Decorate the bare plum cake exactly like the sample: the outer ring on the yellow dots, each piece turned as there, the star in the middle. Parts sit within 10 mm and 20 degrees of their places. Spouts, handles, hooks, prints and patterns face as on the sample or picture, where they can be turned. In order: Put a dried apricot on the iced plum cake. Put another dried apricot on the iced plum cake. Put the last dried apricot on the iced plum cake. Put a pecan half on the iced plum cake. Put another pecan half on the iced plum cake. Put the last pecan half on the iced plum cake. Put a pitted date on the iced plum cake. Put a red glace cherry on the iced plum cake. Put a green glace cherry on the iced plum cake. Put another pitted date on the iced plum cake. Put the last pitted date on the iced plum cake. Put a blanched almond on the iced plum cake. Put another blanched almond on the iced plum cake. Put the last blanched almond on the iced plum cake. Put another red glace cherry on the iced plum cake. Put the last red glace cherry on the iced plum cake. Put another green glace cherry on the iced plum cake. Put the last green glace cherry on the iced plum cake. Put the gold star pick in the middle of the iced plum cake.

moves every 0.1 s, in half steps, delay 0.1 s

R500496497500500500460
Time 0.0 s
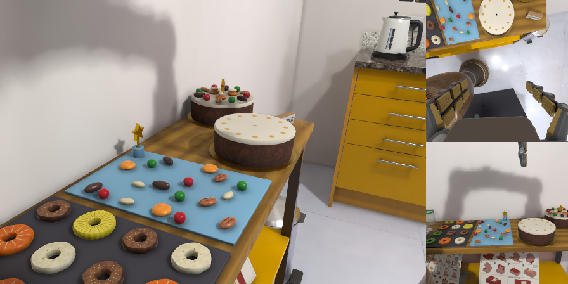C523 R585503401501600501553499585132e578400301

R490504493500502500460
R473516488500504500460
R448532482500508500500
R427546476500514500460
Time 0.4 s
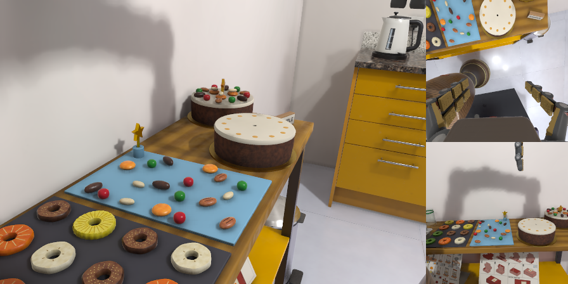C523 R579507399501600501556499583123e577400301

R414556472500518500460
R407558471501518501460
R405562469501518501460
R405562469500520503460
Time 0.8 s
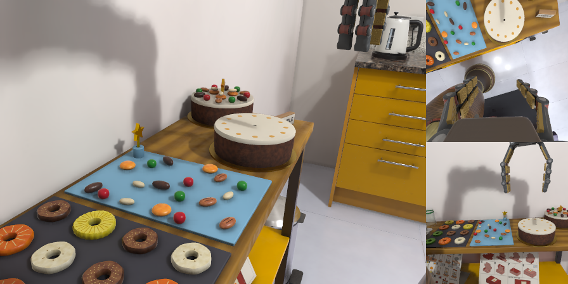C523 R559521394502600501567498574087e573402302

R404562468500520503460
R403562470500520503466
R403562470500520503500
R404562471500520503500
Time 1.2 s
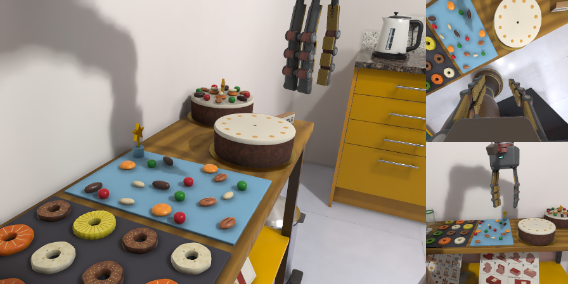C523 R540533388501600501576499565055e568404306

R405564469500518503500
R404562471500518503500
R404562471500520503500
R403562472501520501500
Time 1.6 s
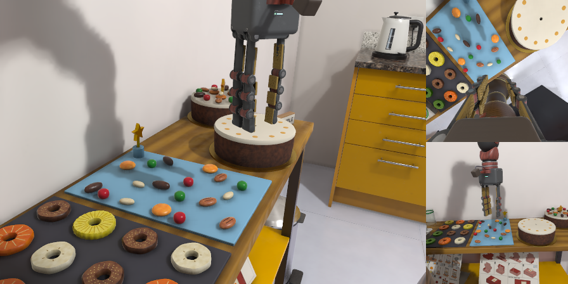C523 R516550382501600500586499551044e555410315

R403564470501520501500
R403564470500520503500
R408560472500518503500
R414556475500516503500
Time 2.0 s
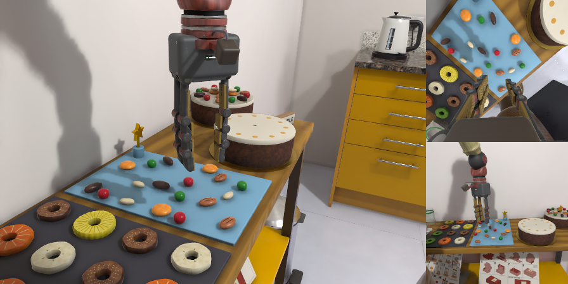C523 R494564376502600500592498538044e540418321

R429546480500514503500
R447532486500510503500
R471516493
R491504497500502503500
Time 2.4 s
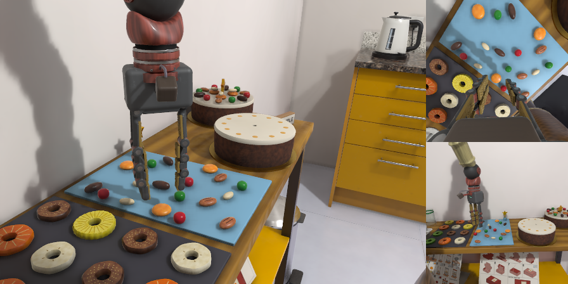C523 R482572373501600500595499531044e532423324

hold
hold
hold
hold
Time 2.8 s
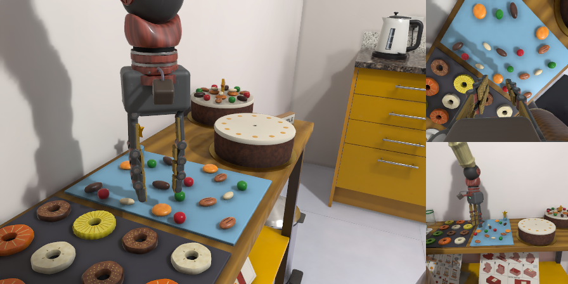C523 R482572372500600500595500531044e531424324

hold
R501494499
hold
hold
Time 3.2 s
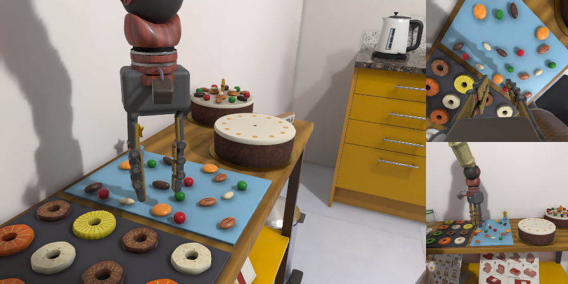C523 R482572372500600500595500531044e531424324

hold
R503498500
R504504498
R506512497
R507518498
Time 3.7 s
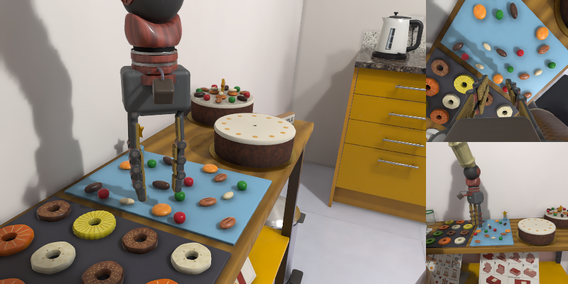C523 R482573372500600500595500531044e531424324

R507520498
R504518498
R503514497
R501510499
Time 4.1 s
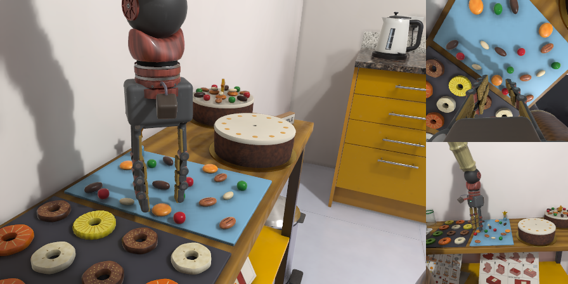C523 R483578372500600500595500531044e529427326

R501504499
R501500499
hold
hold
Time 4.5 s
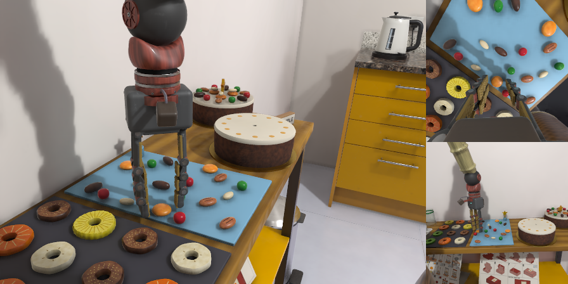C523 R483579372500600500595500531044e529427327

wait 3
R501500499
R501504499
R503506500
R501506501
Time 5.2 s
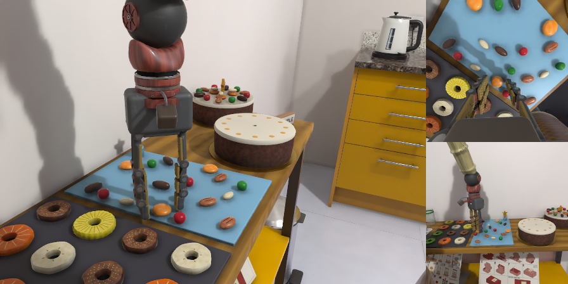C523 R483580372500600500595500531044e529428327

R500506500
R501506499
R501506499
R503496500
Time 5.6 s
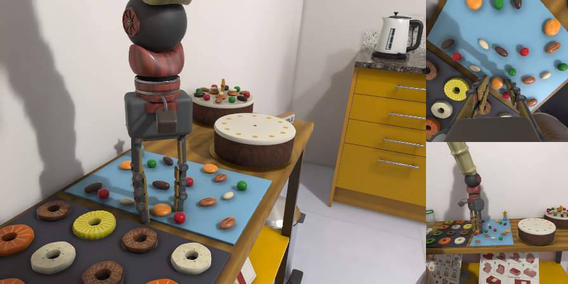C523 R483582372500600500595500531044e528429328

hold
hold
hold
hold
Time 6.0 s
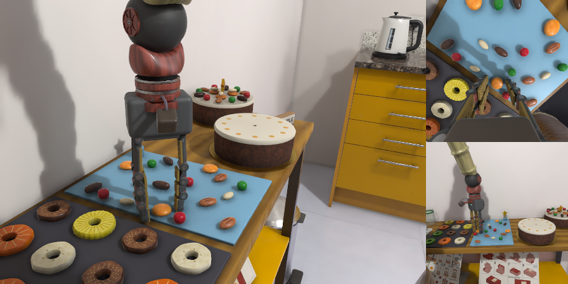C523 R483582372500600500595500531044e528429328

hold
R503498497500500500483
hold
hold
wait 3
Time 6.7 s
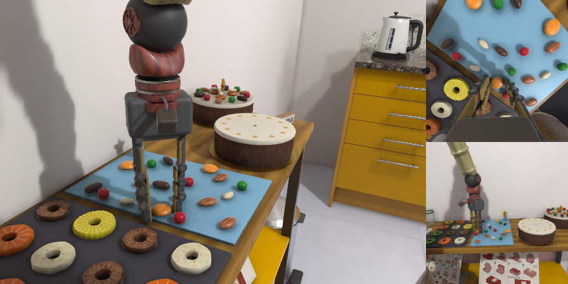C523 R483582372500600500595500531031e528429328

hold
hold
hold
hold
R501474501
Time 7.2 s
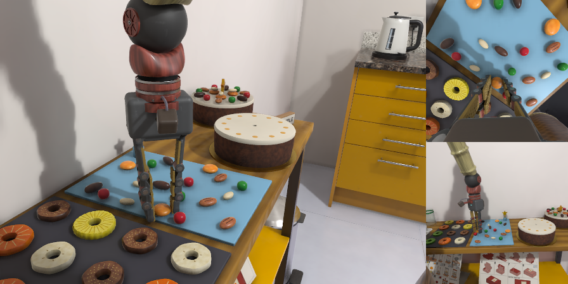C523 R483582372500600500595500531029e528429328

R506452505
R524442530501504501500
R546450556500506500500
R559458577500508500500
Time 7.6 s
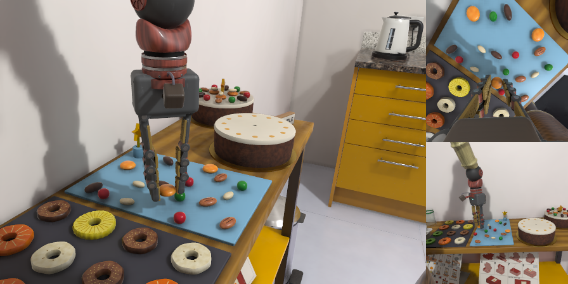C523 R486573377500600501596500529029e532424326

R564468587500510500500
R564472587500510500500
R565472585499508499500
R564470584501508499500
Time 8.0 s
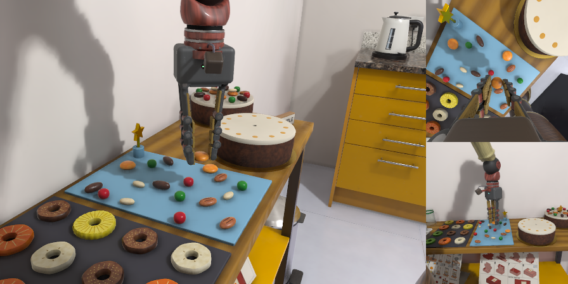C523 R500566395499600500597501522029e541423332

R564470584501510499500
R565474583501510499500
R565476585501510499500
R562482583501508499500
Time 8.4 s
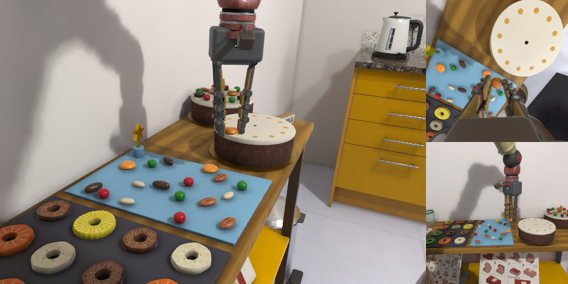C523 R516560417499600499599501514029e550425342

R558488576501508499500
R546498559
R533506538503504500500
R515504516
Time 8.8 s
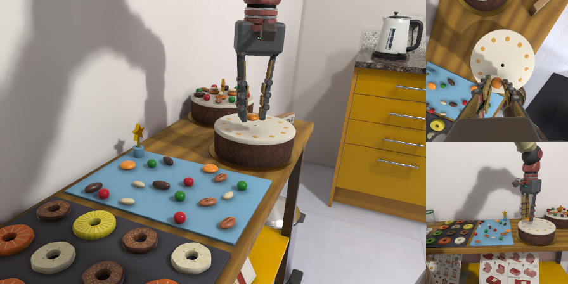C523 R526560430500600499599500511029e553429348

R503498503
R500496497501500499500
hold
hold
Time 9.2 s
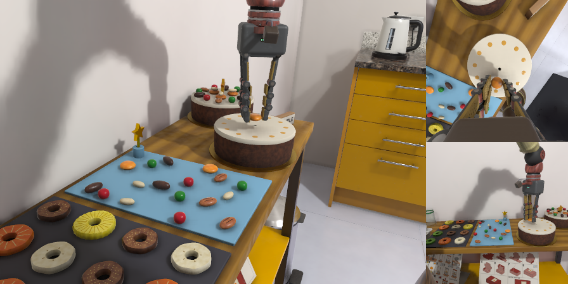C523 R527560431500600500600500510029e554430350

hold
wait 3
R500496494
hold
R500496494
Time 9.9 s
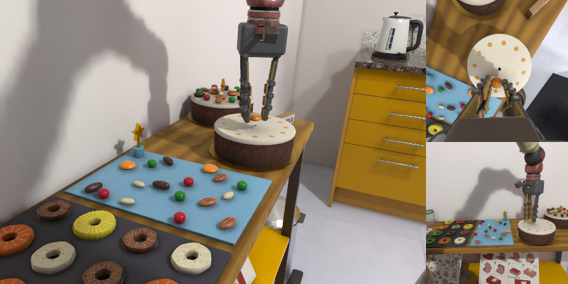C523 R527560431500600500600500510029e554430350

hold
hold
hold
R504508496
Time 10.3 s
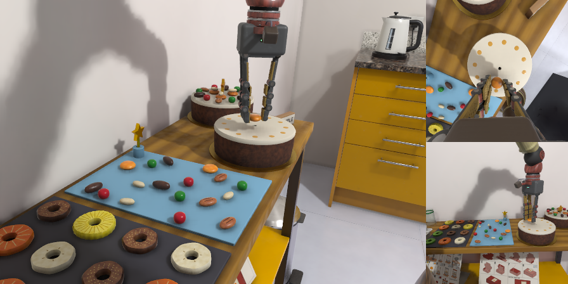C523 R527560431500600500600500510029e554429350

R507520496
R506524497
R501518499
R500510497
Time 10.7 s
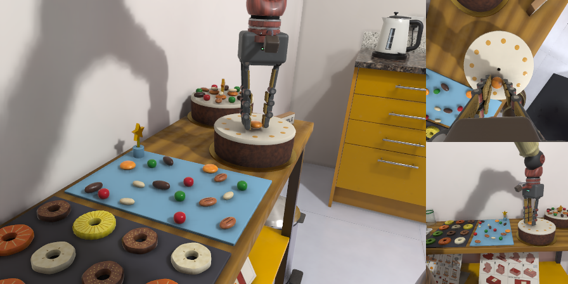C523 R528565431500600500600500510029e554431351

R501504496
hold
hold
hold
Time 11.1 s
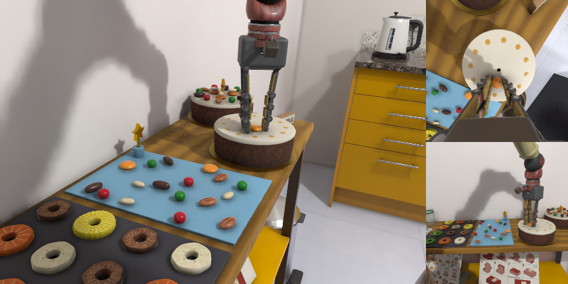C523 R528566431500600500600500510029e553432352

R500496497500500500514
hold
hold
hold
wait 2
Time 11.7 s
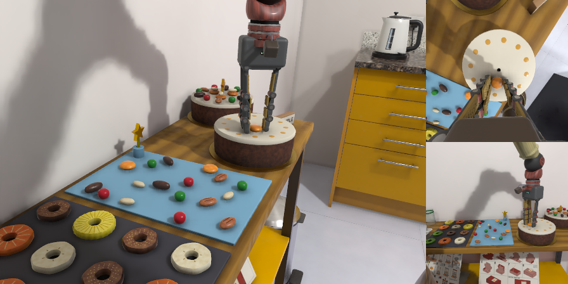C523 R528566431500600500600500510038e553432352

hold
hold
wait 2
R500474497
R493454490
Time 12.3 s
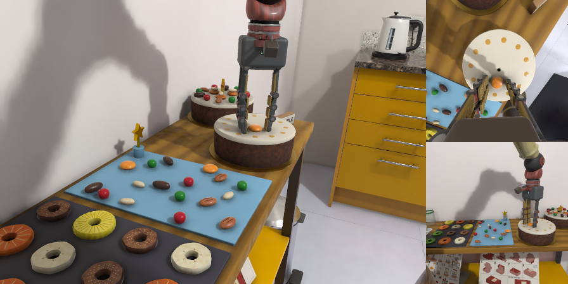C523 R528566431500600500600500510043e553432352

R466456469500502500500
R437478444500504500500
R421500435501504499500
R421520435500504500500
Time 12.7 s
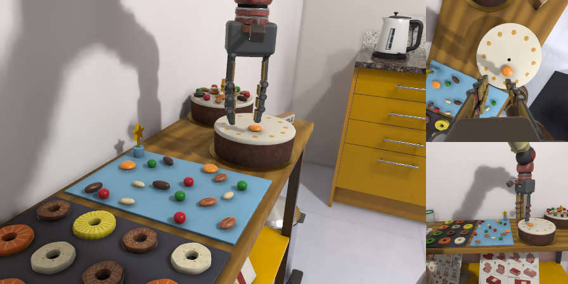C523 R518559423500600500600500508043e551427346

R433542443499504501500
R449558455499504501500
R468556467
R481542479
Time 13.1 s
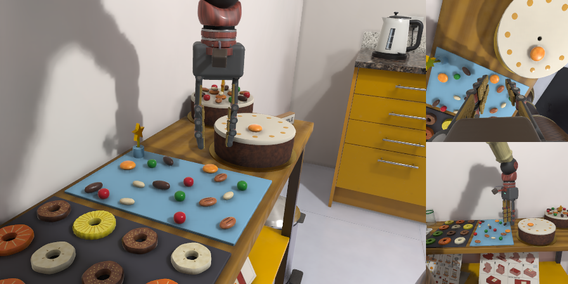C523 R504571411501600500600499505043e541431344

R491518489501500501500
R498504493
hold
hold
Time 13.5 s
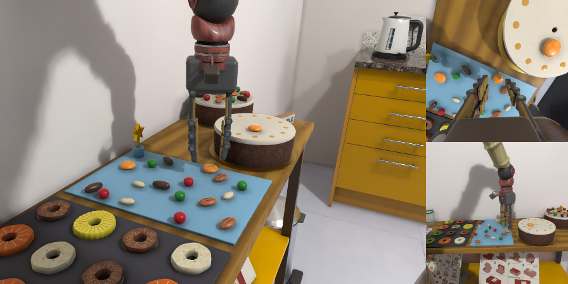C523 R502574410500600500600500505043e540432344

hold
hold
hold
R501496499
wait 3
R504510498
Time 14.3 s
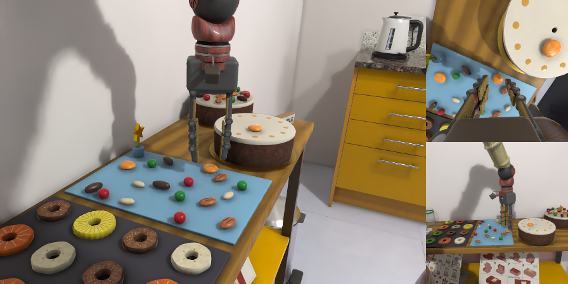C523 R502574411500600500600500505043e540432344

R507522501
R506526500
R501520499
R500514497
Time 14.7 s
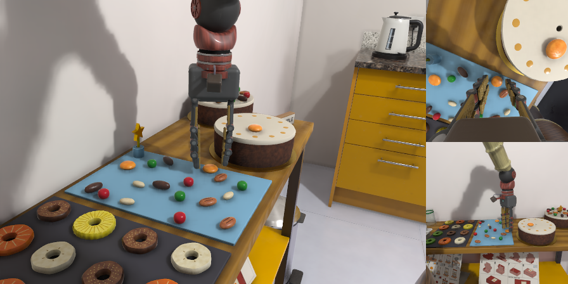C523 R503579411500600500600500505043e539435347

R500506497
R501500499
R503498497
hold
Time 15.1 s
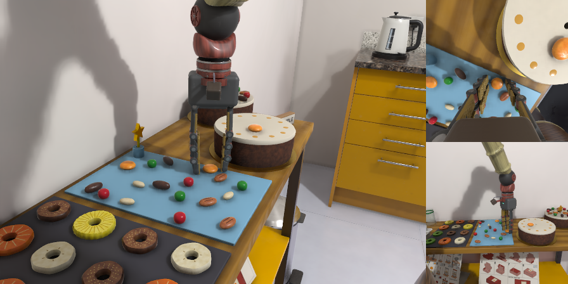C523 R503581411500600500600500505043e539436347

hold
R500496497500500500484
hold
R500498497
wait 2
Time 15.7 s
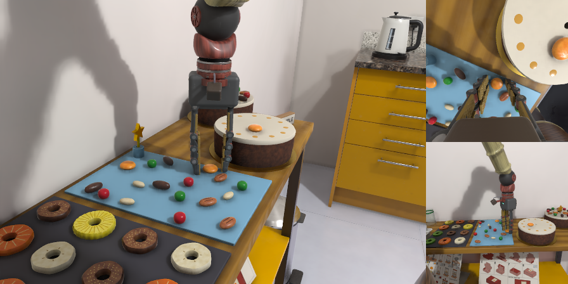C523 R503582411500600500600500505040e539436347

hold
hold
hold
hold
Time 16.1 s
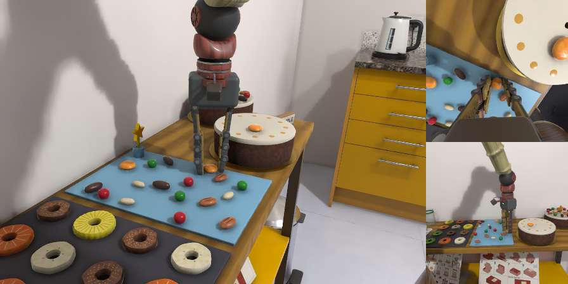C523 R503582411500600500600500505029e539436348

hold
R501474499
R503448500
R507424510
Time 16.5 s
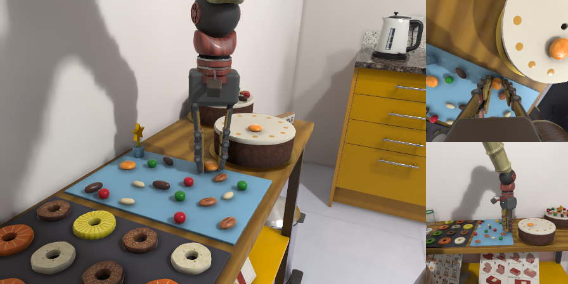C523 R504577411500600500600500505029e540433345

R515416522500502500500
R524422542500504500500
R533438558500504500500
R541460571500504500500
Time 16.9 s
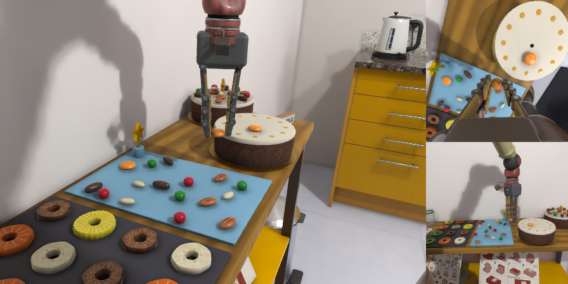C523 R509561420500600500600500503029e545428344

R544476579500504500500
R548492580499504499500
R545498578501504499500
R538504559503504500500
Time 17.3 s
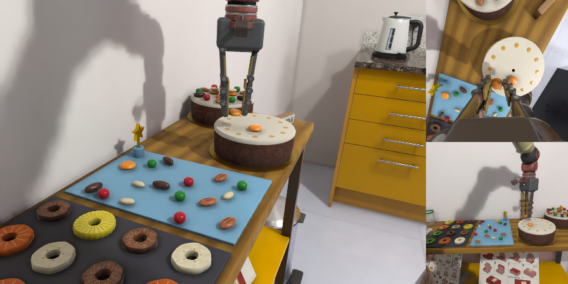C523 R519559438500600499600500500029e549434354

R526506540503504500500
R513504518
hold
hold
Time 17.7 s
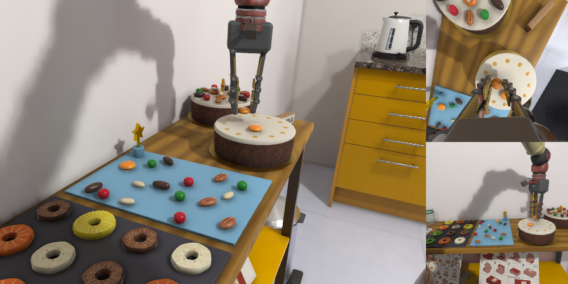C523 R522560444500600500600500498029e551437357

hold
hold
hold
hold
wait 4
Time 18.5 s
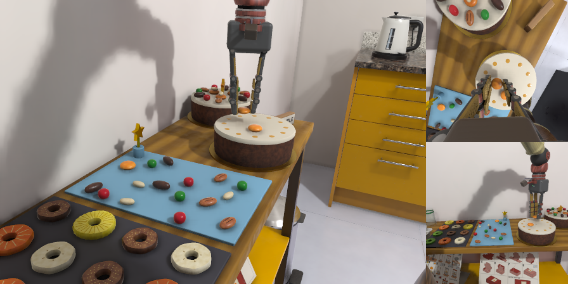C523 R522560444500600500600500498029e551437357

hold
R501496496
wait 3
R501508499
R501520501
R501524501
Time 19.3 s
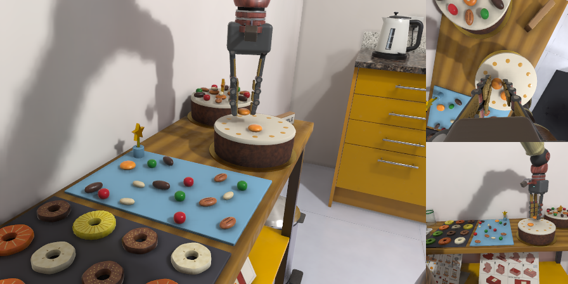C523 R522563444500600500600500498029e550438358

R501518499
R501508496
R501502496
hold
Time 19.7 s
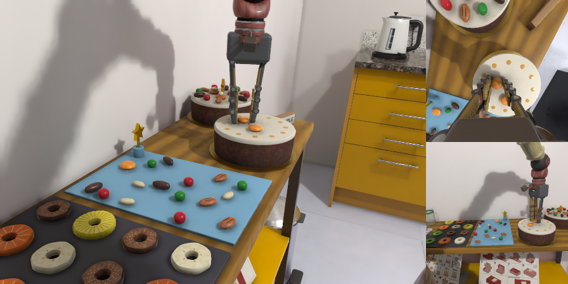C523 R522566444500600500600500498029e550440359

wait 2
R501496499500500500514
hold
R500496497
hold
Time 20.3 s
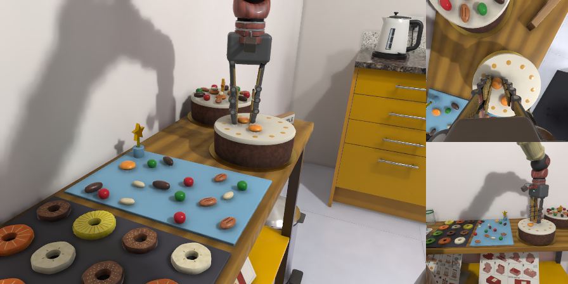C523 R522566444500600500600500498029e550440360

hold
hold
hold
hold
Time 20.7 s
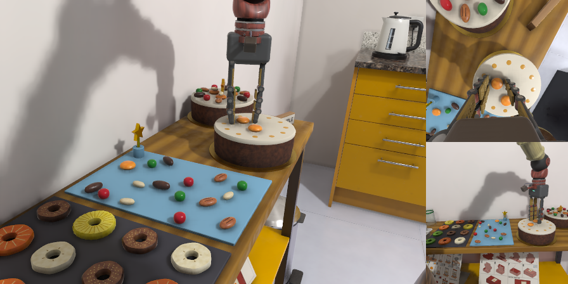C523 R522566444500600500600500498043e550440360

hold
hold
R500474497
R491454492
R460454476
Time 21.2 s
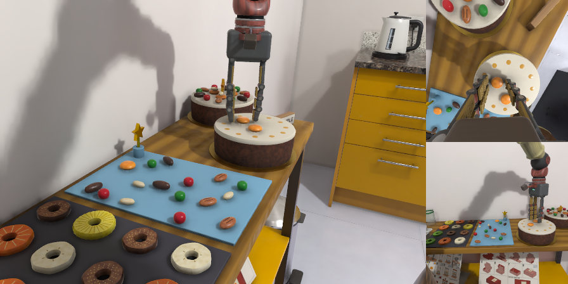C523 R521562444500600500600500498043e550438358

R428472457
R406486448500498500500
R399490444
R397494443
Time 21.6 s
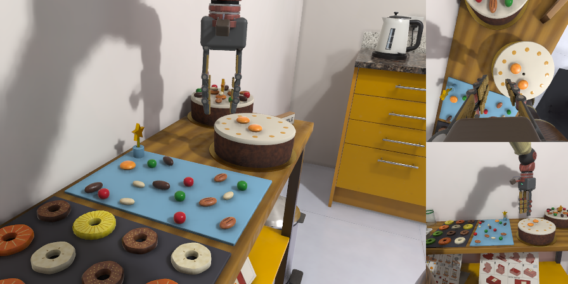C523 R502558434500600501600500499043e542435352

R397494443
R397494443
R396494444
R399502444500498500500
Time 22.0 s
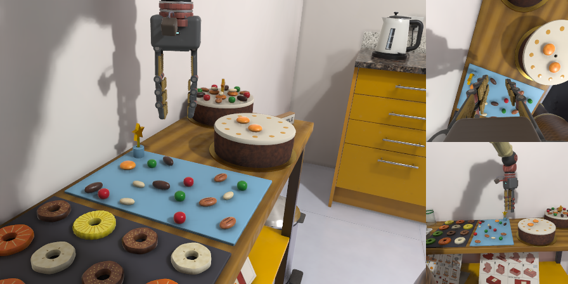C523 R482557424500600501600500499043e534435347

R405516447
R426546459
R452570472
R475568483
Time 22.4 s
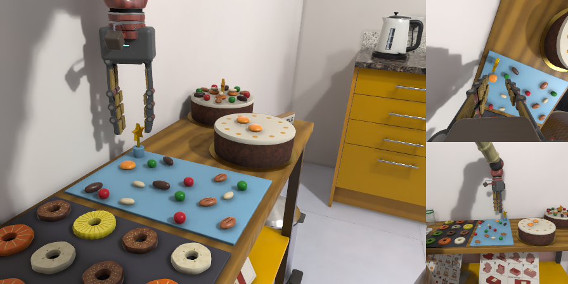C523 R462567413501600500600499499043e520442345

R484548491
R494522495
hold
hold
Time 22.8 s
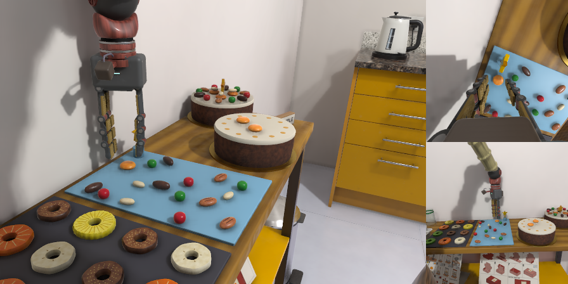C523 R460574412500600500600500499043e518446346

hold
hold
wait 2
R501498499
hold
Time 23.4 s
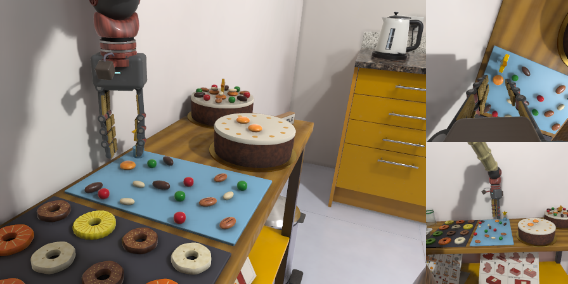C523 R460574412500600500600500499043e518446346

hold
hold
R503504497500500500497
R504512496
R505516494
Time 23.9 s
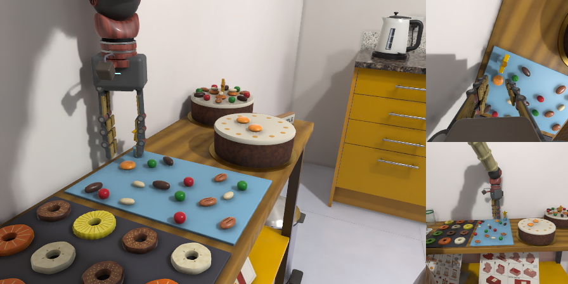C523 R460575412500600500600500499043e518446346

R504514496
R504514496
R503514497
R501510499
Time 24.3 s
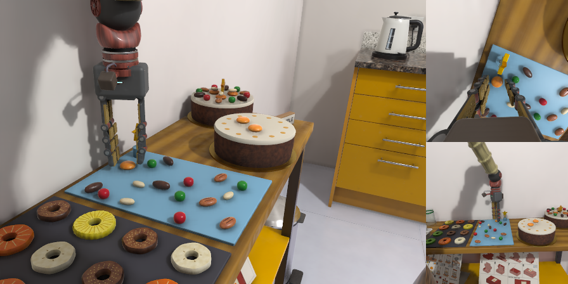C523 R461580412500600500600500499040e517449347

R501506499
hold
hold
hold
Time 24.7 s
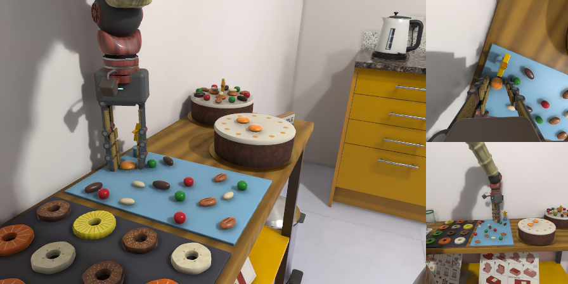C523 R461581412500600500600500499040e517449348

hold
R500498497500500500487
hold
hold
R501498499
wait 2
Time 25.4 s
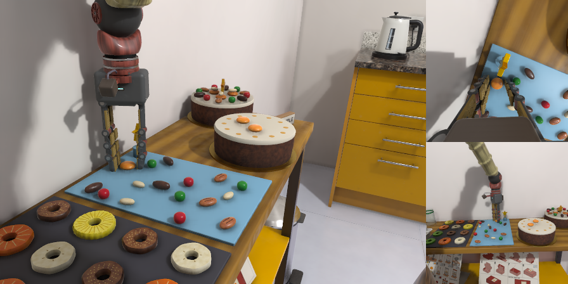C523 R461581412500600500600500500033e517449348

hold
hold
hold
hold
R503476497
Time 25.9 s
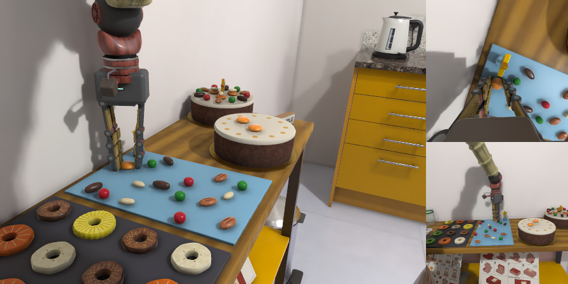C523 R461581412500600500600500499029e517449348

R504450498
R513418504
R527404506
R546404518500502500500
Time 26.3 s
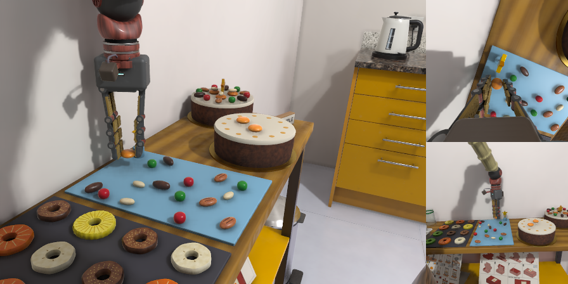C523 R462572412500600500600500500029e520444345

R568422527
R589456536500502500500
R603486541499504499500
R611500543499504499500
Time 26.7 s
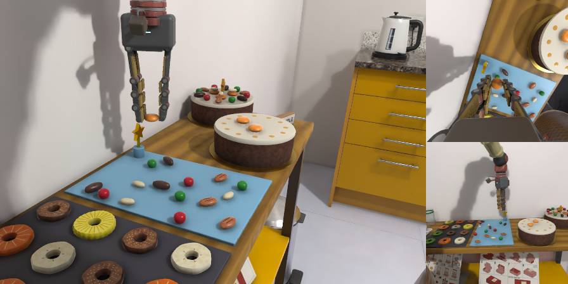C523 R476556418500600501600500498029e530434344

R612500544500504500500
R613500543500504500500
R612498541501504499500
R611498543501504499500
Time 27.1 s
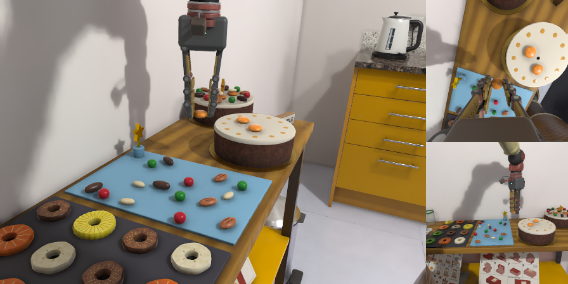C523 R504557429499600500600501495029e545432349

R609498541501504499500
R603502539501504499500
R593504535
R572508526500502497500
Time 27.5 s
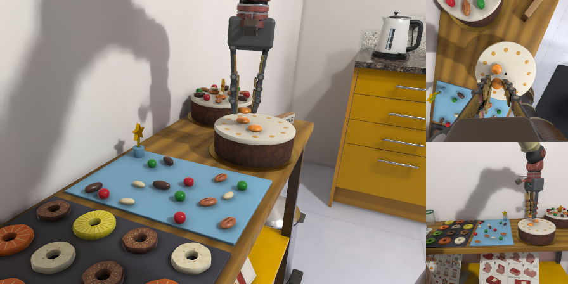C523 R524558438499600500600501492029e553432353

R547508517
R523504508
hold
hold
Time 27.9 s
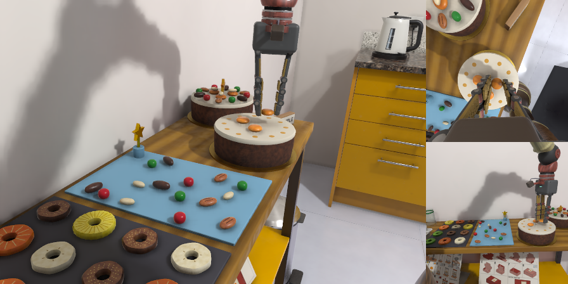C523 R536560443500600500600500491029e557434356

hold
hold
hold
hold
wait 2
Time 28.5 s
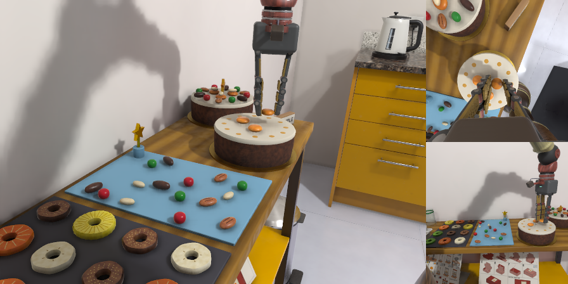C523 R536560442500600500600500491029e557434356

hold
hold
R501496496
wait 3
R501508499
R501520499
R501524499
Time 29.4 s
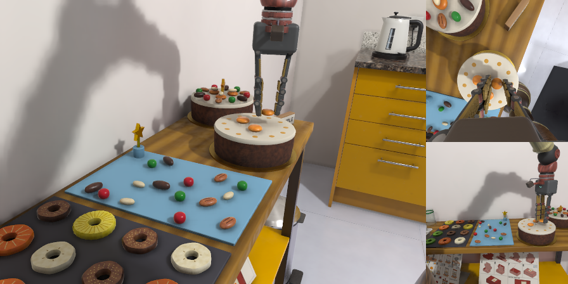C523 R536561442500600500600500491029e557435356

R501516499
R503508497
R501504496
hold
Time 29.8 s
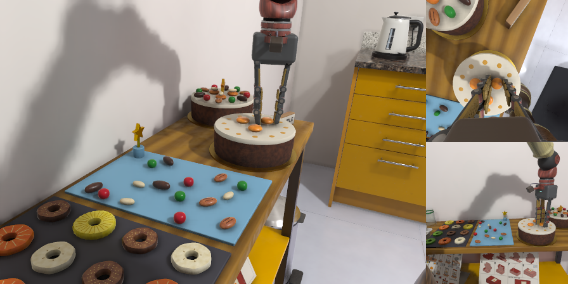C523 R536566443500600500600500491029e557437358

hold
hold
R501496499501500501510
hold
hold
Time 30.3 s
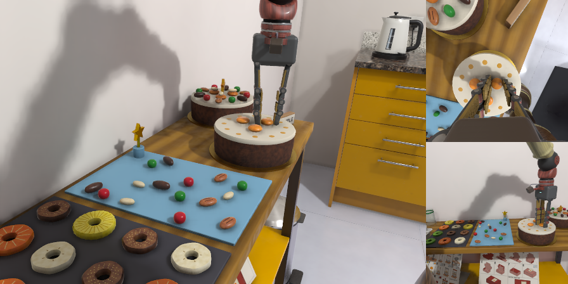C523 R536566443500600500600500491029e557437358

hold
hold
hold
hold
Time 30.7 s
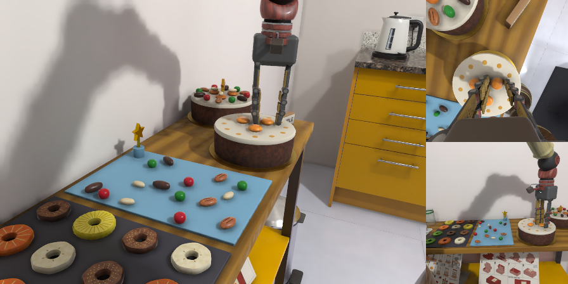C523 R536566443500600500600500491039e557437358

hold
R500474494
R495454487500504500500
R479454458500518500500
R463474422499534499500
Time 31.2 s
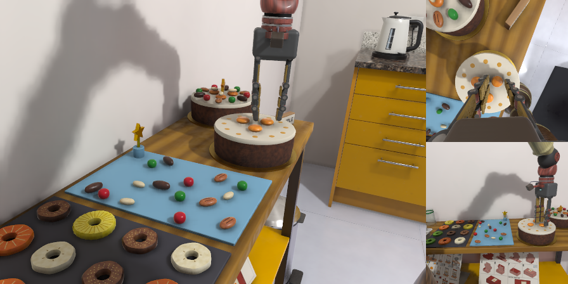C523 R536562442500600501600500490039e557434356

R451490406499542499500
R450496404500546500500
R453504404500546500500
R454510405500546500500
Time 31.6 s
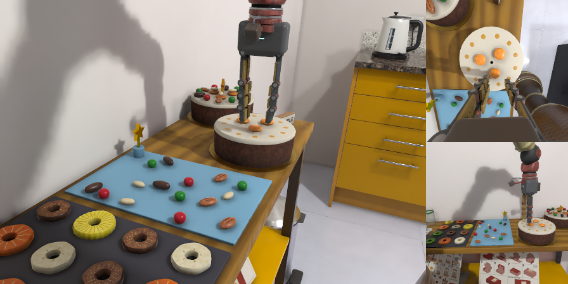C523 R526559424500600501592500461039e554426344

R454518408497546500500
R454524408497544500500
R454530411499544501500
R456534410500544500500
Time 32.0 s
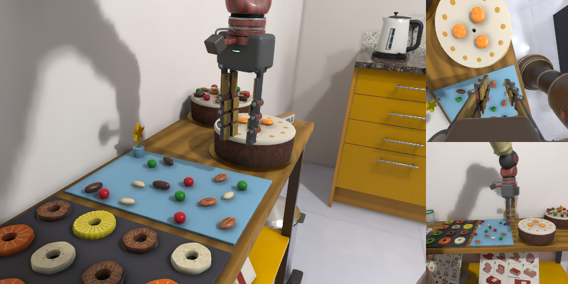C523 R514564402501600500571500430039e548422333

R456534412500542500500
R460534417499540501500
R468526435499530501500
R478516453499520501500
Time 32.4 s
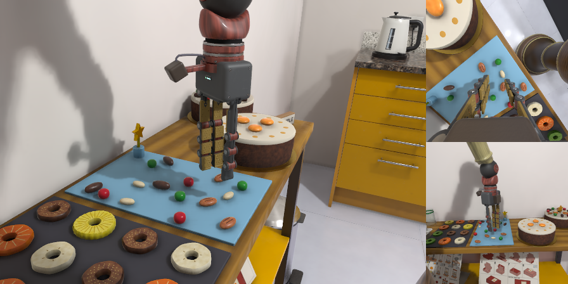C523 R505572384501600500546500411039e542423328

R489506476
R498500493
hold
R503498500500500500500
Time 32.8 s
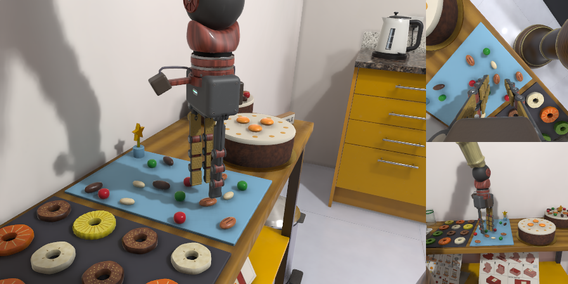C523 R502574379500600500541500409039e541423327

hold
hold
hold
hold
hold
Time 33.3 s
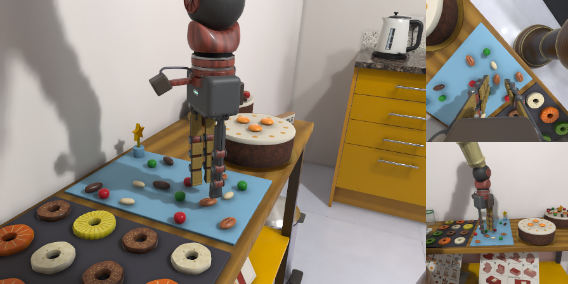C523 R502574379500600500541500409039e541423327

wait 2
R500506500500502500492
R500514500
R499516499500502500500
R499512499
R500514497501502501500
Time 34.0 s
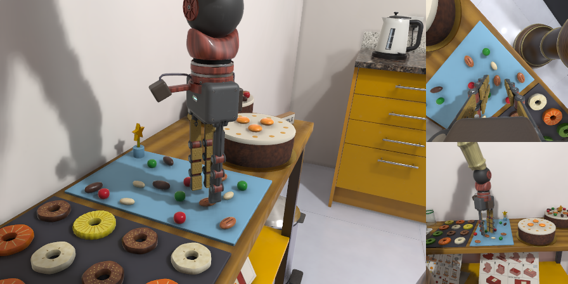C523 R502578380500600500540500408034e539425329

R503514497
R503512497
R501508499500500500500
hold
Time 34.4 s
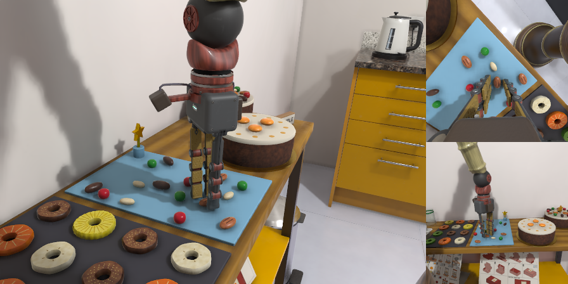C523 R502581379500600500539500408031e539426330

hold
R501496499
hold
R501496499500500500485
R501498499
hold
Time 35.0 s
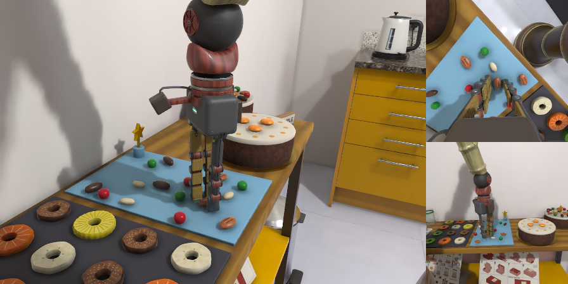C523 R502582379500600500539500408031e538427331

hold
hold
hold
hold
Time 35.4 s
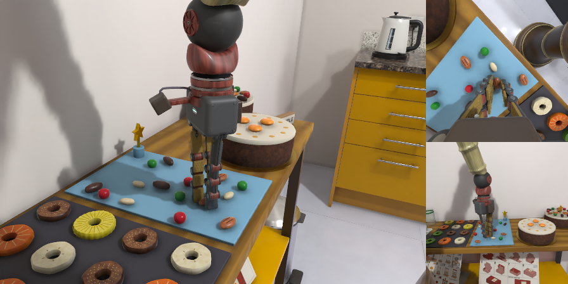C523 R502582380500600500539500408018e538427331

hold
R501474499
R506452505
R522442532
R540444559
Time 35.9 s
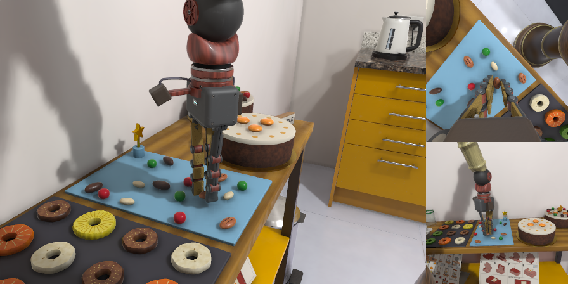C523 R502577380500600500539500408018e540424329

R554444583
R560448594500498500500
R564452598
R564456598
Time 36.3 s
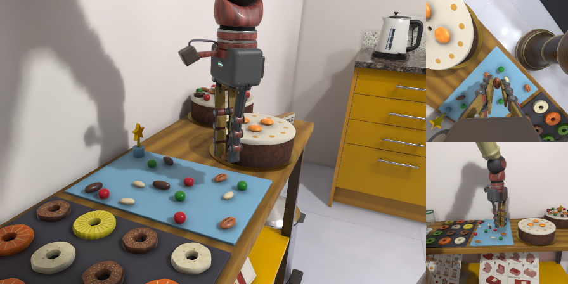C523 R515564400499600500540500408018e550421334

R566468599
R567480601
R567488604501498499500
R567494604
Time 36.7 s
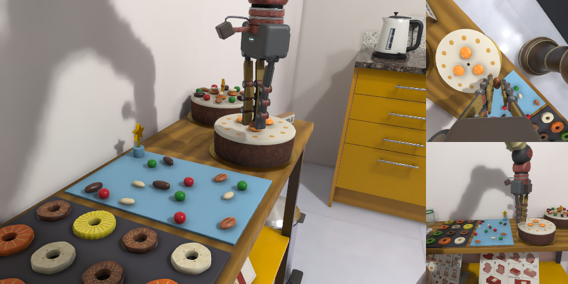C523 R530558422500600500540500408018e557426345

R563498594
R555502581
R542506561
R528508540
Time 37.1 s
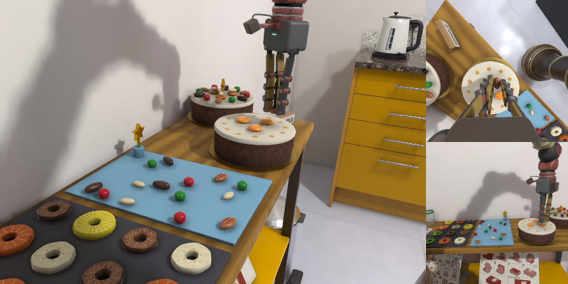C523 R543559442500600499540499409018e561434356

R515504519
hold
hold
hold
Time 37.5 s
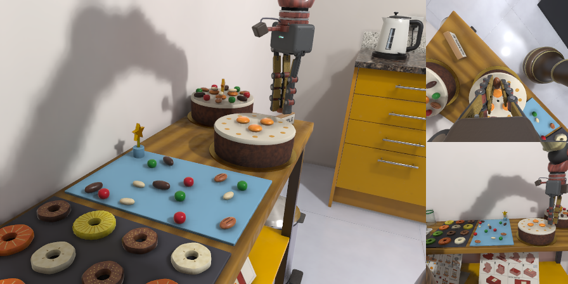C523 R546560446500600500541500409018e562435358

hold
hold
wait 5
R498496496
hold
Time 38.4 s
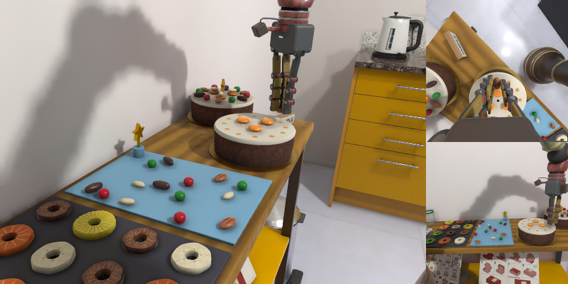C523 R545560446500600500540500409018e562435358

hold
hold
R500508497
R500520497
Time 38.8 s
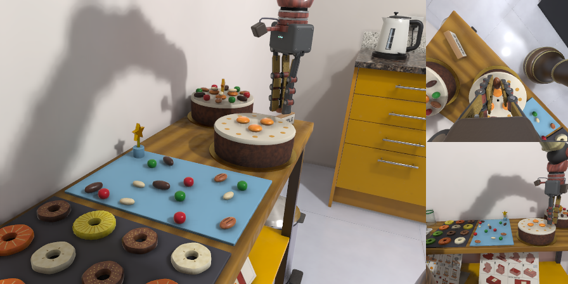C523 R545561446500600500540500409018e562436358

R500524497
R501518499
R501512499
R500504497
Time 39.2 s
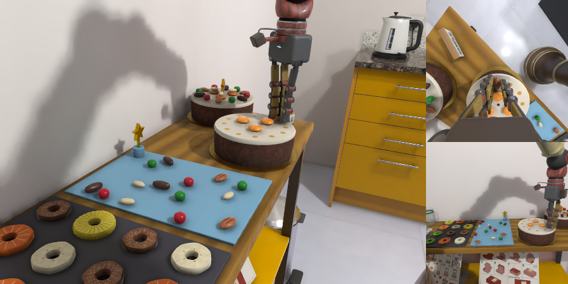C523 R545566446500600500541500409018e561438360

R501498496
hold
hold
hold
R500496497500500500513
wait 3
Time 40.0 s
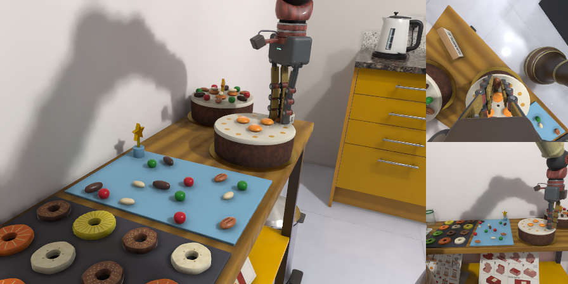C523 R545566446500600500540500409018e561438360

hold
hold
hold
hold
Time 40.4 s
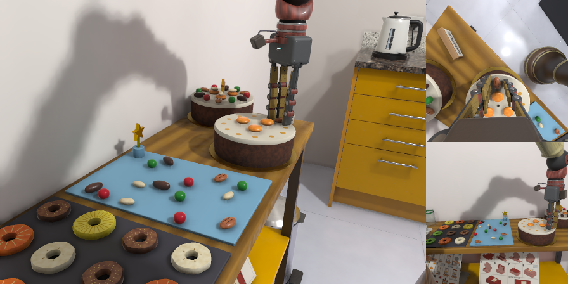C523 R545566446500600500541500409031e561438360

hold
hold
R501476496
R494456489500498500500
R470454464501490501500
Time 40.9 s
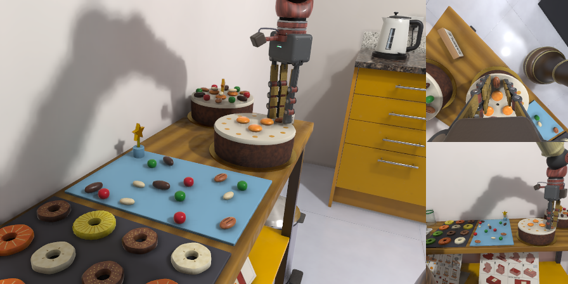C523 R545562446500600500541500409031e561436358

R449474431500482500500
R436488416500478500500
R433492413500478500500
R433498413499478501500
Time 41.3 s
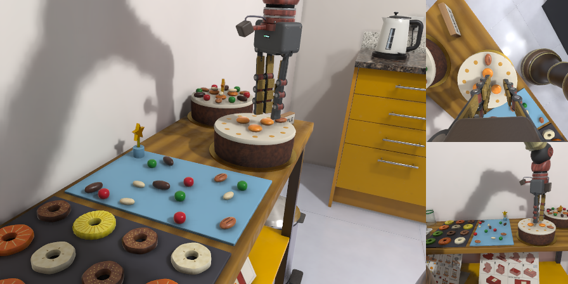C523 R531559430500600501554501416031e556428347

R435500415499476501500
R436510416497476500500
R436520419500478500500
R445544427499482501500
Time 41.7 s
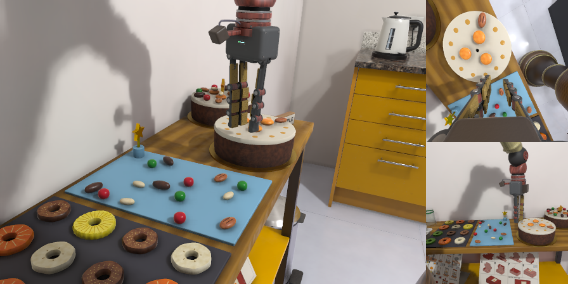C523 R517562412501600501568500427031e550424338

R457558441499484501500
R472558457499490501500
R479540472499494501500
R491518486
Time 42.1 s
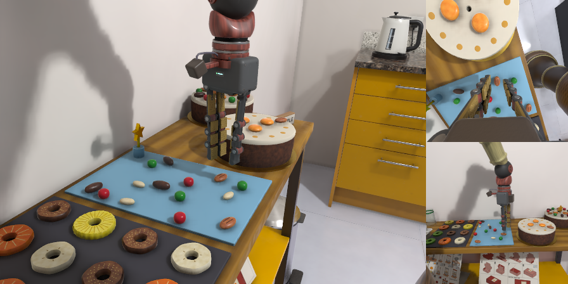C523 R510573403500600500574500433031e545427339

R498502493
hold
hold
hold
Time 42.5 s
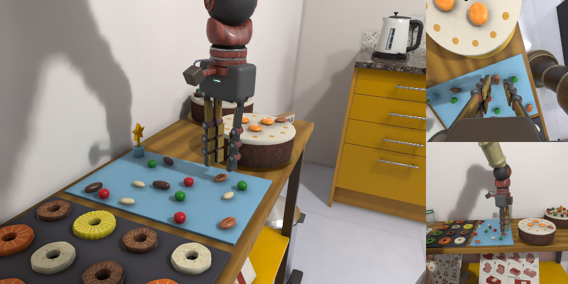C523 R509574402500600500574500433031e544428339

hold
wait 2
R498508496
R497520497500502500500
R497526497
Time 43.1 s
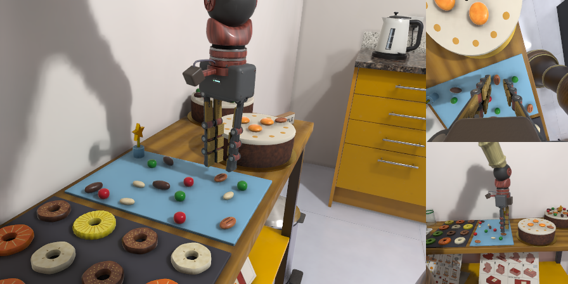C523 R509576401500600500574500433031e543430340

R500522497
R501516496
R501508496
R501502496
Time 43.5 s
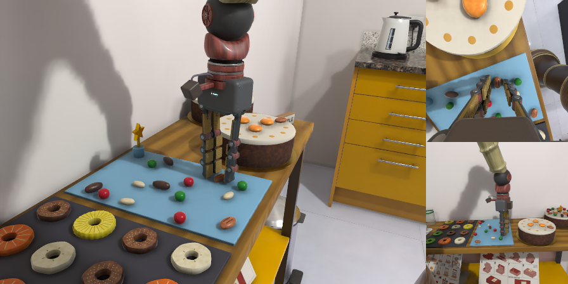C523 R508581402500600499574500432031e542432342

hold
hold
hold
R501496499501500499485
R501498499
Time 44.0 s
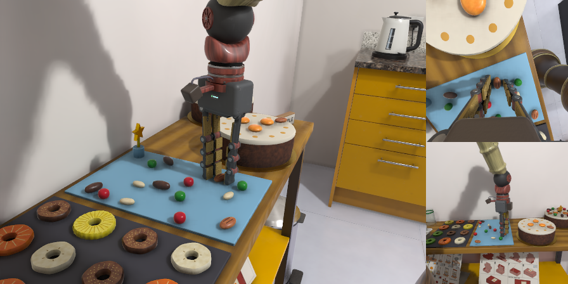C523 R508581401500600500574500432031e541432342

R500498497
hold
hold
hold
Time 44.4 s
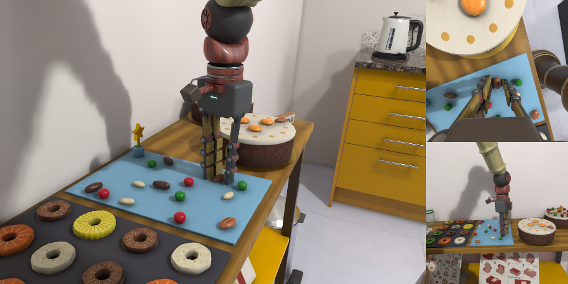C523 R508582402501600500574500432025e541432342

hold
hold
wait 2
R501474499
R503452500
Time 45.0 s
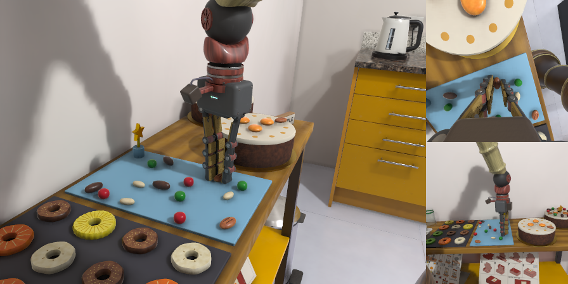C523 R508581401501600500574499432018e542431341

R510438510501492501500
R521440519499482501500
R526442527499476501500
R528446532500470500500
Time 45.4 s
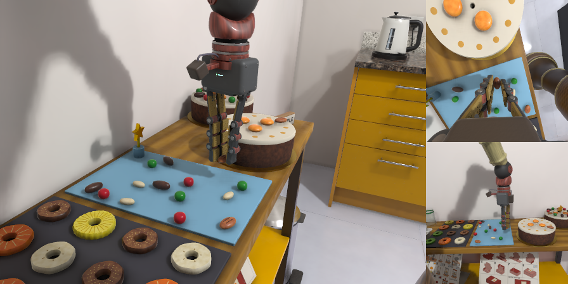C523 R511571404500600500578500437018e545427338

R532452536500464500500
R537458537500460500500
R541472541500456500500
R544482544501454499500
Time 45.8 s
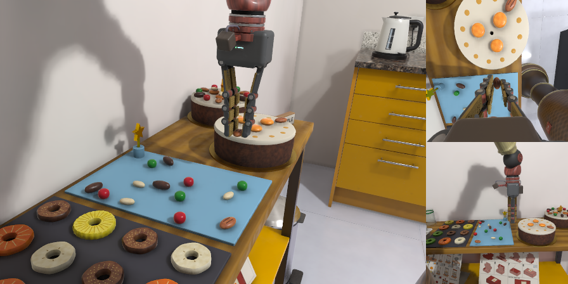C523 R518561412499600500592500460018e551424338

R540498540501462499500
R531504531500472500500
R519504515500484500500
R506498503
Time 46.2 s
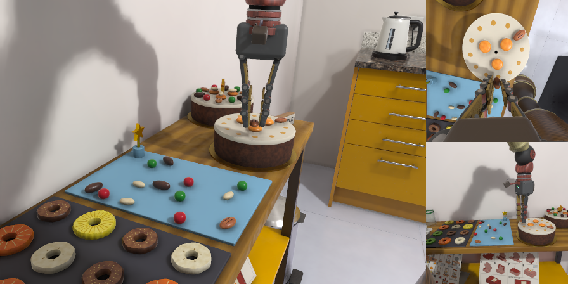C523 R527560421500600499599500489018e554426344

hold
hold
hold
hold
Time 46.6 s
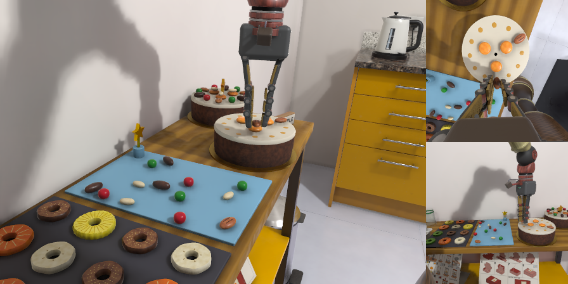C523 R527560421500600500599500490018e554426343

hold
hold
hold
R501510499
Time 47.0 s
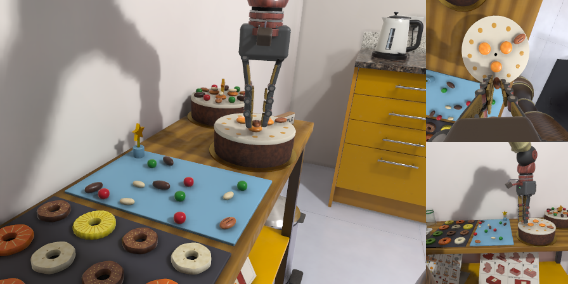C523 R527560422500600500599500490018e554426343

R501522499
R501524499
R501518499
R501512496
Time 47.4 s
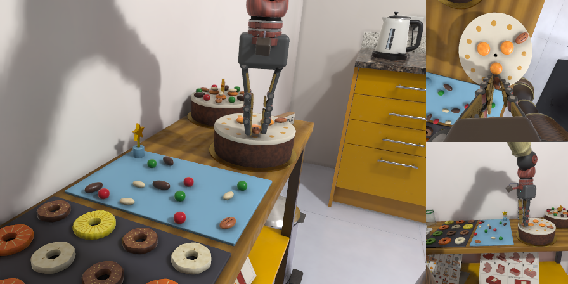C523 R527565422500600500599500490018e554428346

R501504496
R500498497
hold
hold
R501498499
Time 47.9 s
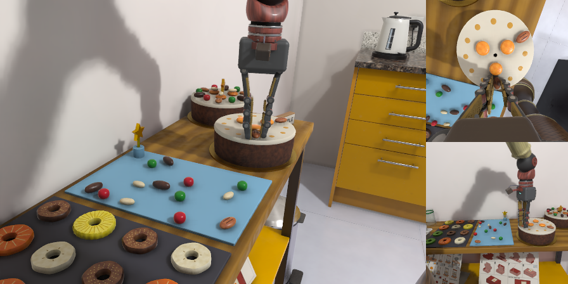C523 R527566422500600500599500490018e553429346

hold
R501500499
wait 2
R501498499500500500513
hold
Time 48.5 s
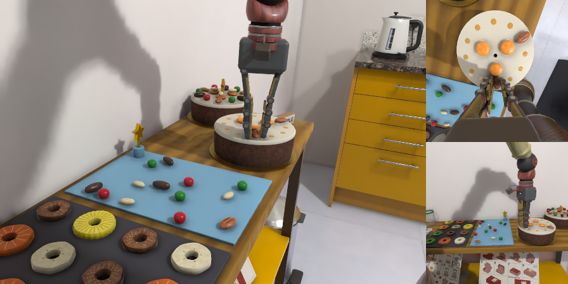C523 R527566422500600500599500490018e553429347

R503496497
hold
hold
hold
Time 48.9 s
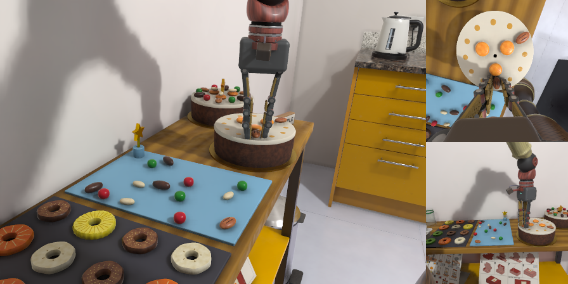C523 R527566422500600500599500490029e554429346

hold
R500498497
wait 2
R500476494
R498456487501502499500
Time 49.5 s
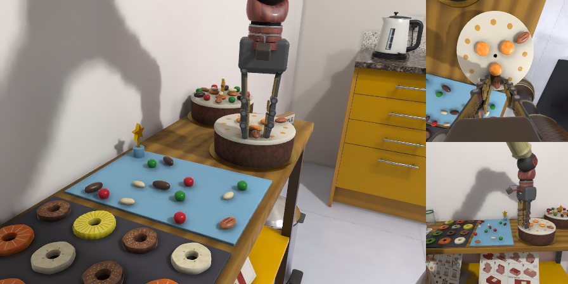C523 R527566422500600500599500490031e553429347

R489458457501512499500
R477482419500524500500
R471504402500532500500
R472518403500534500500
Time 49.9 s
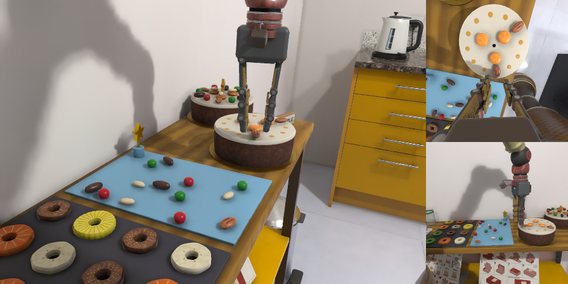C523 R524560413500600500598500480031e554423338

R475528403500534500500
R474528405499534501500
R474526402497534500500e481490474
R474524402497534500500
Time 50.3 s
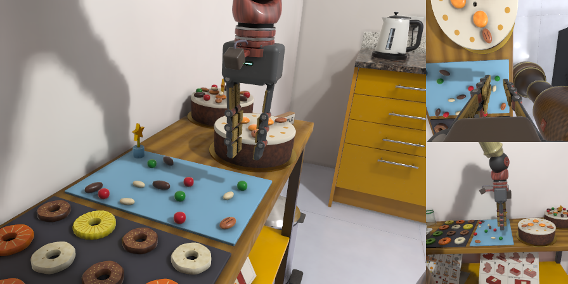C523 R517567390500600501588500453031e550419327

R472524403500534500500
R475528406500532500500
R480520427499524501500
R488514448499514501500
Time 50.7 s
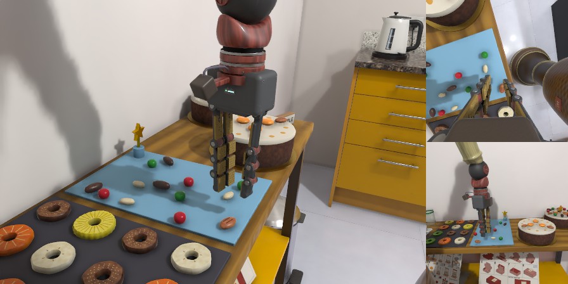C523 R512572372501600501576500435031e547418321

R495504476499506501500
R501500493499502501500
hold
hold
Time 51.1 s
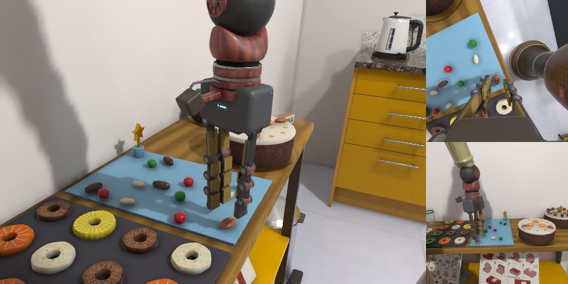C523 R510575365500600500571500430031e545418319

hold
hold
hold
R500510497
R498522496
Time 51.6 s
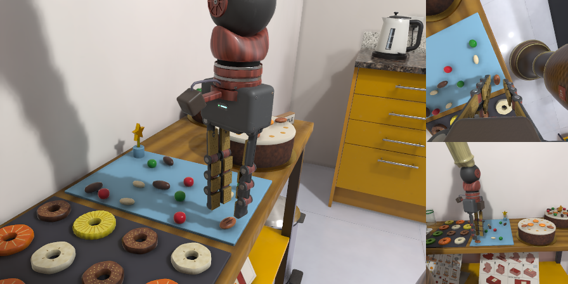C523 R510575365500600500571500430031e545418320

R500526497
R500522500
R501514499
R501508499
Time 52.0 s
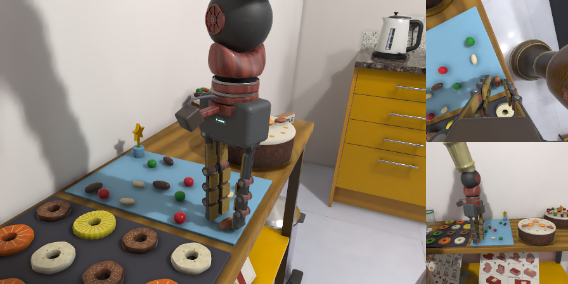C523 R510581365500600500571500430031e542422323

R501502499
hold
hold
R501498499500500500485
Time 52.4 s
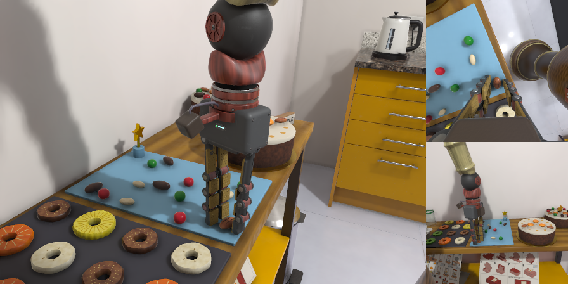C523 R510582365500600500571500430031e542422323

hold
hold
hold
hold
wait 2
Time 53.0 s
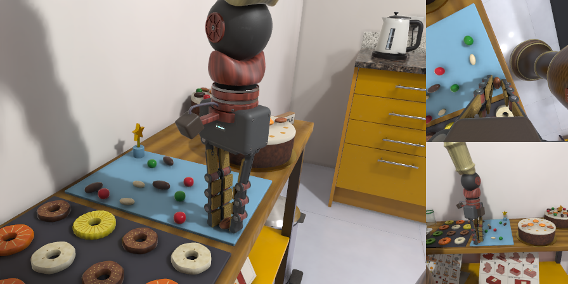C523 R510582365500600500571500430018e542422323

hold
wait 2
R501476501
R502454507500498500500
R503448535500482500500
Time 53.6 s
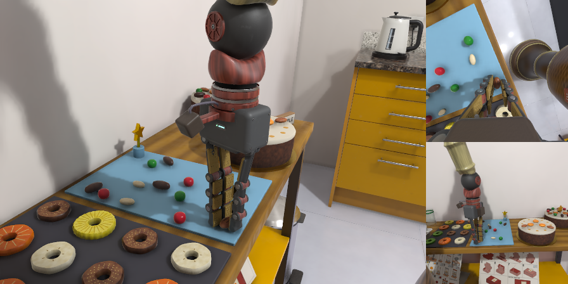C523 R510580365500600500571500430018e543421323

R505456565500464500500
R506464585500452500500
R505470589500446500500
R505472589500446500500
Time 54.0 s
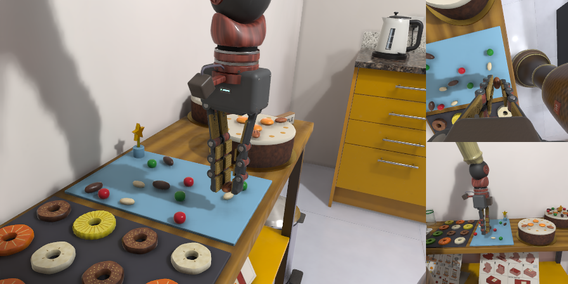C523 R511570379500600500588500453018e547419326

R505470589500446500500
R506470588501446501500
R506472588501446501500
R506474588503444500500
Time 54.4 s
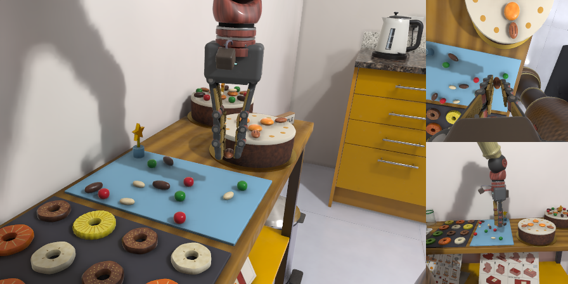C523 R512564400500600499600500492018e548422335

R505476589503444500500
R505480589501444501500
R505484589501444501500
R505486589503444500500
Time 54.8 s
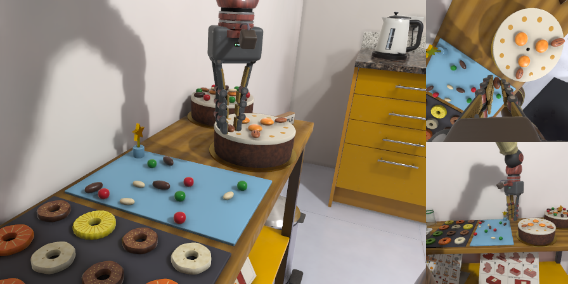C523 R513560420500600499594501534018e548428345

R505486592503444500500
R503492590501444501500
R505498586501446501500
R504506569503458500500
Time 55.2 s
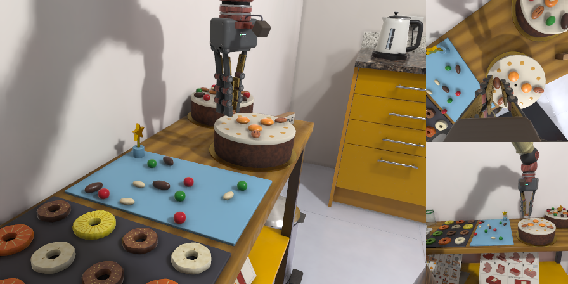C523 R514558438500600499575501566018e547435354

R505508548503474500500
R502504521503488500500
hold
hold
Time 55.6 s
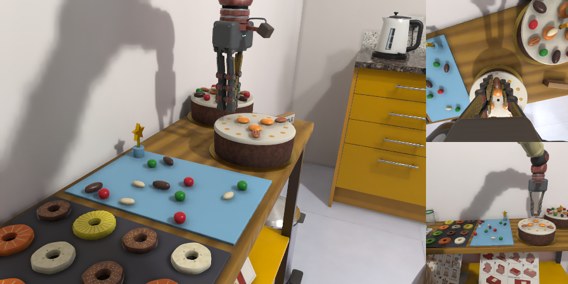C523 R514561450500600499559500581018e547442361

hold
R501498499
hold
hold
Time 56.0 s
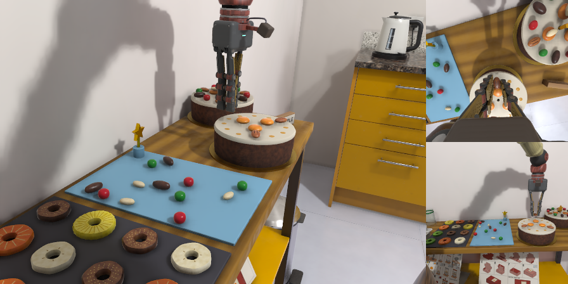C523 R514561449500600500559500581018e547442362

hold
hold
hold
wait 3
R500494497
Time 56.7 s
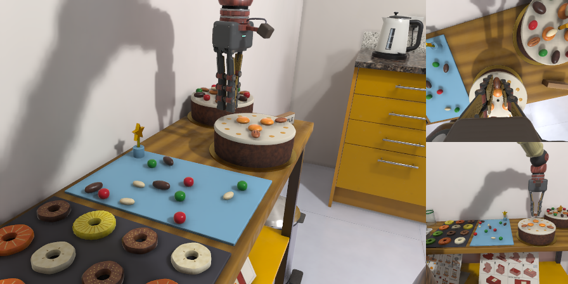C523 R514561449500600500559500581018e547442361

hold
hold
hold
R500508497
R501520499
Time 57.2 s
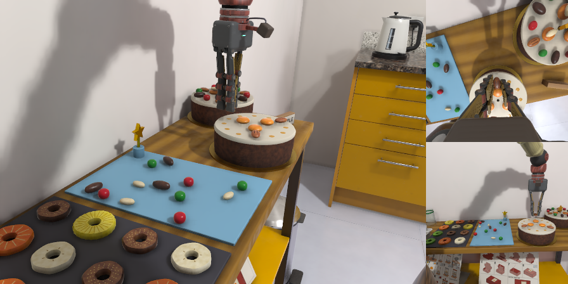C523 R514560450500600500559500581018e546443362

R503524497
R503518497
R501512496
R500504497
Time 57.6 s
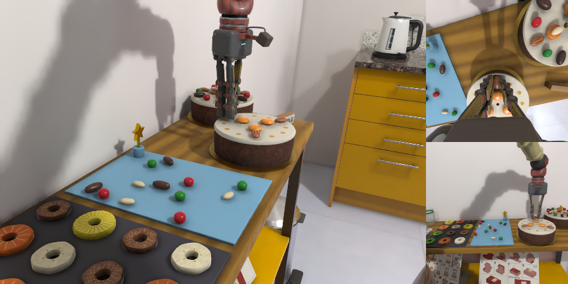C523 R514566450500600500559500581018e546445363

R500500497
hold
hold
R500496497500498500509
hold
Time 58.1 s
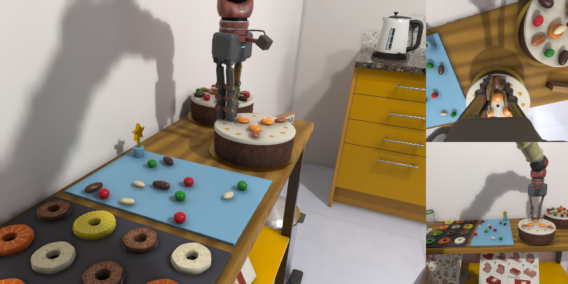C523 R514566450500600500559500581018e546445363

hold
hold
hold
R501496496
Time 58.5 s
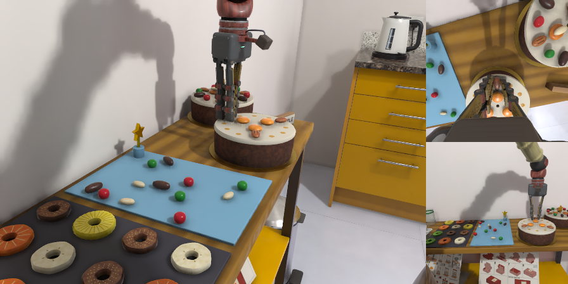C523 R514566450500600500558500581027e546445363

hold
hold
R501474496
R497454489
R479456458500496500500
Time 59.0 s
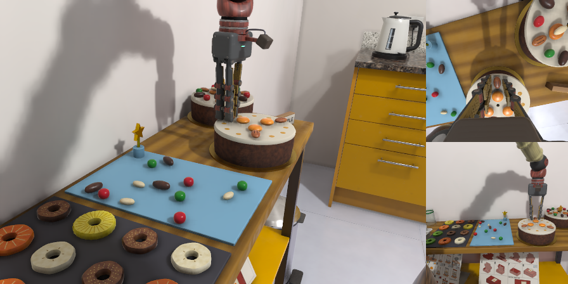C523 R514563450500600500558500581027e546442361

R458476422500490500500
R443494400500484500500
R438508393500482500500
R439522392500482500500
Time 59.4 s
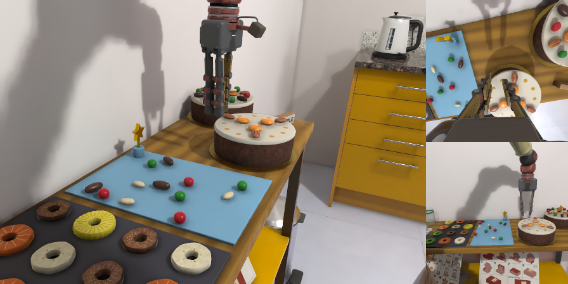C523 R506559436500600501552499585027e543435353

R441528396499484501500
R441532396499484501500
R442534397499484501500
R447532401499484501500
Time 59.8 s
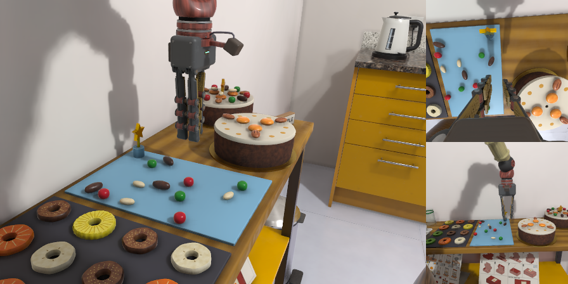C523 R491567410500600501539499592027e535431340

R453530413499486499500
R464522433500490500500
R476516456499494501500
R491506478
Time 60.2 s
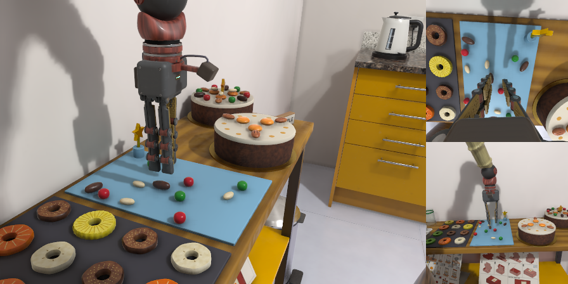C523 R482573394501600501531499595027e530431335

R498500493
hold
hold
hold
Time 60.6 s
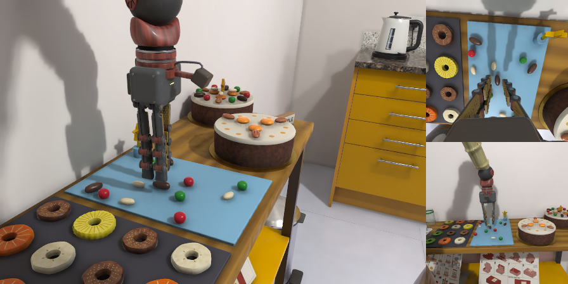C523 R480575392500600500530500595027e529431335

hold
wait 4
R504508498500498500500
R506520500
R504524501
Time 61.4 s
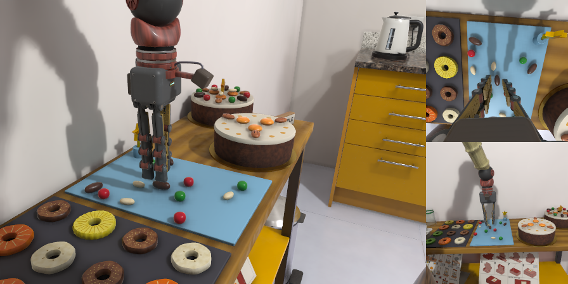C523 R480575392500600500530500595027e529432335

R501520501
R501514499
R503508497
hold
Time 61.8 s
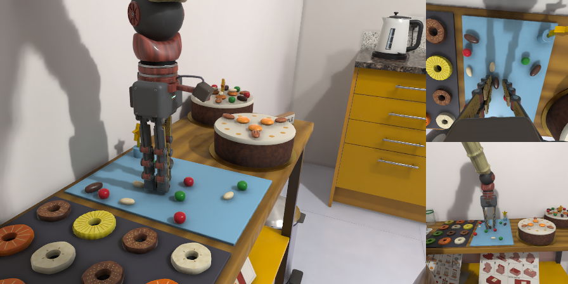C523 R480581392500600500530500596027e527435337

hold
hold
R500496497500500500485
hold
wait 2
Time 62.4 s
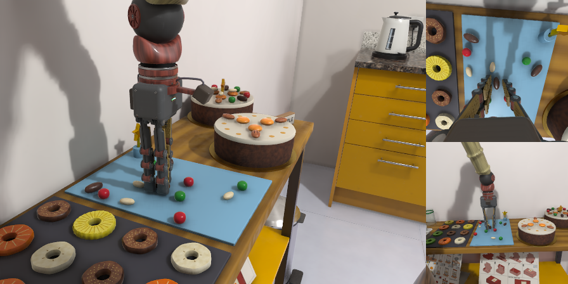C523 R480581392500600500530500596027e527435337

hold
hold
hold
hold
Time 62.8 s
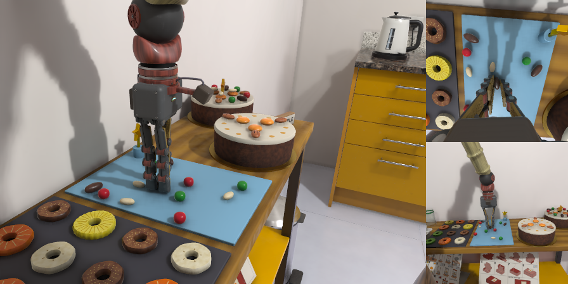C523 R480581392500600500530500596014e527435337

R503474500
R510452504
R536442520500504500500
R565448536500510500500
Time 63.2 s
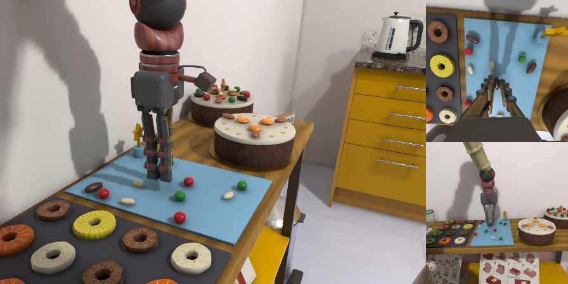C523 R484573394500600500531500595014e531430336

R582454547500512500500
R587458551500512500500
R587460551500514500500
R587462551501514499500
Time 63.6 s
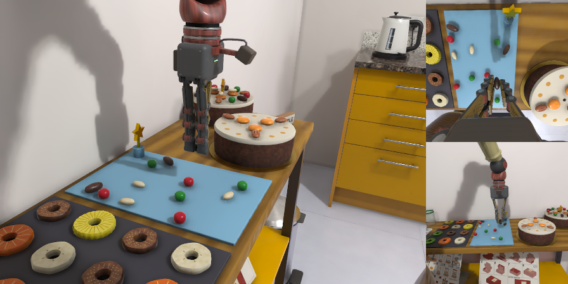C523 R502564405499600500540500592014e543425337

R588464549501514499500
R590466551500514497500
R591476552500514497500
R591490552501514499500
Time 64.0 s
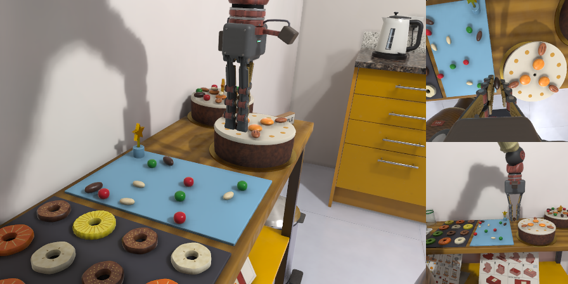C523 R519558415500600500548500588014e550423339

R591498552501514499500
R587500548501514499500
R566506537501510499500
R545510522501506499500
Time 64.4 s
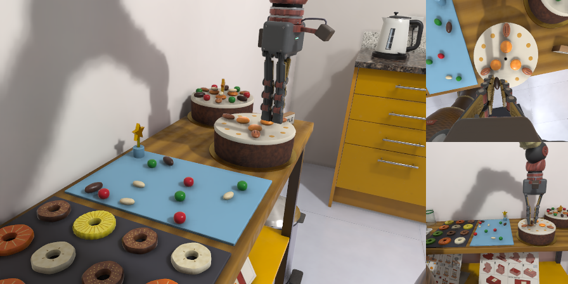C523 R540559427499600500557501582014e560426346

R522506509
hold
hold
hold
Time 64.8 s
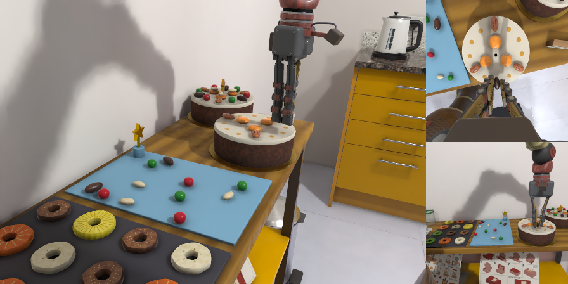C523 R543560429500600500558500581014e561427347

hold
hold
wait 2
R503506497
R504518498
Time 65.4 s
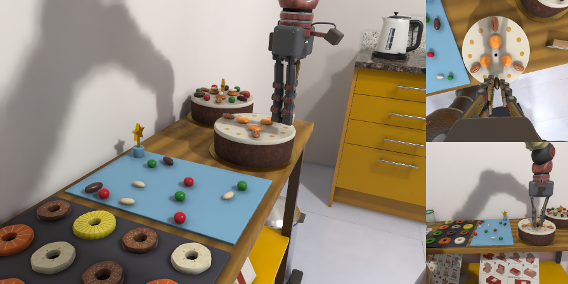C523 R543560429500600500558500581014e561427347

R504522498
R501516499
R500508497
R498502496
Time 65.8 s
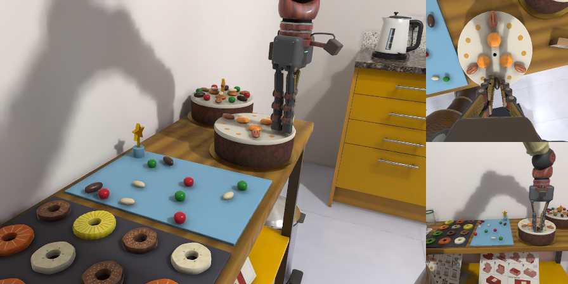C523 R543565429500600500558500581014e561429350

R500498497
hold
hold
R500496497500500500516
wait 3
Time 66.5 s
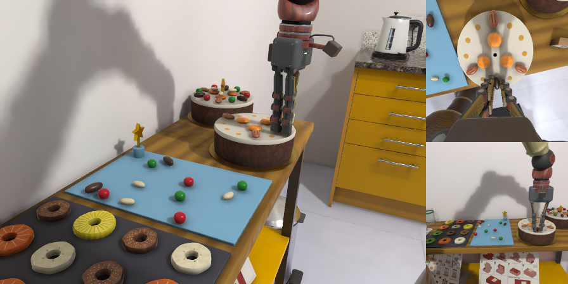C523 R543566429500600500558500581014e561429350

hold
hold
hold
hold
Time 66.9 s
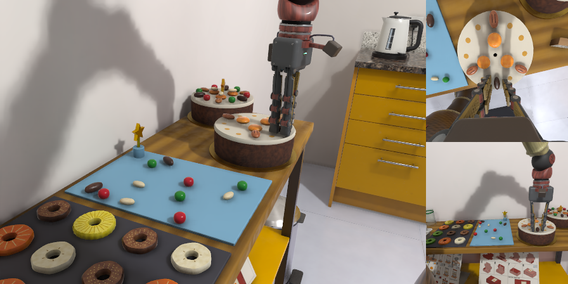C523 R543566429500600500558500581030e561429350

hold
hold
R501474496
R493454493
R462456476500498500500
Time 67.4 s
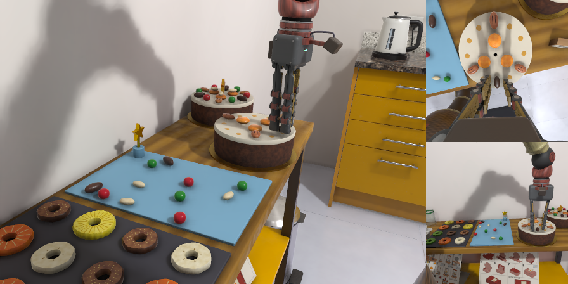C523 R543561429500600500558500581030e561427348

R429474459500496500500
R409488448500496500500
R405498447500496500500
R405506447500494500500
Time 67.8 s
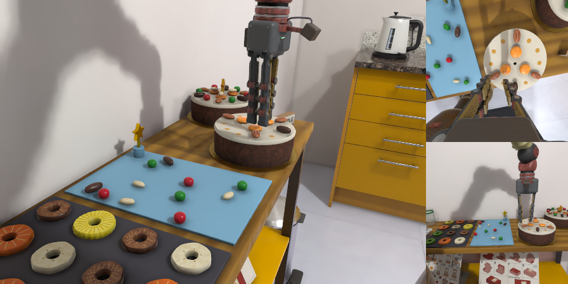C523 R527558420500600501556499583030e556424343

R406508448499494501500
R407512447499494501500
R407518447
R406520445499496501500
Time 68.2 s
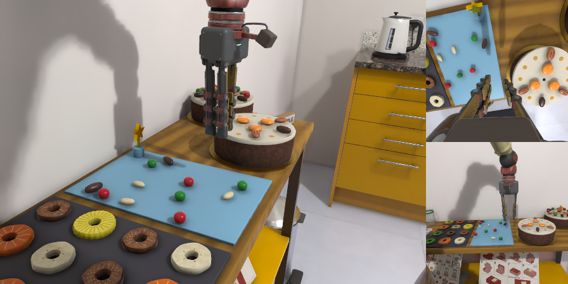C523 R503562408501600500553499585030e543425338

R406520445500494503500
R407520447500494503500
R407520447499494501500
R406520448499494501500
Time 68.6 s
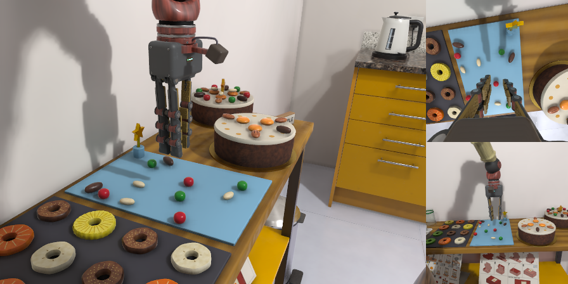C523 R485566398501600500549499587030e535428335

R406522448501494501500
R410520449501496501500
R416518452499496501500
R435516464
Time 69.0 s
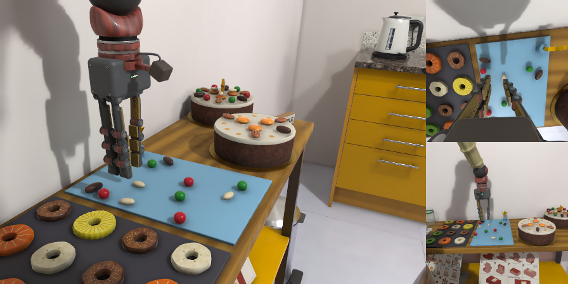C523 R464572387501600501546499589030e523433332

R457514476500498503500
R481506488500498503500
R496498496
hold
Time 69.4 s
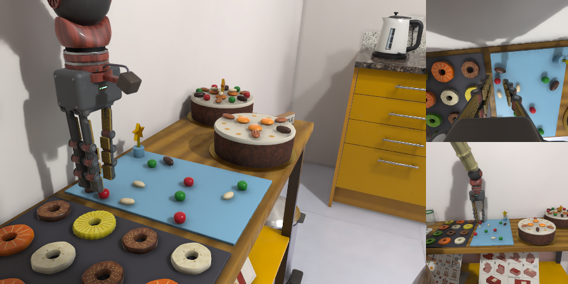C523 R456574382501600500544500590030e516436331

hold
hold
hold
R504498501
hold
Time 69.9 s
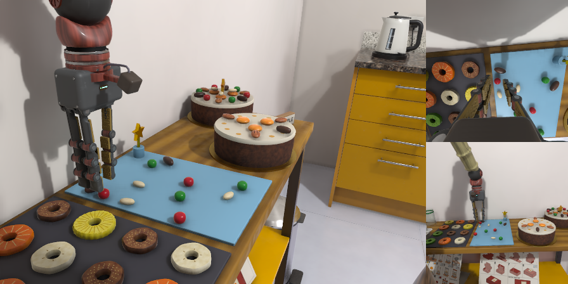C523 R456574383500600500545500590030e516436331

hold
hold
R506508500
R508518500
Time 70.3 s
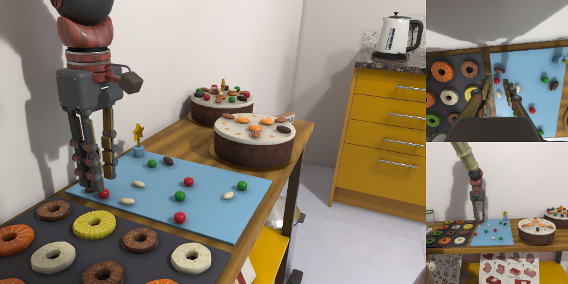C523 R456575383500600500545500590030e516437331

R508524500
R504520501
R503514500
R501506499
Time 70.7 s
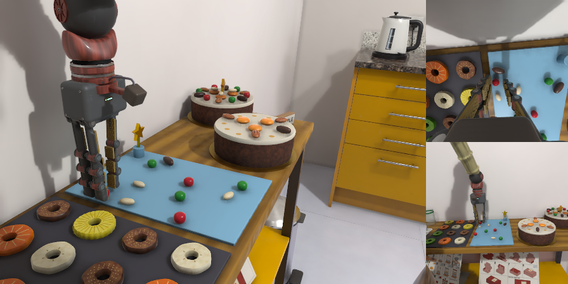C523 R457580383500600500545500590030e515439333

R501502499
hold
hold
hold
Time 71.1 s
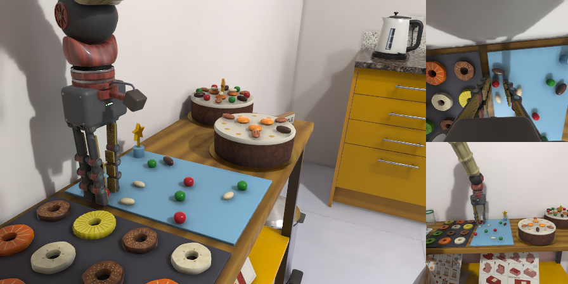C523 R457581383500600500545500590030e515440333

R501496499500500500485
hold
hold
hold
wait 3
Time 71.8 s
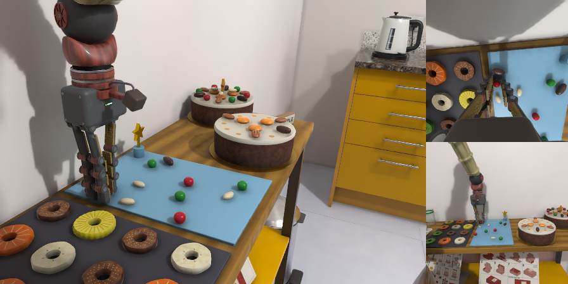C523 R457581383500600500545500590017e515440333

hold
hold
hold
R504474501
R510454504500498500500
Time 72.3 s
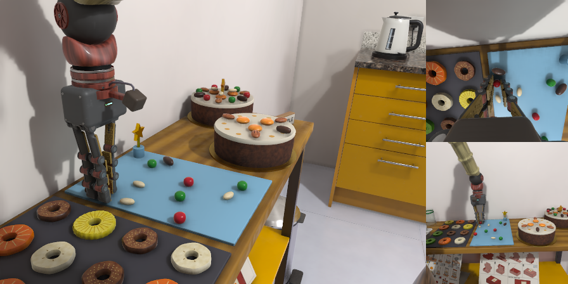C523 R457581383500600500545500590017e515440333

R539448520501484501500
R571456538500468500500
R591462555499456501500
R600470560499450501500
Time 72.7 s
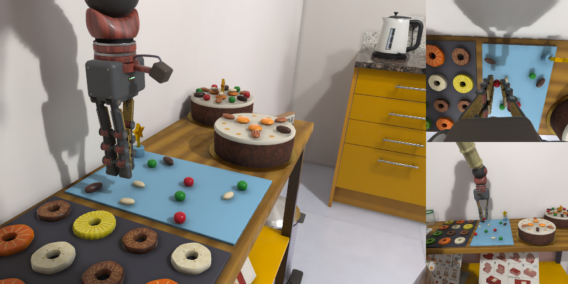C523 R470570391499600500525500597017e525431333

R601474561500448500500
R600472560501448499500
R601470559501450499500
R601470559500450497500
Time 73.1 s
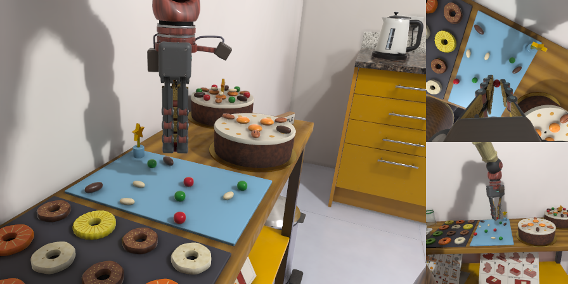C523 R492564404499600500486500599017e538427337

R601472559500448497500
R600472560501448499500
R601474559501448499500
R601478559501448499500
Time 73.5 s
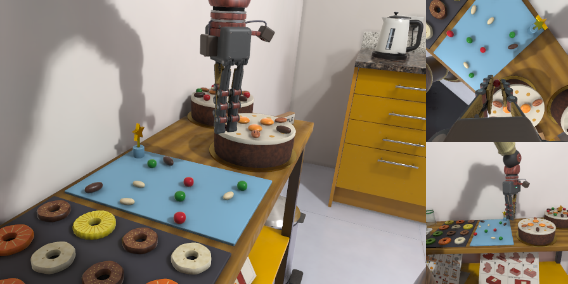C523 R514559418500600500449500586017e549426342

R601484559501448499500
R601490559500448500500
R595500556500450500500
R587506551503456500500
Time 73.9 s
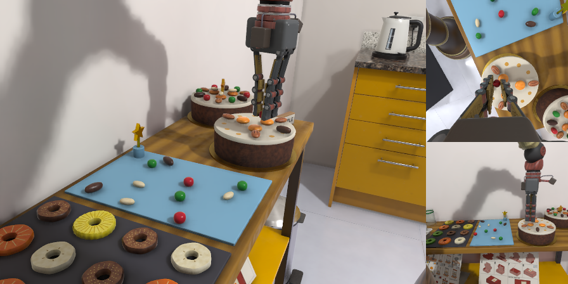C523 R536558431499600499420500561017e559428348

R566510537503468500500
R543508524501480499500
R520504511501490499500
hold
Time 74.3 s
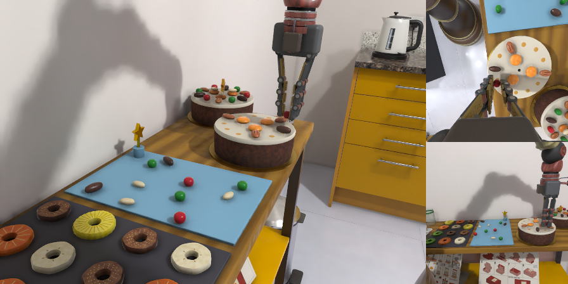C523 R547560437499600499411500546017e563430352

R500496497
R501496496501500499500
hold
hold
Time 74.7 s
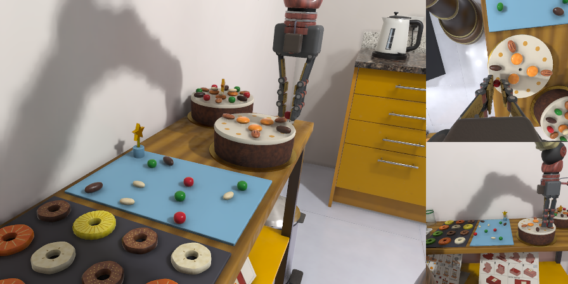C523 R547560437500600500411500546017e563430353

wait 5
R500496494
hold
hold
R500494497
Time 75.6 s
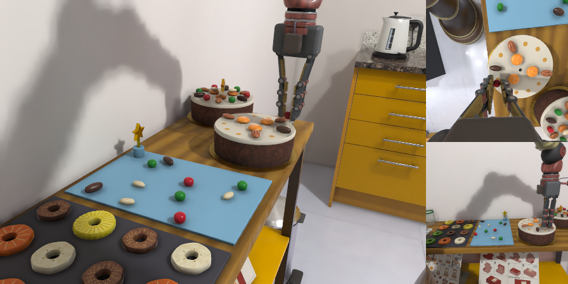C523 R547560437500600500411500546017e563430352

hold
R500498497
R499508499
R499518501
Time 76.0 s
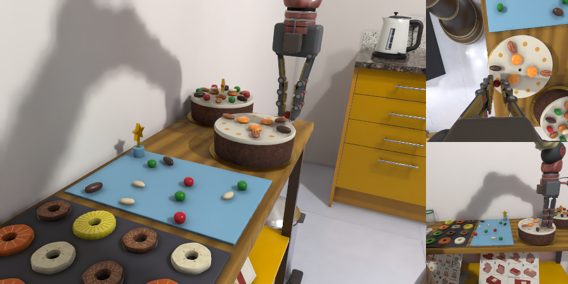C523 R547560437500600500411500546017e563430352

R499520501
R500516497
R501508496
R501502496
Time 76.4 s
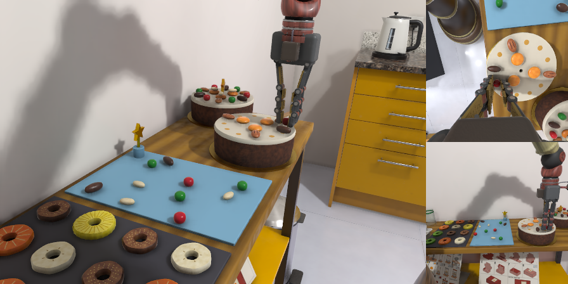C523 R546565437500600500411500546017e562433355

hold
R500498497
hold
hold
R500496497500500500510
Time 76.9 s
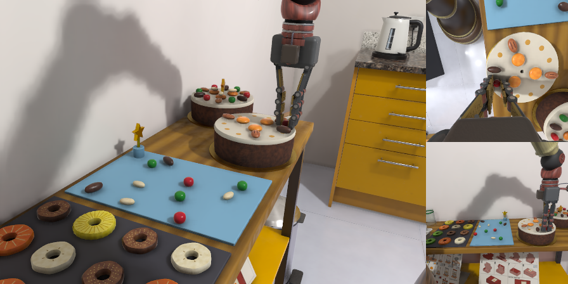C523 R546566437500600500411500546017e562433355

hold
hold
hold
hold
R503496497
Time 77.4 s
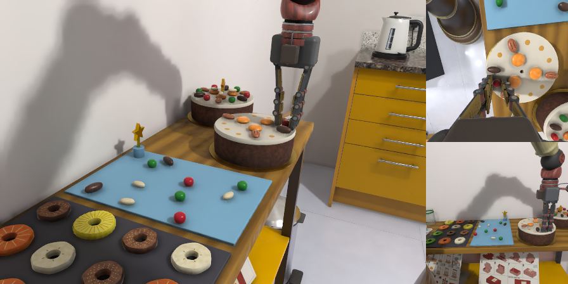C523 R546566437500600500411500546027e562433355

hold
hold
R500496497
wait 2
R500474497
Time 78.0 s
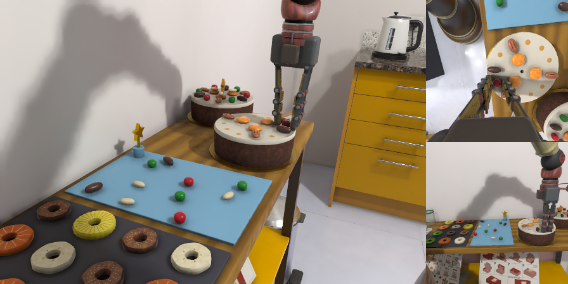C523 R546566437500600500411500546027e562433355

R494454495500502500500
R460452484500510500500
R424470470500522500500
R400486464501530499500
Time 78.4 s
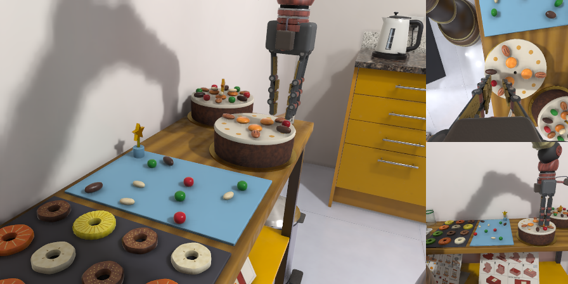C523 R538558435500600500415500553027e559429350

R391500461500534500500
R388506462500536500500
R390510460500536500500
R391518459499534501500
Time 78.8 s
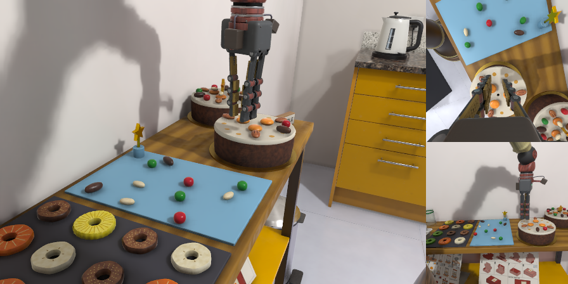C523 R516559428501600500430500571027e550429348

R392526460500534503500
R393534463501534501500
R395540463500534500500
R402540464499530501500
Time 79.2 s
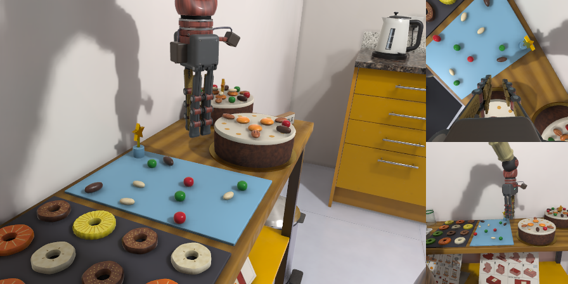C523 R489567419501600500453500588027e534436347

R412536468500528503500
R434526474501520501500
R457516482501512501500
R478506491500506503500
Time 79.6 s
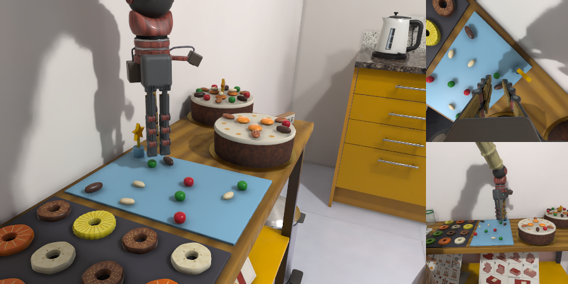C523 R473574413501600500467500595027e525441346

hold
hold
hold
hold
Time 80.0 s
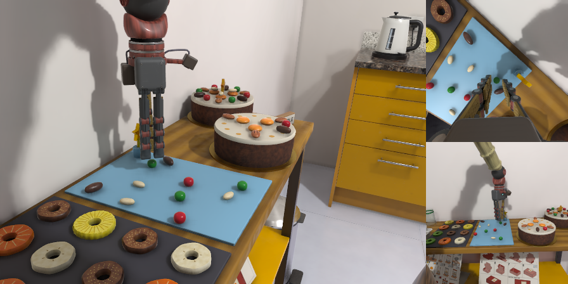C523 R473574413500600500468500595027e525442346

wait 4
R501504499500500500504
R503510497
R503514497
R503512500
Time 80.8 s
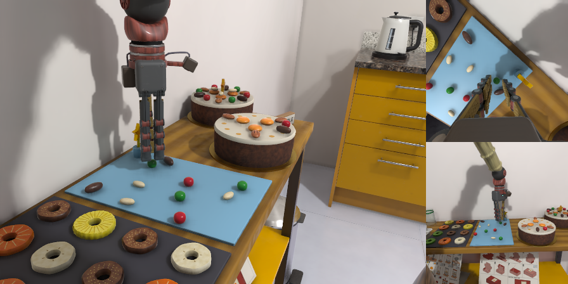C523 R473576413500600500468500595027e524443347

R503512497
R503512497
R500510497
R500506497
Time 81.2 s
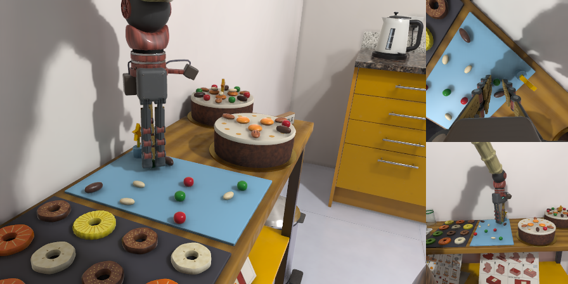C523 R473580413500600500468500595031e524445348

hold
hold
hold
R501496499500500500484
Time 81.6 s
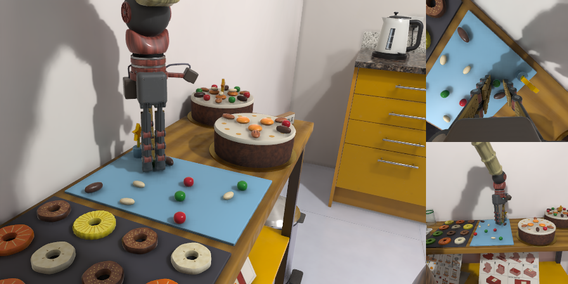C523 R473581413500600500468500595031e523445348

hold
hold
hold
hold
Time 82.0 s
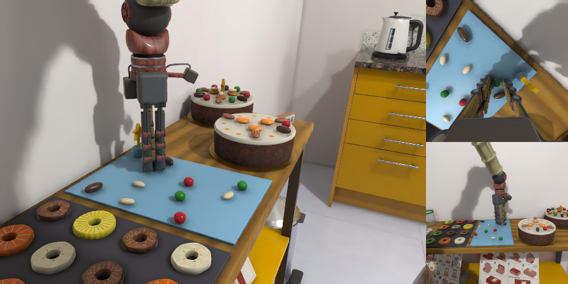C523 R473581413500600500468500595024e523445348

hold
hold
hold
hold
hold
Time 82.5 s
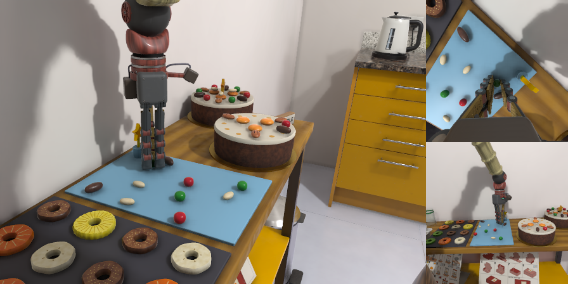C523 R473581413500600500468500595017e523445348

R503474497
R510452498
R540440504501504501500
R575444507500508500500
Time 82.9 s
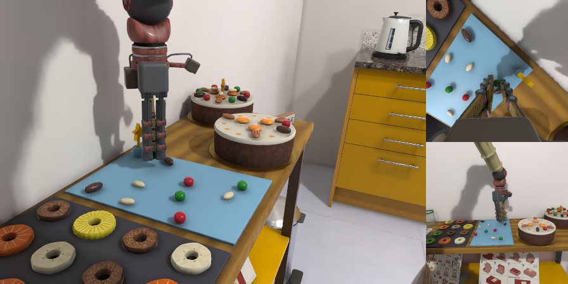C523 R475575414500600500468500595017e525442347

R598448512500512500500
R605452516500512500500
R610456517499512499500
R611460516500512497500
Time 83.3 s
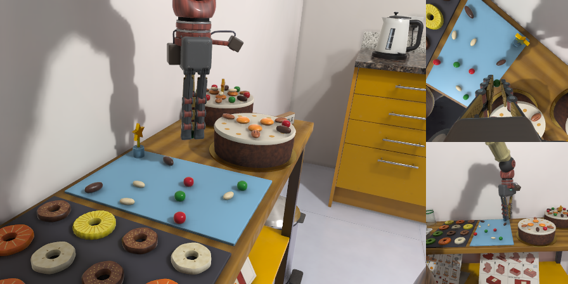C523 R499563417499600500478500597017e541430344

R612466514500514497500
R614474513500514497500
R609486514499512499500
R601498512499510499500
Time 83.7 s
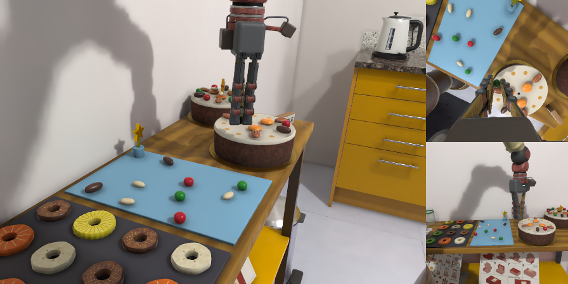C523 R523558421499600500487500599017e553425343

R578506510500508497500
R553510505501506499500
R526506502
hold
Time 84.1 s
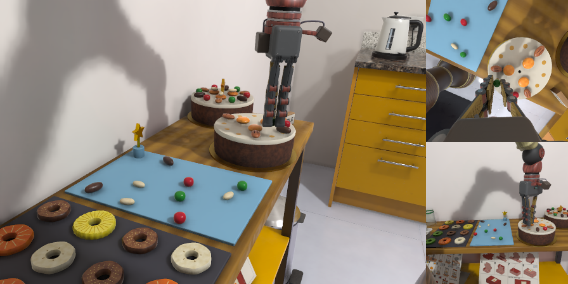C523 R536560423499600500492500600017e558425344

hold
hold
hold
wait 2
R503508497
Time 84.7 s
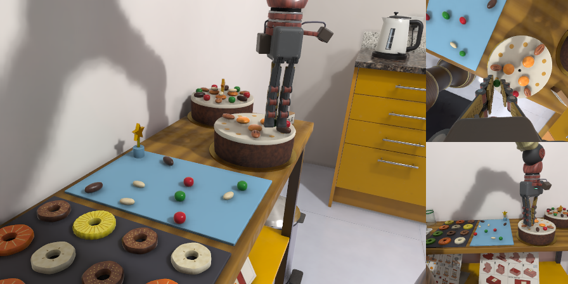C523 R536560423500600500492500600017e558425344

R503518497
R503520497
R501514499
R501508499
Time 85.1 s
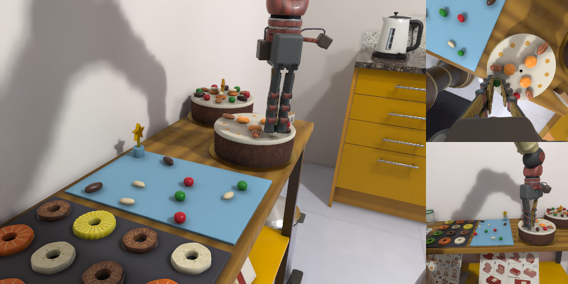C523 R536564423500600500492500600017e558427346

R500504497
hold
hold
hold
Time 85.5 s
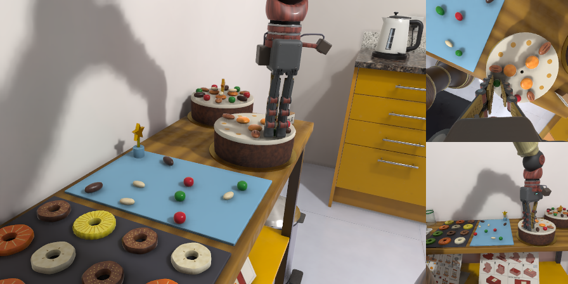C523 R536566423500600500492500600017e558428346

R503496497500500500510
hold
R500496497
hold
hold
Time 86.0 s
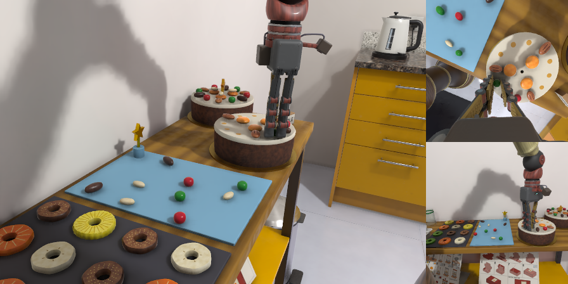C523 R536566423500600500492500600020e558428346

hold
hold
hold
R500474497
R493454496500504500500
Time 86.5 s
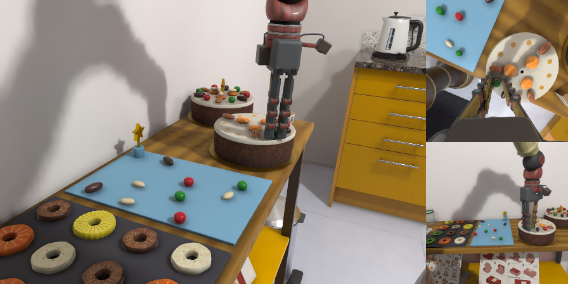C523 R536564423500600500492500600027e558427346

R462456494500520500500
R427474490499538499500
R406494489500550497500
R401506489500554500500
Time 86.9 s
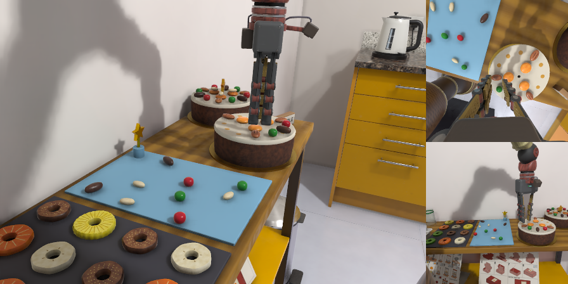C523 R525558422500600500512500599027e555425343

R402512488501556501500
R406514486501558501500
R409522486501556501500
R412534489500552500500
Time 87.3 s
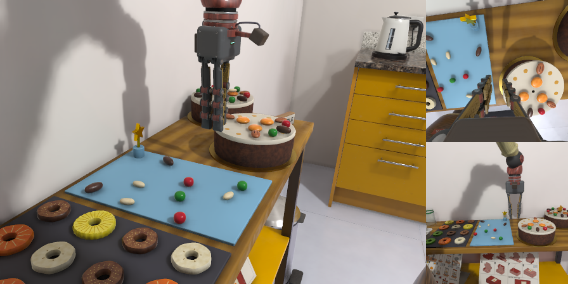C523 R504562420501600500552499586027e544429344

R413544490500550500500
R418546492501546501500
R437538491500536503500
R457526493500524503500
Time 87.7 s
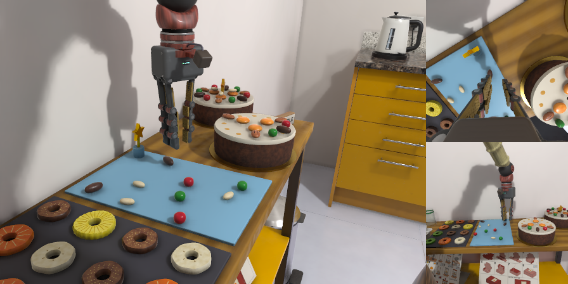C523 R483573418501600500580499560027e530440348

R480510495
hold
R501496496501500501500
hold
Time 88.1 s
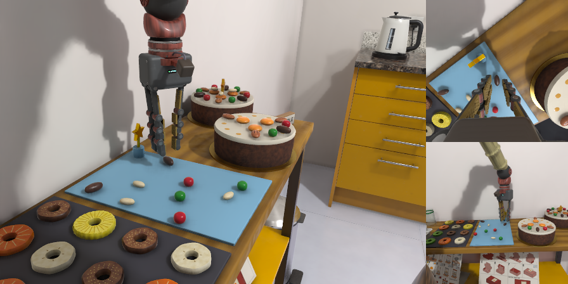C523 R481574418500600500583500556027e529441349

hold
hold
hold
hold
R503508497500494500500
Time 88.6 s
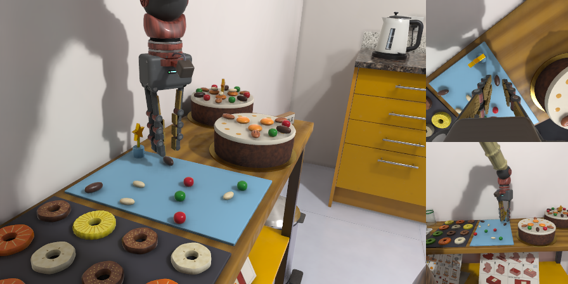C523 R481574418500600500583500556027e529441349

R503518494500490500500
R503524494500492500500
R501520496
R500514497
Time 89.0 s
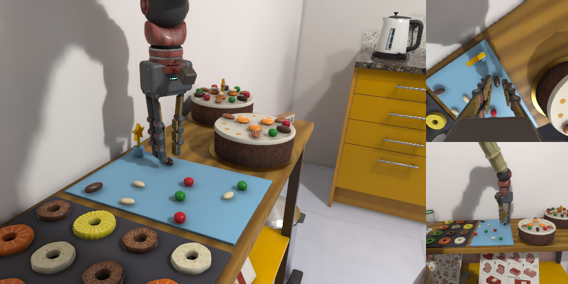C523 R481579418500600500580500560027e528444350

R500506497
hold
hold
R501496499
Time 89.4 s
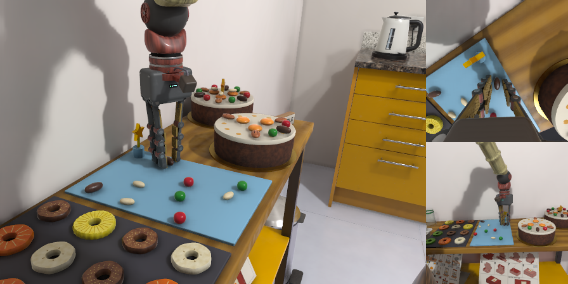C523 R481581417500600500580500560027e527445350

hold
hold
hold
R501496496500500500486
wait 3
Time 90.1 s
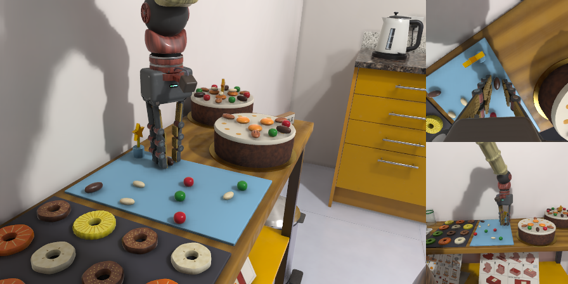C523 R481581417500600500580500560026e527445351

hold
hold
hold
hold
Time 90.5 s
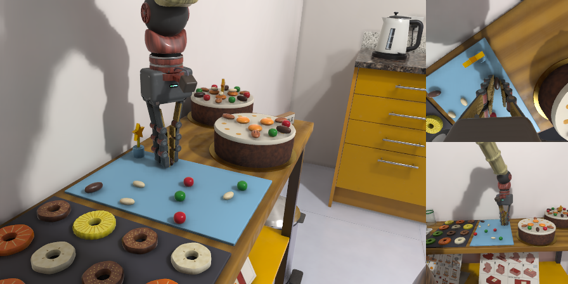C523 R481581417500600500580500560015e527445351

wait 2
R501474499
R506450503
R528434520501510501500
R554432539500522500500
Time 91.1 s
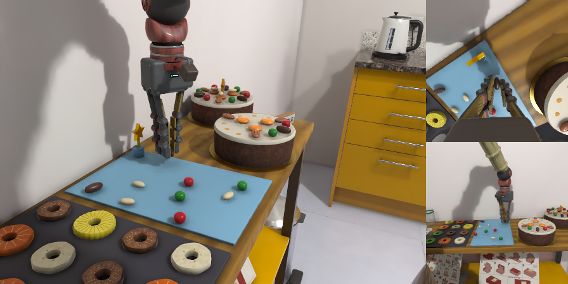C523 R483573419500600500581500558015e531440349

R571432555500530500500
R580438564500536500500
R586452569500540500500
R592468572501540499500
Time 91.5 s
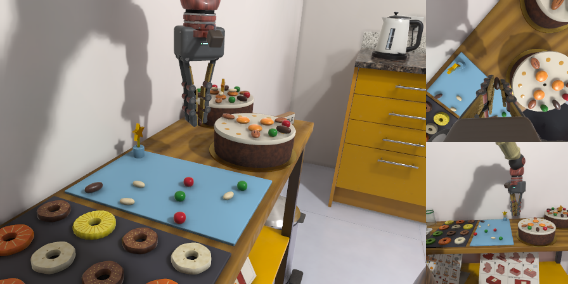C523 R501560433499600500594501535015e541436352

R595482572500542497500
R593488573500542497500
R586494569501540499500
R579500559501536499500
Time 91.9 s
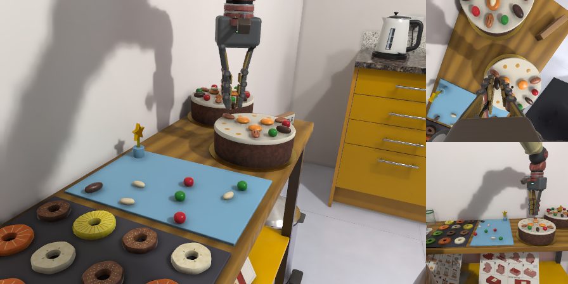C523 R521558450500600500600500504015e550440361

R561506543501526499500
R542508528503516500500
R520504513
hold
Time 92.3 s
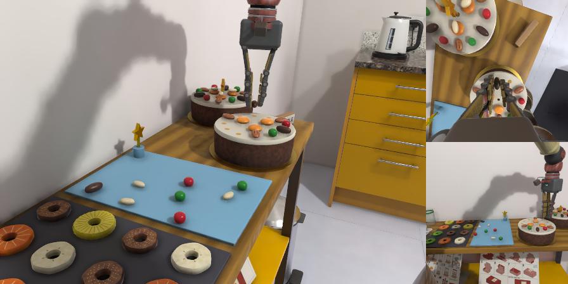C523 R531560457500600500600500490015e554444365

hold
hold
hold
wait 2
R501508496
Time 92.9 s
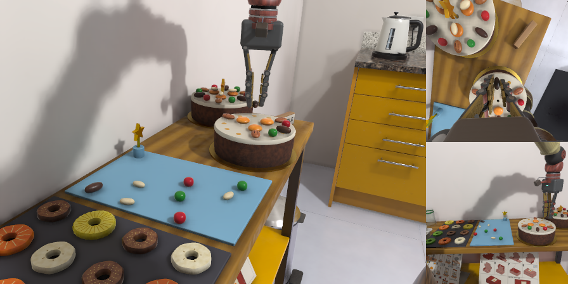C523 R531560457500600500600500490015e554444365

R501518496
R501520496
R500514497
R500508497
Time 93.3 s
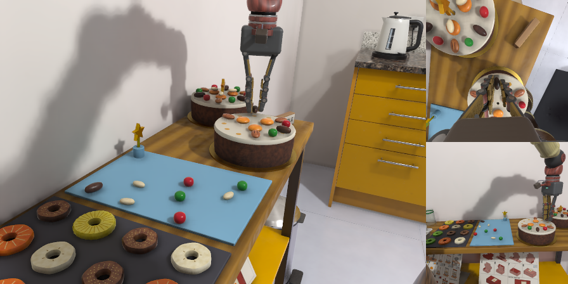C523 R531564457500600500600500490015e554446366

R500504497
hold
hold
R501496496
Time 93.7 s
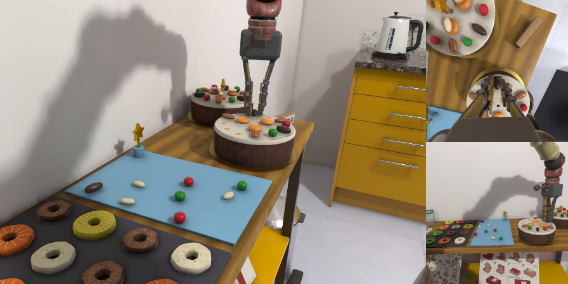C523 R531566457500600501600500490015e554447367

hold
R501496496500500500512
hold
hold
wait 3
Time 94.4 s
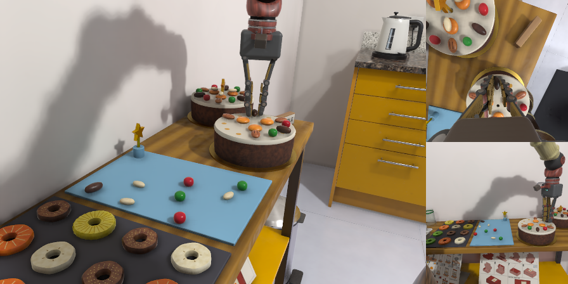C523 R531566457500600500600500490021e554447367

hold
hold
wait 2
R500474497
R494454492500502500500
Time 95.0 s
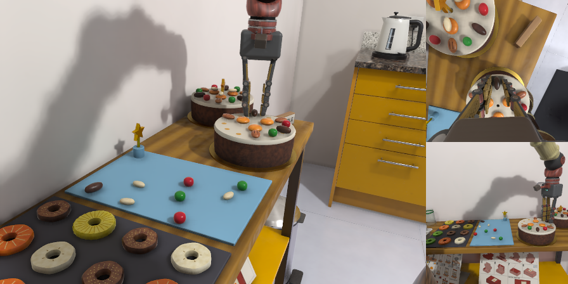C523 R531565457500600500600500490027e554446366

R466454469500506500500
R437472441500512500500
R419488425500516500500
R412498421500516500500
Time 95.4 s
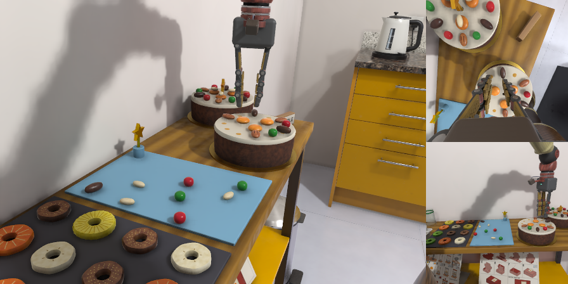C523 R523558451500600500599500486027e551440361

R411508420499516499500
R412512418499518499500
R414514420499518501500
R412514421500518503500
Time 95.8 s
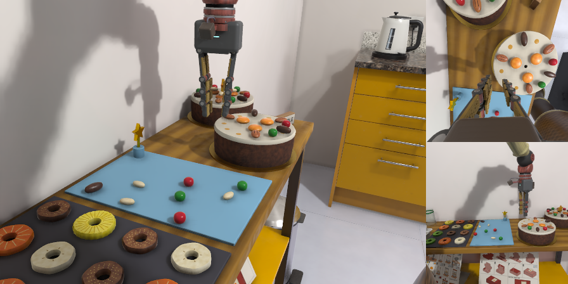C523 R501561432501600501596499471027e540435350

R412518418499518501500
R411520420500518500500
R412520421500518500500
R412518421499516501500
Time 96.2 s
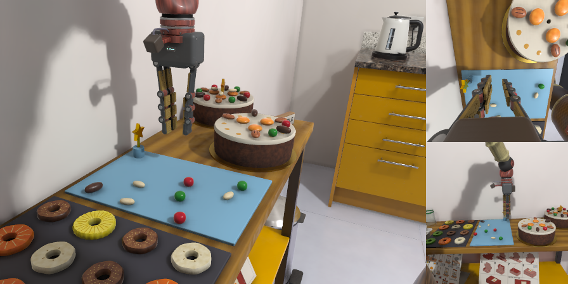C523 R481566415501600501591500458027e529436343

R414518420499516501500
R414518420499518501500
R418518427500516503500
R427518435501514501500
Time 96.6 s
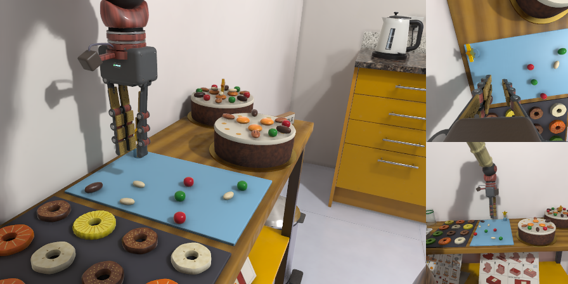C523 R464570400501600500586499448027e521437338

R444516448500510500500
R462512465499506501500
R482506484
hold
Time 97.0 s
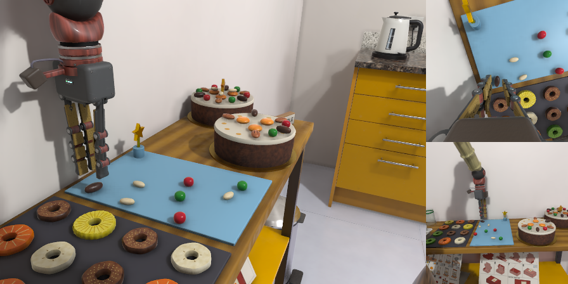C523 R451574388501600501581500442027e514440334

hold
hold
hold
R503498500
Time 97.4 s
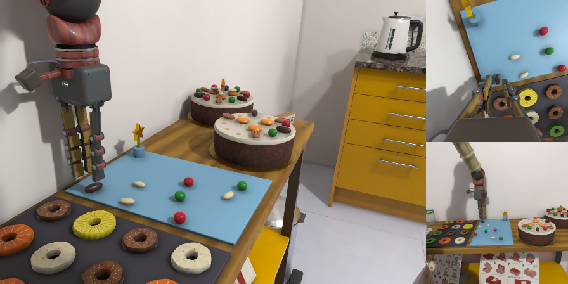C523 R450574388500600500581500441027e513440333

R504498501
hold
hold
hold
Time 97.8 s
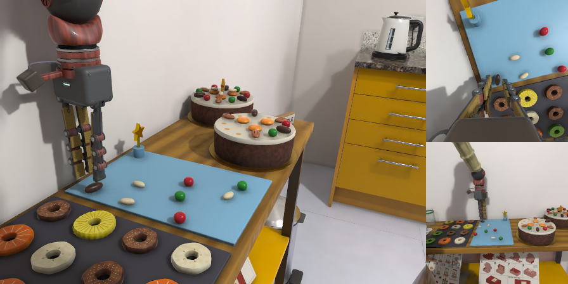C523 R450575388500600500581500441027e514440334

R503508500500514500500
R506518500500524500500
R504524498500518500500
R503520500501508501500
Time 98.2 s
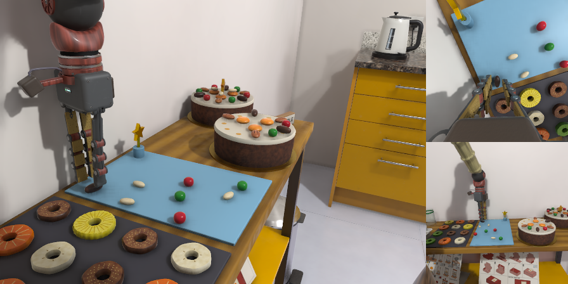C523 R451578388500600500574500433027e513442334

R501514499
R501508499
R501502499500500500500
hold
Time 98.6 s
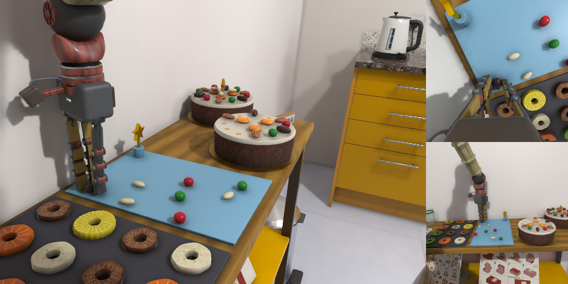C523 R451581388500600500573500432027e512444335

hold
R503496500500500500486
hold
hold
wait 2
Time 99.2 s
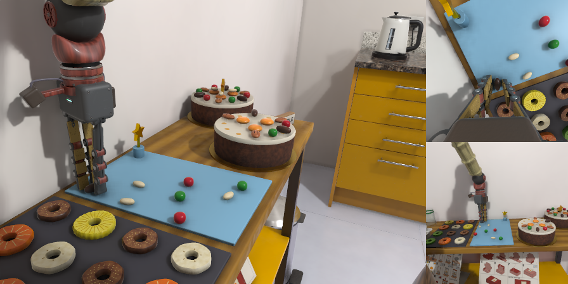C523 R451581388500600500573500432020e512444335

hold
hold
hold
R503474500
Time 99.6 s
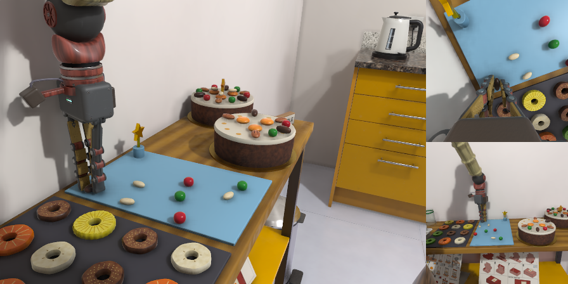C523 R451581388500600500573500432015e512444335

R510454504
R536446523500506500500
R567456543500512500500
R586464561500516500500
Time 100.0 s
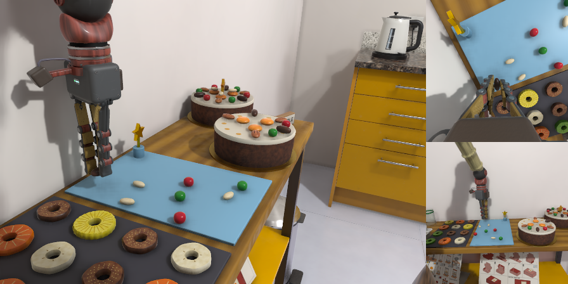C523 R456573392500600500571500429015e516439335

R593470565500516500500
R593474565500516500500
R593472565500518500500
R591472563500518497500
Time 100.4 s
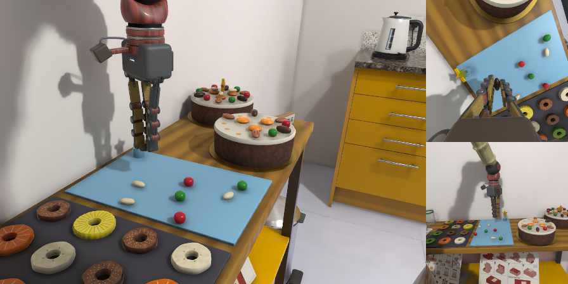C523 R478566408499600500560501420015e530433341

R593470562500516497500
R591472563501516499500
R591472563501518499500
R587476559501516499500
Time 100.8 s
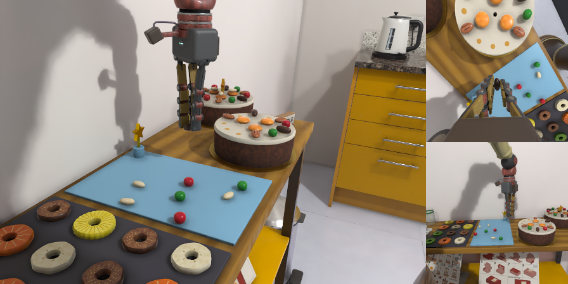C523 R496561420500600500551500414015e538432345

R580484555501514499500
R562496542501510499500
R543504527501508499500
R522502512
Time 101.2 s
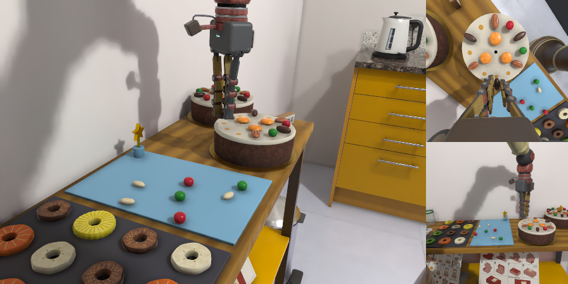C523 R513560432500600500542500409015e547433351

hold
hold
hold
hold
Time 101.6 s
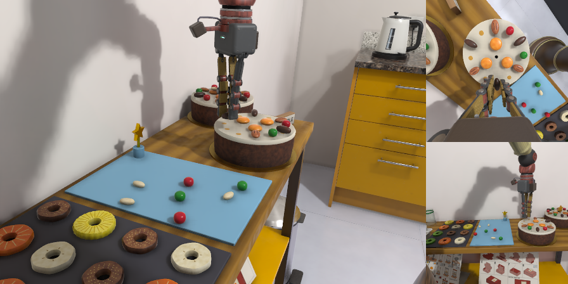C523 R514560433500600500541500409015e547433351

hold
R500498497
R498496496
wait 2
R501496496
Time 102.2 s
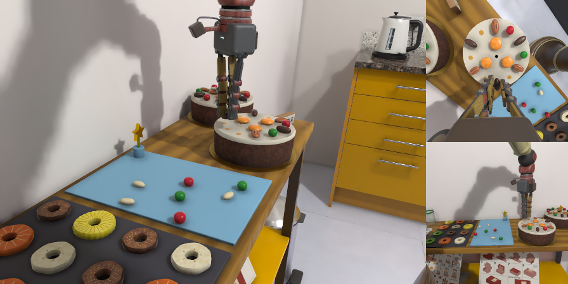C523 R513560433500600500541500409015e547433351

hold
R501502496
R500514494
R500522494
R500520497
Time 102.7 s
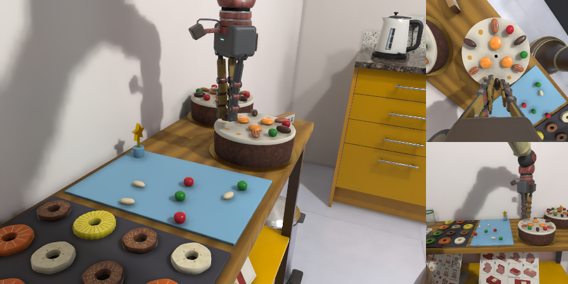C523 R513563432500600500541500409015e547434352

R500512497
R500506497
hold
hold
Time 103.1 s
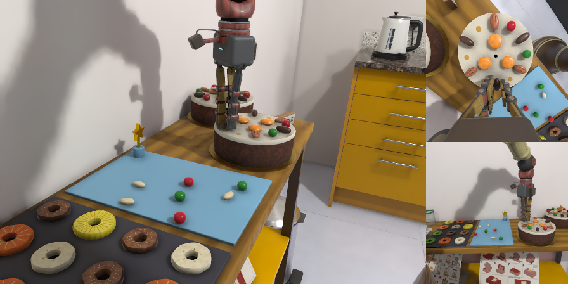C523 R513566432500600500541500409015e546435353

hold
R501498499500500500509
hold
hold
R501496496
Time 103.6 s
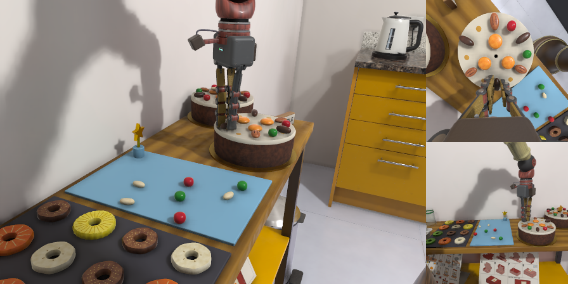C523 R513566432500600500541500409015e546436353

hold
hold
hold
hold
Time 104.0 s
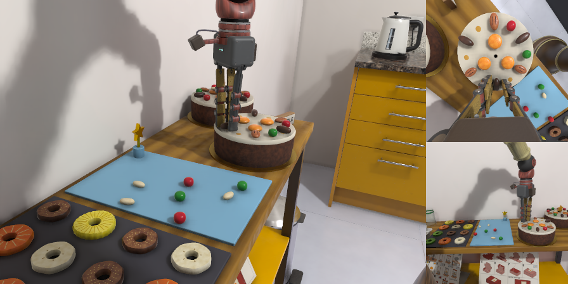C523 R513566432500600500541500409024e546435353

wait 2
R501474496
R500454489500498500500
R498454455500490500500
R498474417500480500500
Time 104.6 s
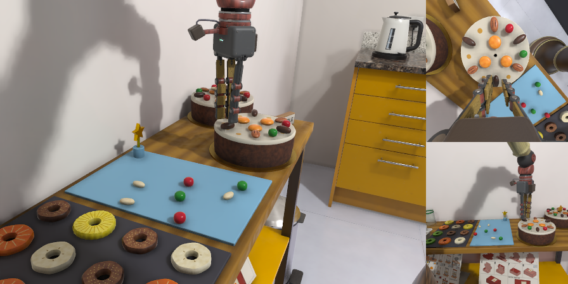C523 R513560431500600500543500410024e547433350

R496496398500474500500
R496516395500474500500
R498536400497474500500
R498544405497474500500
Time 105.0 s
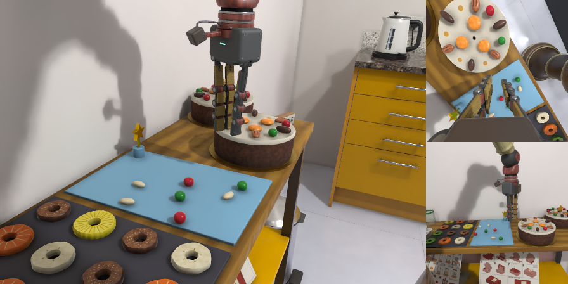C523 R512563406500600501561501421024e548424336

R497546407500476500500
R497544410500478500500
R499532428499484501500
R500522450499490501500
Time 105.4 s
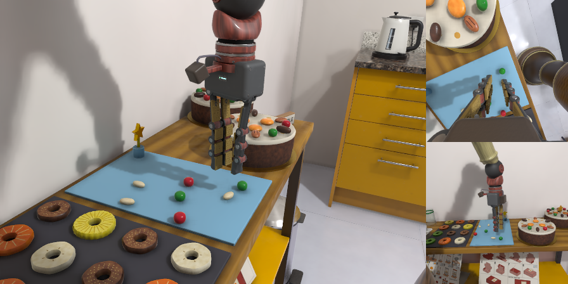C523 R511573388500600501573501431024e546423331

R500510473
R501502490499498499500
hold
hold
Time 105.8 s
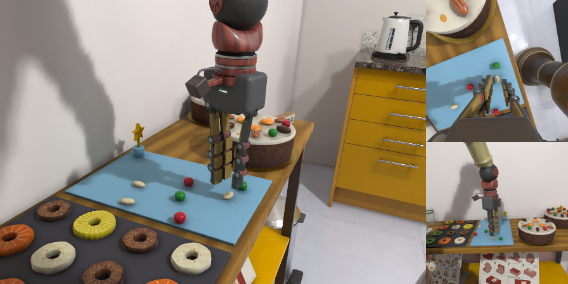C523 R511575385500600500574500433024e545423330

hold
hold
hold
R501508499
R501522499
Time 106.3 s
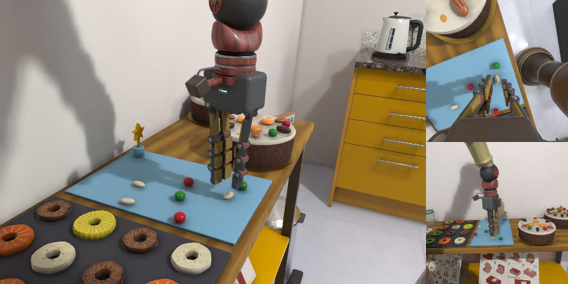C523 R511575385500600500574500433024e545423331

R503528497
R501522499
R500514497
R500508497
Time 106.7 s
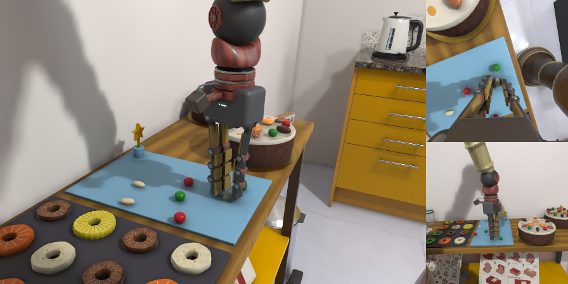C523 R511581385500600500574500433024e543427333

hold
R503500497
hold
hold
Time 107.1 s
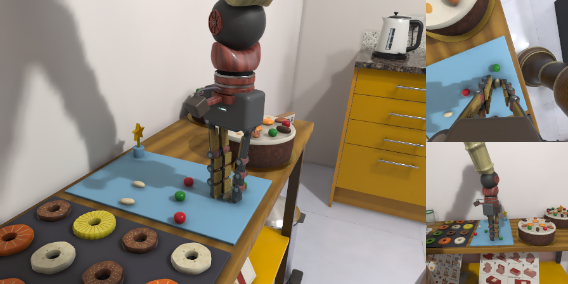C523 R511582385500600500574500433024e543427334

R500496497500498500487
hold
hold
hold
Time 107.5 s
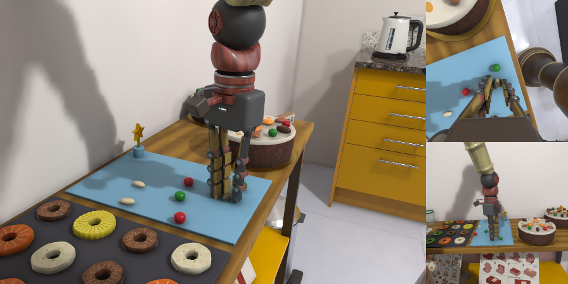C523 R511582385500600500575500434024e543427334

hold
hold
hold
hold
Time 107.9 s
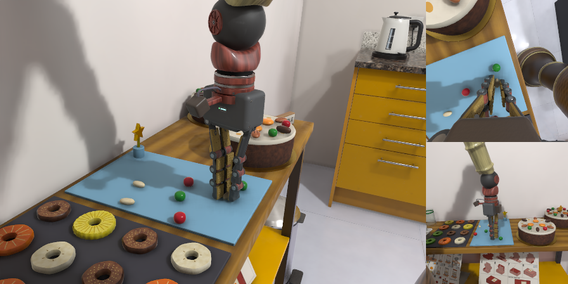C523 R511582385500600500575500434012e543427334

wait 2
R501476499
R504452504
R512434531501490501500
R522432559500478500500
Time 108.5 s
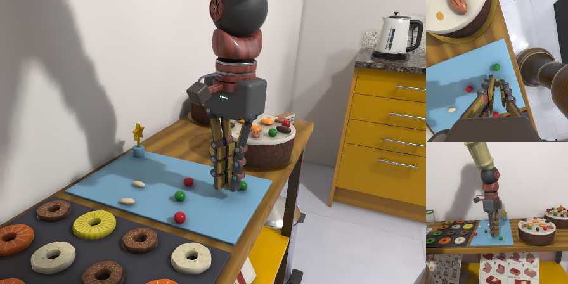C523 R512575386500600500576500435012e545424331

R529436584499466501500
R535444598499460501500
R538450603500458500500
R538454603501458499500
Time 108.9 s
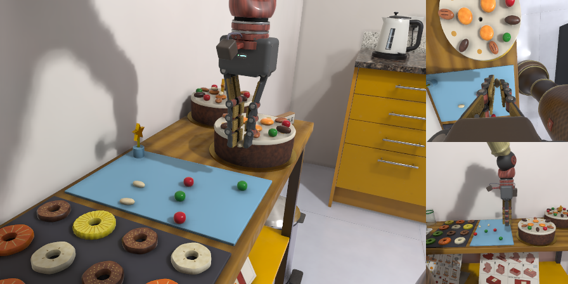C523 R519561408499600500592501460012e552422337

R536472599501458499500
R534492589501462499500
R527508568503472500500
R517510546503482500500
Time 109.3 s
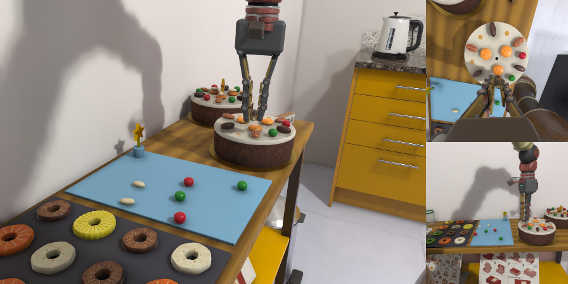C523 R526558427500600499599500484012e554427345

R509506519
R503498503503498500500
R500496497
hold
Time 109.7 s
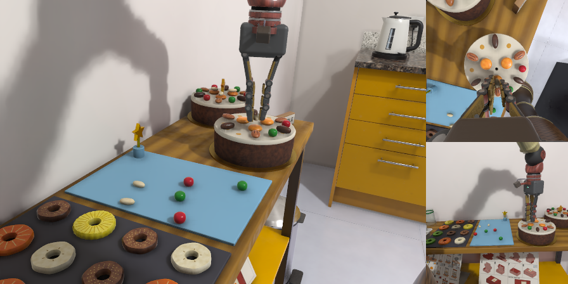C523 R528560431500600500600500490012e554430349

hold
hold
hold
hold
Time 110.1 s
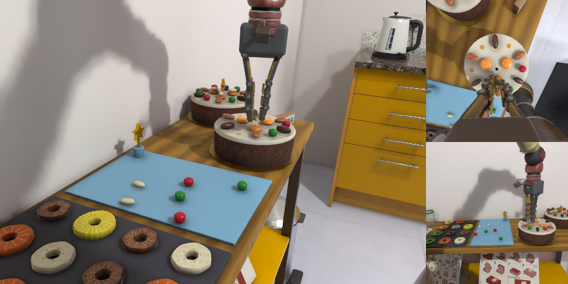C523 R528560432500600500599500490012e554430350

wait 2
R501506496
R501516496
R501516496
R501508499
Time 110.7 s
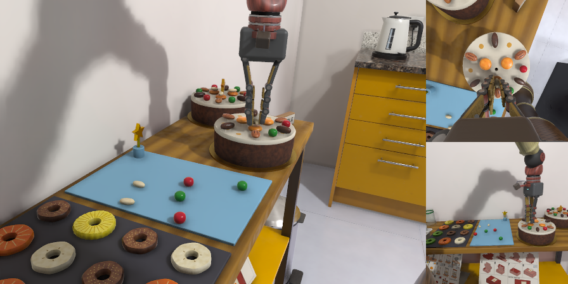C523 R528563431500600500599500490012e554431351

hold
R501498496
hold
hold
R501498496500500500512
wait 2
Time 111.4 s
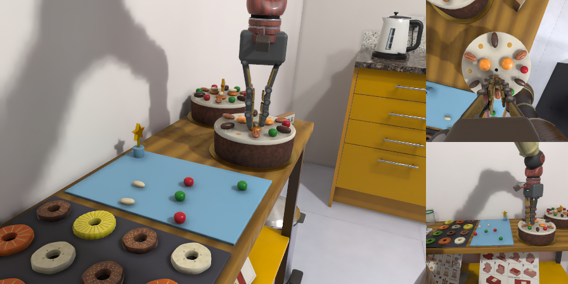C523 R528564431500600501599500490012e554431351

hold
hold
hold
hold
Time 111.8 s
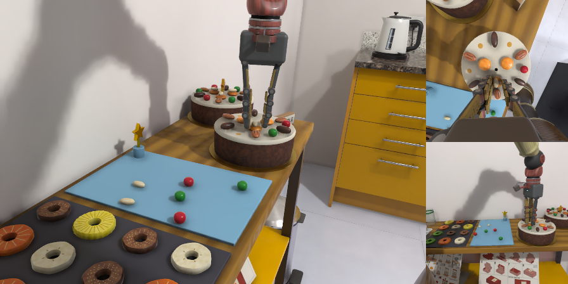C523 R528564431500600500599500490024e554431351

hold
R500474497
R491454492500496500500
R464456474500480500500
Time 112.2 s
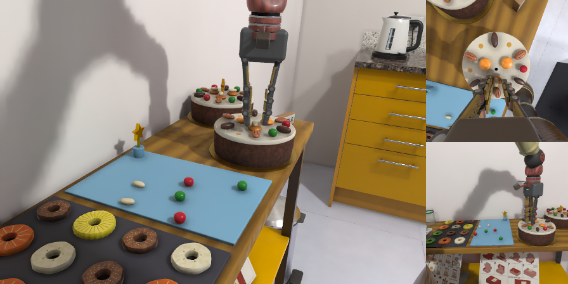C523 R527559431500600501600500491024e554429349

R435478453500462500500
R420498445500452500500
R419514444500450500500
R420524445500450500500
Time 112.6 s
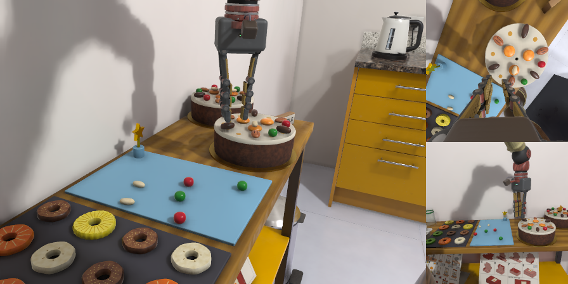C523 R513558422500600501598500519024e549427344

R423526445499452501500
R423526445499452501500
R420526445499450501500
R420526445499450501500
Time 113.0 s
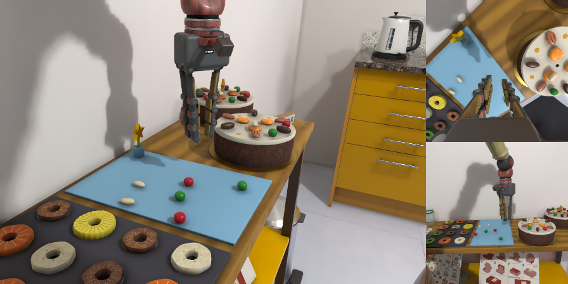C523 R496565410501600500584499554024e540429341

R422526443500452503500
R422528443500452503500
R424526446500452503500
R440520458500464500500
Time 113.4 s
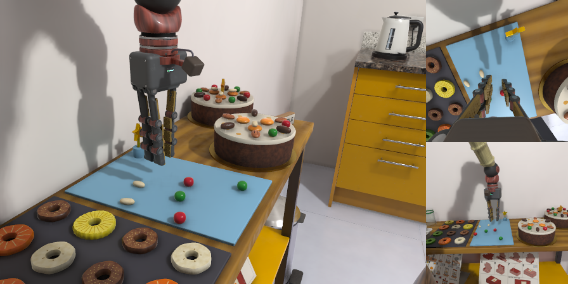C523 R476572397500600500555500584024e527433337

R459514470500478500500
R480506484500490503500
hold
R503496500499500501500
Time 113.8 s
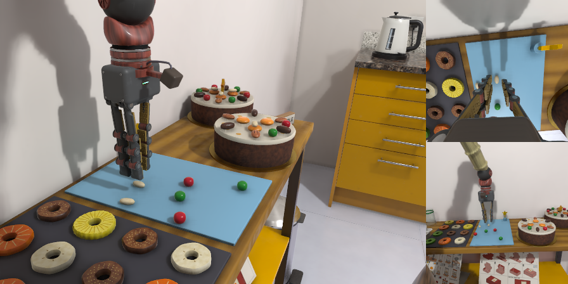C523 R470575393500600501546499589024e524435335

hold
hold
hold
hold
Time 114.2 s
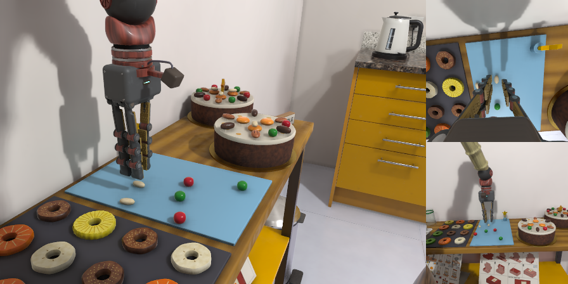C523 R470575393500600500546500589024e524435336

R501508499
R501520499
R501526499
R501524499
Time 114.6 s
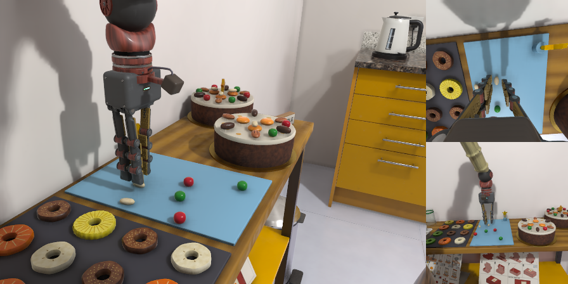C523 R470579393500600500546500589024e522438337

R503516497
R503508497
R501502499
hold
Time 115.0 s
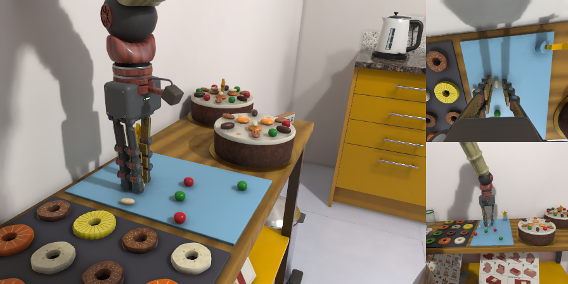C523 R470582393500600500546500589024e522439338

hold
R500498497500502500486
R500496497
hold
hold
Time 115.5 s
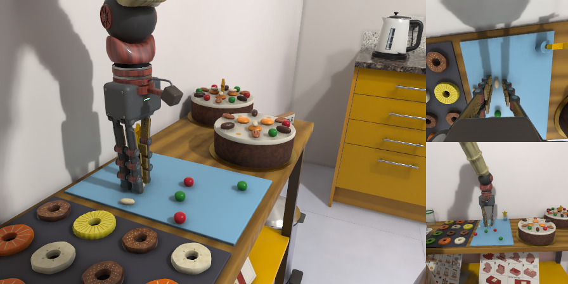C523 R470582393500600500547500588024e522439338

hold
hold
hold
hold
R503474500
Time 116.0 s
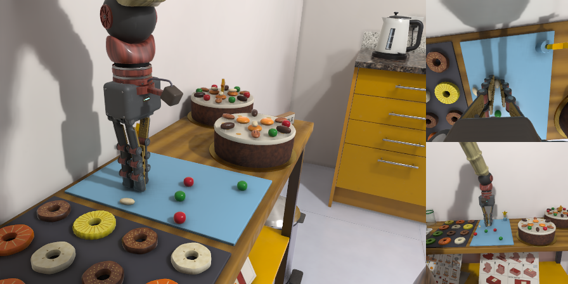C523 R470582393500600500547500588012e522439338

R509452505
R529442527
R556446549500504500500
R569450567500506500500
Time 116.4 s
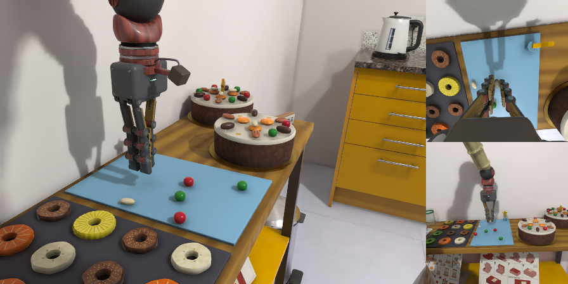C523 R474573397500600500547500588012e525435337

R573456571500506500500
R573458571500506500500
R575458569501506499500
R575458569501506499500
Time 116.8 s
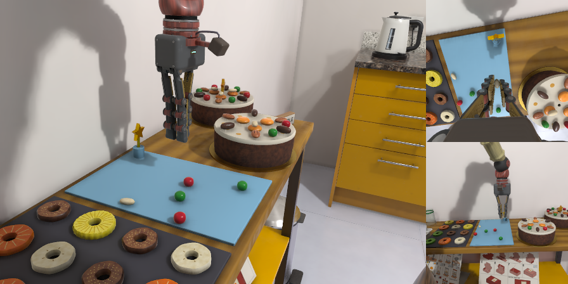C523 R492562415500600500552500586012e537431343

R573464568501506499500
R576474571501506499500
R578488572501506499500
R576500571500506500500
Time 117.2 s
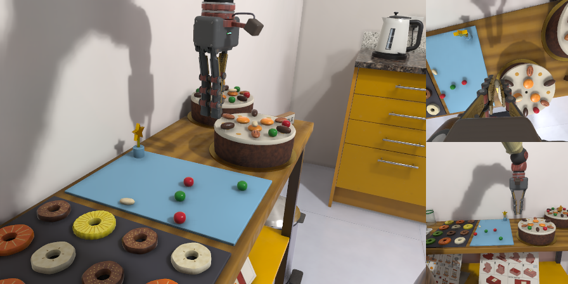C523 R507557429500600500555500583012e544431347

R570506565500506500500
R554510550
R538510533
R517504514
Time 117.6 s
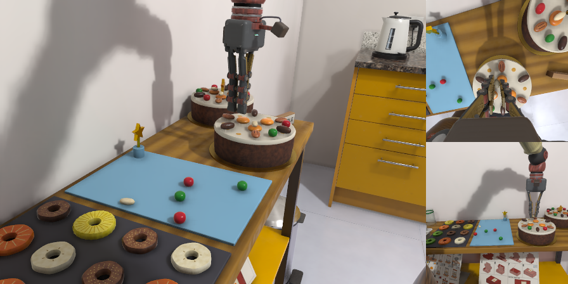C523 R521560443499600499558501582012e551437357

hold
hold
R500496497501502499500
hold
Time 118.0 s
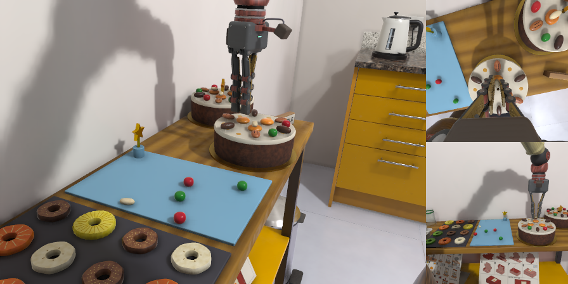C523 R522560444500600500558500581012e551437357

hold
R503506500
R503516500
R501516499
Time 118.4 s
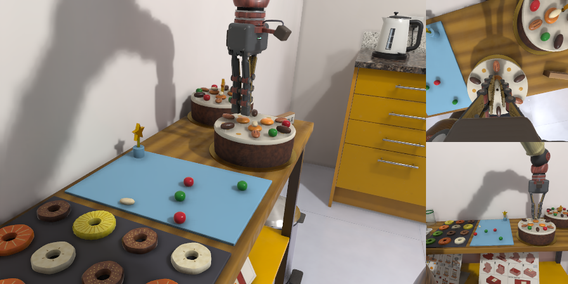C523 R522562444500600500558500581012e550439358

R501506499
R501500496
hold
hold
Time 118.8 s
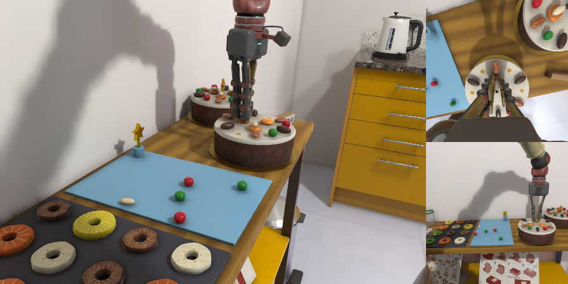C523 R522564444500600500558500581012e550439359

hold
R501496499500500500512
hold
hold
hold
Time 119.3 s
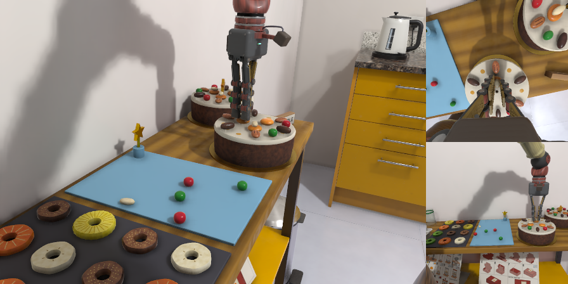C523 R522564444500600500558500581012e550439359

hold
hold
hold
hold
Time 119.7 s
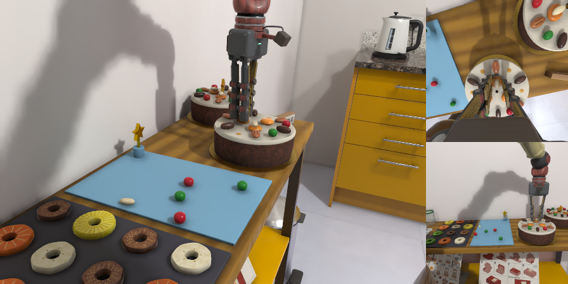C523 R522564444500600500558500581024e550439359

R498474496
R494456489501498501500
R470458461501492501500
R449476431500486500500
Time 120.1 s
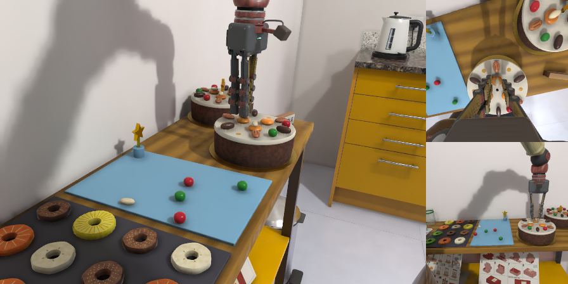C523 R522559444500600500558500581024e551437357

R435490417499482499500
R432500415499480499500
R432510415500480500500
R435516415499482501500
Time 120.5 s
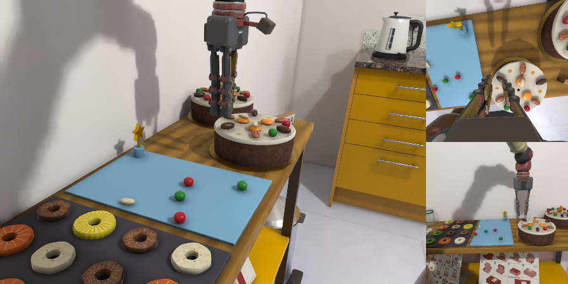C523 R506558425501600501545499589024e543429345

R436520416499482501500
R436522419499480501500
R435526417500480500500
R435526417500482500500
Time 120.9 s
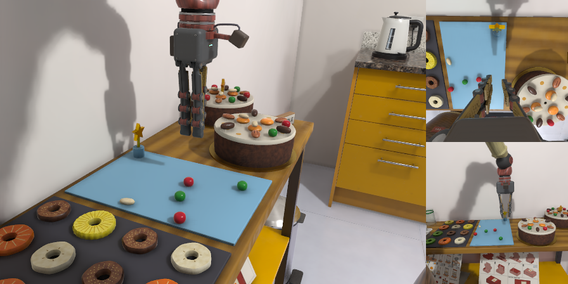C523 R494562410500600500534500594024e538428339

R436526416499482501500
R438526417499482501500
R439526422499482501500
R442526424499482501500
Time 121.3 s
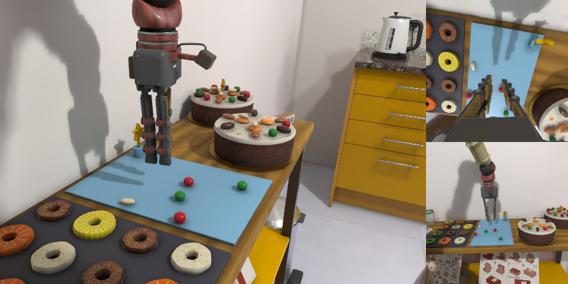C523 R479569392501600501520499598024e530429333

R455522439499486501500
R469514460499492501500
R485506481
hold
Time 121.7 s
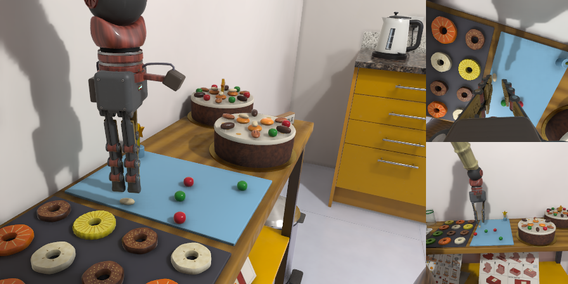C523 R468575378501600500510500600024e523431328

hold
hold
hold
hold
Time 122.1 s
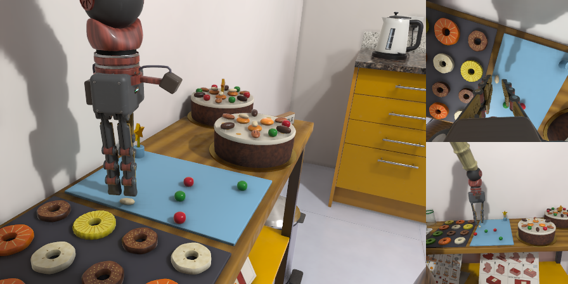C523 R468575378500600500510500600024e523431328

hold
R501496501
hold
R503496500
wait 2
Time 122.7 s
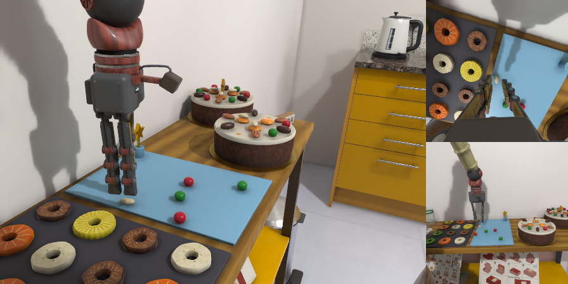C523 R468575379500600500510500600024e523431328

R501510499500502500500
R501522499500504500500
R501528499
R501524499
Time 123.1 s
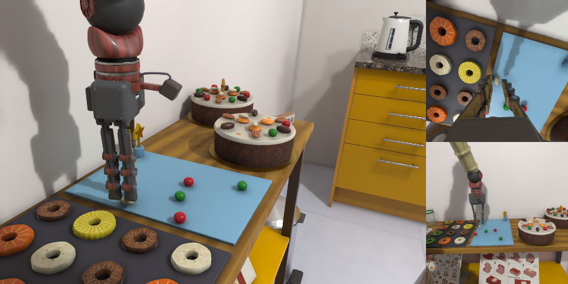C523 R468578379500600500512500599024e522433329

R504516498
R504508498
hold
R501498499
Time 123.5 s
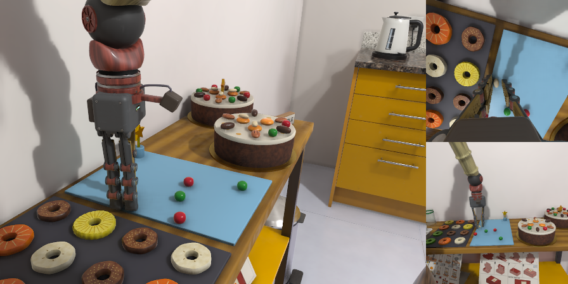C523 R468582378500600500512500599024e521435330

hold
hold
R501498499501500501486
hold
hold
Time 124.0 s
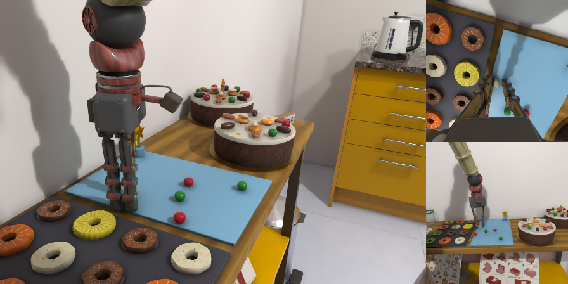C523 R468582378500600501512500599024e521435330

hold
hold
hold
hold
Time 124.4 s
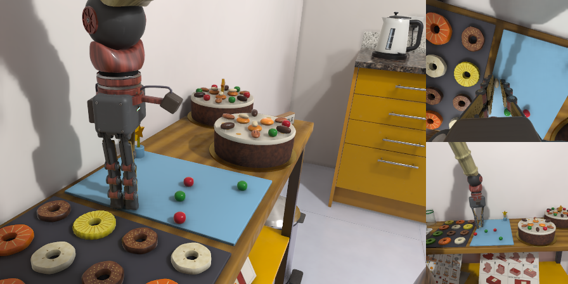C523 R468582378500600500512500599012e521435330

hold
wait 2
R501474501
R507452507
R532446527500494500500
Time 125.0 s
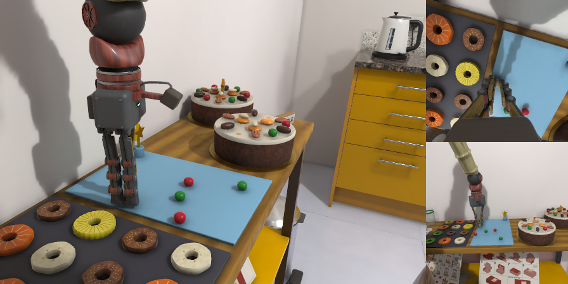C523 R468577379499600501512499599012e523432329

R560454550499488499500
R578458572500484500500
R586462580500480500500
R589464583500478500500
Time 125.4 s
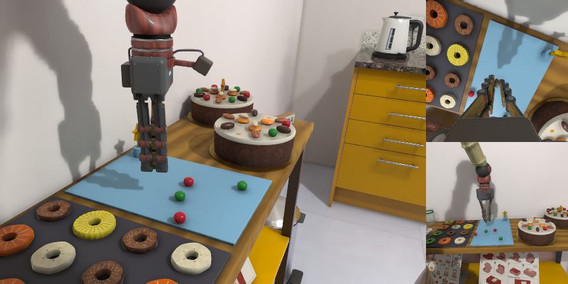C523 R484568393499600500500500600012e533428333

R589464583500478500500
R589464580501480499500
R589462580501480499500
R588464582501478499500
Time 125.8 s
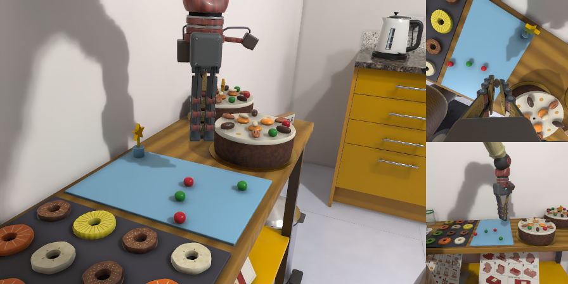C523 R501562409499600500486500599012e541426338

R589470580501478499500
R591478582501478499500
R589486583501480499500
R582500576501480499500
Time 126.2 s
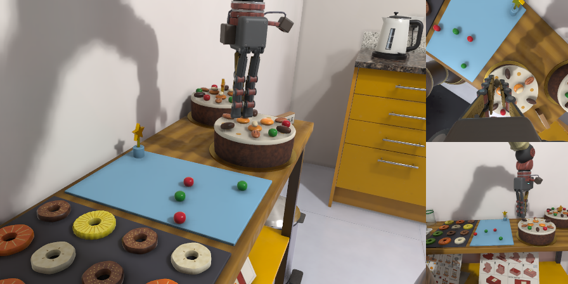C523 R523556430499600500468500595012e553428348

R573510565501482499500
R556516549501488499500
R537516531501492499500
R517508514
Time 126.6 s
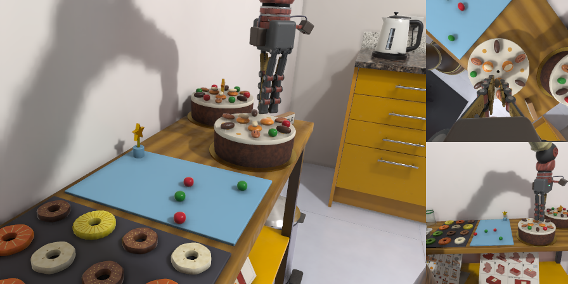C523 R536560442500600499459501591012e558434356

hold
hold
hold
hold
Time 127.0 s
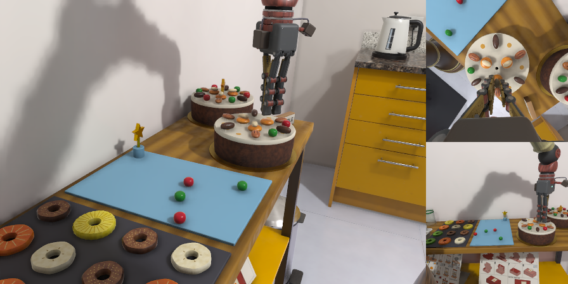C523 R536560442500600500459500591012e558434356

hold
R500498497
hold
R500496494
hold
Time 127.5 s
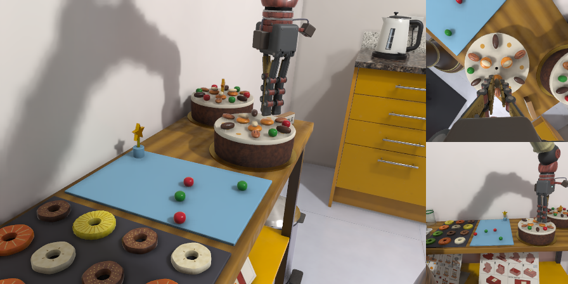C523 R536560442500600500459500591012e558434356

hold
hold
R501508499
R500518500
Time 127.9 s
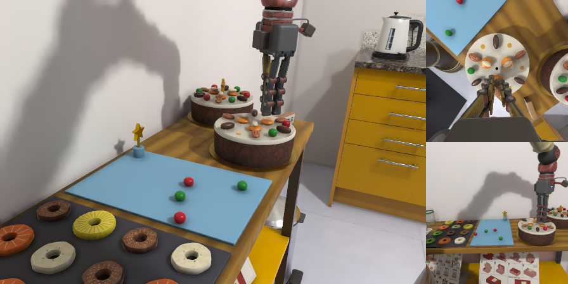C523 R536561442500600500459500591012e558435356

R500516497
R500508497
hold
hold
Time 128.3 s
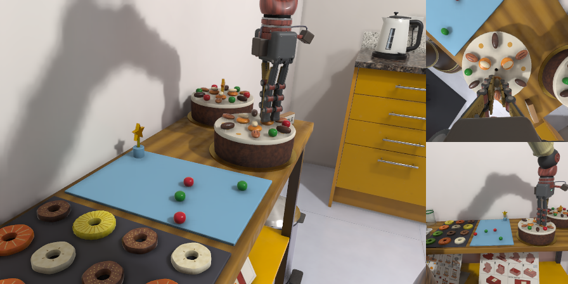C523 R536564442500600500459500591012e557436357

hold
R500498497500500500511
hold
hold
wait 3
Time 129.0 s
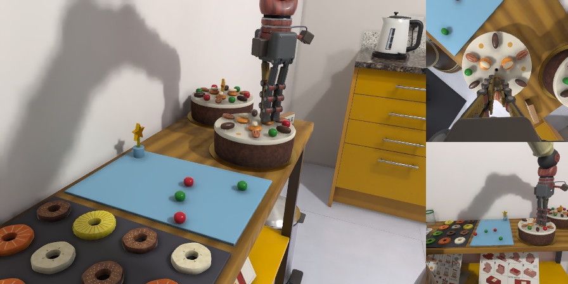C523 R536564442500600500459500591012e557436357

hold
hold
hold
hold
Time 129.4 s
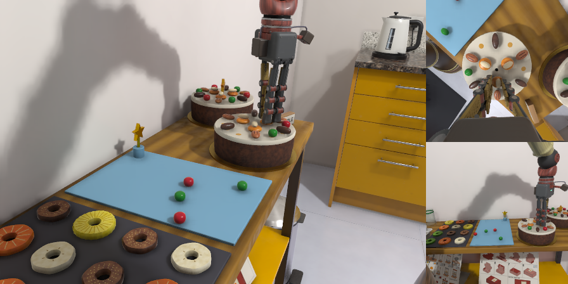C523 R536564442500600500459500591023e557436357

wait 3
R503496497
hold
R501496496
hold
R501496496
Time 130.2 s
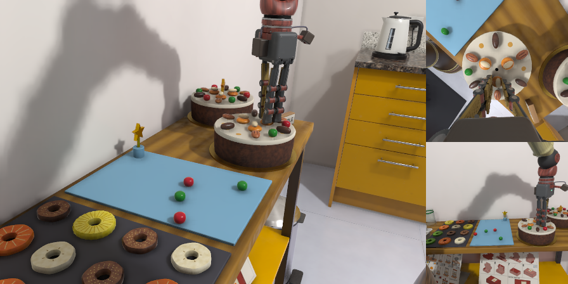C523 R536564442500600500459500591023e557436357

hold
R500494497
R498474496
R493456490501502501500
R470458464503512500500
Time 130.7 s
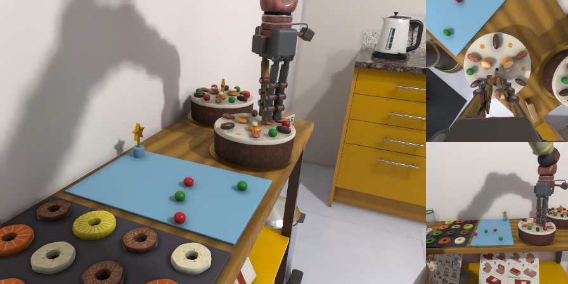C523 R535560442500600500459500591023e557434355

R447472434501522499500
R426488415499530499500
R420500409497534500500
R422514411500534500500
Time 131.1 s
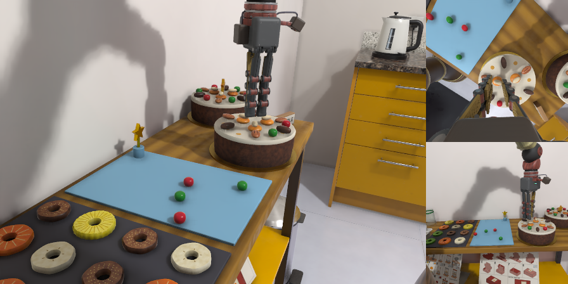C523 R521557425500600500479500598023e551427345

R423526412500534500500
R425540414499534501500
R429546418499532501500
R433548422499528501500
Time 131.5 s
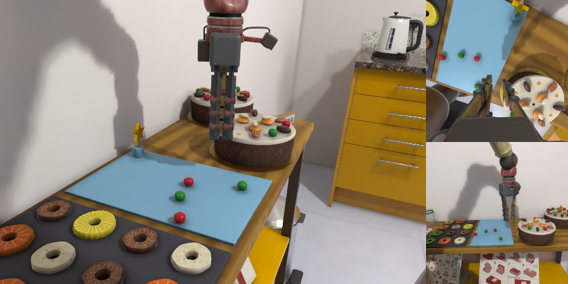C523 R506564409501600500501500600023e545426339

R439544430499526501500
R456534445500520500500
R469522463500512500500
R485510481
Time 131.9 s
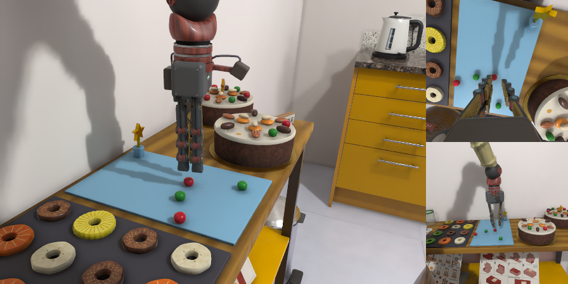C523 R493574395501600501519499598023e536429336

hold
R501496499500500503500
hold
hold
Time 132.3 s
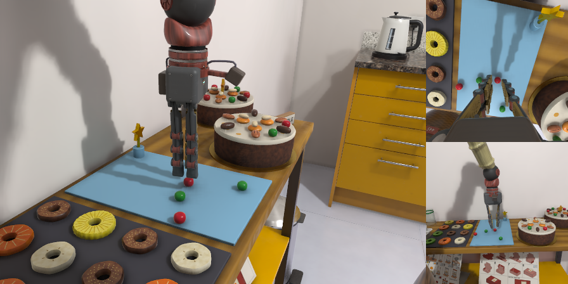C523 R492574395500600500520500598023e535429336

hold
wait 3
R503498500500500500508
R504500501
hold
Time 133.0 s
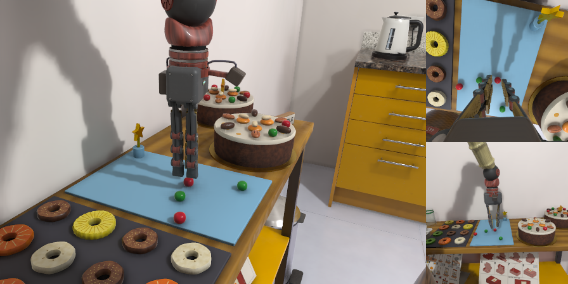C523 R493575395500600500520500598023e536430336

R501500499
hold
R501498499
hold
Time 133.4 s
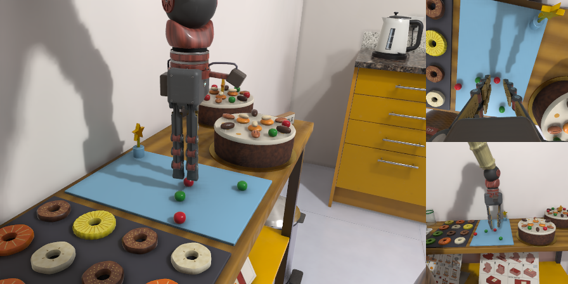C523 R493575395500600500520500598031e535430336

hold
hold
R500506497
R500516497
R501520499
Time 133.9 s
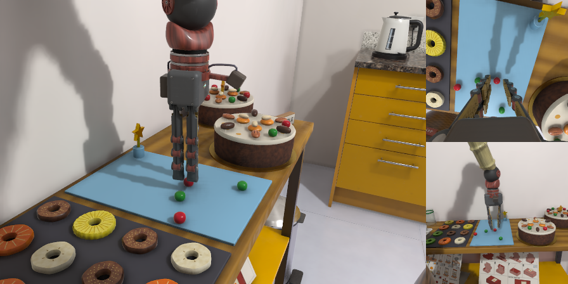C523 R493577395500600500520500598031e535431337

R501516499
R503512497
R501506496
hold
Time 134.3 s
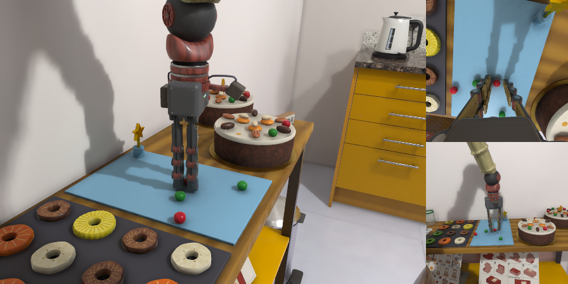C523 R493581395500600500520500598031e534433338

hold
hold
R501498499500500500484
hold
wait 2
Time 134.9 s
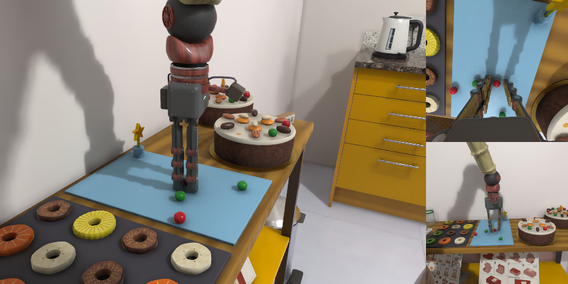C523 R493581395500600500520500598031e534433339

hold
hold
hold
hold
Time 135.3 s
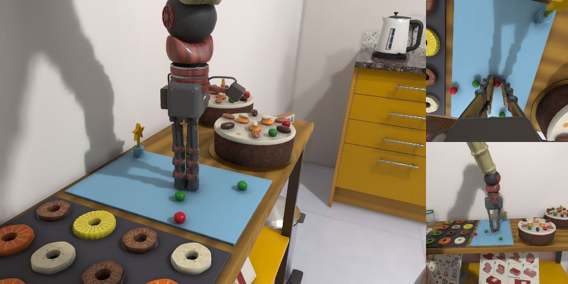C523 R493581395500600500520500598018e534433339

hold
hold
R501474499
R506452503
R521440522500502500500
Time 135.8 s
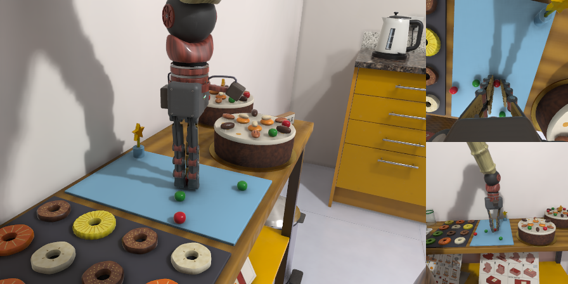C523 R493578395500600500520500598017e536430337

R537444540500504500500
R547450552500506500500
R552458556500508500500
R550458560500508500500
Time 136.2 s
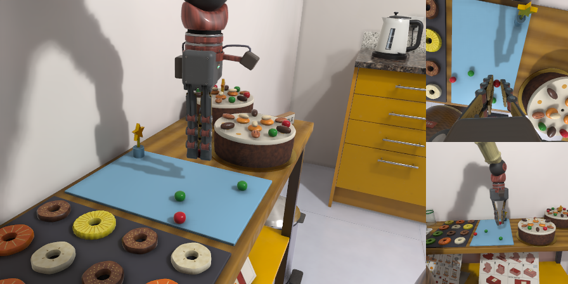C523 R500568403500600500522500598017e541427337

R550460558500506500500
R553466558501506499500
R553476555501506499500
R543492548501506499500
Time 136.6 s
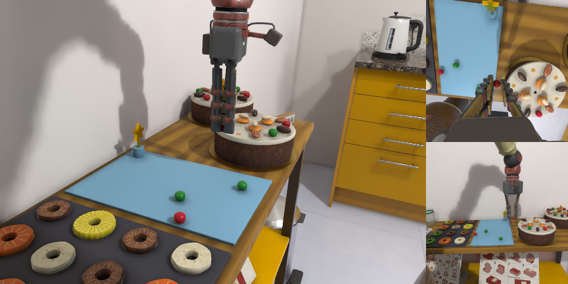C523 R513560418500600500528500596017e549426343

R532504536
R518504519501502499500
R506498503
hold
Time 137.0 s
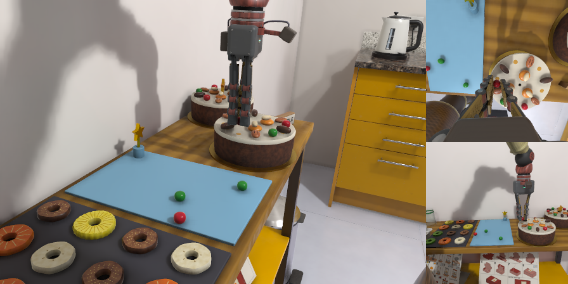C523 R519560425500600500530500595017e550428346

hold
hold
hold
hold
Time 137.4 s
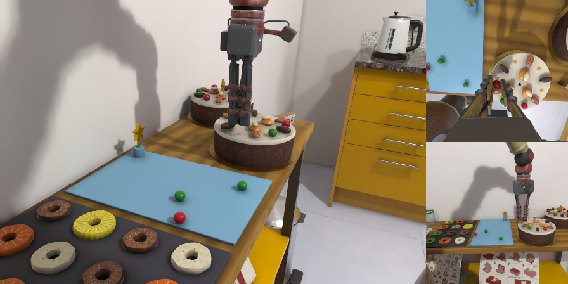C523 R519560425500600500530500595017e550428346

hold
hold
R500508497
R499518499
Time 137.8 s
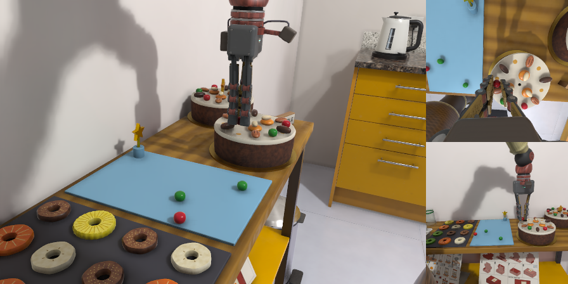C523 R519561425500600500530500595017e550429346

R499522499
R499516499
R500508497
R501502496
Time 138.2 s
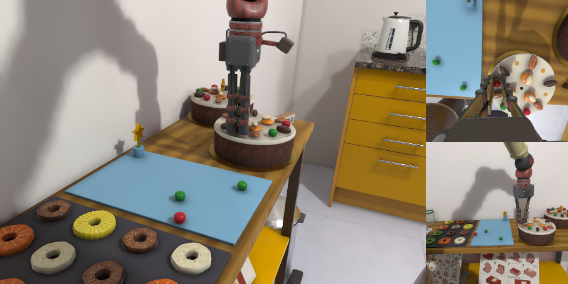C523 R518566425500600500530500595017e549431348

hold
hold
R501498499
hold
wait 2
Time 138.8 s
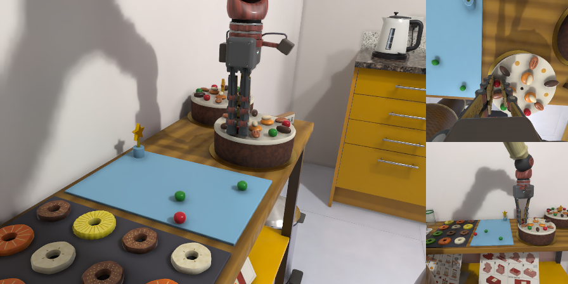C523 R518566425500600500530500595017e549431348

R500498497500500500514
hold
hold
hold
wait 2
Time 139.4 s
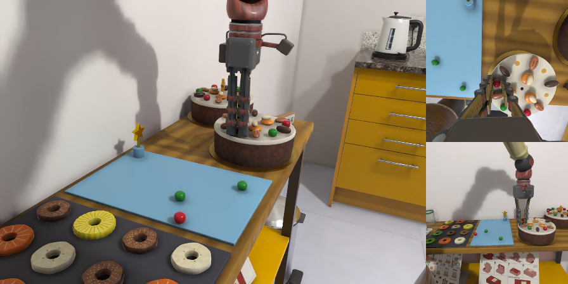C523 R518566425500600500530500595023e549431348

hold
hold
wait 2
R500474497
R498454490500502500500
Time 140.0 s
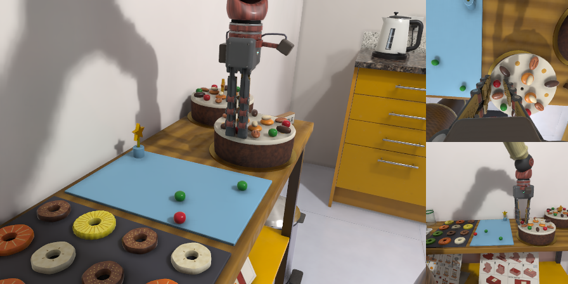C523 R518566425500600500530500595031e549431348

R483452460500512500500
R467470423500524500500
R457494403500532500500
R452516393500536500500
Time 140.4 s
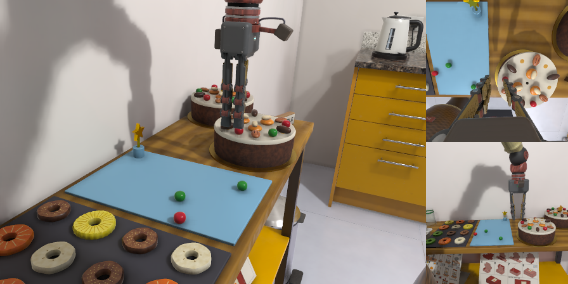C523 R513558414500600501542499591031e548423337

R451532391499538499500
R452534393499538499500
R452534393499538501500
R454534391499538501500
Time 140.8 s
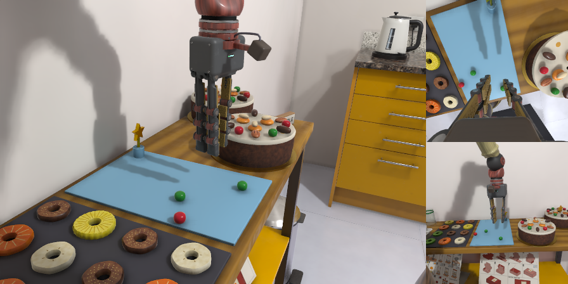C523 R503564394501600501563499578031e544422330

R457532400499536501500
R461528409499532501500
R469522430499524501500
R480516454499514501500
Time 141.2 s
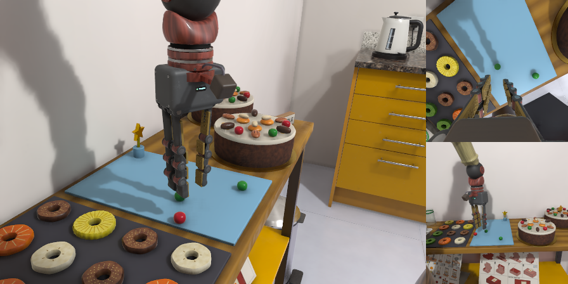C523 R492572370500600501583499556031e537422321

R491506478499506501500
hold
hold
R503498500
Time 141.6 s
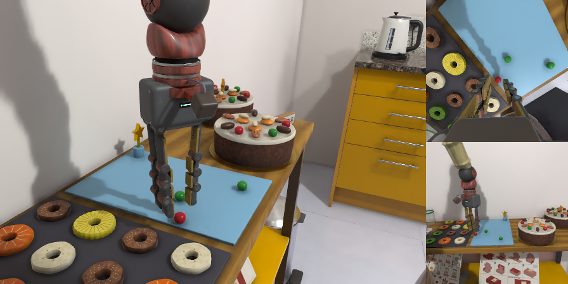C523 R490574366500600500585500552031e536422320

hold
hold
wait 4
R501496501
hold
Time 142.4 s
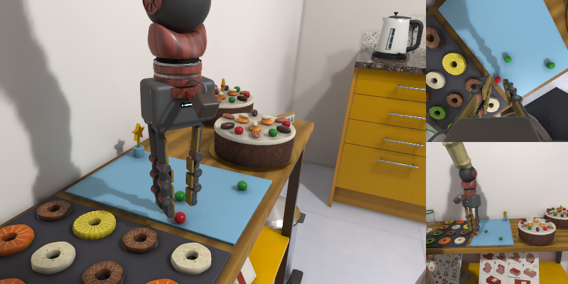C523 R490574366500600500585500552031e536422320

R501498501
hold
hold
R503508500
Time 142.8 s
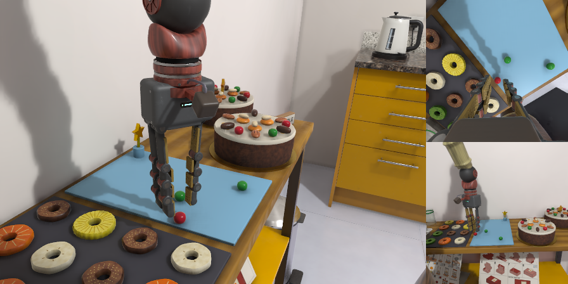C523 R490575366500600500585500552031e536422321

R506518500
R506524500
R504522498
R503514497
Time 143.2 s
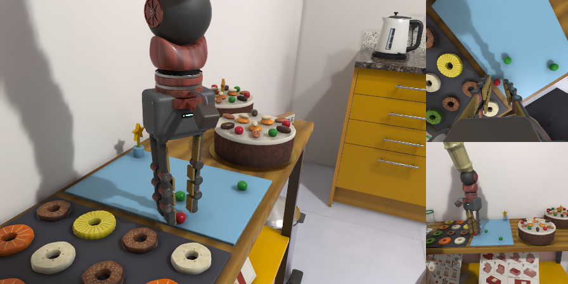C523 R491580366500600500585500552031e534425323

R501506499
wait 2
R503498500
hold
R501498499
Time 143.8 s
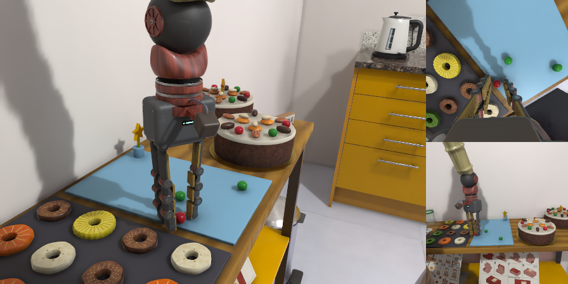C523 R491581366500600500585500552031e533426323

hold
R501496499500500500484
hold
hold
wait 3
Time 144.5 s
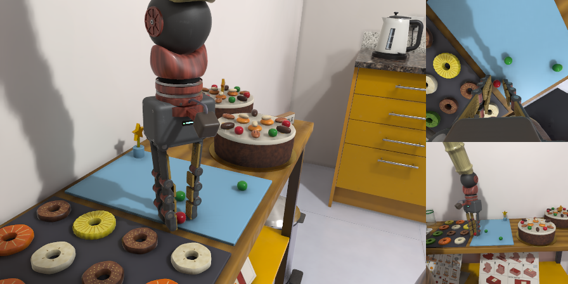C523 R491581366500600500585500552025e533426323

hold
hold
hold
hold
R501476501
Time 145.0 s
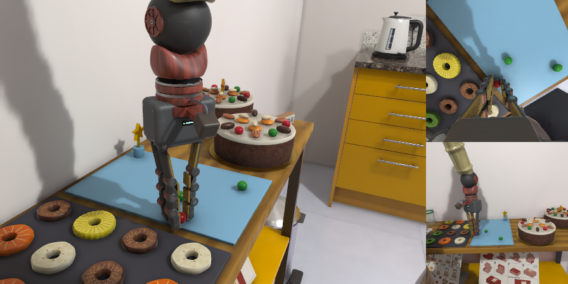C523 R491581366500600500585500552017e533426323

R504454507500504500500
R516446539500516500500
R528452573500530500500
R535456601500540500500
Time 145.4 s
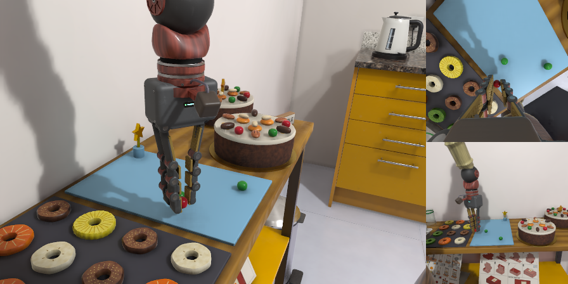C523 R493572372500600500589500545017e538422324

R538460612500548500500
R540462616501550499500
R541462615501550499500
R541460615501550499500
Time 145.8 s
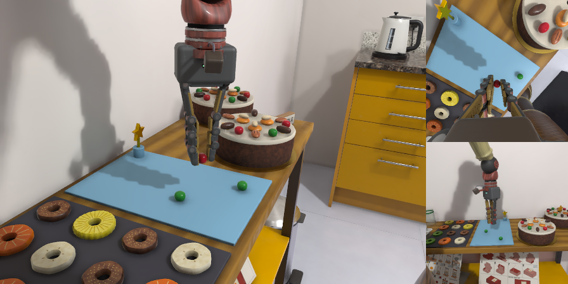C523 R500565393500600500599500516017e542423331

R541460615501550499500
R540468616501552499500
R541478617501552499500
R541486617501552499500
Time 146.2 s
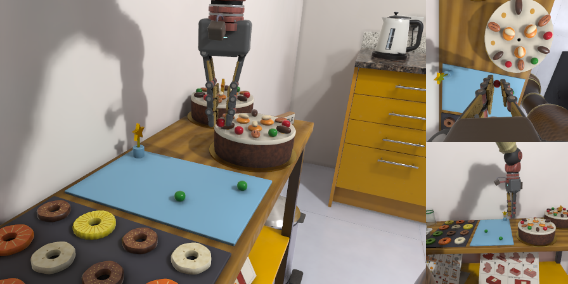C523 R510557422500600499596500472017e547429346

R541492617503552500500
R538502606504548498500
R533512591504540498500
R524516568503528500500
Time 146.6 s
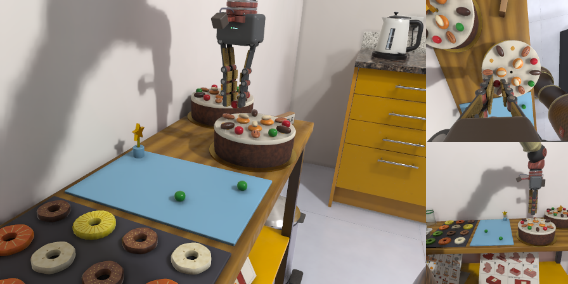C523 R518556445500600499582499442017e549437358

R516516545503518500500
R508508518503508500500
hold
R500494497
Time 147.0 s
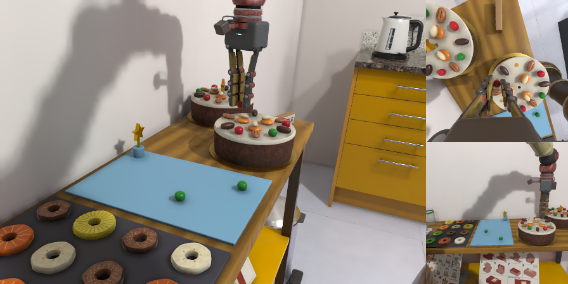C523 R522560456500600500572500430017e550445365

R500496497
hold
hold
R500496497
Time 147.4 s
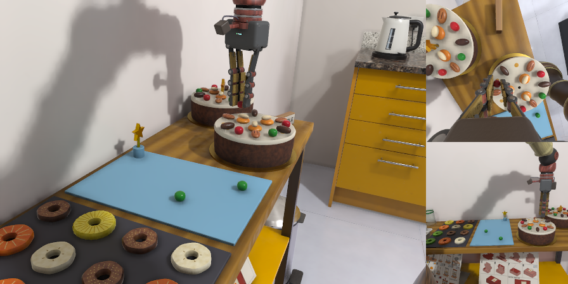C523 R522560456500600500572500431017e550445365

R498494496
hold
hold
hold
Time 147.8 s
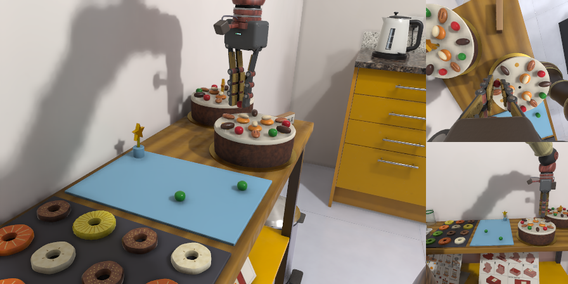C523 R522560456500600500572500431017e550445365

R501508496
R500518494
R500522494
R500516494
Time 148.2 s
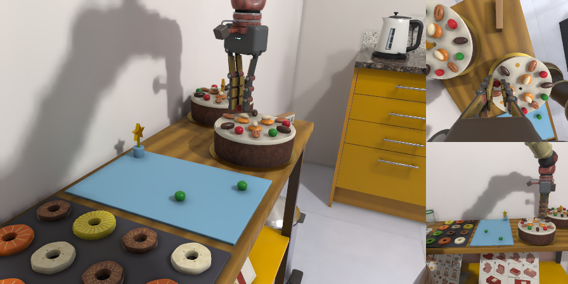C523 R522564456500600500572500431017e550447366

R501510496
R501504496
hold
hold
R500498497500500500514
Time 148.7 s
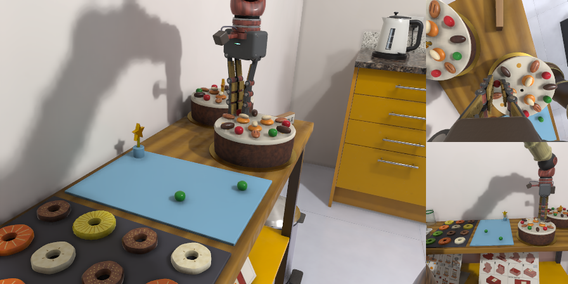C523 R522565456500600500572500431017e550447366

hold
hold
hold
hold
hold
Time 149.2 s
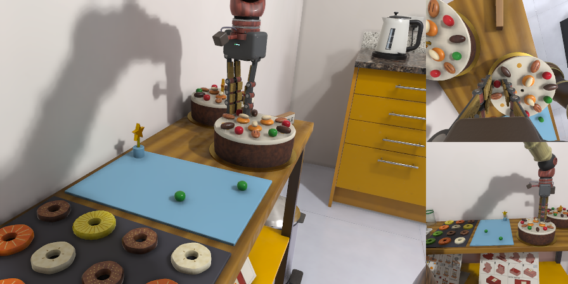C523 R521566456500600500572500431030e550448366

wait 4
R501496496
hold
hold
R503496497
hold
hold
R500474494
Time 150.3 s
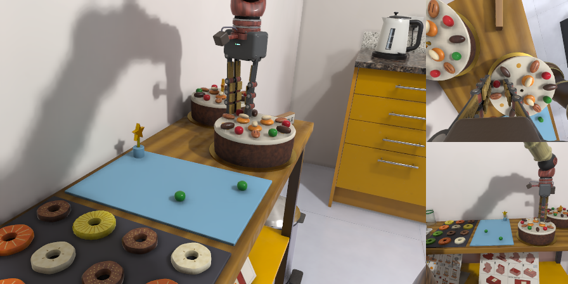C523 R522566456500600500572500431031e550447366

R497452489
R484448461500498500500
R472462425500494500500
R458480398500490500500
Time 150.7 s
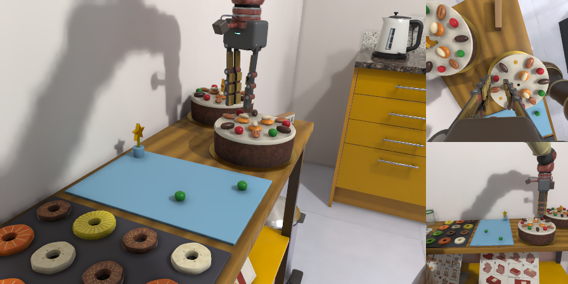C523 R519558450500600500573500431031e549439359

R451492386500488500500
R450504380499488499500
R452510381499488499500
R453524386497488500500
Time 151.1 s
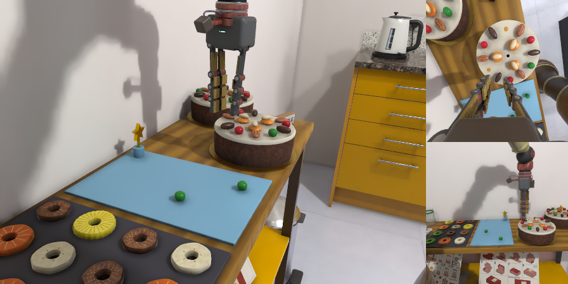C523 R509558426500600501579500438031e545429344

R453536388499488501500
R453544388499488501500
R455542390497488500500
R459538397497490500500
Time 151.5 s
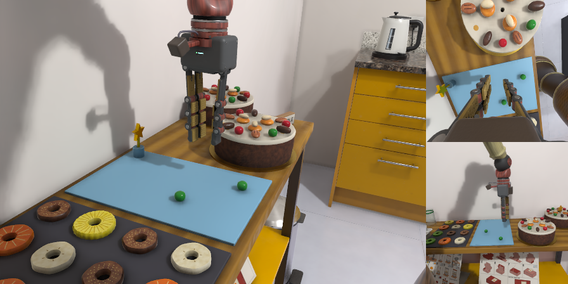C523 R499565404500600501583500445031e541426337

R464532409499492501500
R472524430499494501500
R481514453500496500500
R492508476
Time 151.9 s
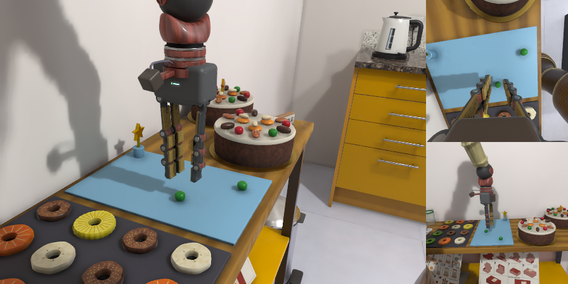C523 R490573384500600501587500451031e535426329

R500502492
hold
hold
hold
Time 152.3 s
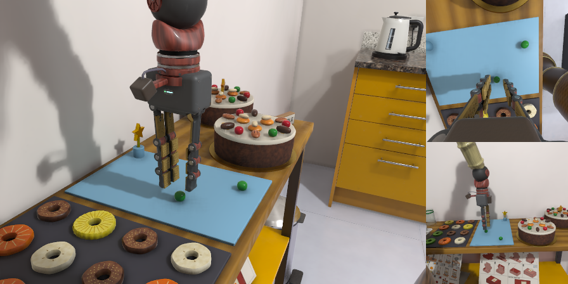C523 R490574382501600500587500451031e535426329

hold
R500496500
hold
hold
hold
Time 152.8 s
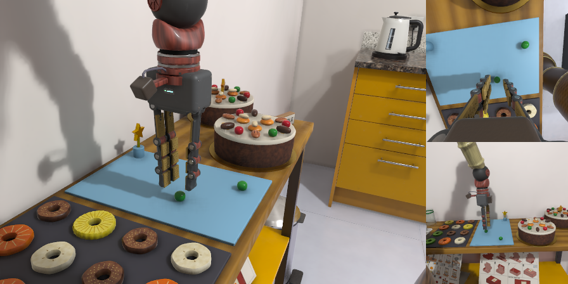C523 R490574382501600500587500451031e534426329

R501508499
R500520500
R500524500
R500520500
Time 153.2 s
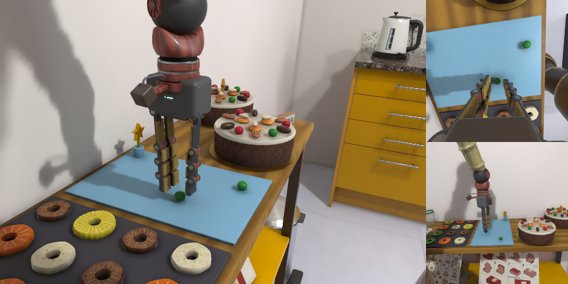C523 R489578383501600500587499451031e533429331

R501514499
R503508497
hold
hold
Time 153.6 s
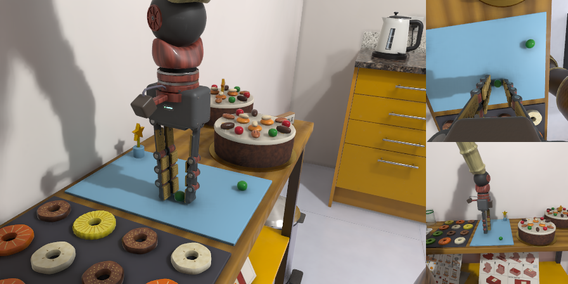C523 R490581383501600500587500451031e532430332

hold
R501498499500500500484
hold
hold
hold
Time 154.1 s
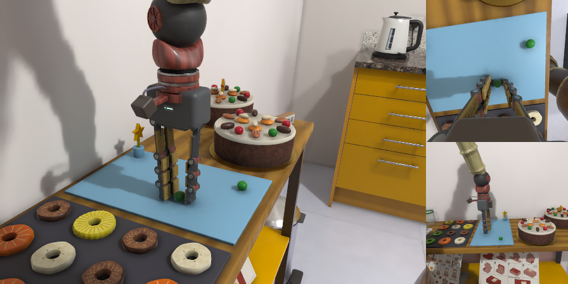C523 R490581383501600500587499451031e532430332

hold
R501496499
hold
hold
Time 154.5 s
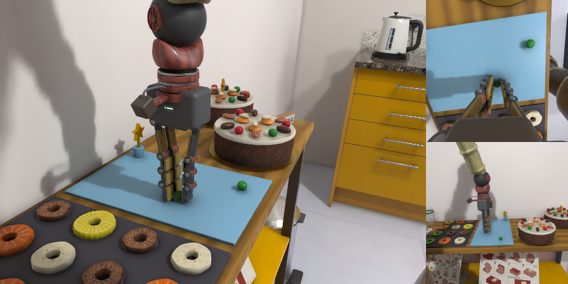C523 R490581383501600500587500451018e532430332

hold
hold
R503474500
R504452507
R515442536500498503500
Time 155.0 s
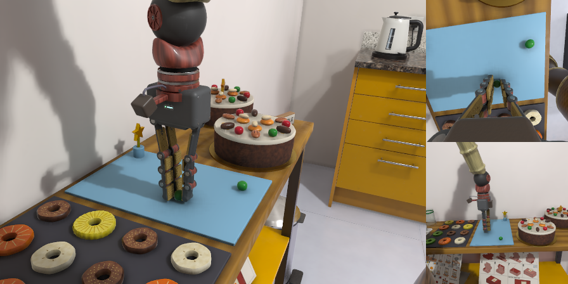C523 R490579383501600500587499451017e533429331

R527448568
R535452592500498500500
R536458602499496499500
R536458602
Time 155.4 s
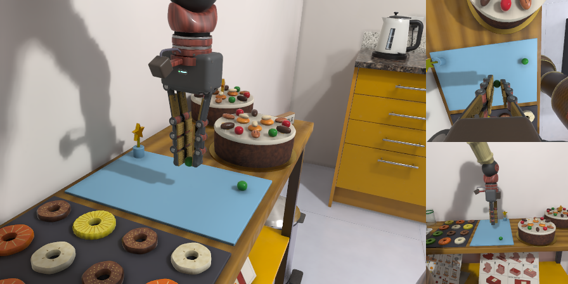C523 R496567399500600500588500452017e540427336

R538458601501496499500
R539458599503496500500
R539464599
R536482596501498499500
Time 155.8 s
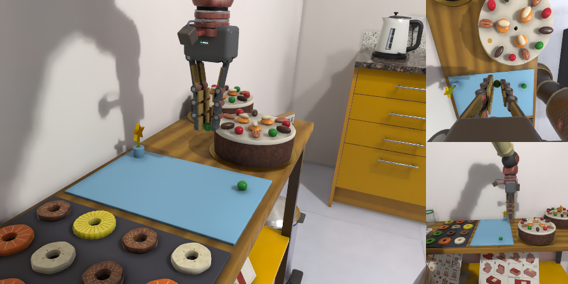C523 R503560419500600499589500455017e543429343

R534502589501496499500
R527512568
R517510546
R509504519
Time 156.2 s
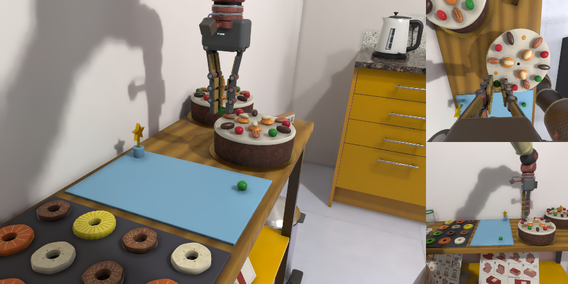C523 R511560440500600499590499456017e545438356

hold
hold
hold
hold
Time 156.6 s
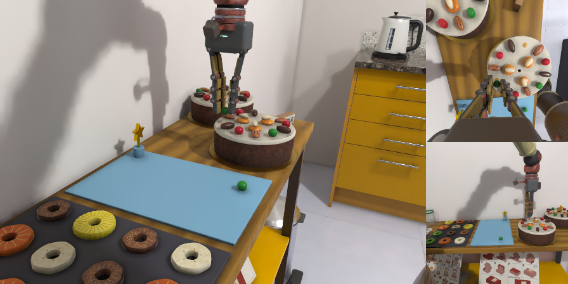C523 R511560441500600500590500456017e546438356

hold
hold
hold
hold
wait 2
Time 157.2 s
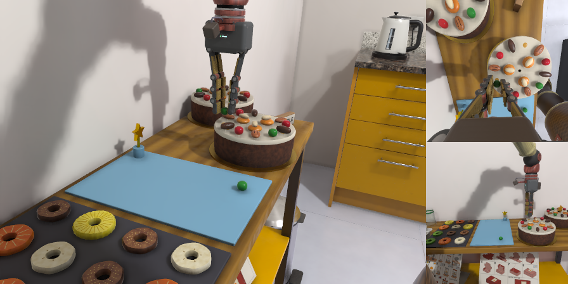C523 R511560441500600500590500456017e546438356

R501496496
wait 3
R498506496
R500518494
R501522496
R503516497
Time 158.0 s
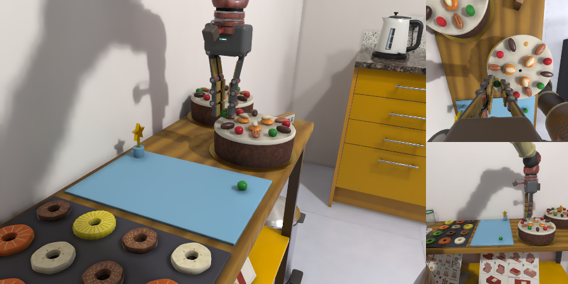C523 R511563441500600500590500456017e545440357

R500508497
R500504497
hold
hold
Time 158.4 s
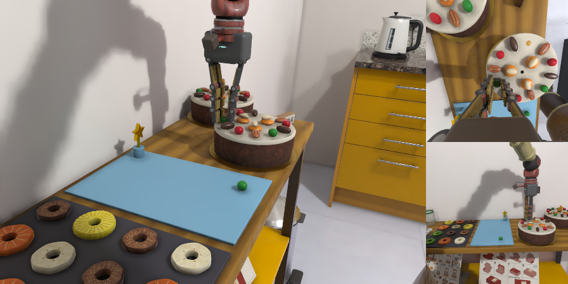C523 R511565441500600500590500456017e545441358

hold
R501496496500498500514
hold
hold
hold
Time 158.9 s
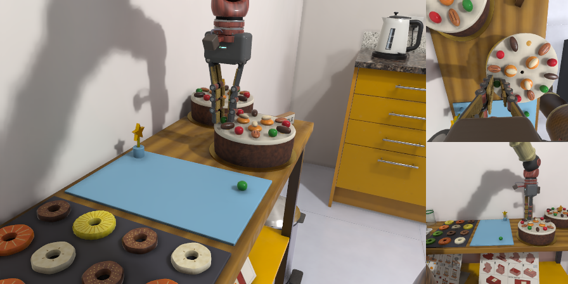C523 R511566441500600500590500457017e545441358

hold
hold
hold
hold
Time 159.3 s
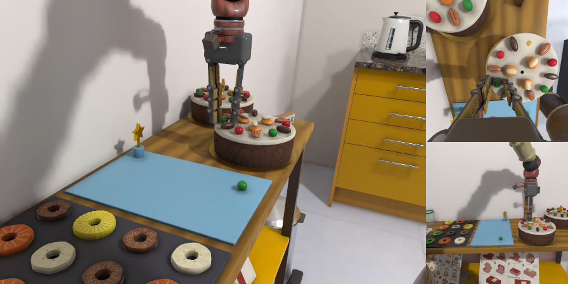C523 R511566441500600500590500457031e545441358

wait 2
R500474497
R502454489500502500500
R508452456501512501500
R514468417500524500500
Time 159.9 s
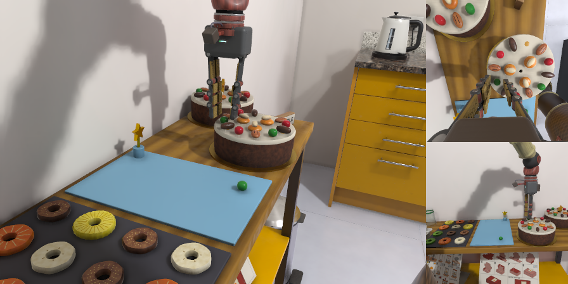C523 R511560439500600500590500456031e546435353

R516480389500534500500
R517494379500538500500
R517520382499536499500
R516544392499534499500
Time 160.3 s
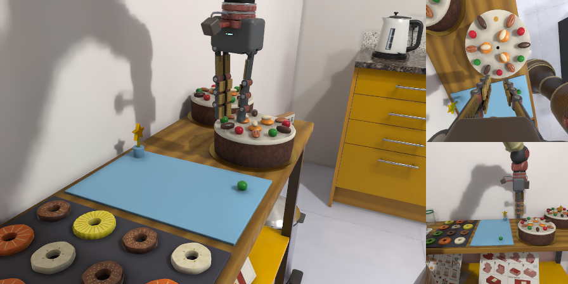C523 R514557419499600501578501437031e549425341

R515560405499530499500
R513560419497526500500
R511548439497518500500
R507532457500510500500
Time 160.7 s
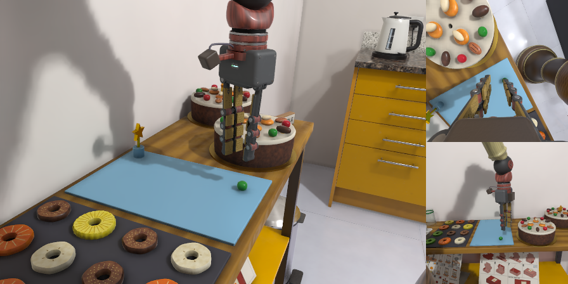C523 R518571396500600500560500420031e549424334

R505514477500504500500
hold
hold
hold
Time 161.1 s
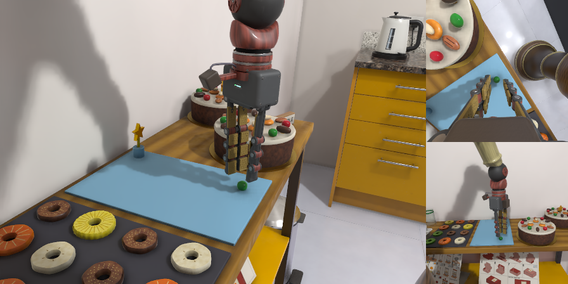C523 R518574393500600500557500418031e549424334

hold
R500496497
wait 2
R500508497
R500520497
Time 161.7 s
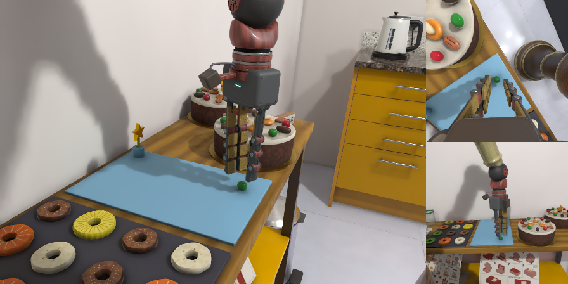C523 R518574393500600500558500418031e548424334

R500524497
R499518499
R500512497
R503508497
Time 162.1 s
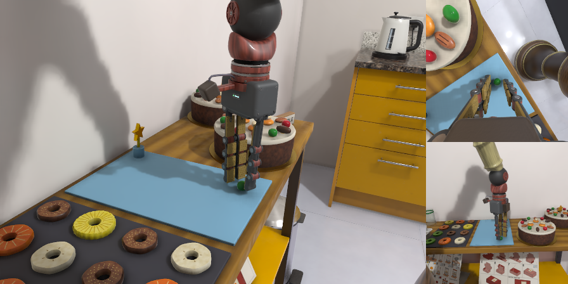C523 R518579393500600500558500418031e547427336

hold
hold
R500496497
hold
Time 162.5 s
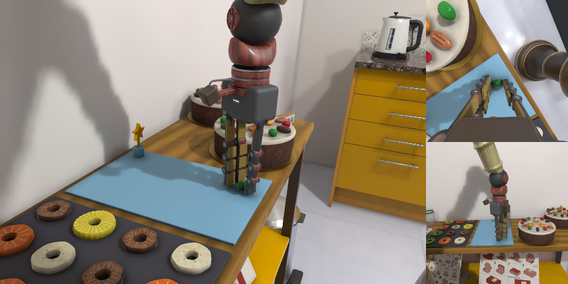C523 R518581393500600500558500418031e547428337

R500496497500500500484
hold
hold
hold
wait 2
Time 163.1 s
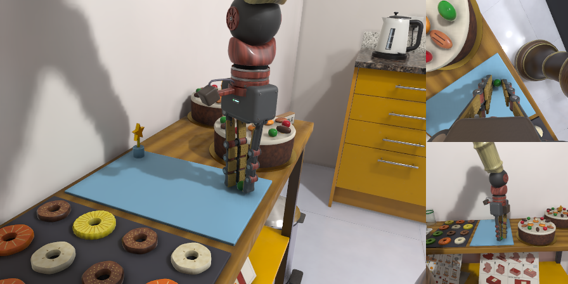C523 R518581393500600500558500418020e547428337

hold
hold
R501476499
R503452503500502500500
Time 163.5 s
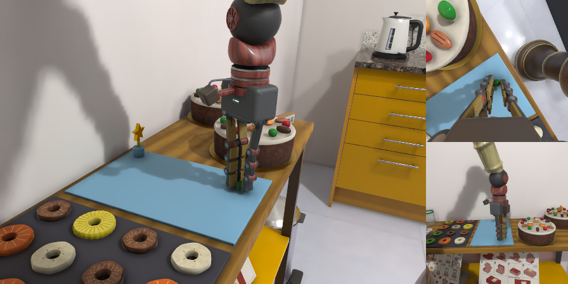C523 R518580393500600500558500418017e547427336

R509430522501510501500
R516422545500518500500
R522422561500526500500
R525430570500530500500
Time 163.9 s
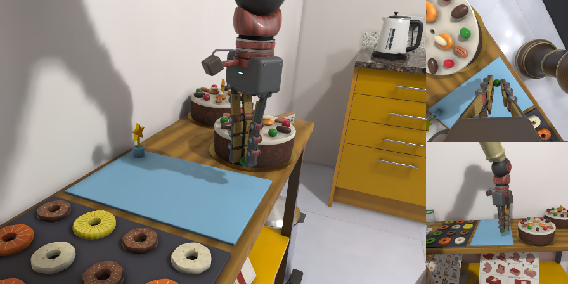C523 R520566400500600500549500413017e552421333

R528448581499534499500
R530466588500538497500
R532484592501540499500
R534492592503542500500
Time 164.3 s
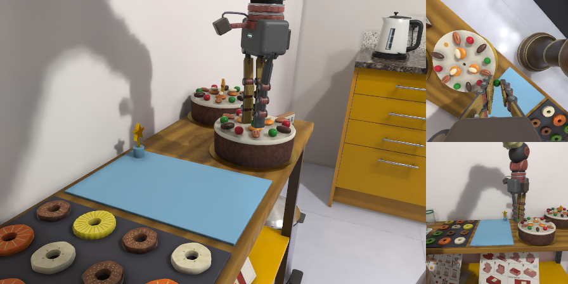C523 R526556416500600499528499404017e555422339

R534496592501542499500
R534496592501540499500
R534504592503540500500
R531510587503538500500
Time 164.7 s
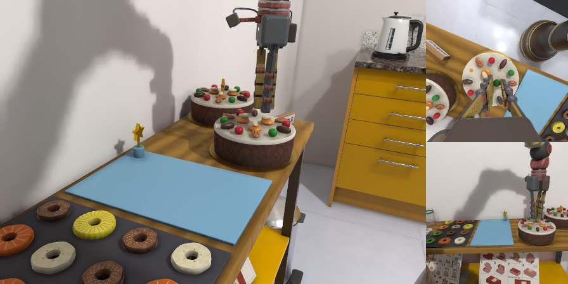C523 R534556439500600499493499400017e558433355

R524516568503528500500
R516516545503518500500
R508508518
R503498500501502499500
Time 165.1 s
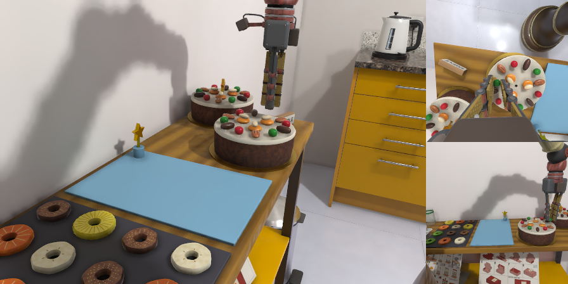C523 R539560453500600499475499403017e559440362

R501496496
R500496497
R501498499501500501500
hold
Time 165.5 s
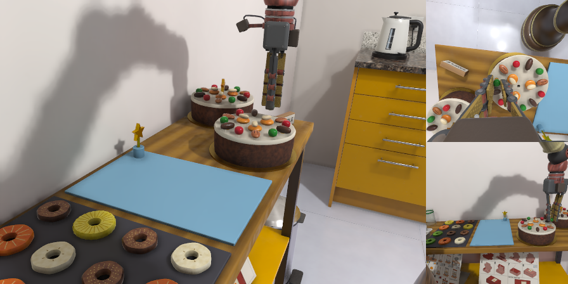C523 R539560453500600500474500403017e559440363

hold
hold
hold
hold
R499508499
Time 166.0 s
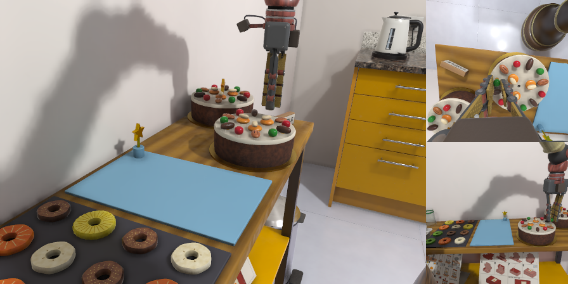C523 R539560453500600500474500403017e559440362

R499518499
R500520497
R501514499
R501508499
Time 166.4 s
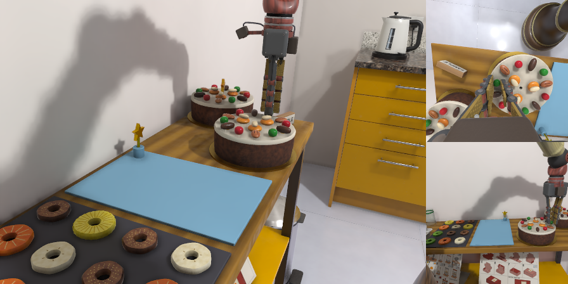C523 R539565454500600500474500403017e558443364

R500502497
hold
hold
hold
R501498496500500500510
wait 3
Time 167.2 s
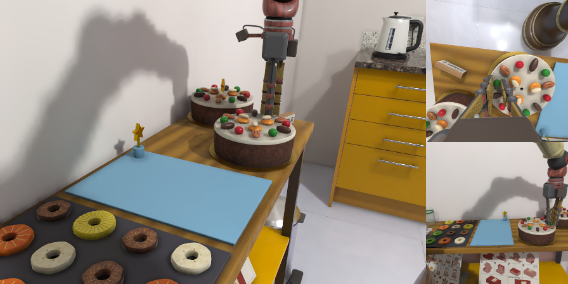C523 R539565453500600500474500403017e558443364

hold
hold
hold
hold
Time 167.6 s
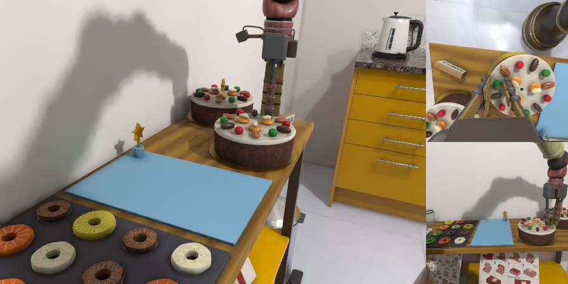C523 R539566453500600500474500403027e558443364

R500472497
R493452496500498500500
R467450486501484499500
R437466471501468499500
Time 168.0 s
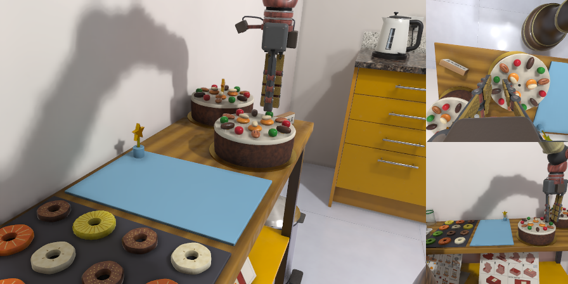C523 R538559453500600500476500403027e558441363

R415480465503456497500
R409492462503450497500
R411498461503450497500
R411496464504450498500
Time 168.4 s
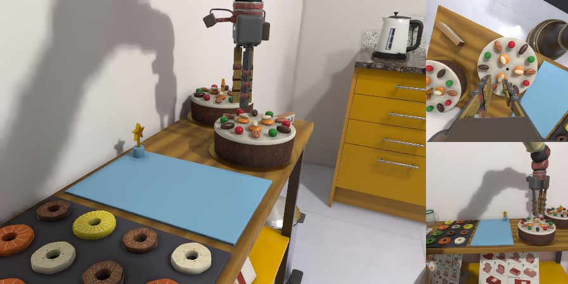C523 R517557445502600503514503401027e548437356

R411496461503450500500
R411496461501450499500
R409496462501448496500
R409496462501448496500
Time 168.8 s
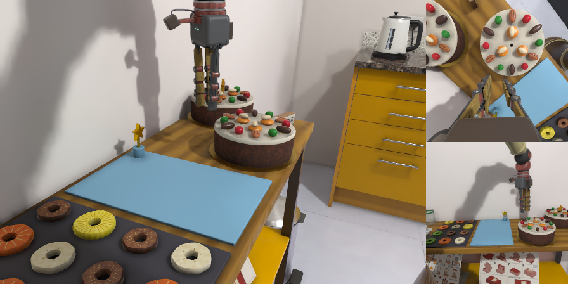C523 R497556437503600506551503414027e538437351

R409498462501450496500
R411496464503450497500
R411498461501450496500
R415502462501454496500
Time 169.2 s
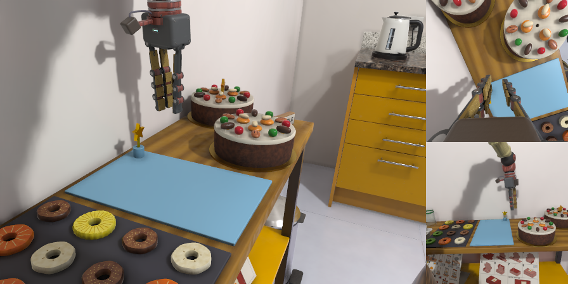C523 R476557429505600509580502440027e528439347

R432508470501464496500
R453508481501476499500
R478504488
R494496495
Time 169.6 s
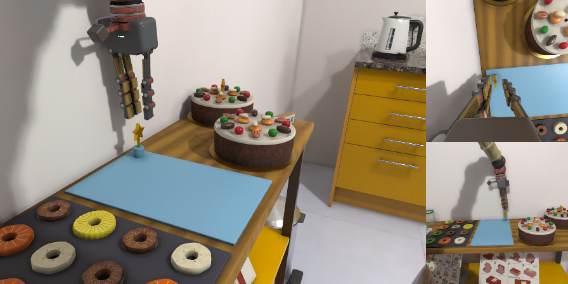C523 R465559425506599510590500456027e522441346

hold
R501496499500500500500
hold
hold
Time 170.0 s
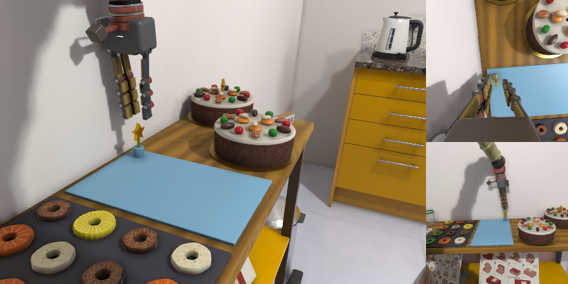C523 R465559425505599510590500456027e522441346

hold
hold
hold
R500514497500498500500
R496530499
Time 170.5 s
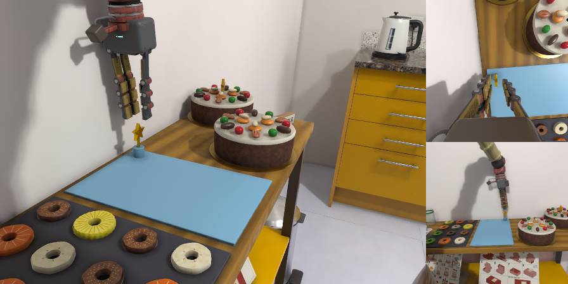C523 R465559425505599510590500456027e521441346

R497538497
R499534499
R503524497
R503512497
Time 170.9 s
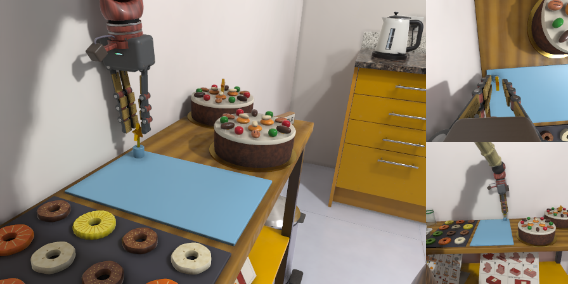C523 R464568426505599510590499457027e519446348

hold
R501498496
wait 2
R500496497501500501473
hold
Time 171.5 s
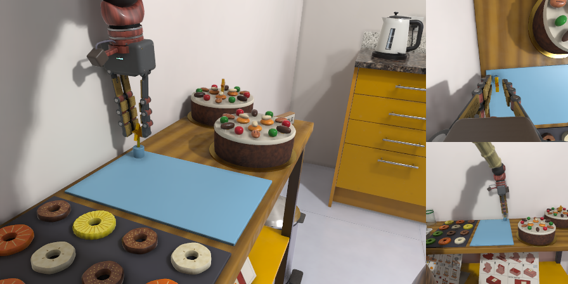C523 R464569425505599510590500457027e519446348

hold
hold
hold
hold
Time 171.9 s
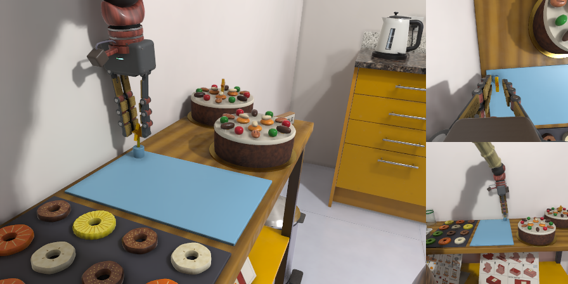C523 R464569425505599511590500457023e519446348

hold
hold
hold
hold
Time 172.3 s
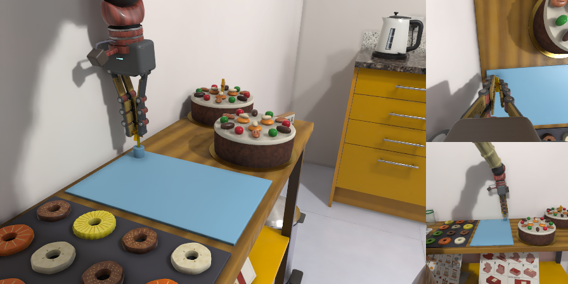C523 R464569425505599511590500457008e519446348

hold
hold
R503486497
R503472497
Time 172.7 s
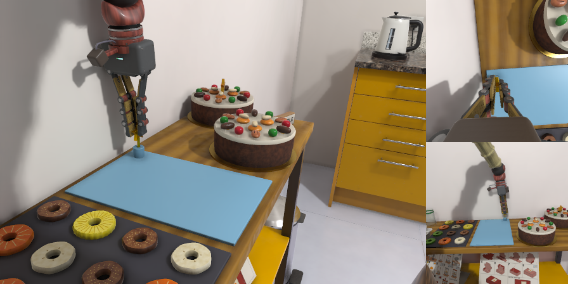C523 R464569425505599511590500457007e520446348

R501454499
R507444498500498500500
R537440504499494499500
R571442512499490499500
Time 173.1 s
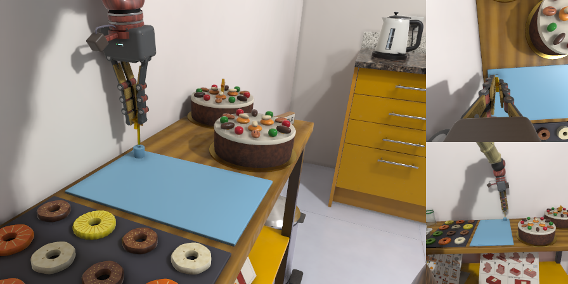C523 R466559426505599511591500458007e523440345

R598448518499486501500
R614454521500482500500
R617460524500482500500
R615462523499482499500
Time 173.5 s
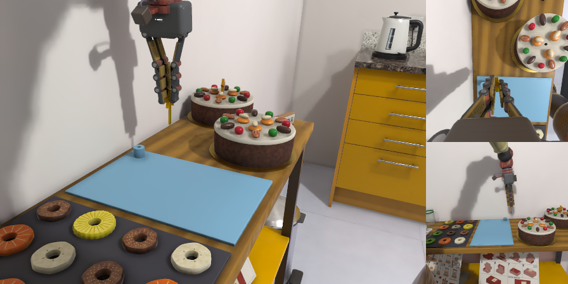C523 R488549430503599511595501469007e538430344

R617470521500482497500
R618480523500480497500
R611494521501482499500
R600502519501484499500
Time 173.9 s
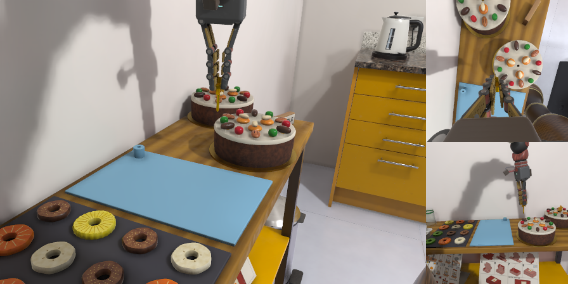C523 R513544436501599511598501483007e550425343

R575508513501488499500
R550510508
R526506502500498497500
hold
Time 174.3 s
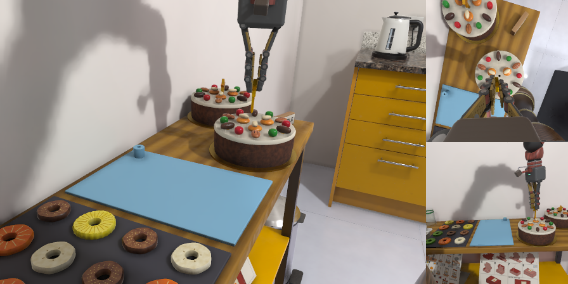C523 R528546439501599511599501489007e555424344

hold
hold
hold
hold
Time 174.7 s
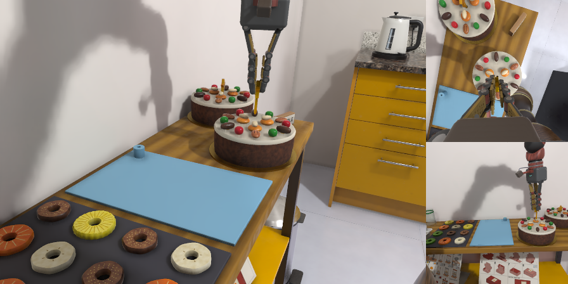C523 R528547439502599511599499490007e555425345

hold
R503508497499500501500
R503520497
R503524497
R501518499
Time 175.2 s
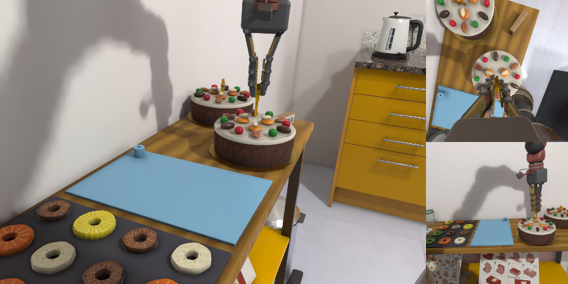C523 R529550439501599510599500490007e555426346

R501512496
R501510496
R501508496
R503506497
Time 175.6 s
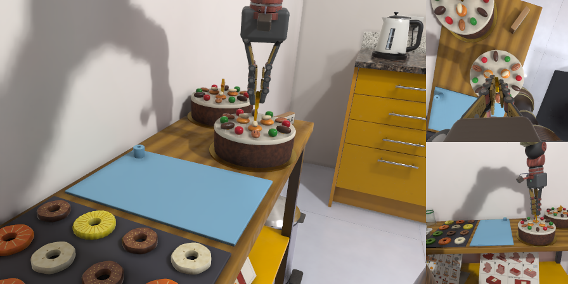C523 R529554439501599510599500490007e555428347

R501502499
hold
hold
R500504497
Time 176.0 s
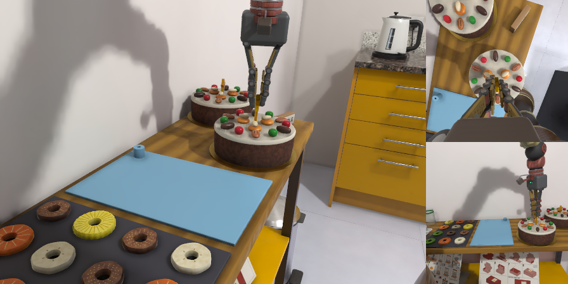C523 R529555439501599510599500490007e555428348

R500512497
R501516496
R501516496
R501516496
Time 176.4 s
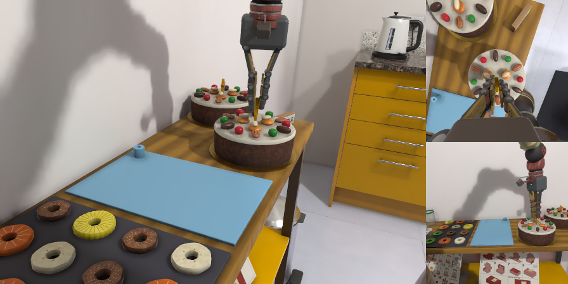C523 R529557439501599511599500490007e555429349

R501516496
R501514496
R501512496
hold
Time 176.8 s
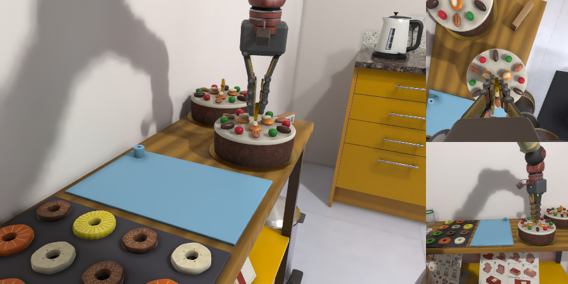C523 R529559439501599511599500490007e554430350

hold
hold
R500496497
hold
hold
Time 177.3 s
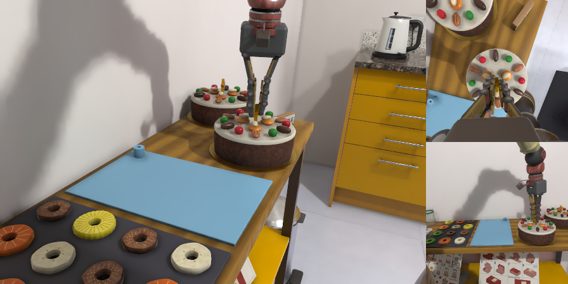C523 R529560439501599510599500490007e554430350

hold
R501496496501500501513
hold
R500496497500500500500
hold
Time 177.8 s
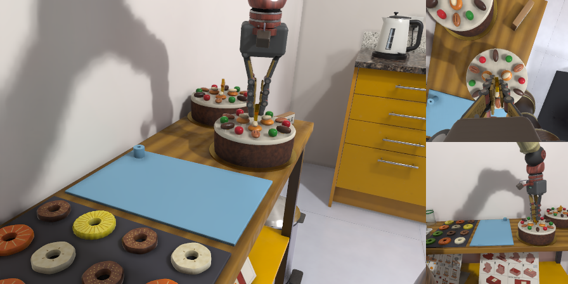C523 R529560439501599511599500490007e554430350

hold
R503496497
hold
hold
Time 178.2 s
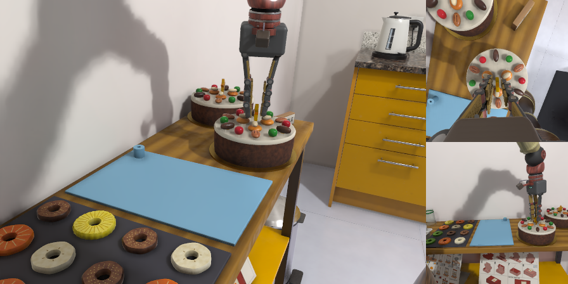C523 R529560439501599511599500490020e554430350

hold
R500488497
R501476496
R501460496
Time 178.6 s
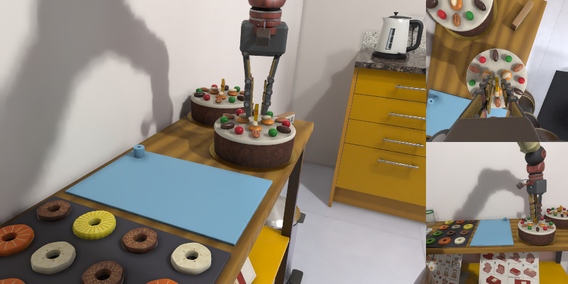C523 R529559439501599511599500490020e554430350

R501446496
R504438487
R509440476
R511448464
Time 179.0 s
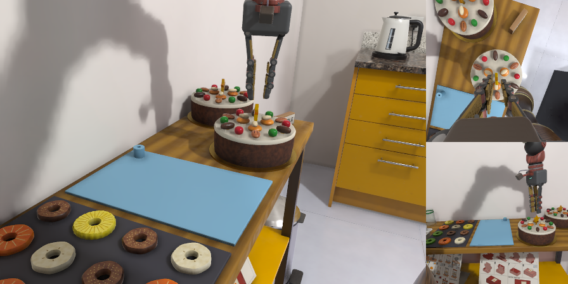C523 R530546437501599511599500490020e557423343

R514458458
R511472464497500500500
R509484473
R505494486
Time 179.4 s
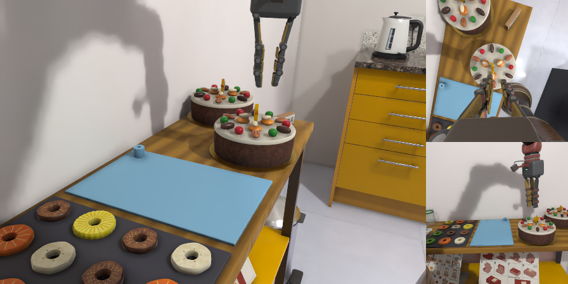C523 R532540430501599510600500490020e559418337

hold
hold
hold
hold
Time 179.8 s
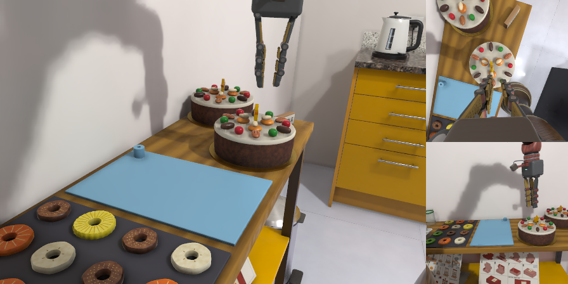C523 R532540429501600510599500490020e559418336

hold
hold
hold
R500496497
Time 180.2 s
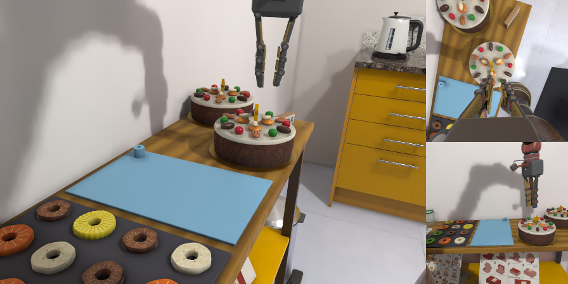C523 R532540429501600510599500490020e559418336

hold
hold
hold
hold
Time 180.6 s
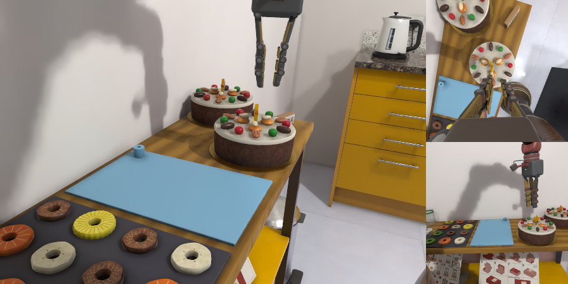C523 R532540429501600510599500490020e559418336

done
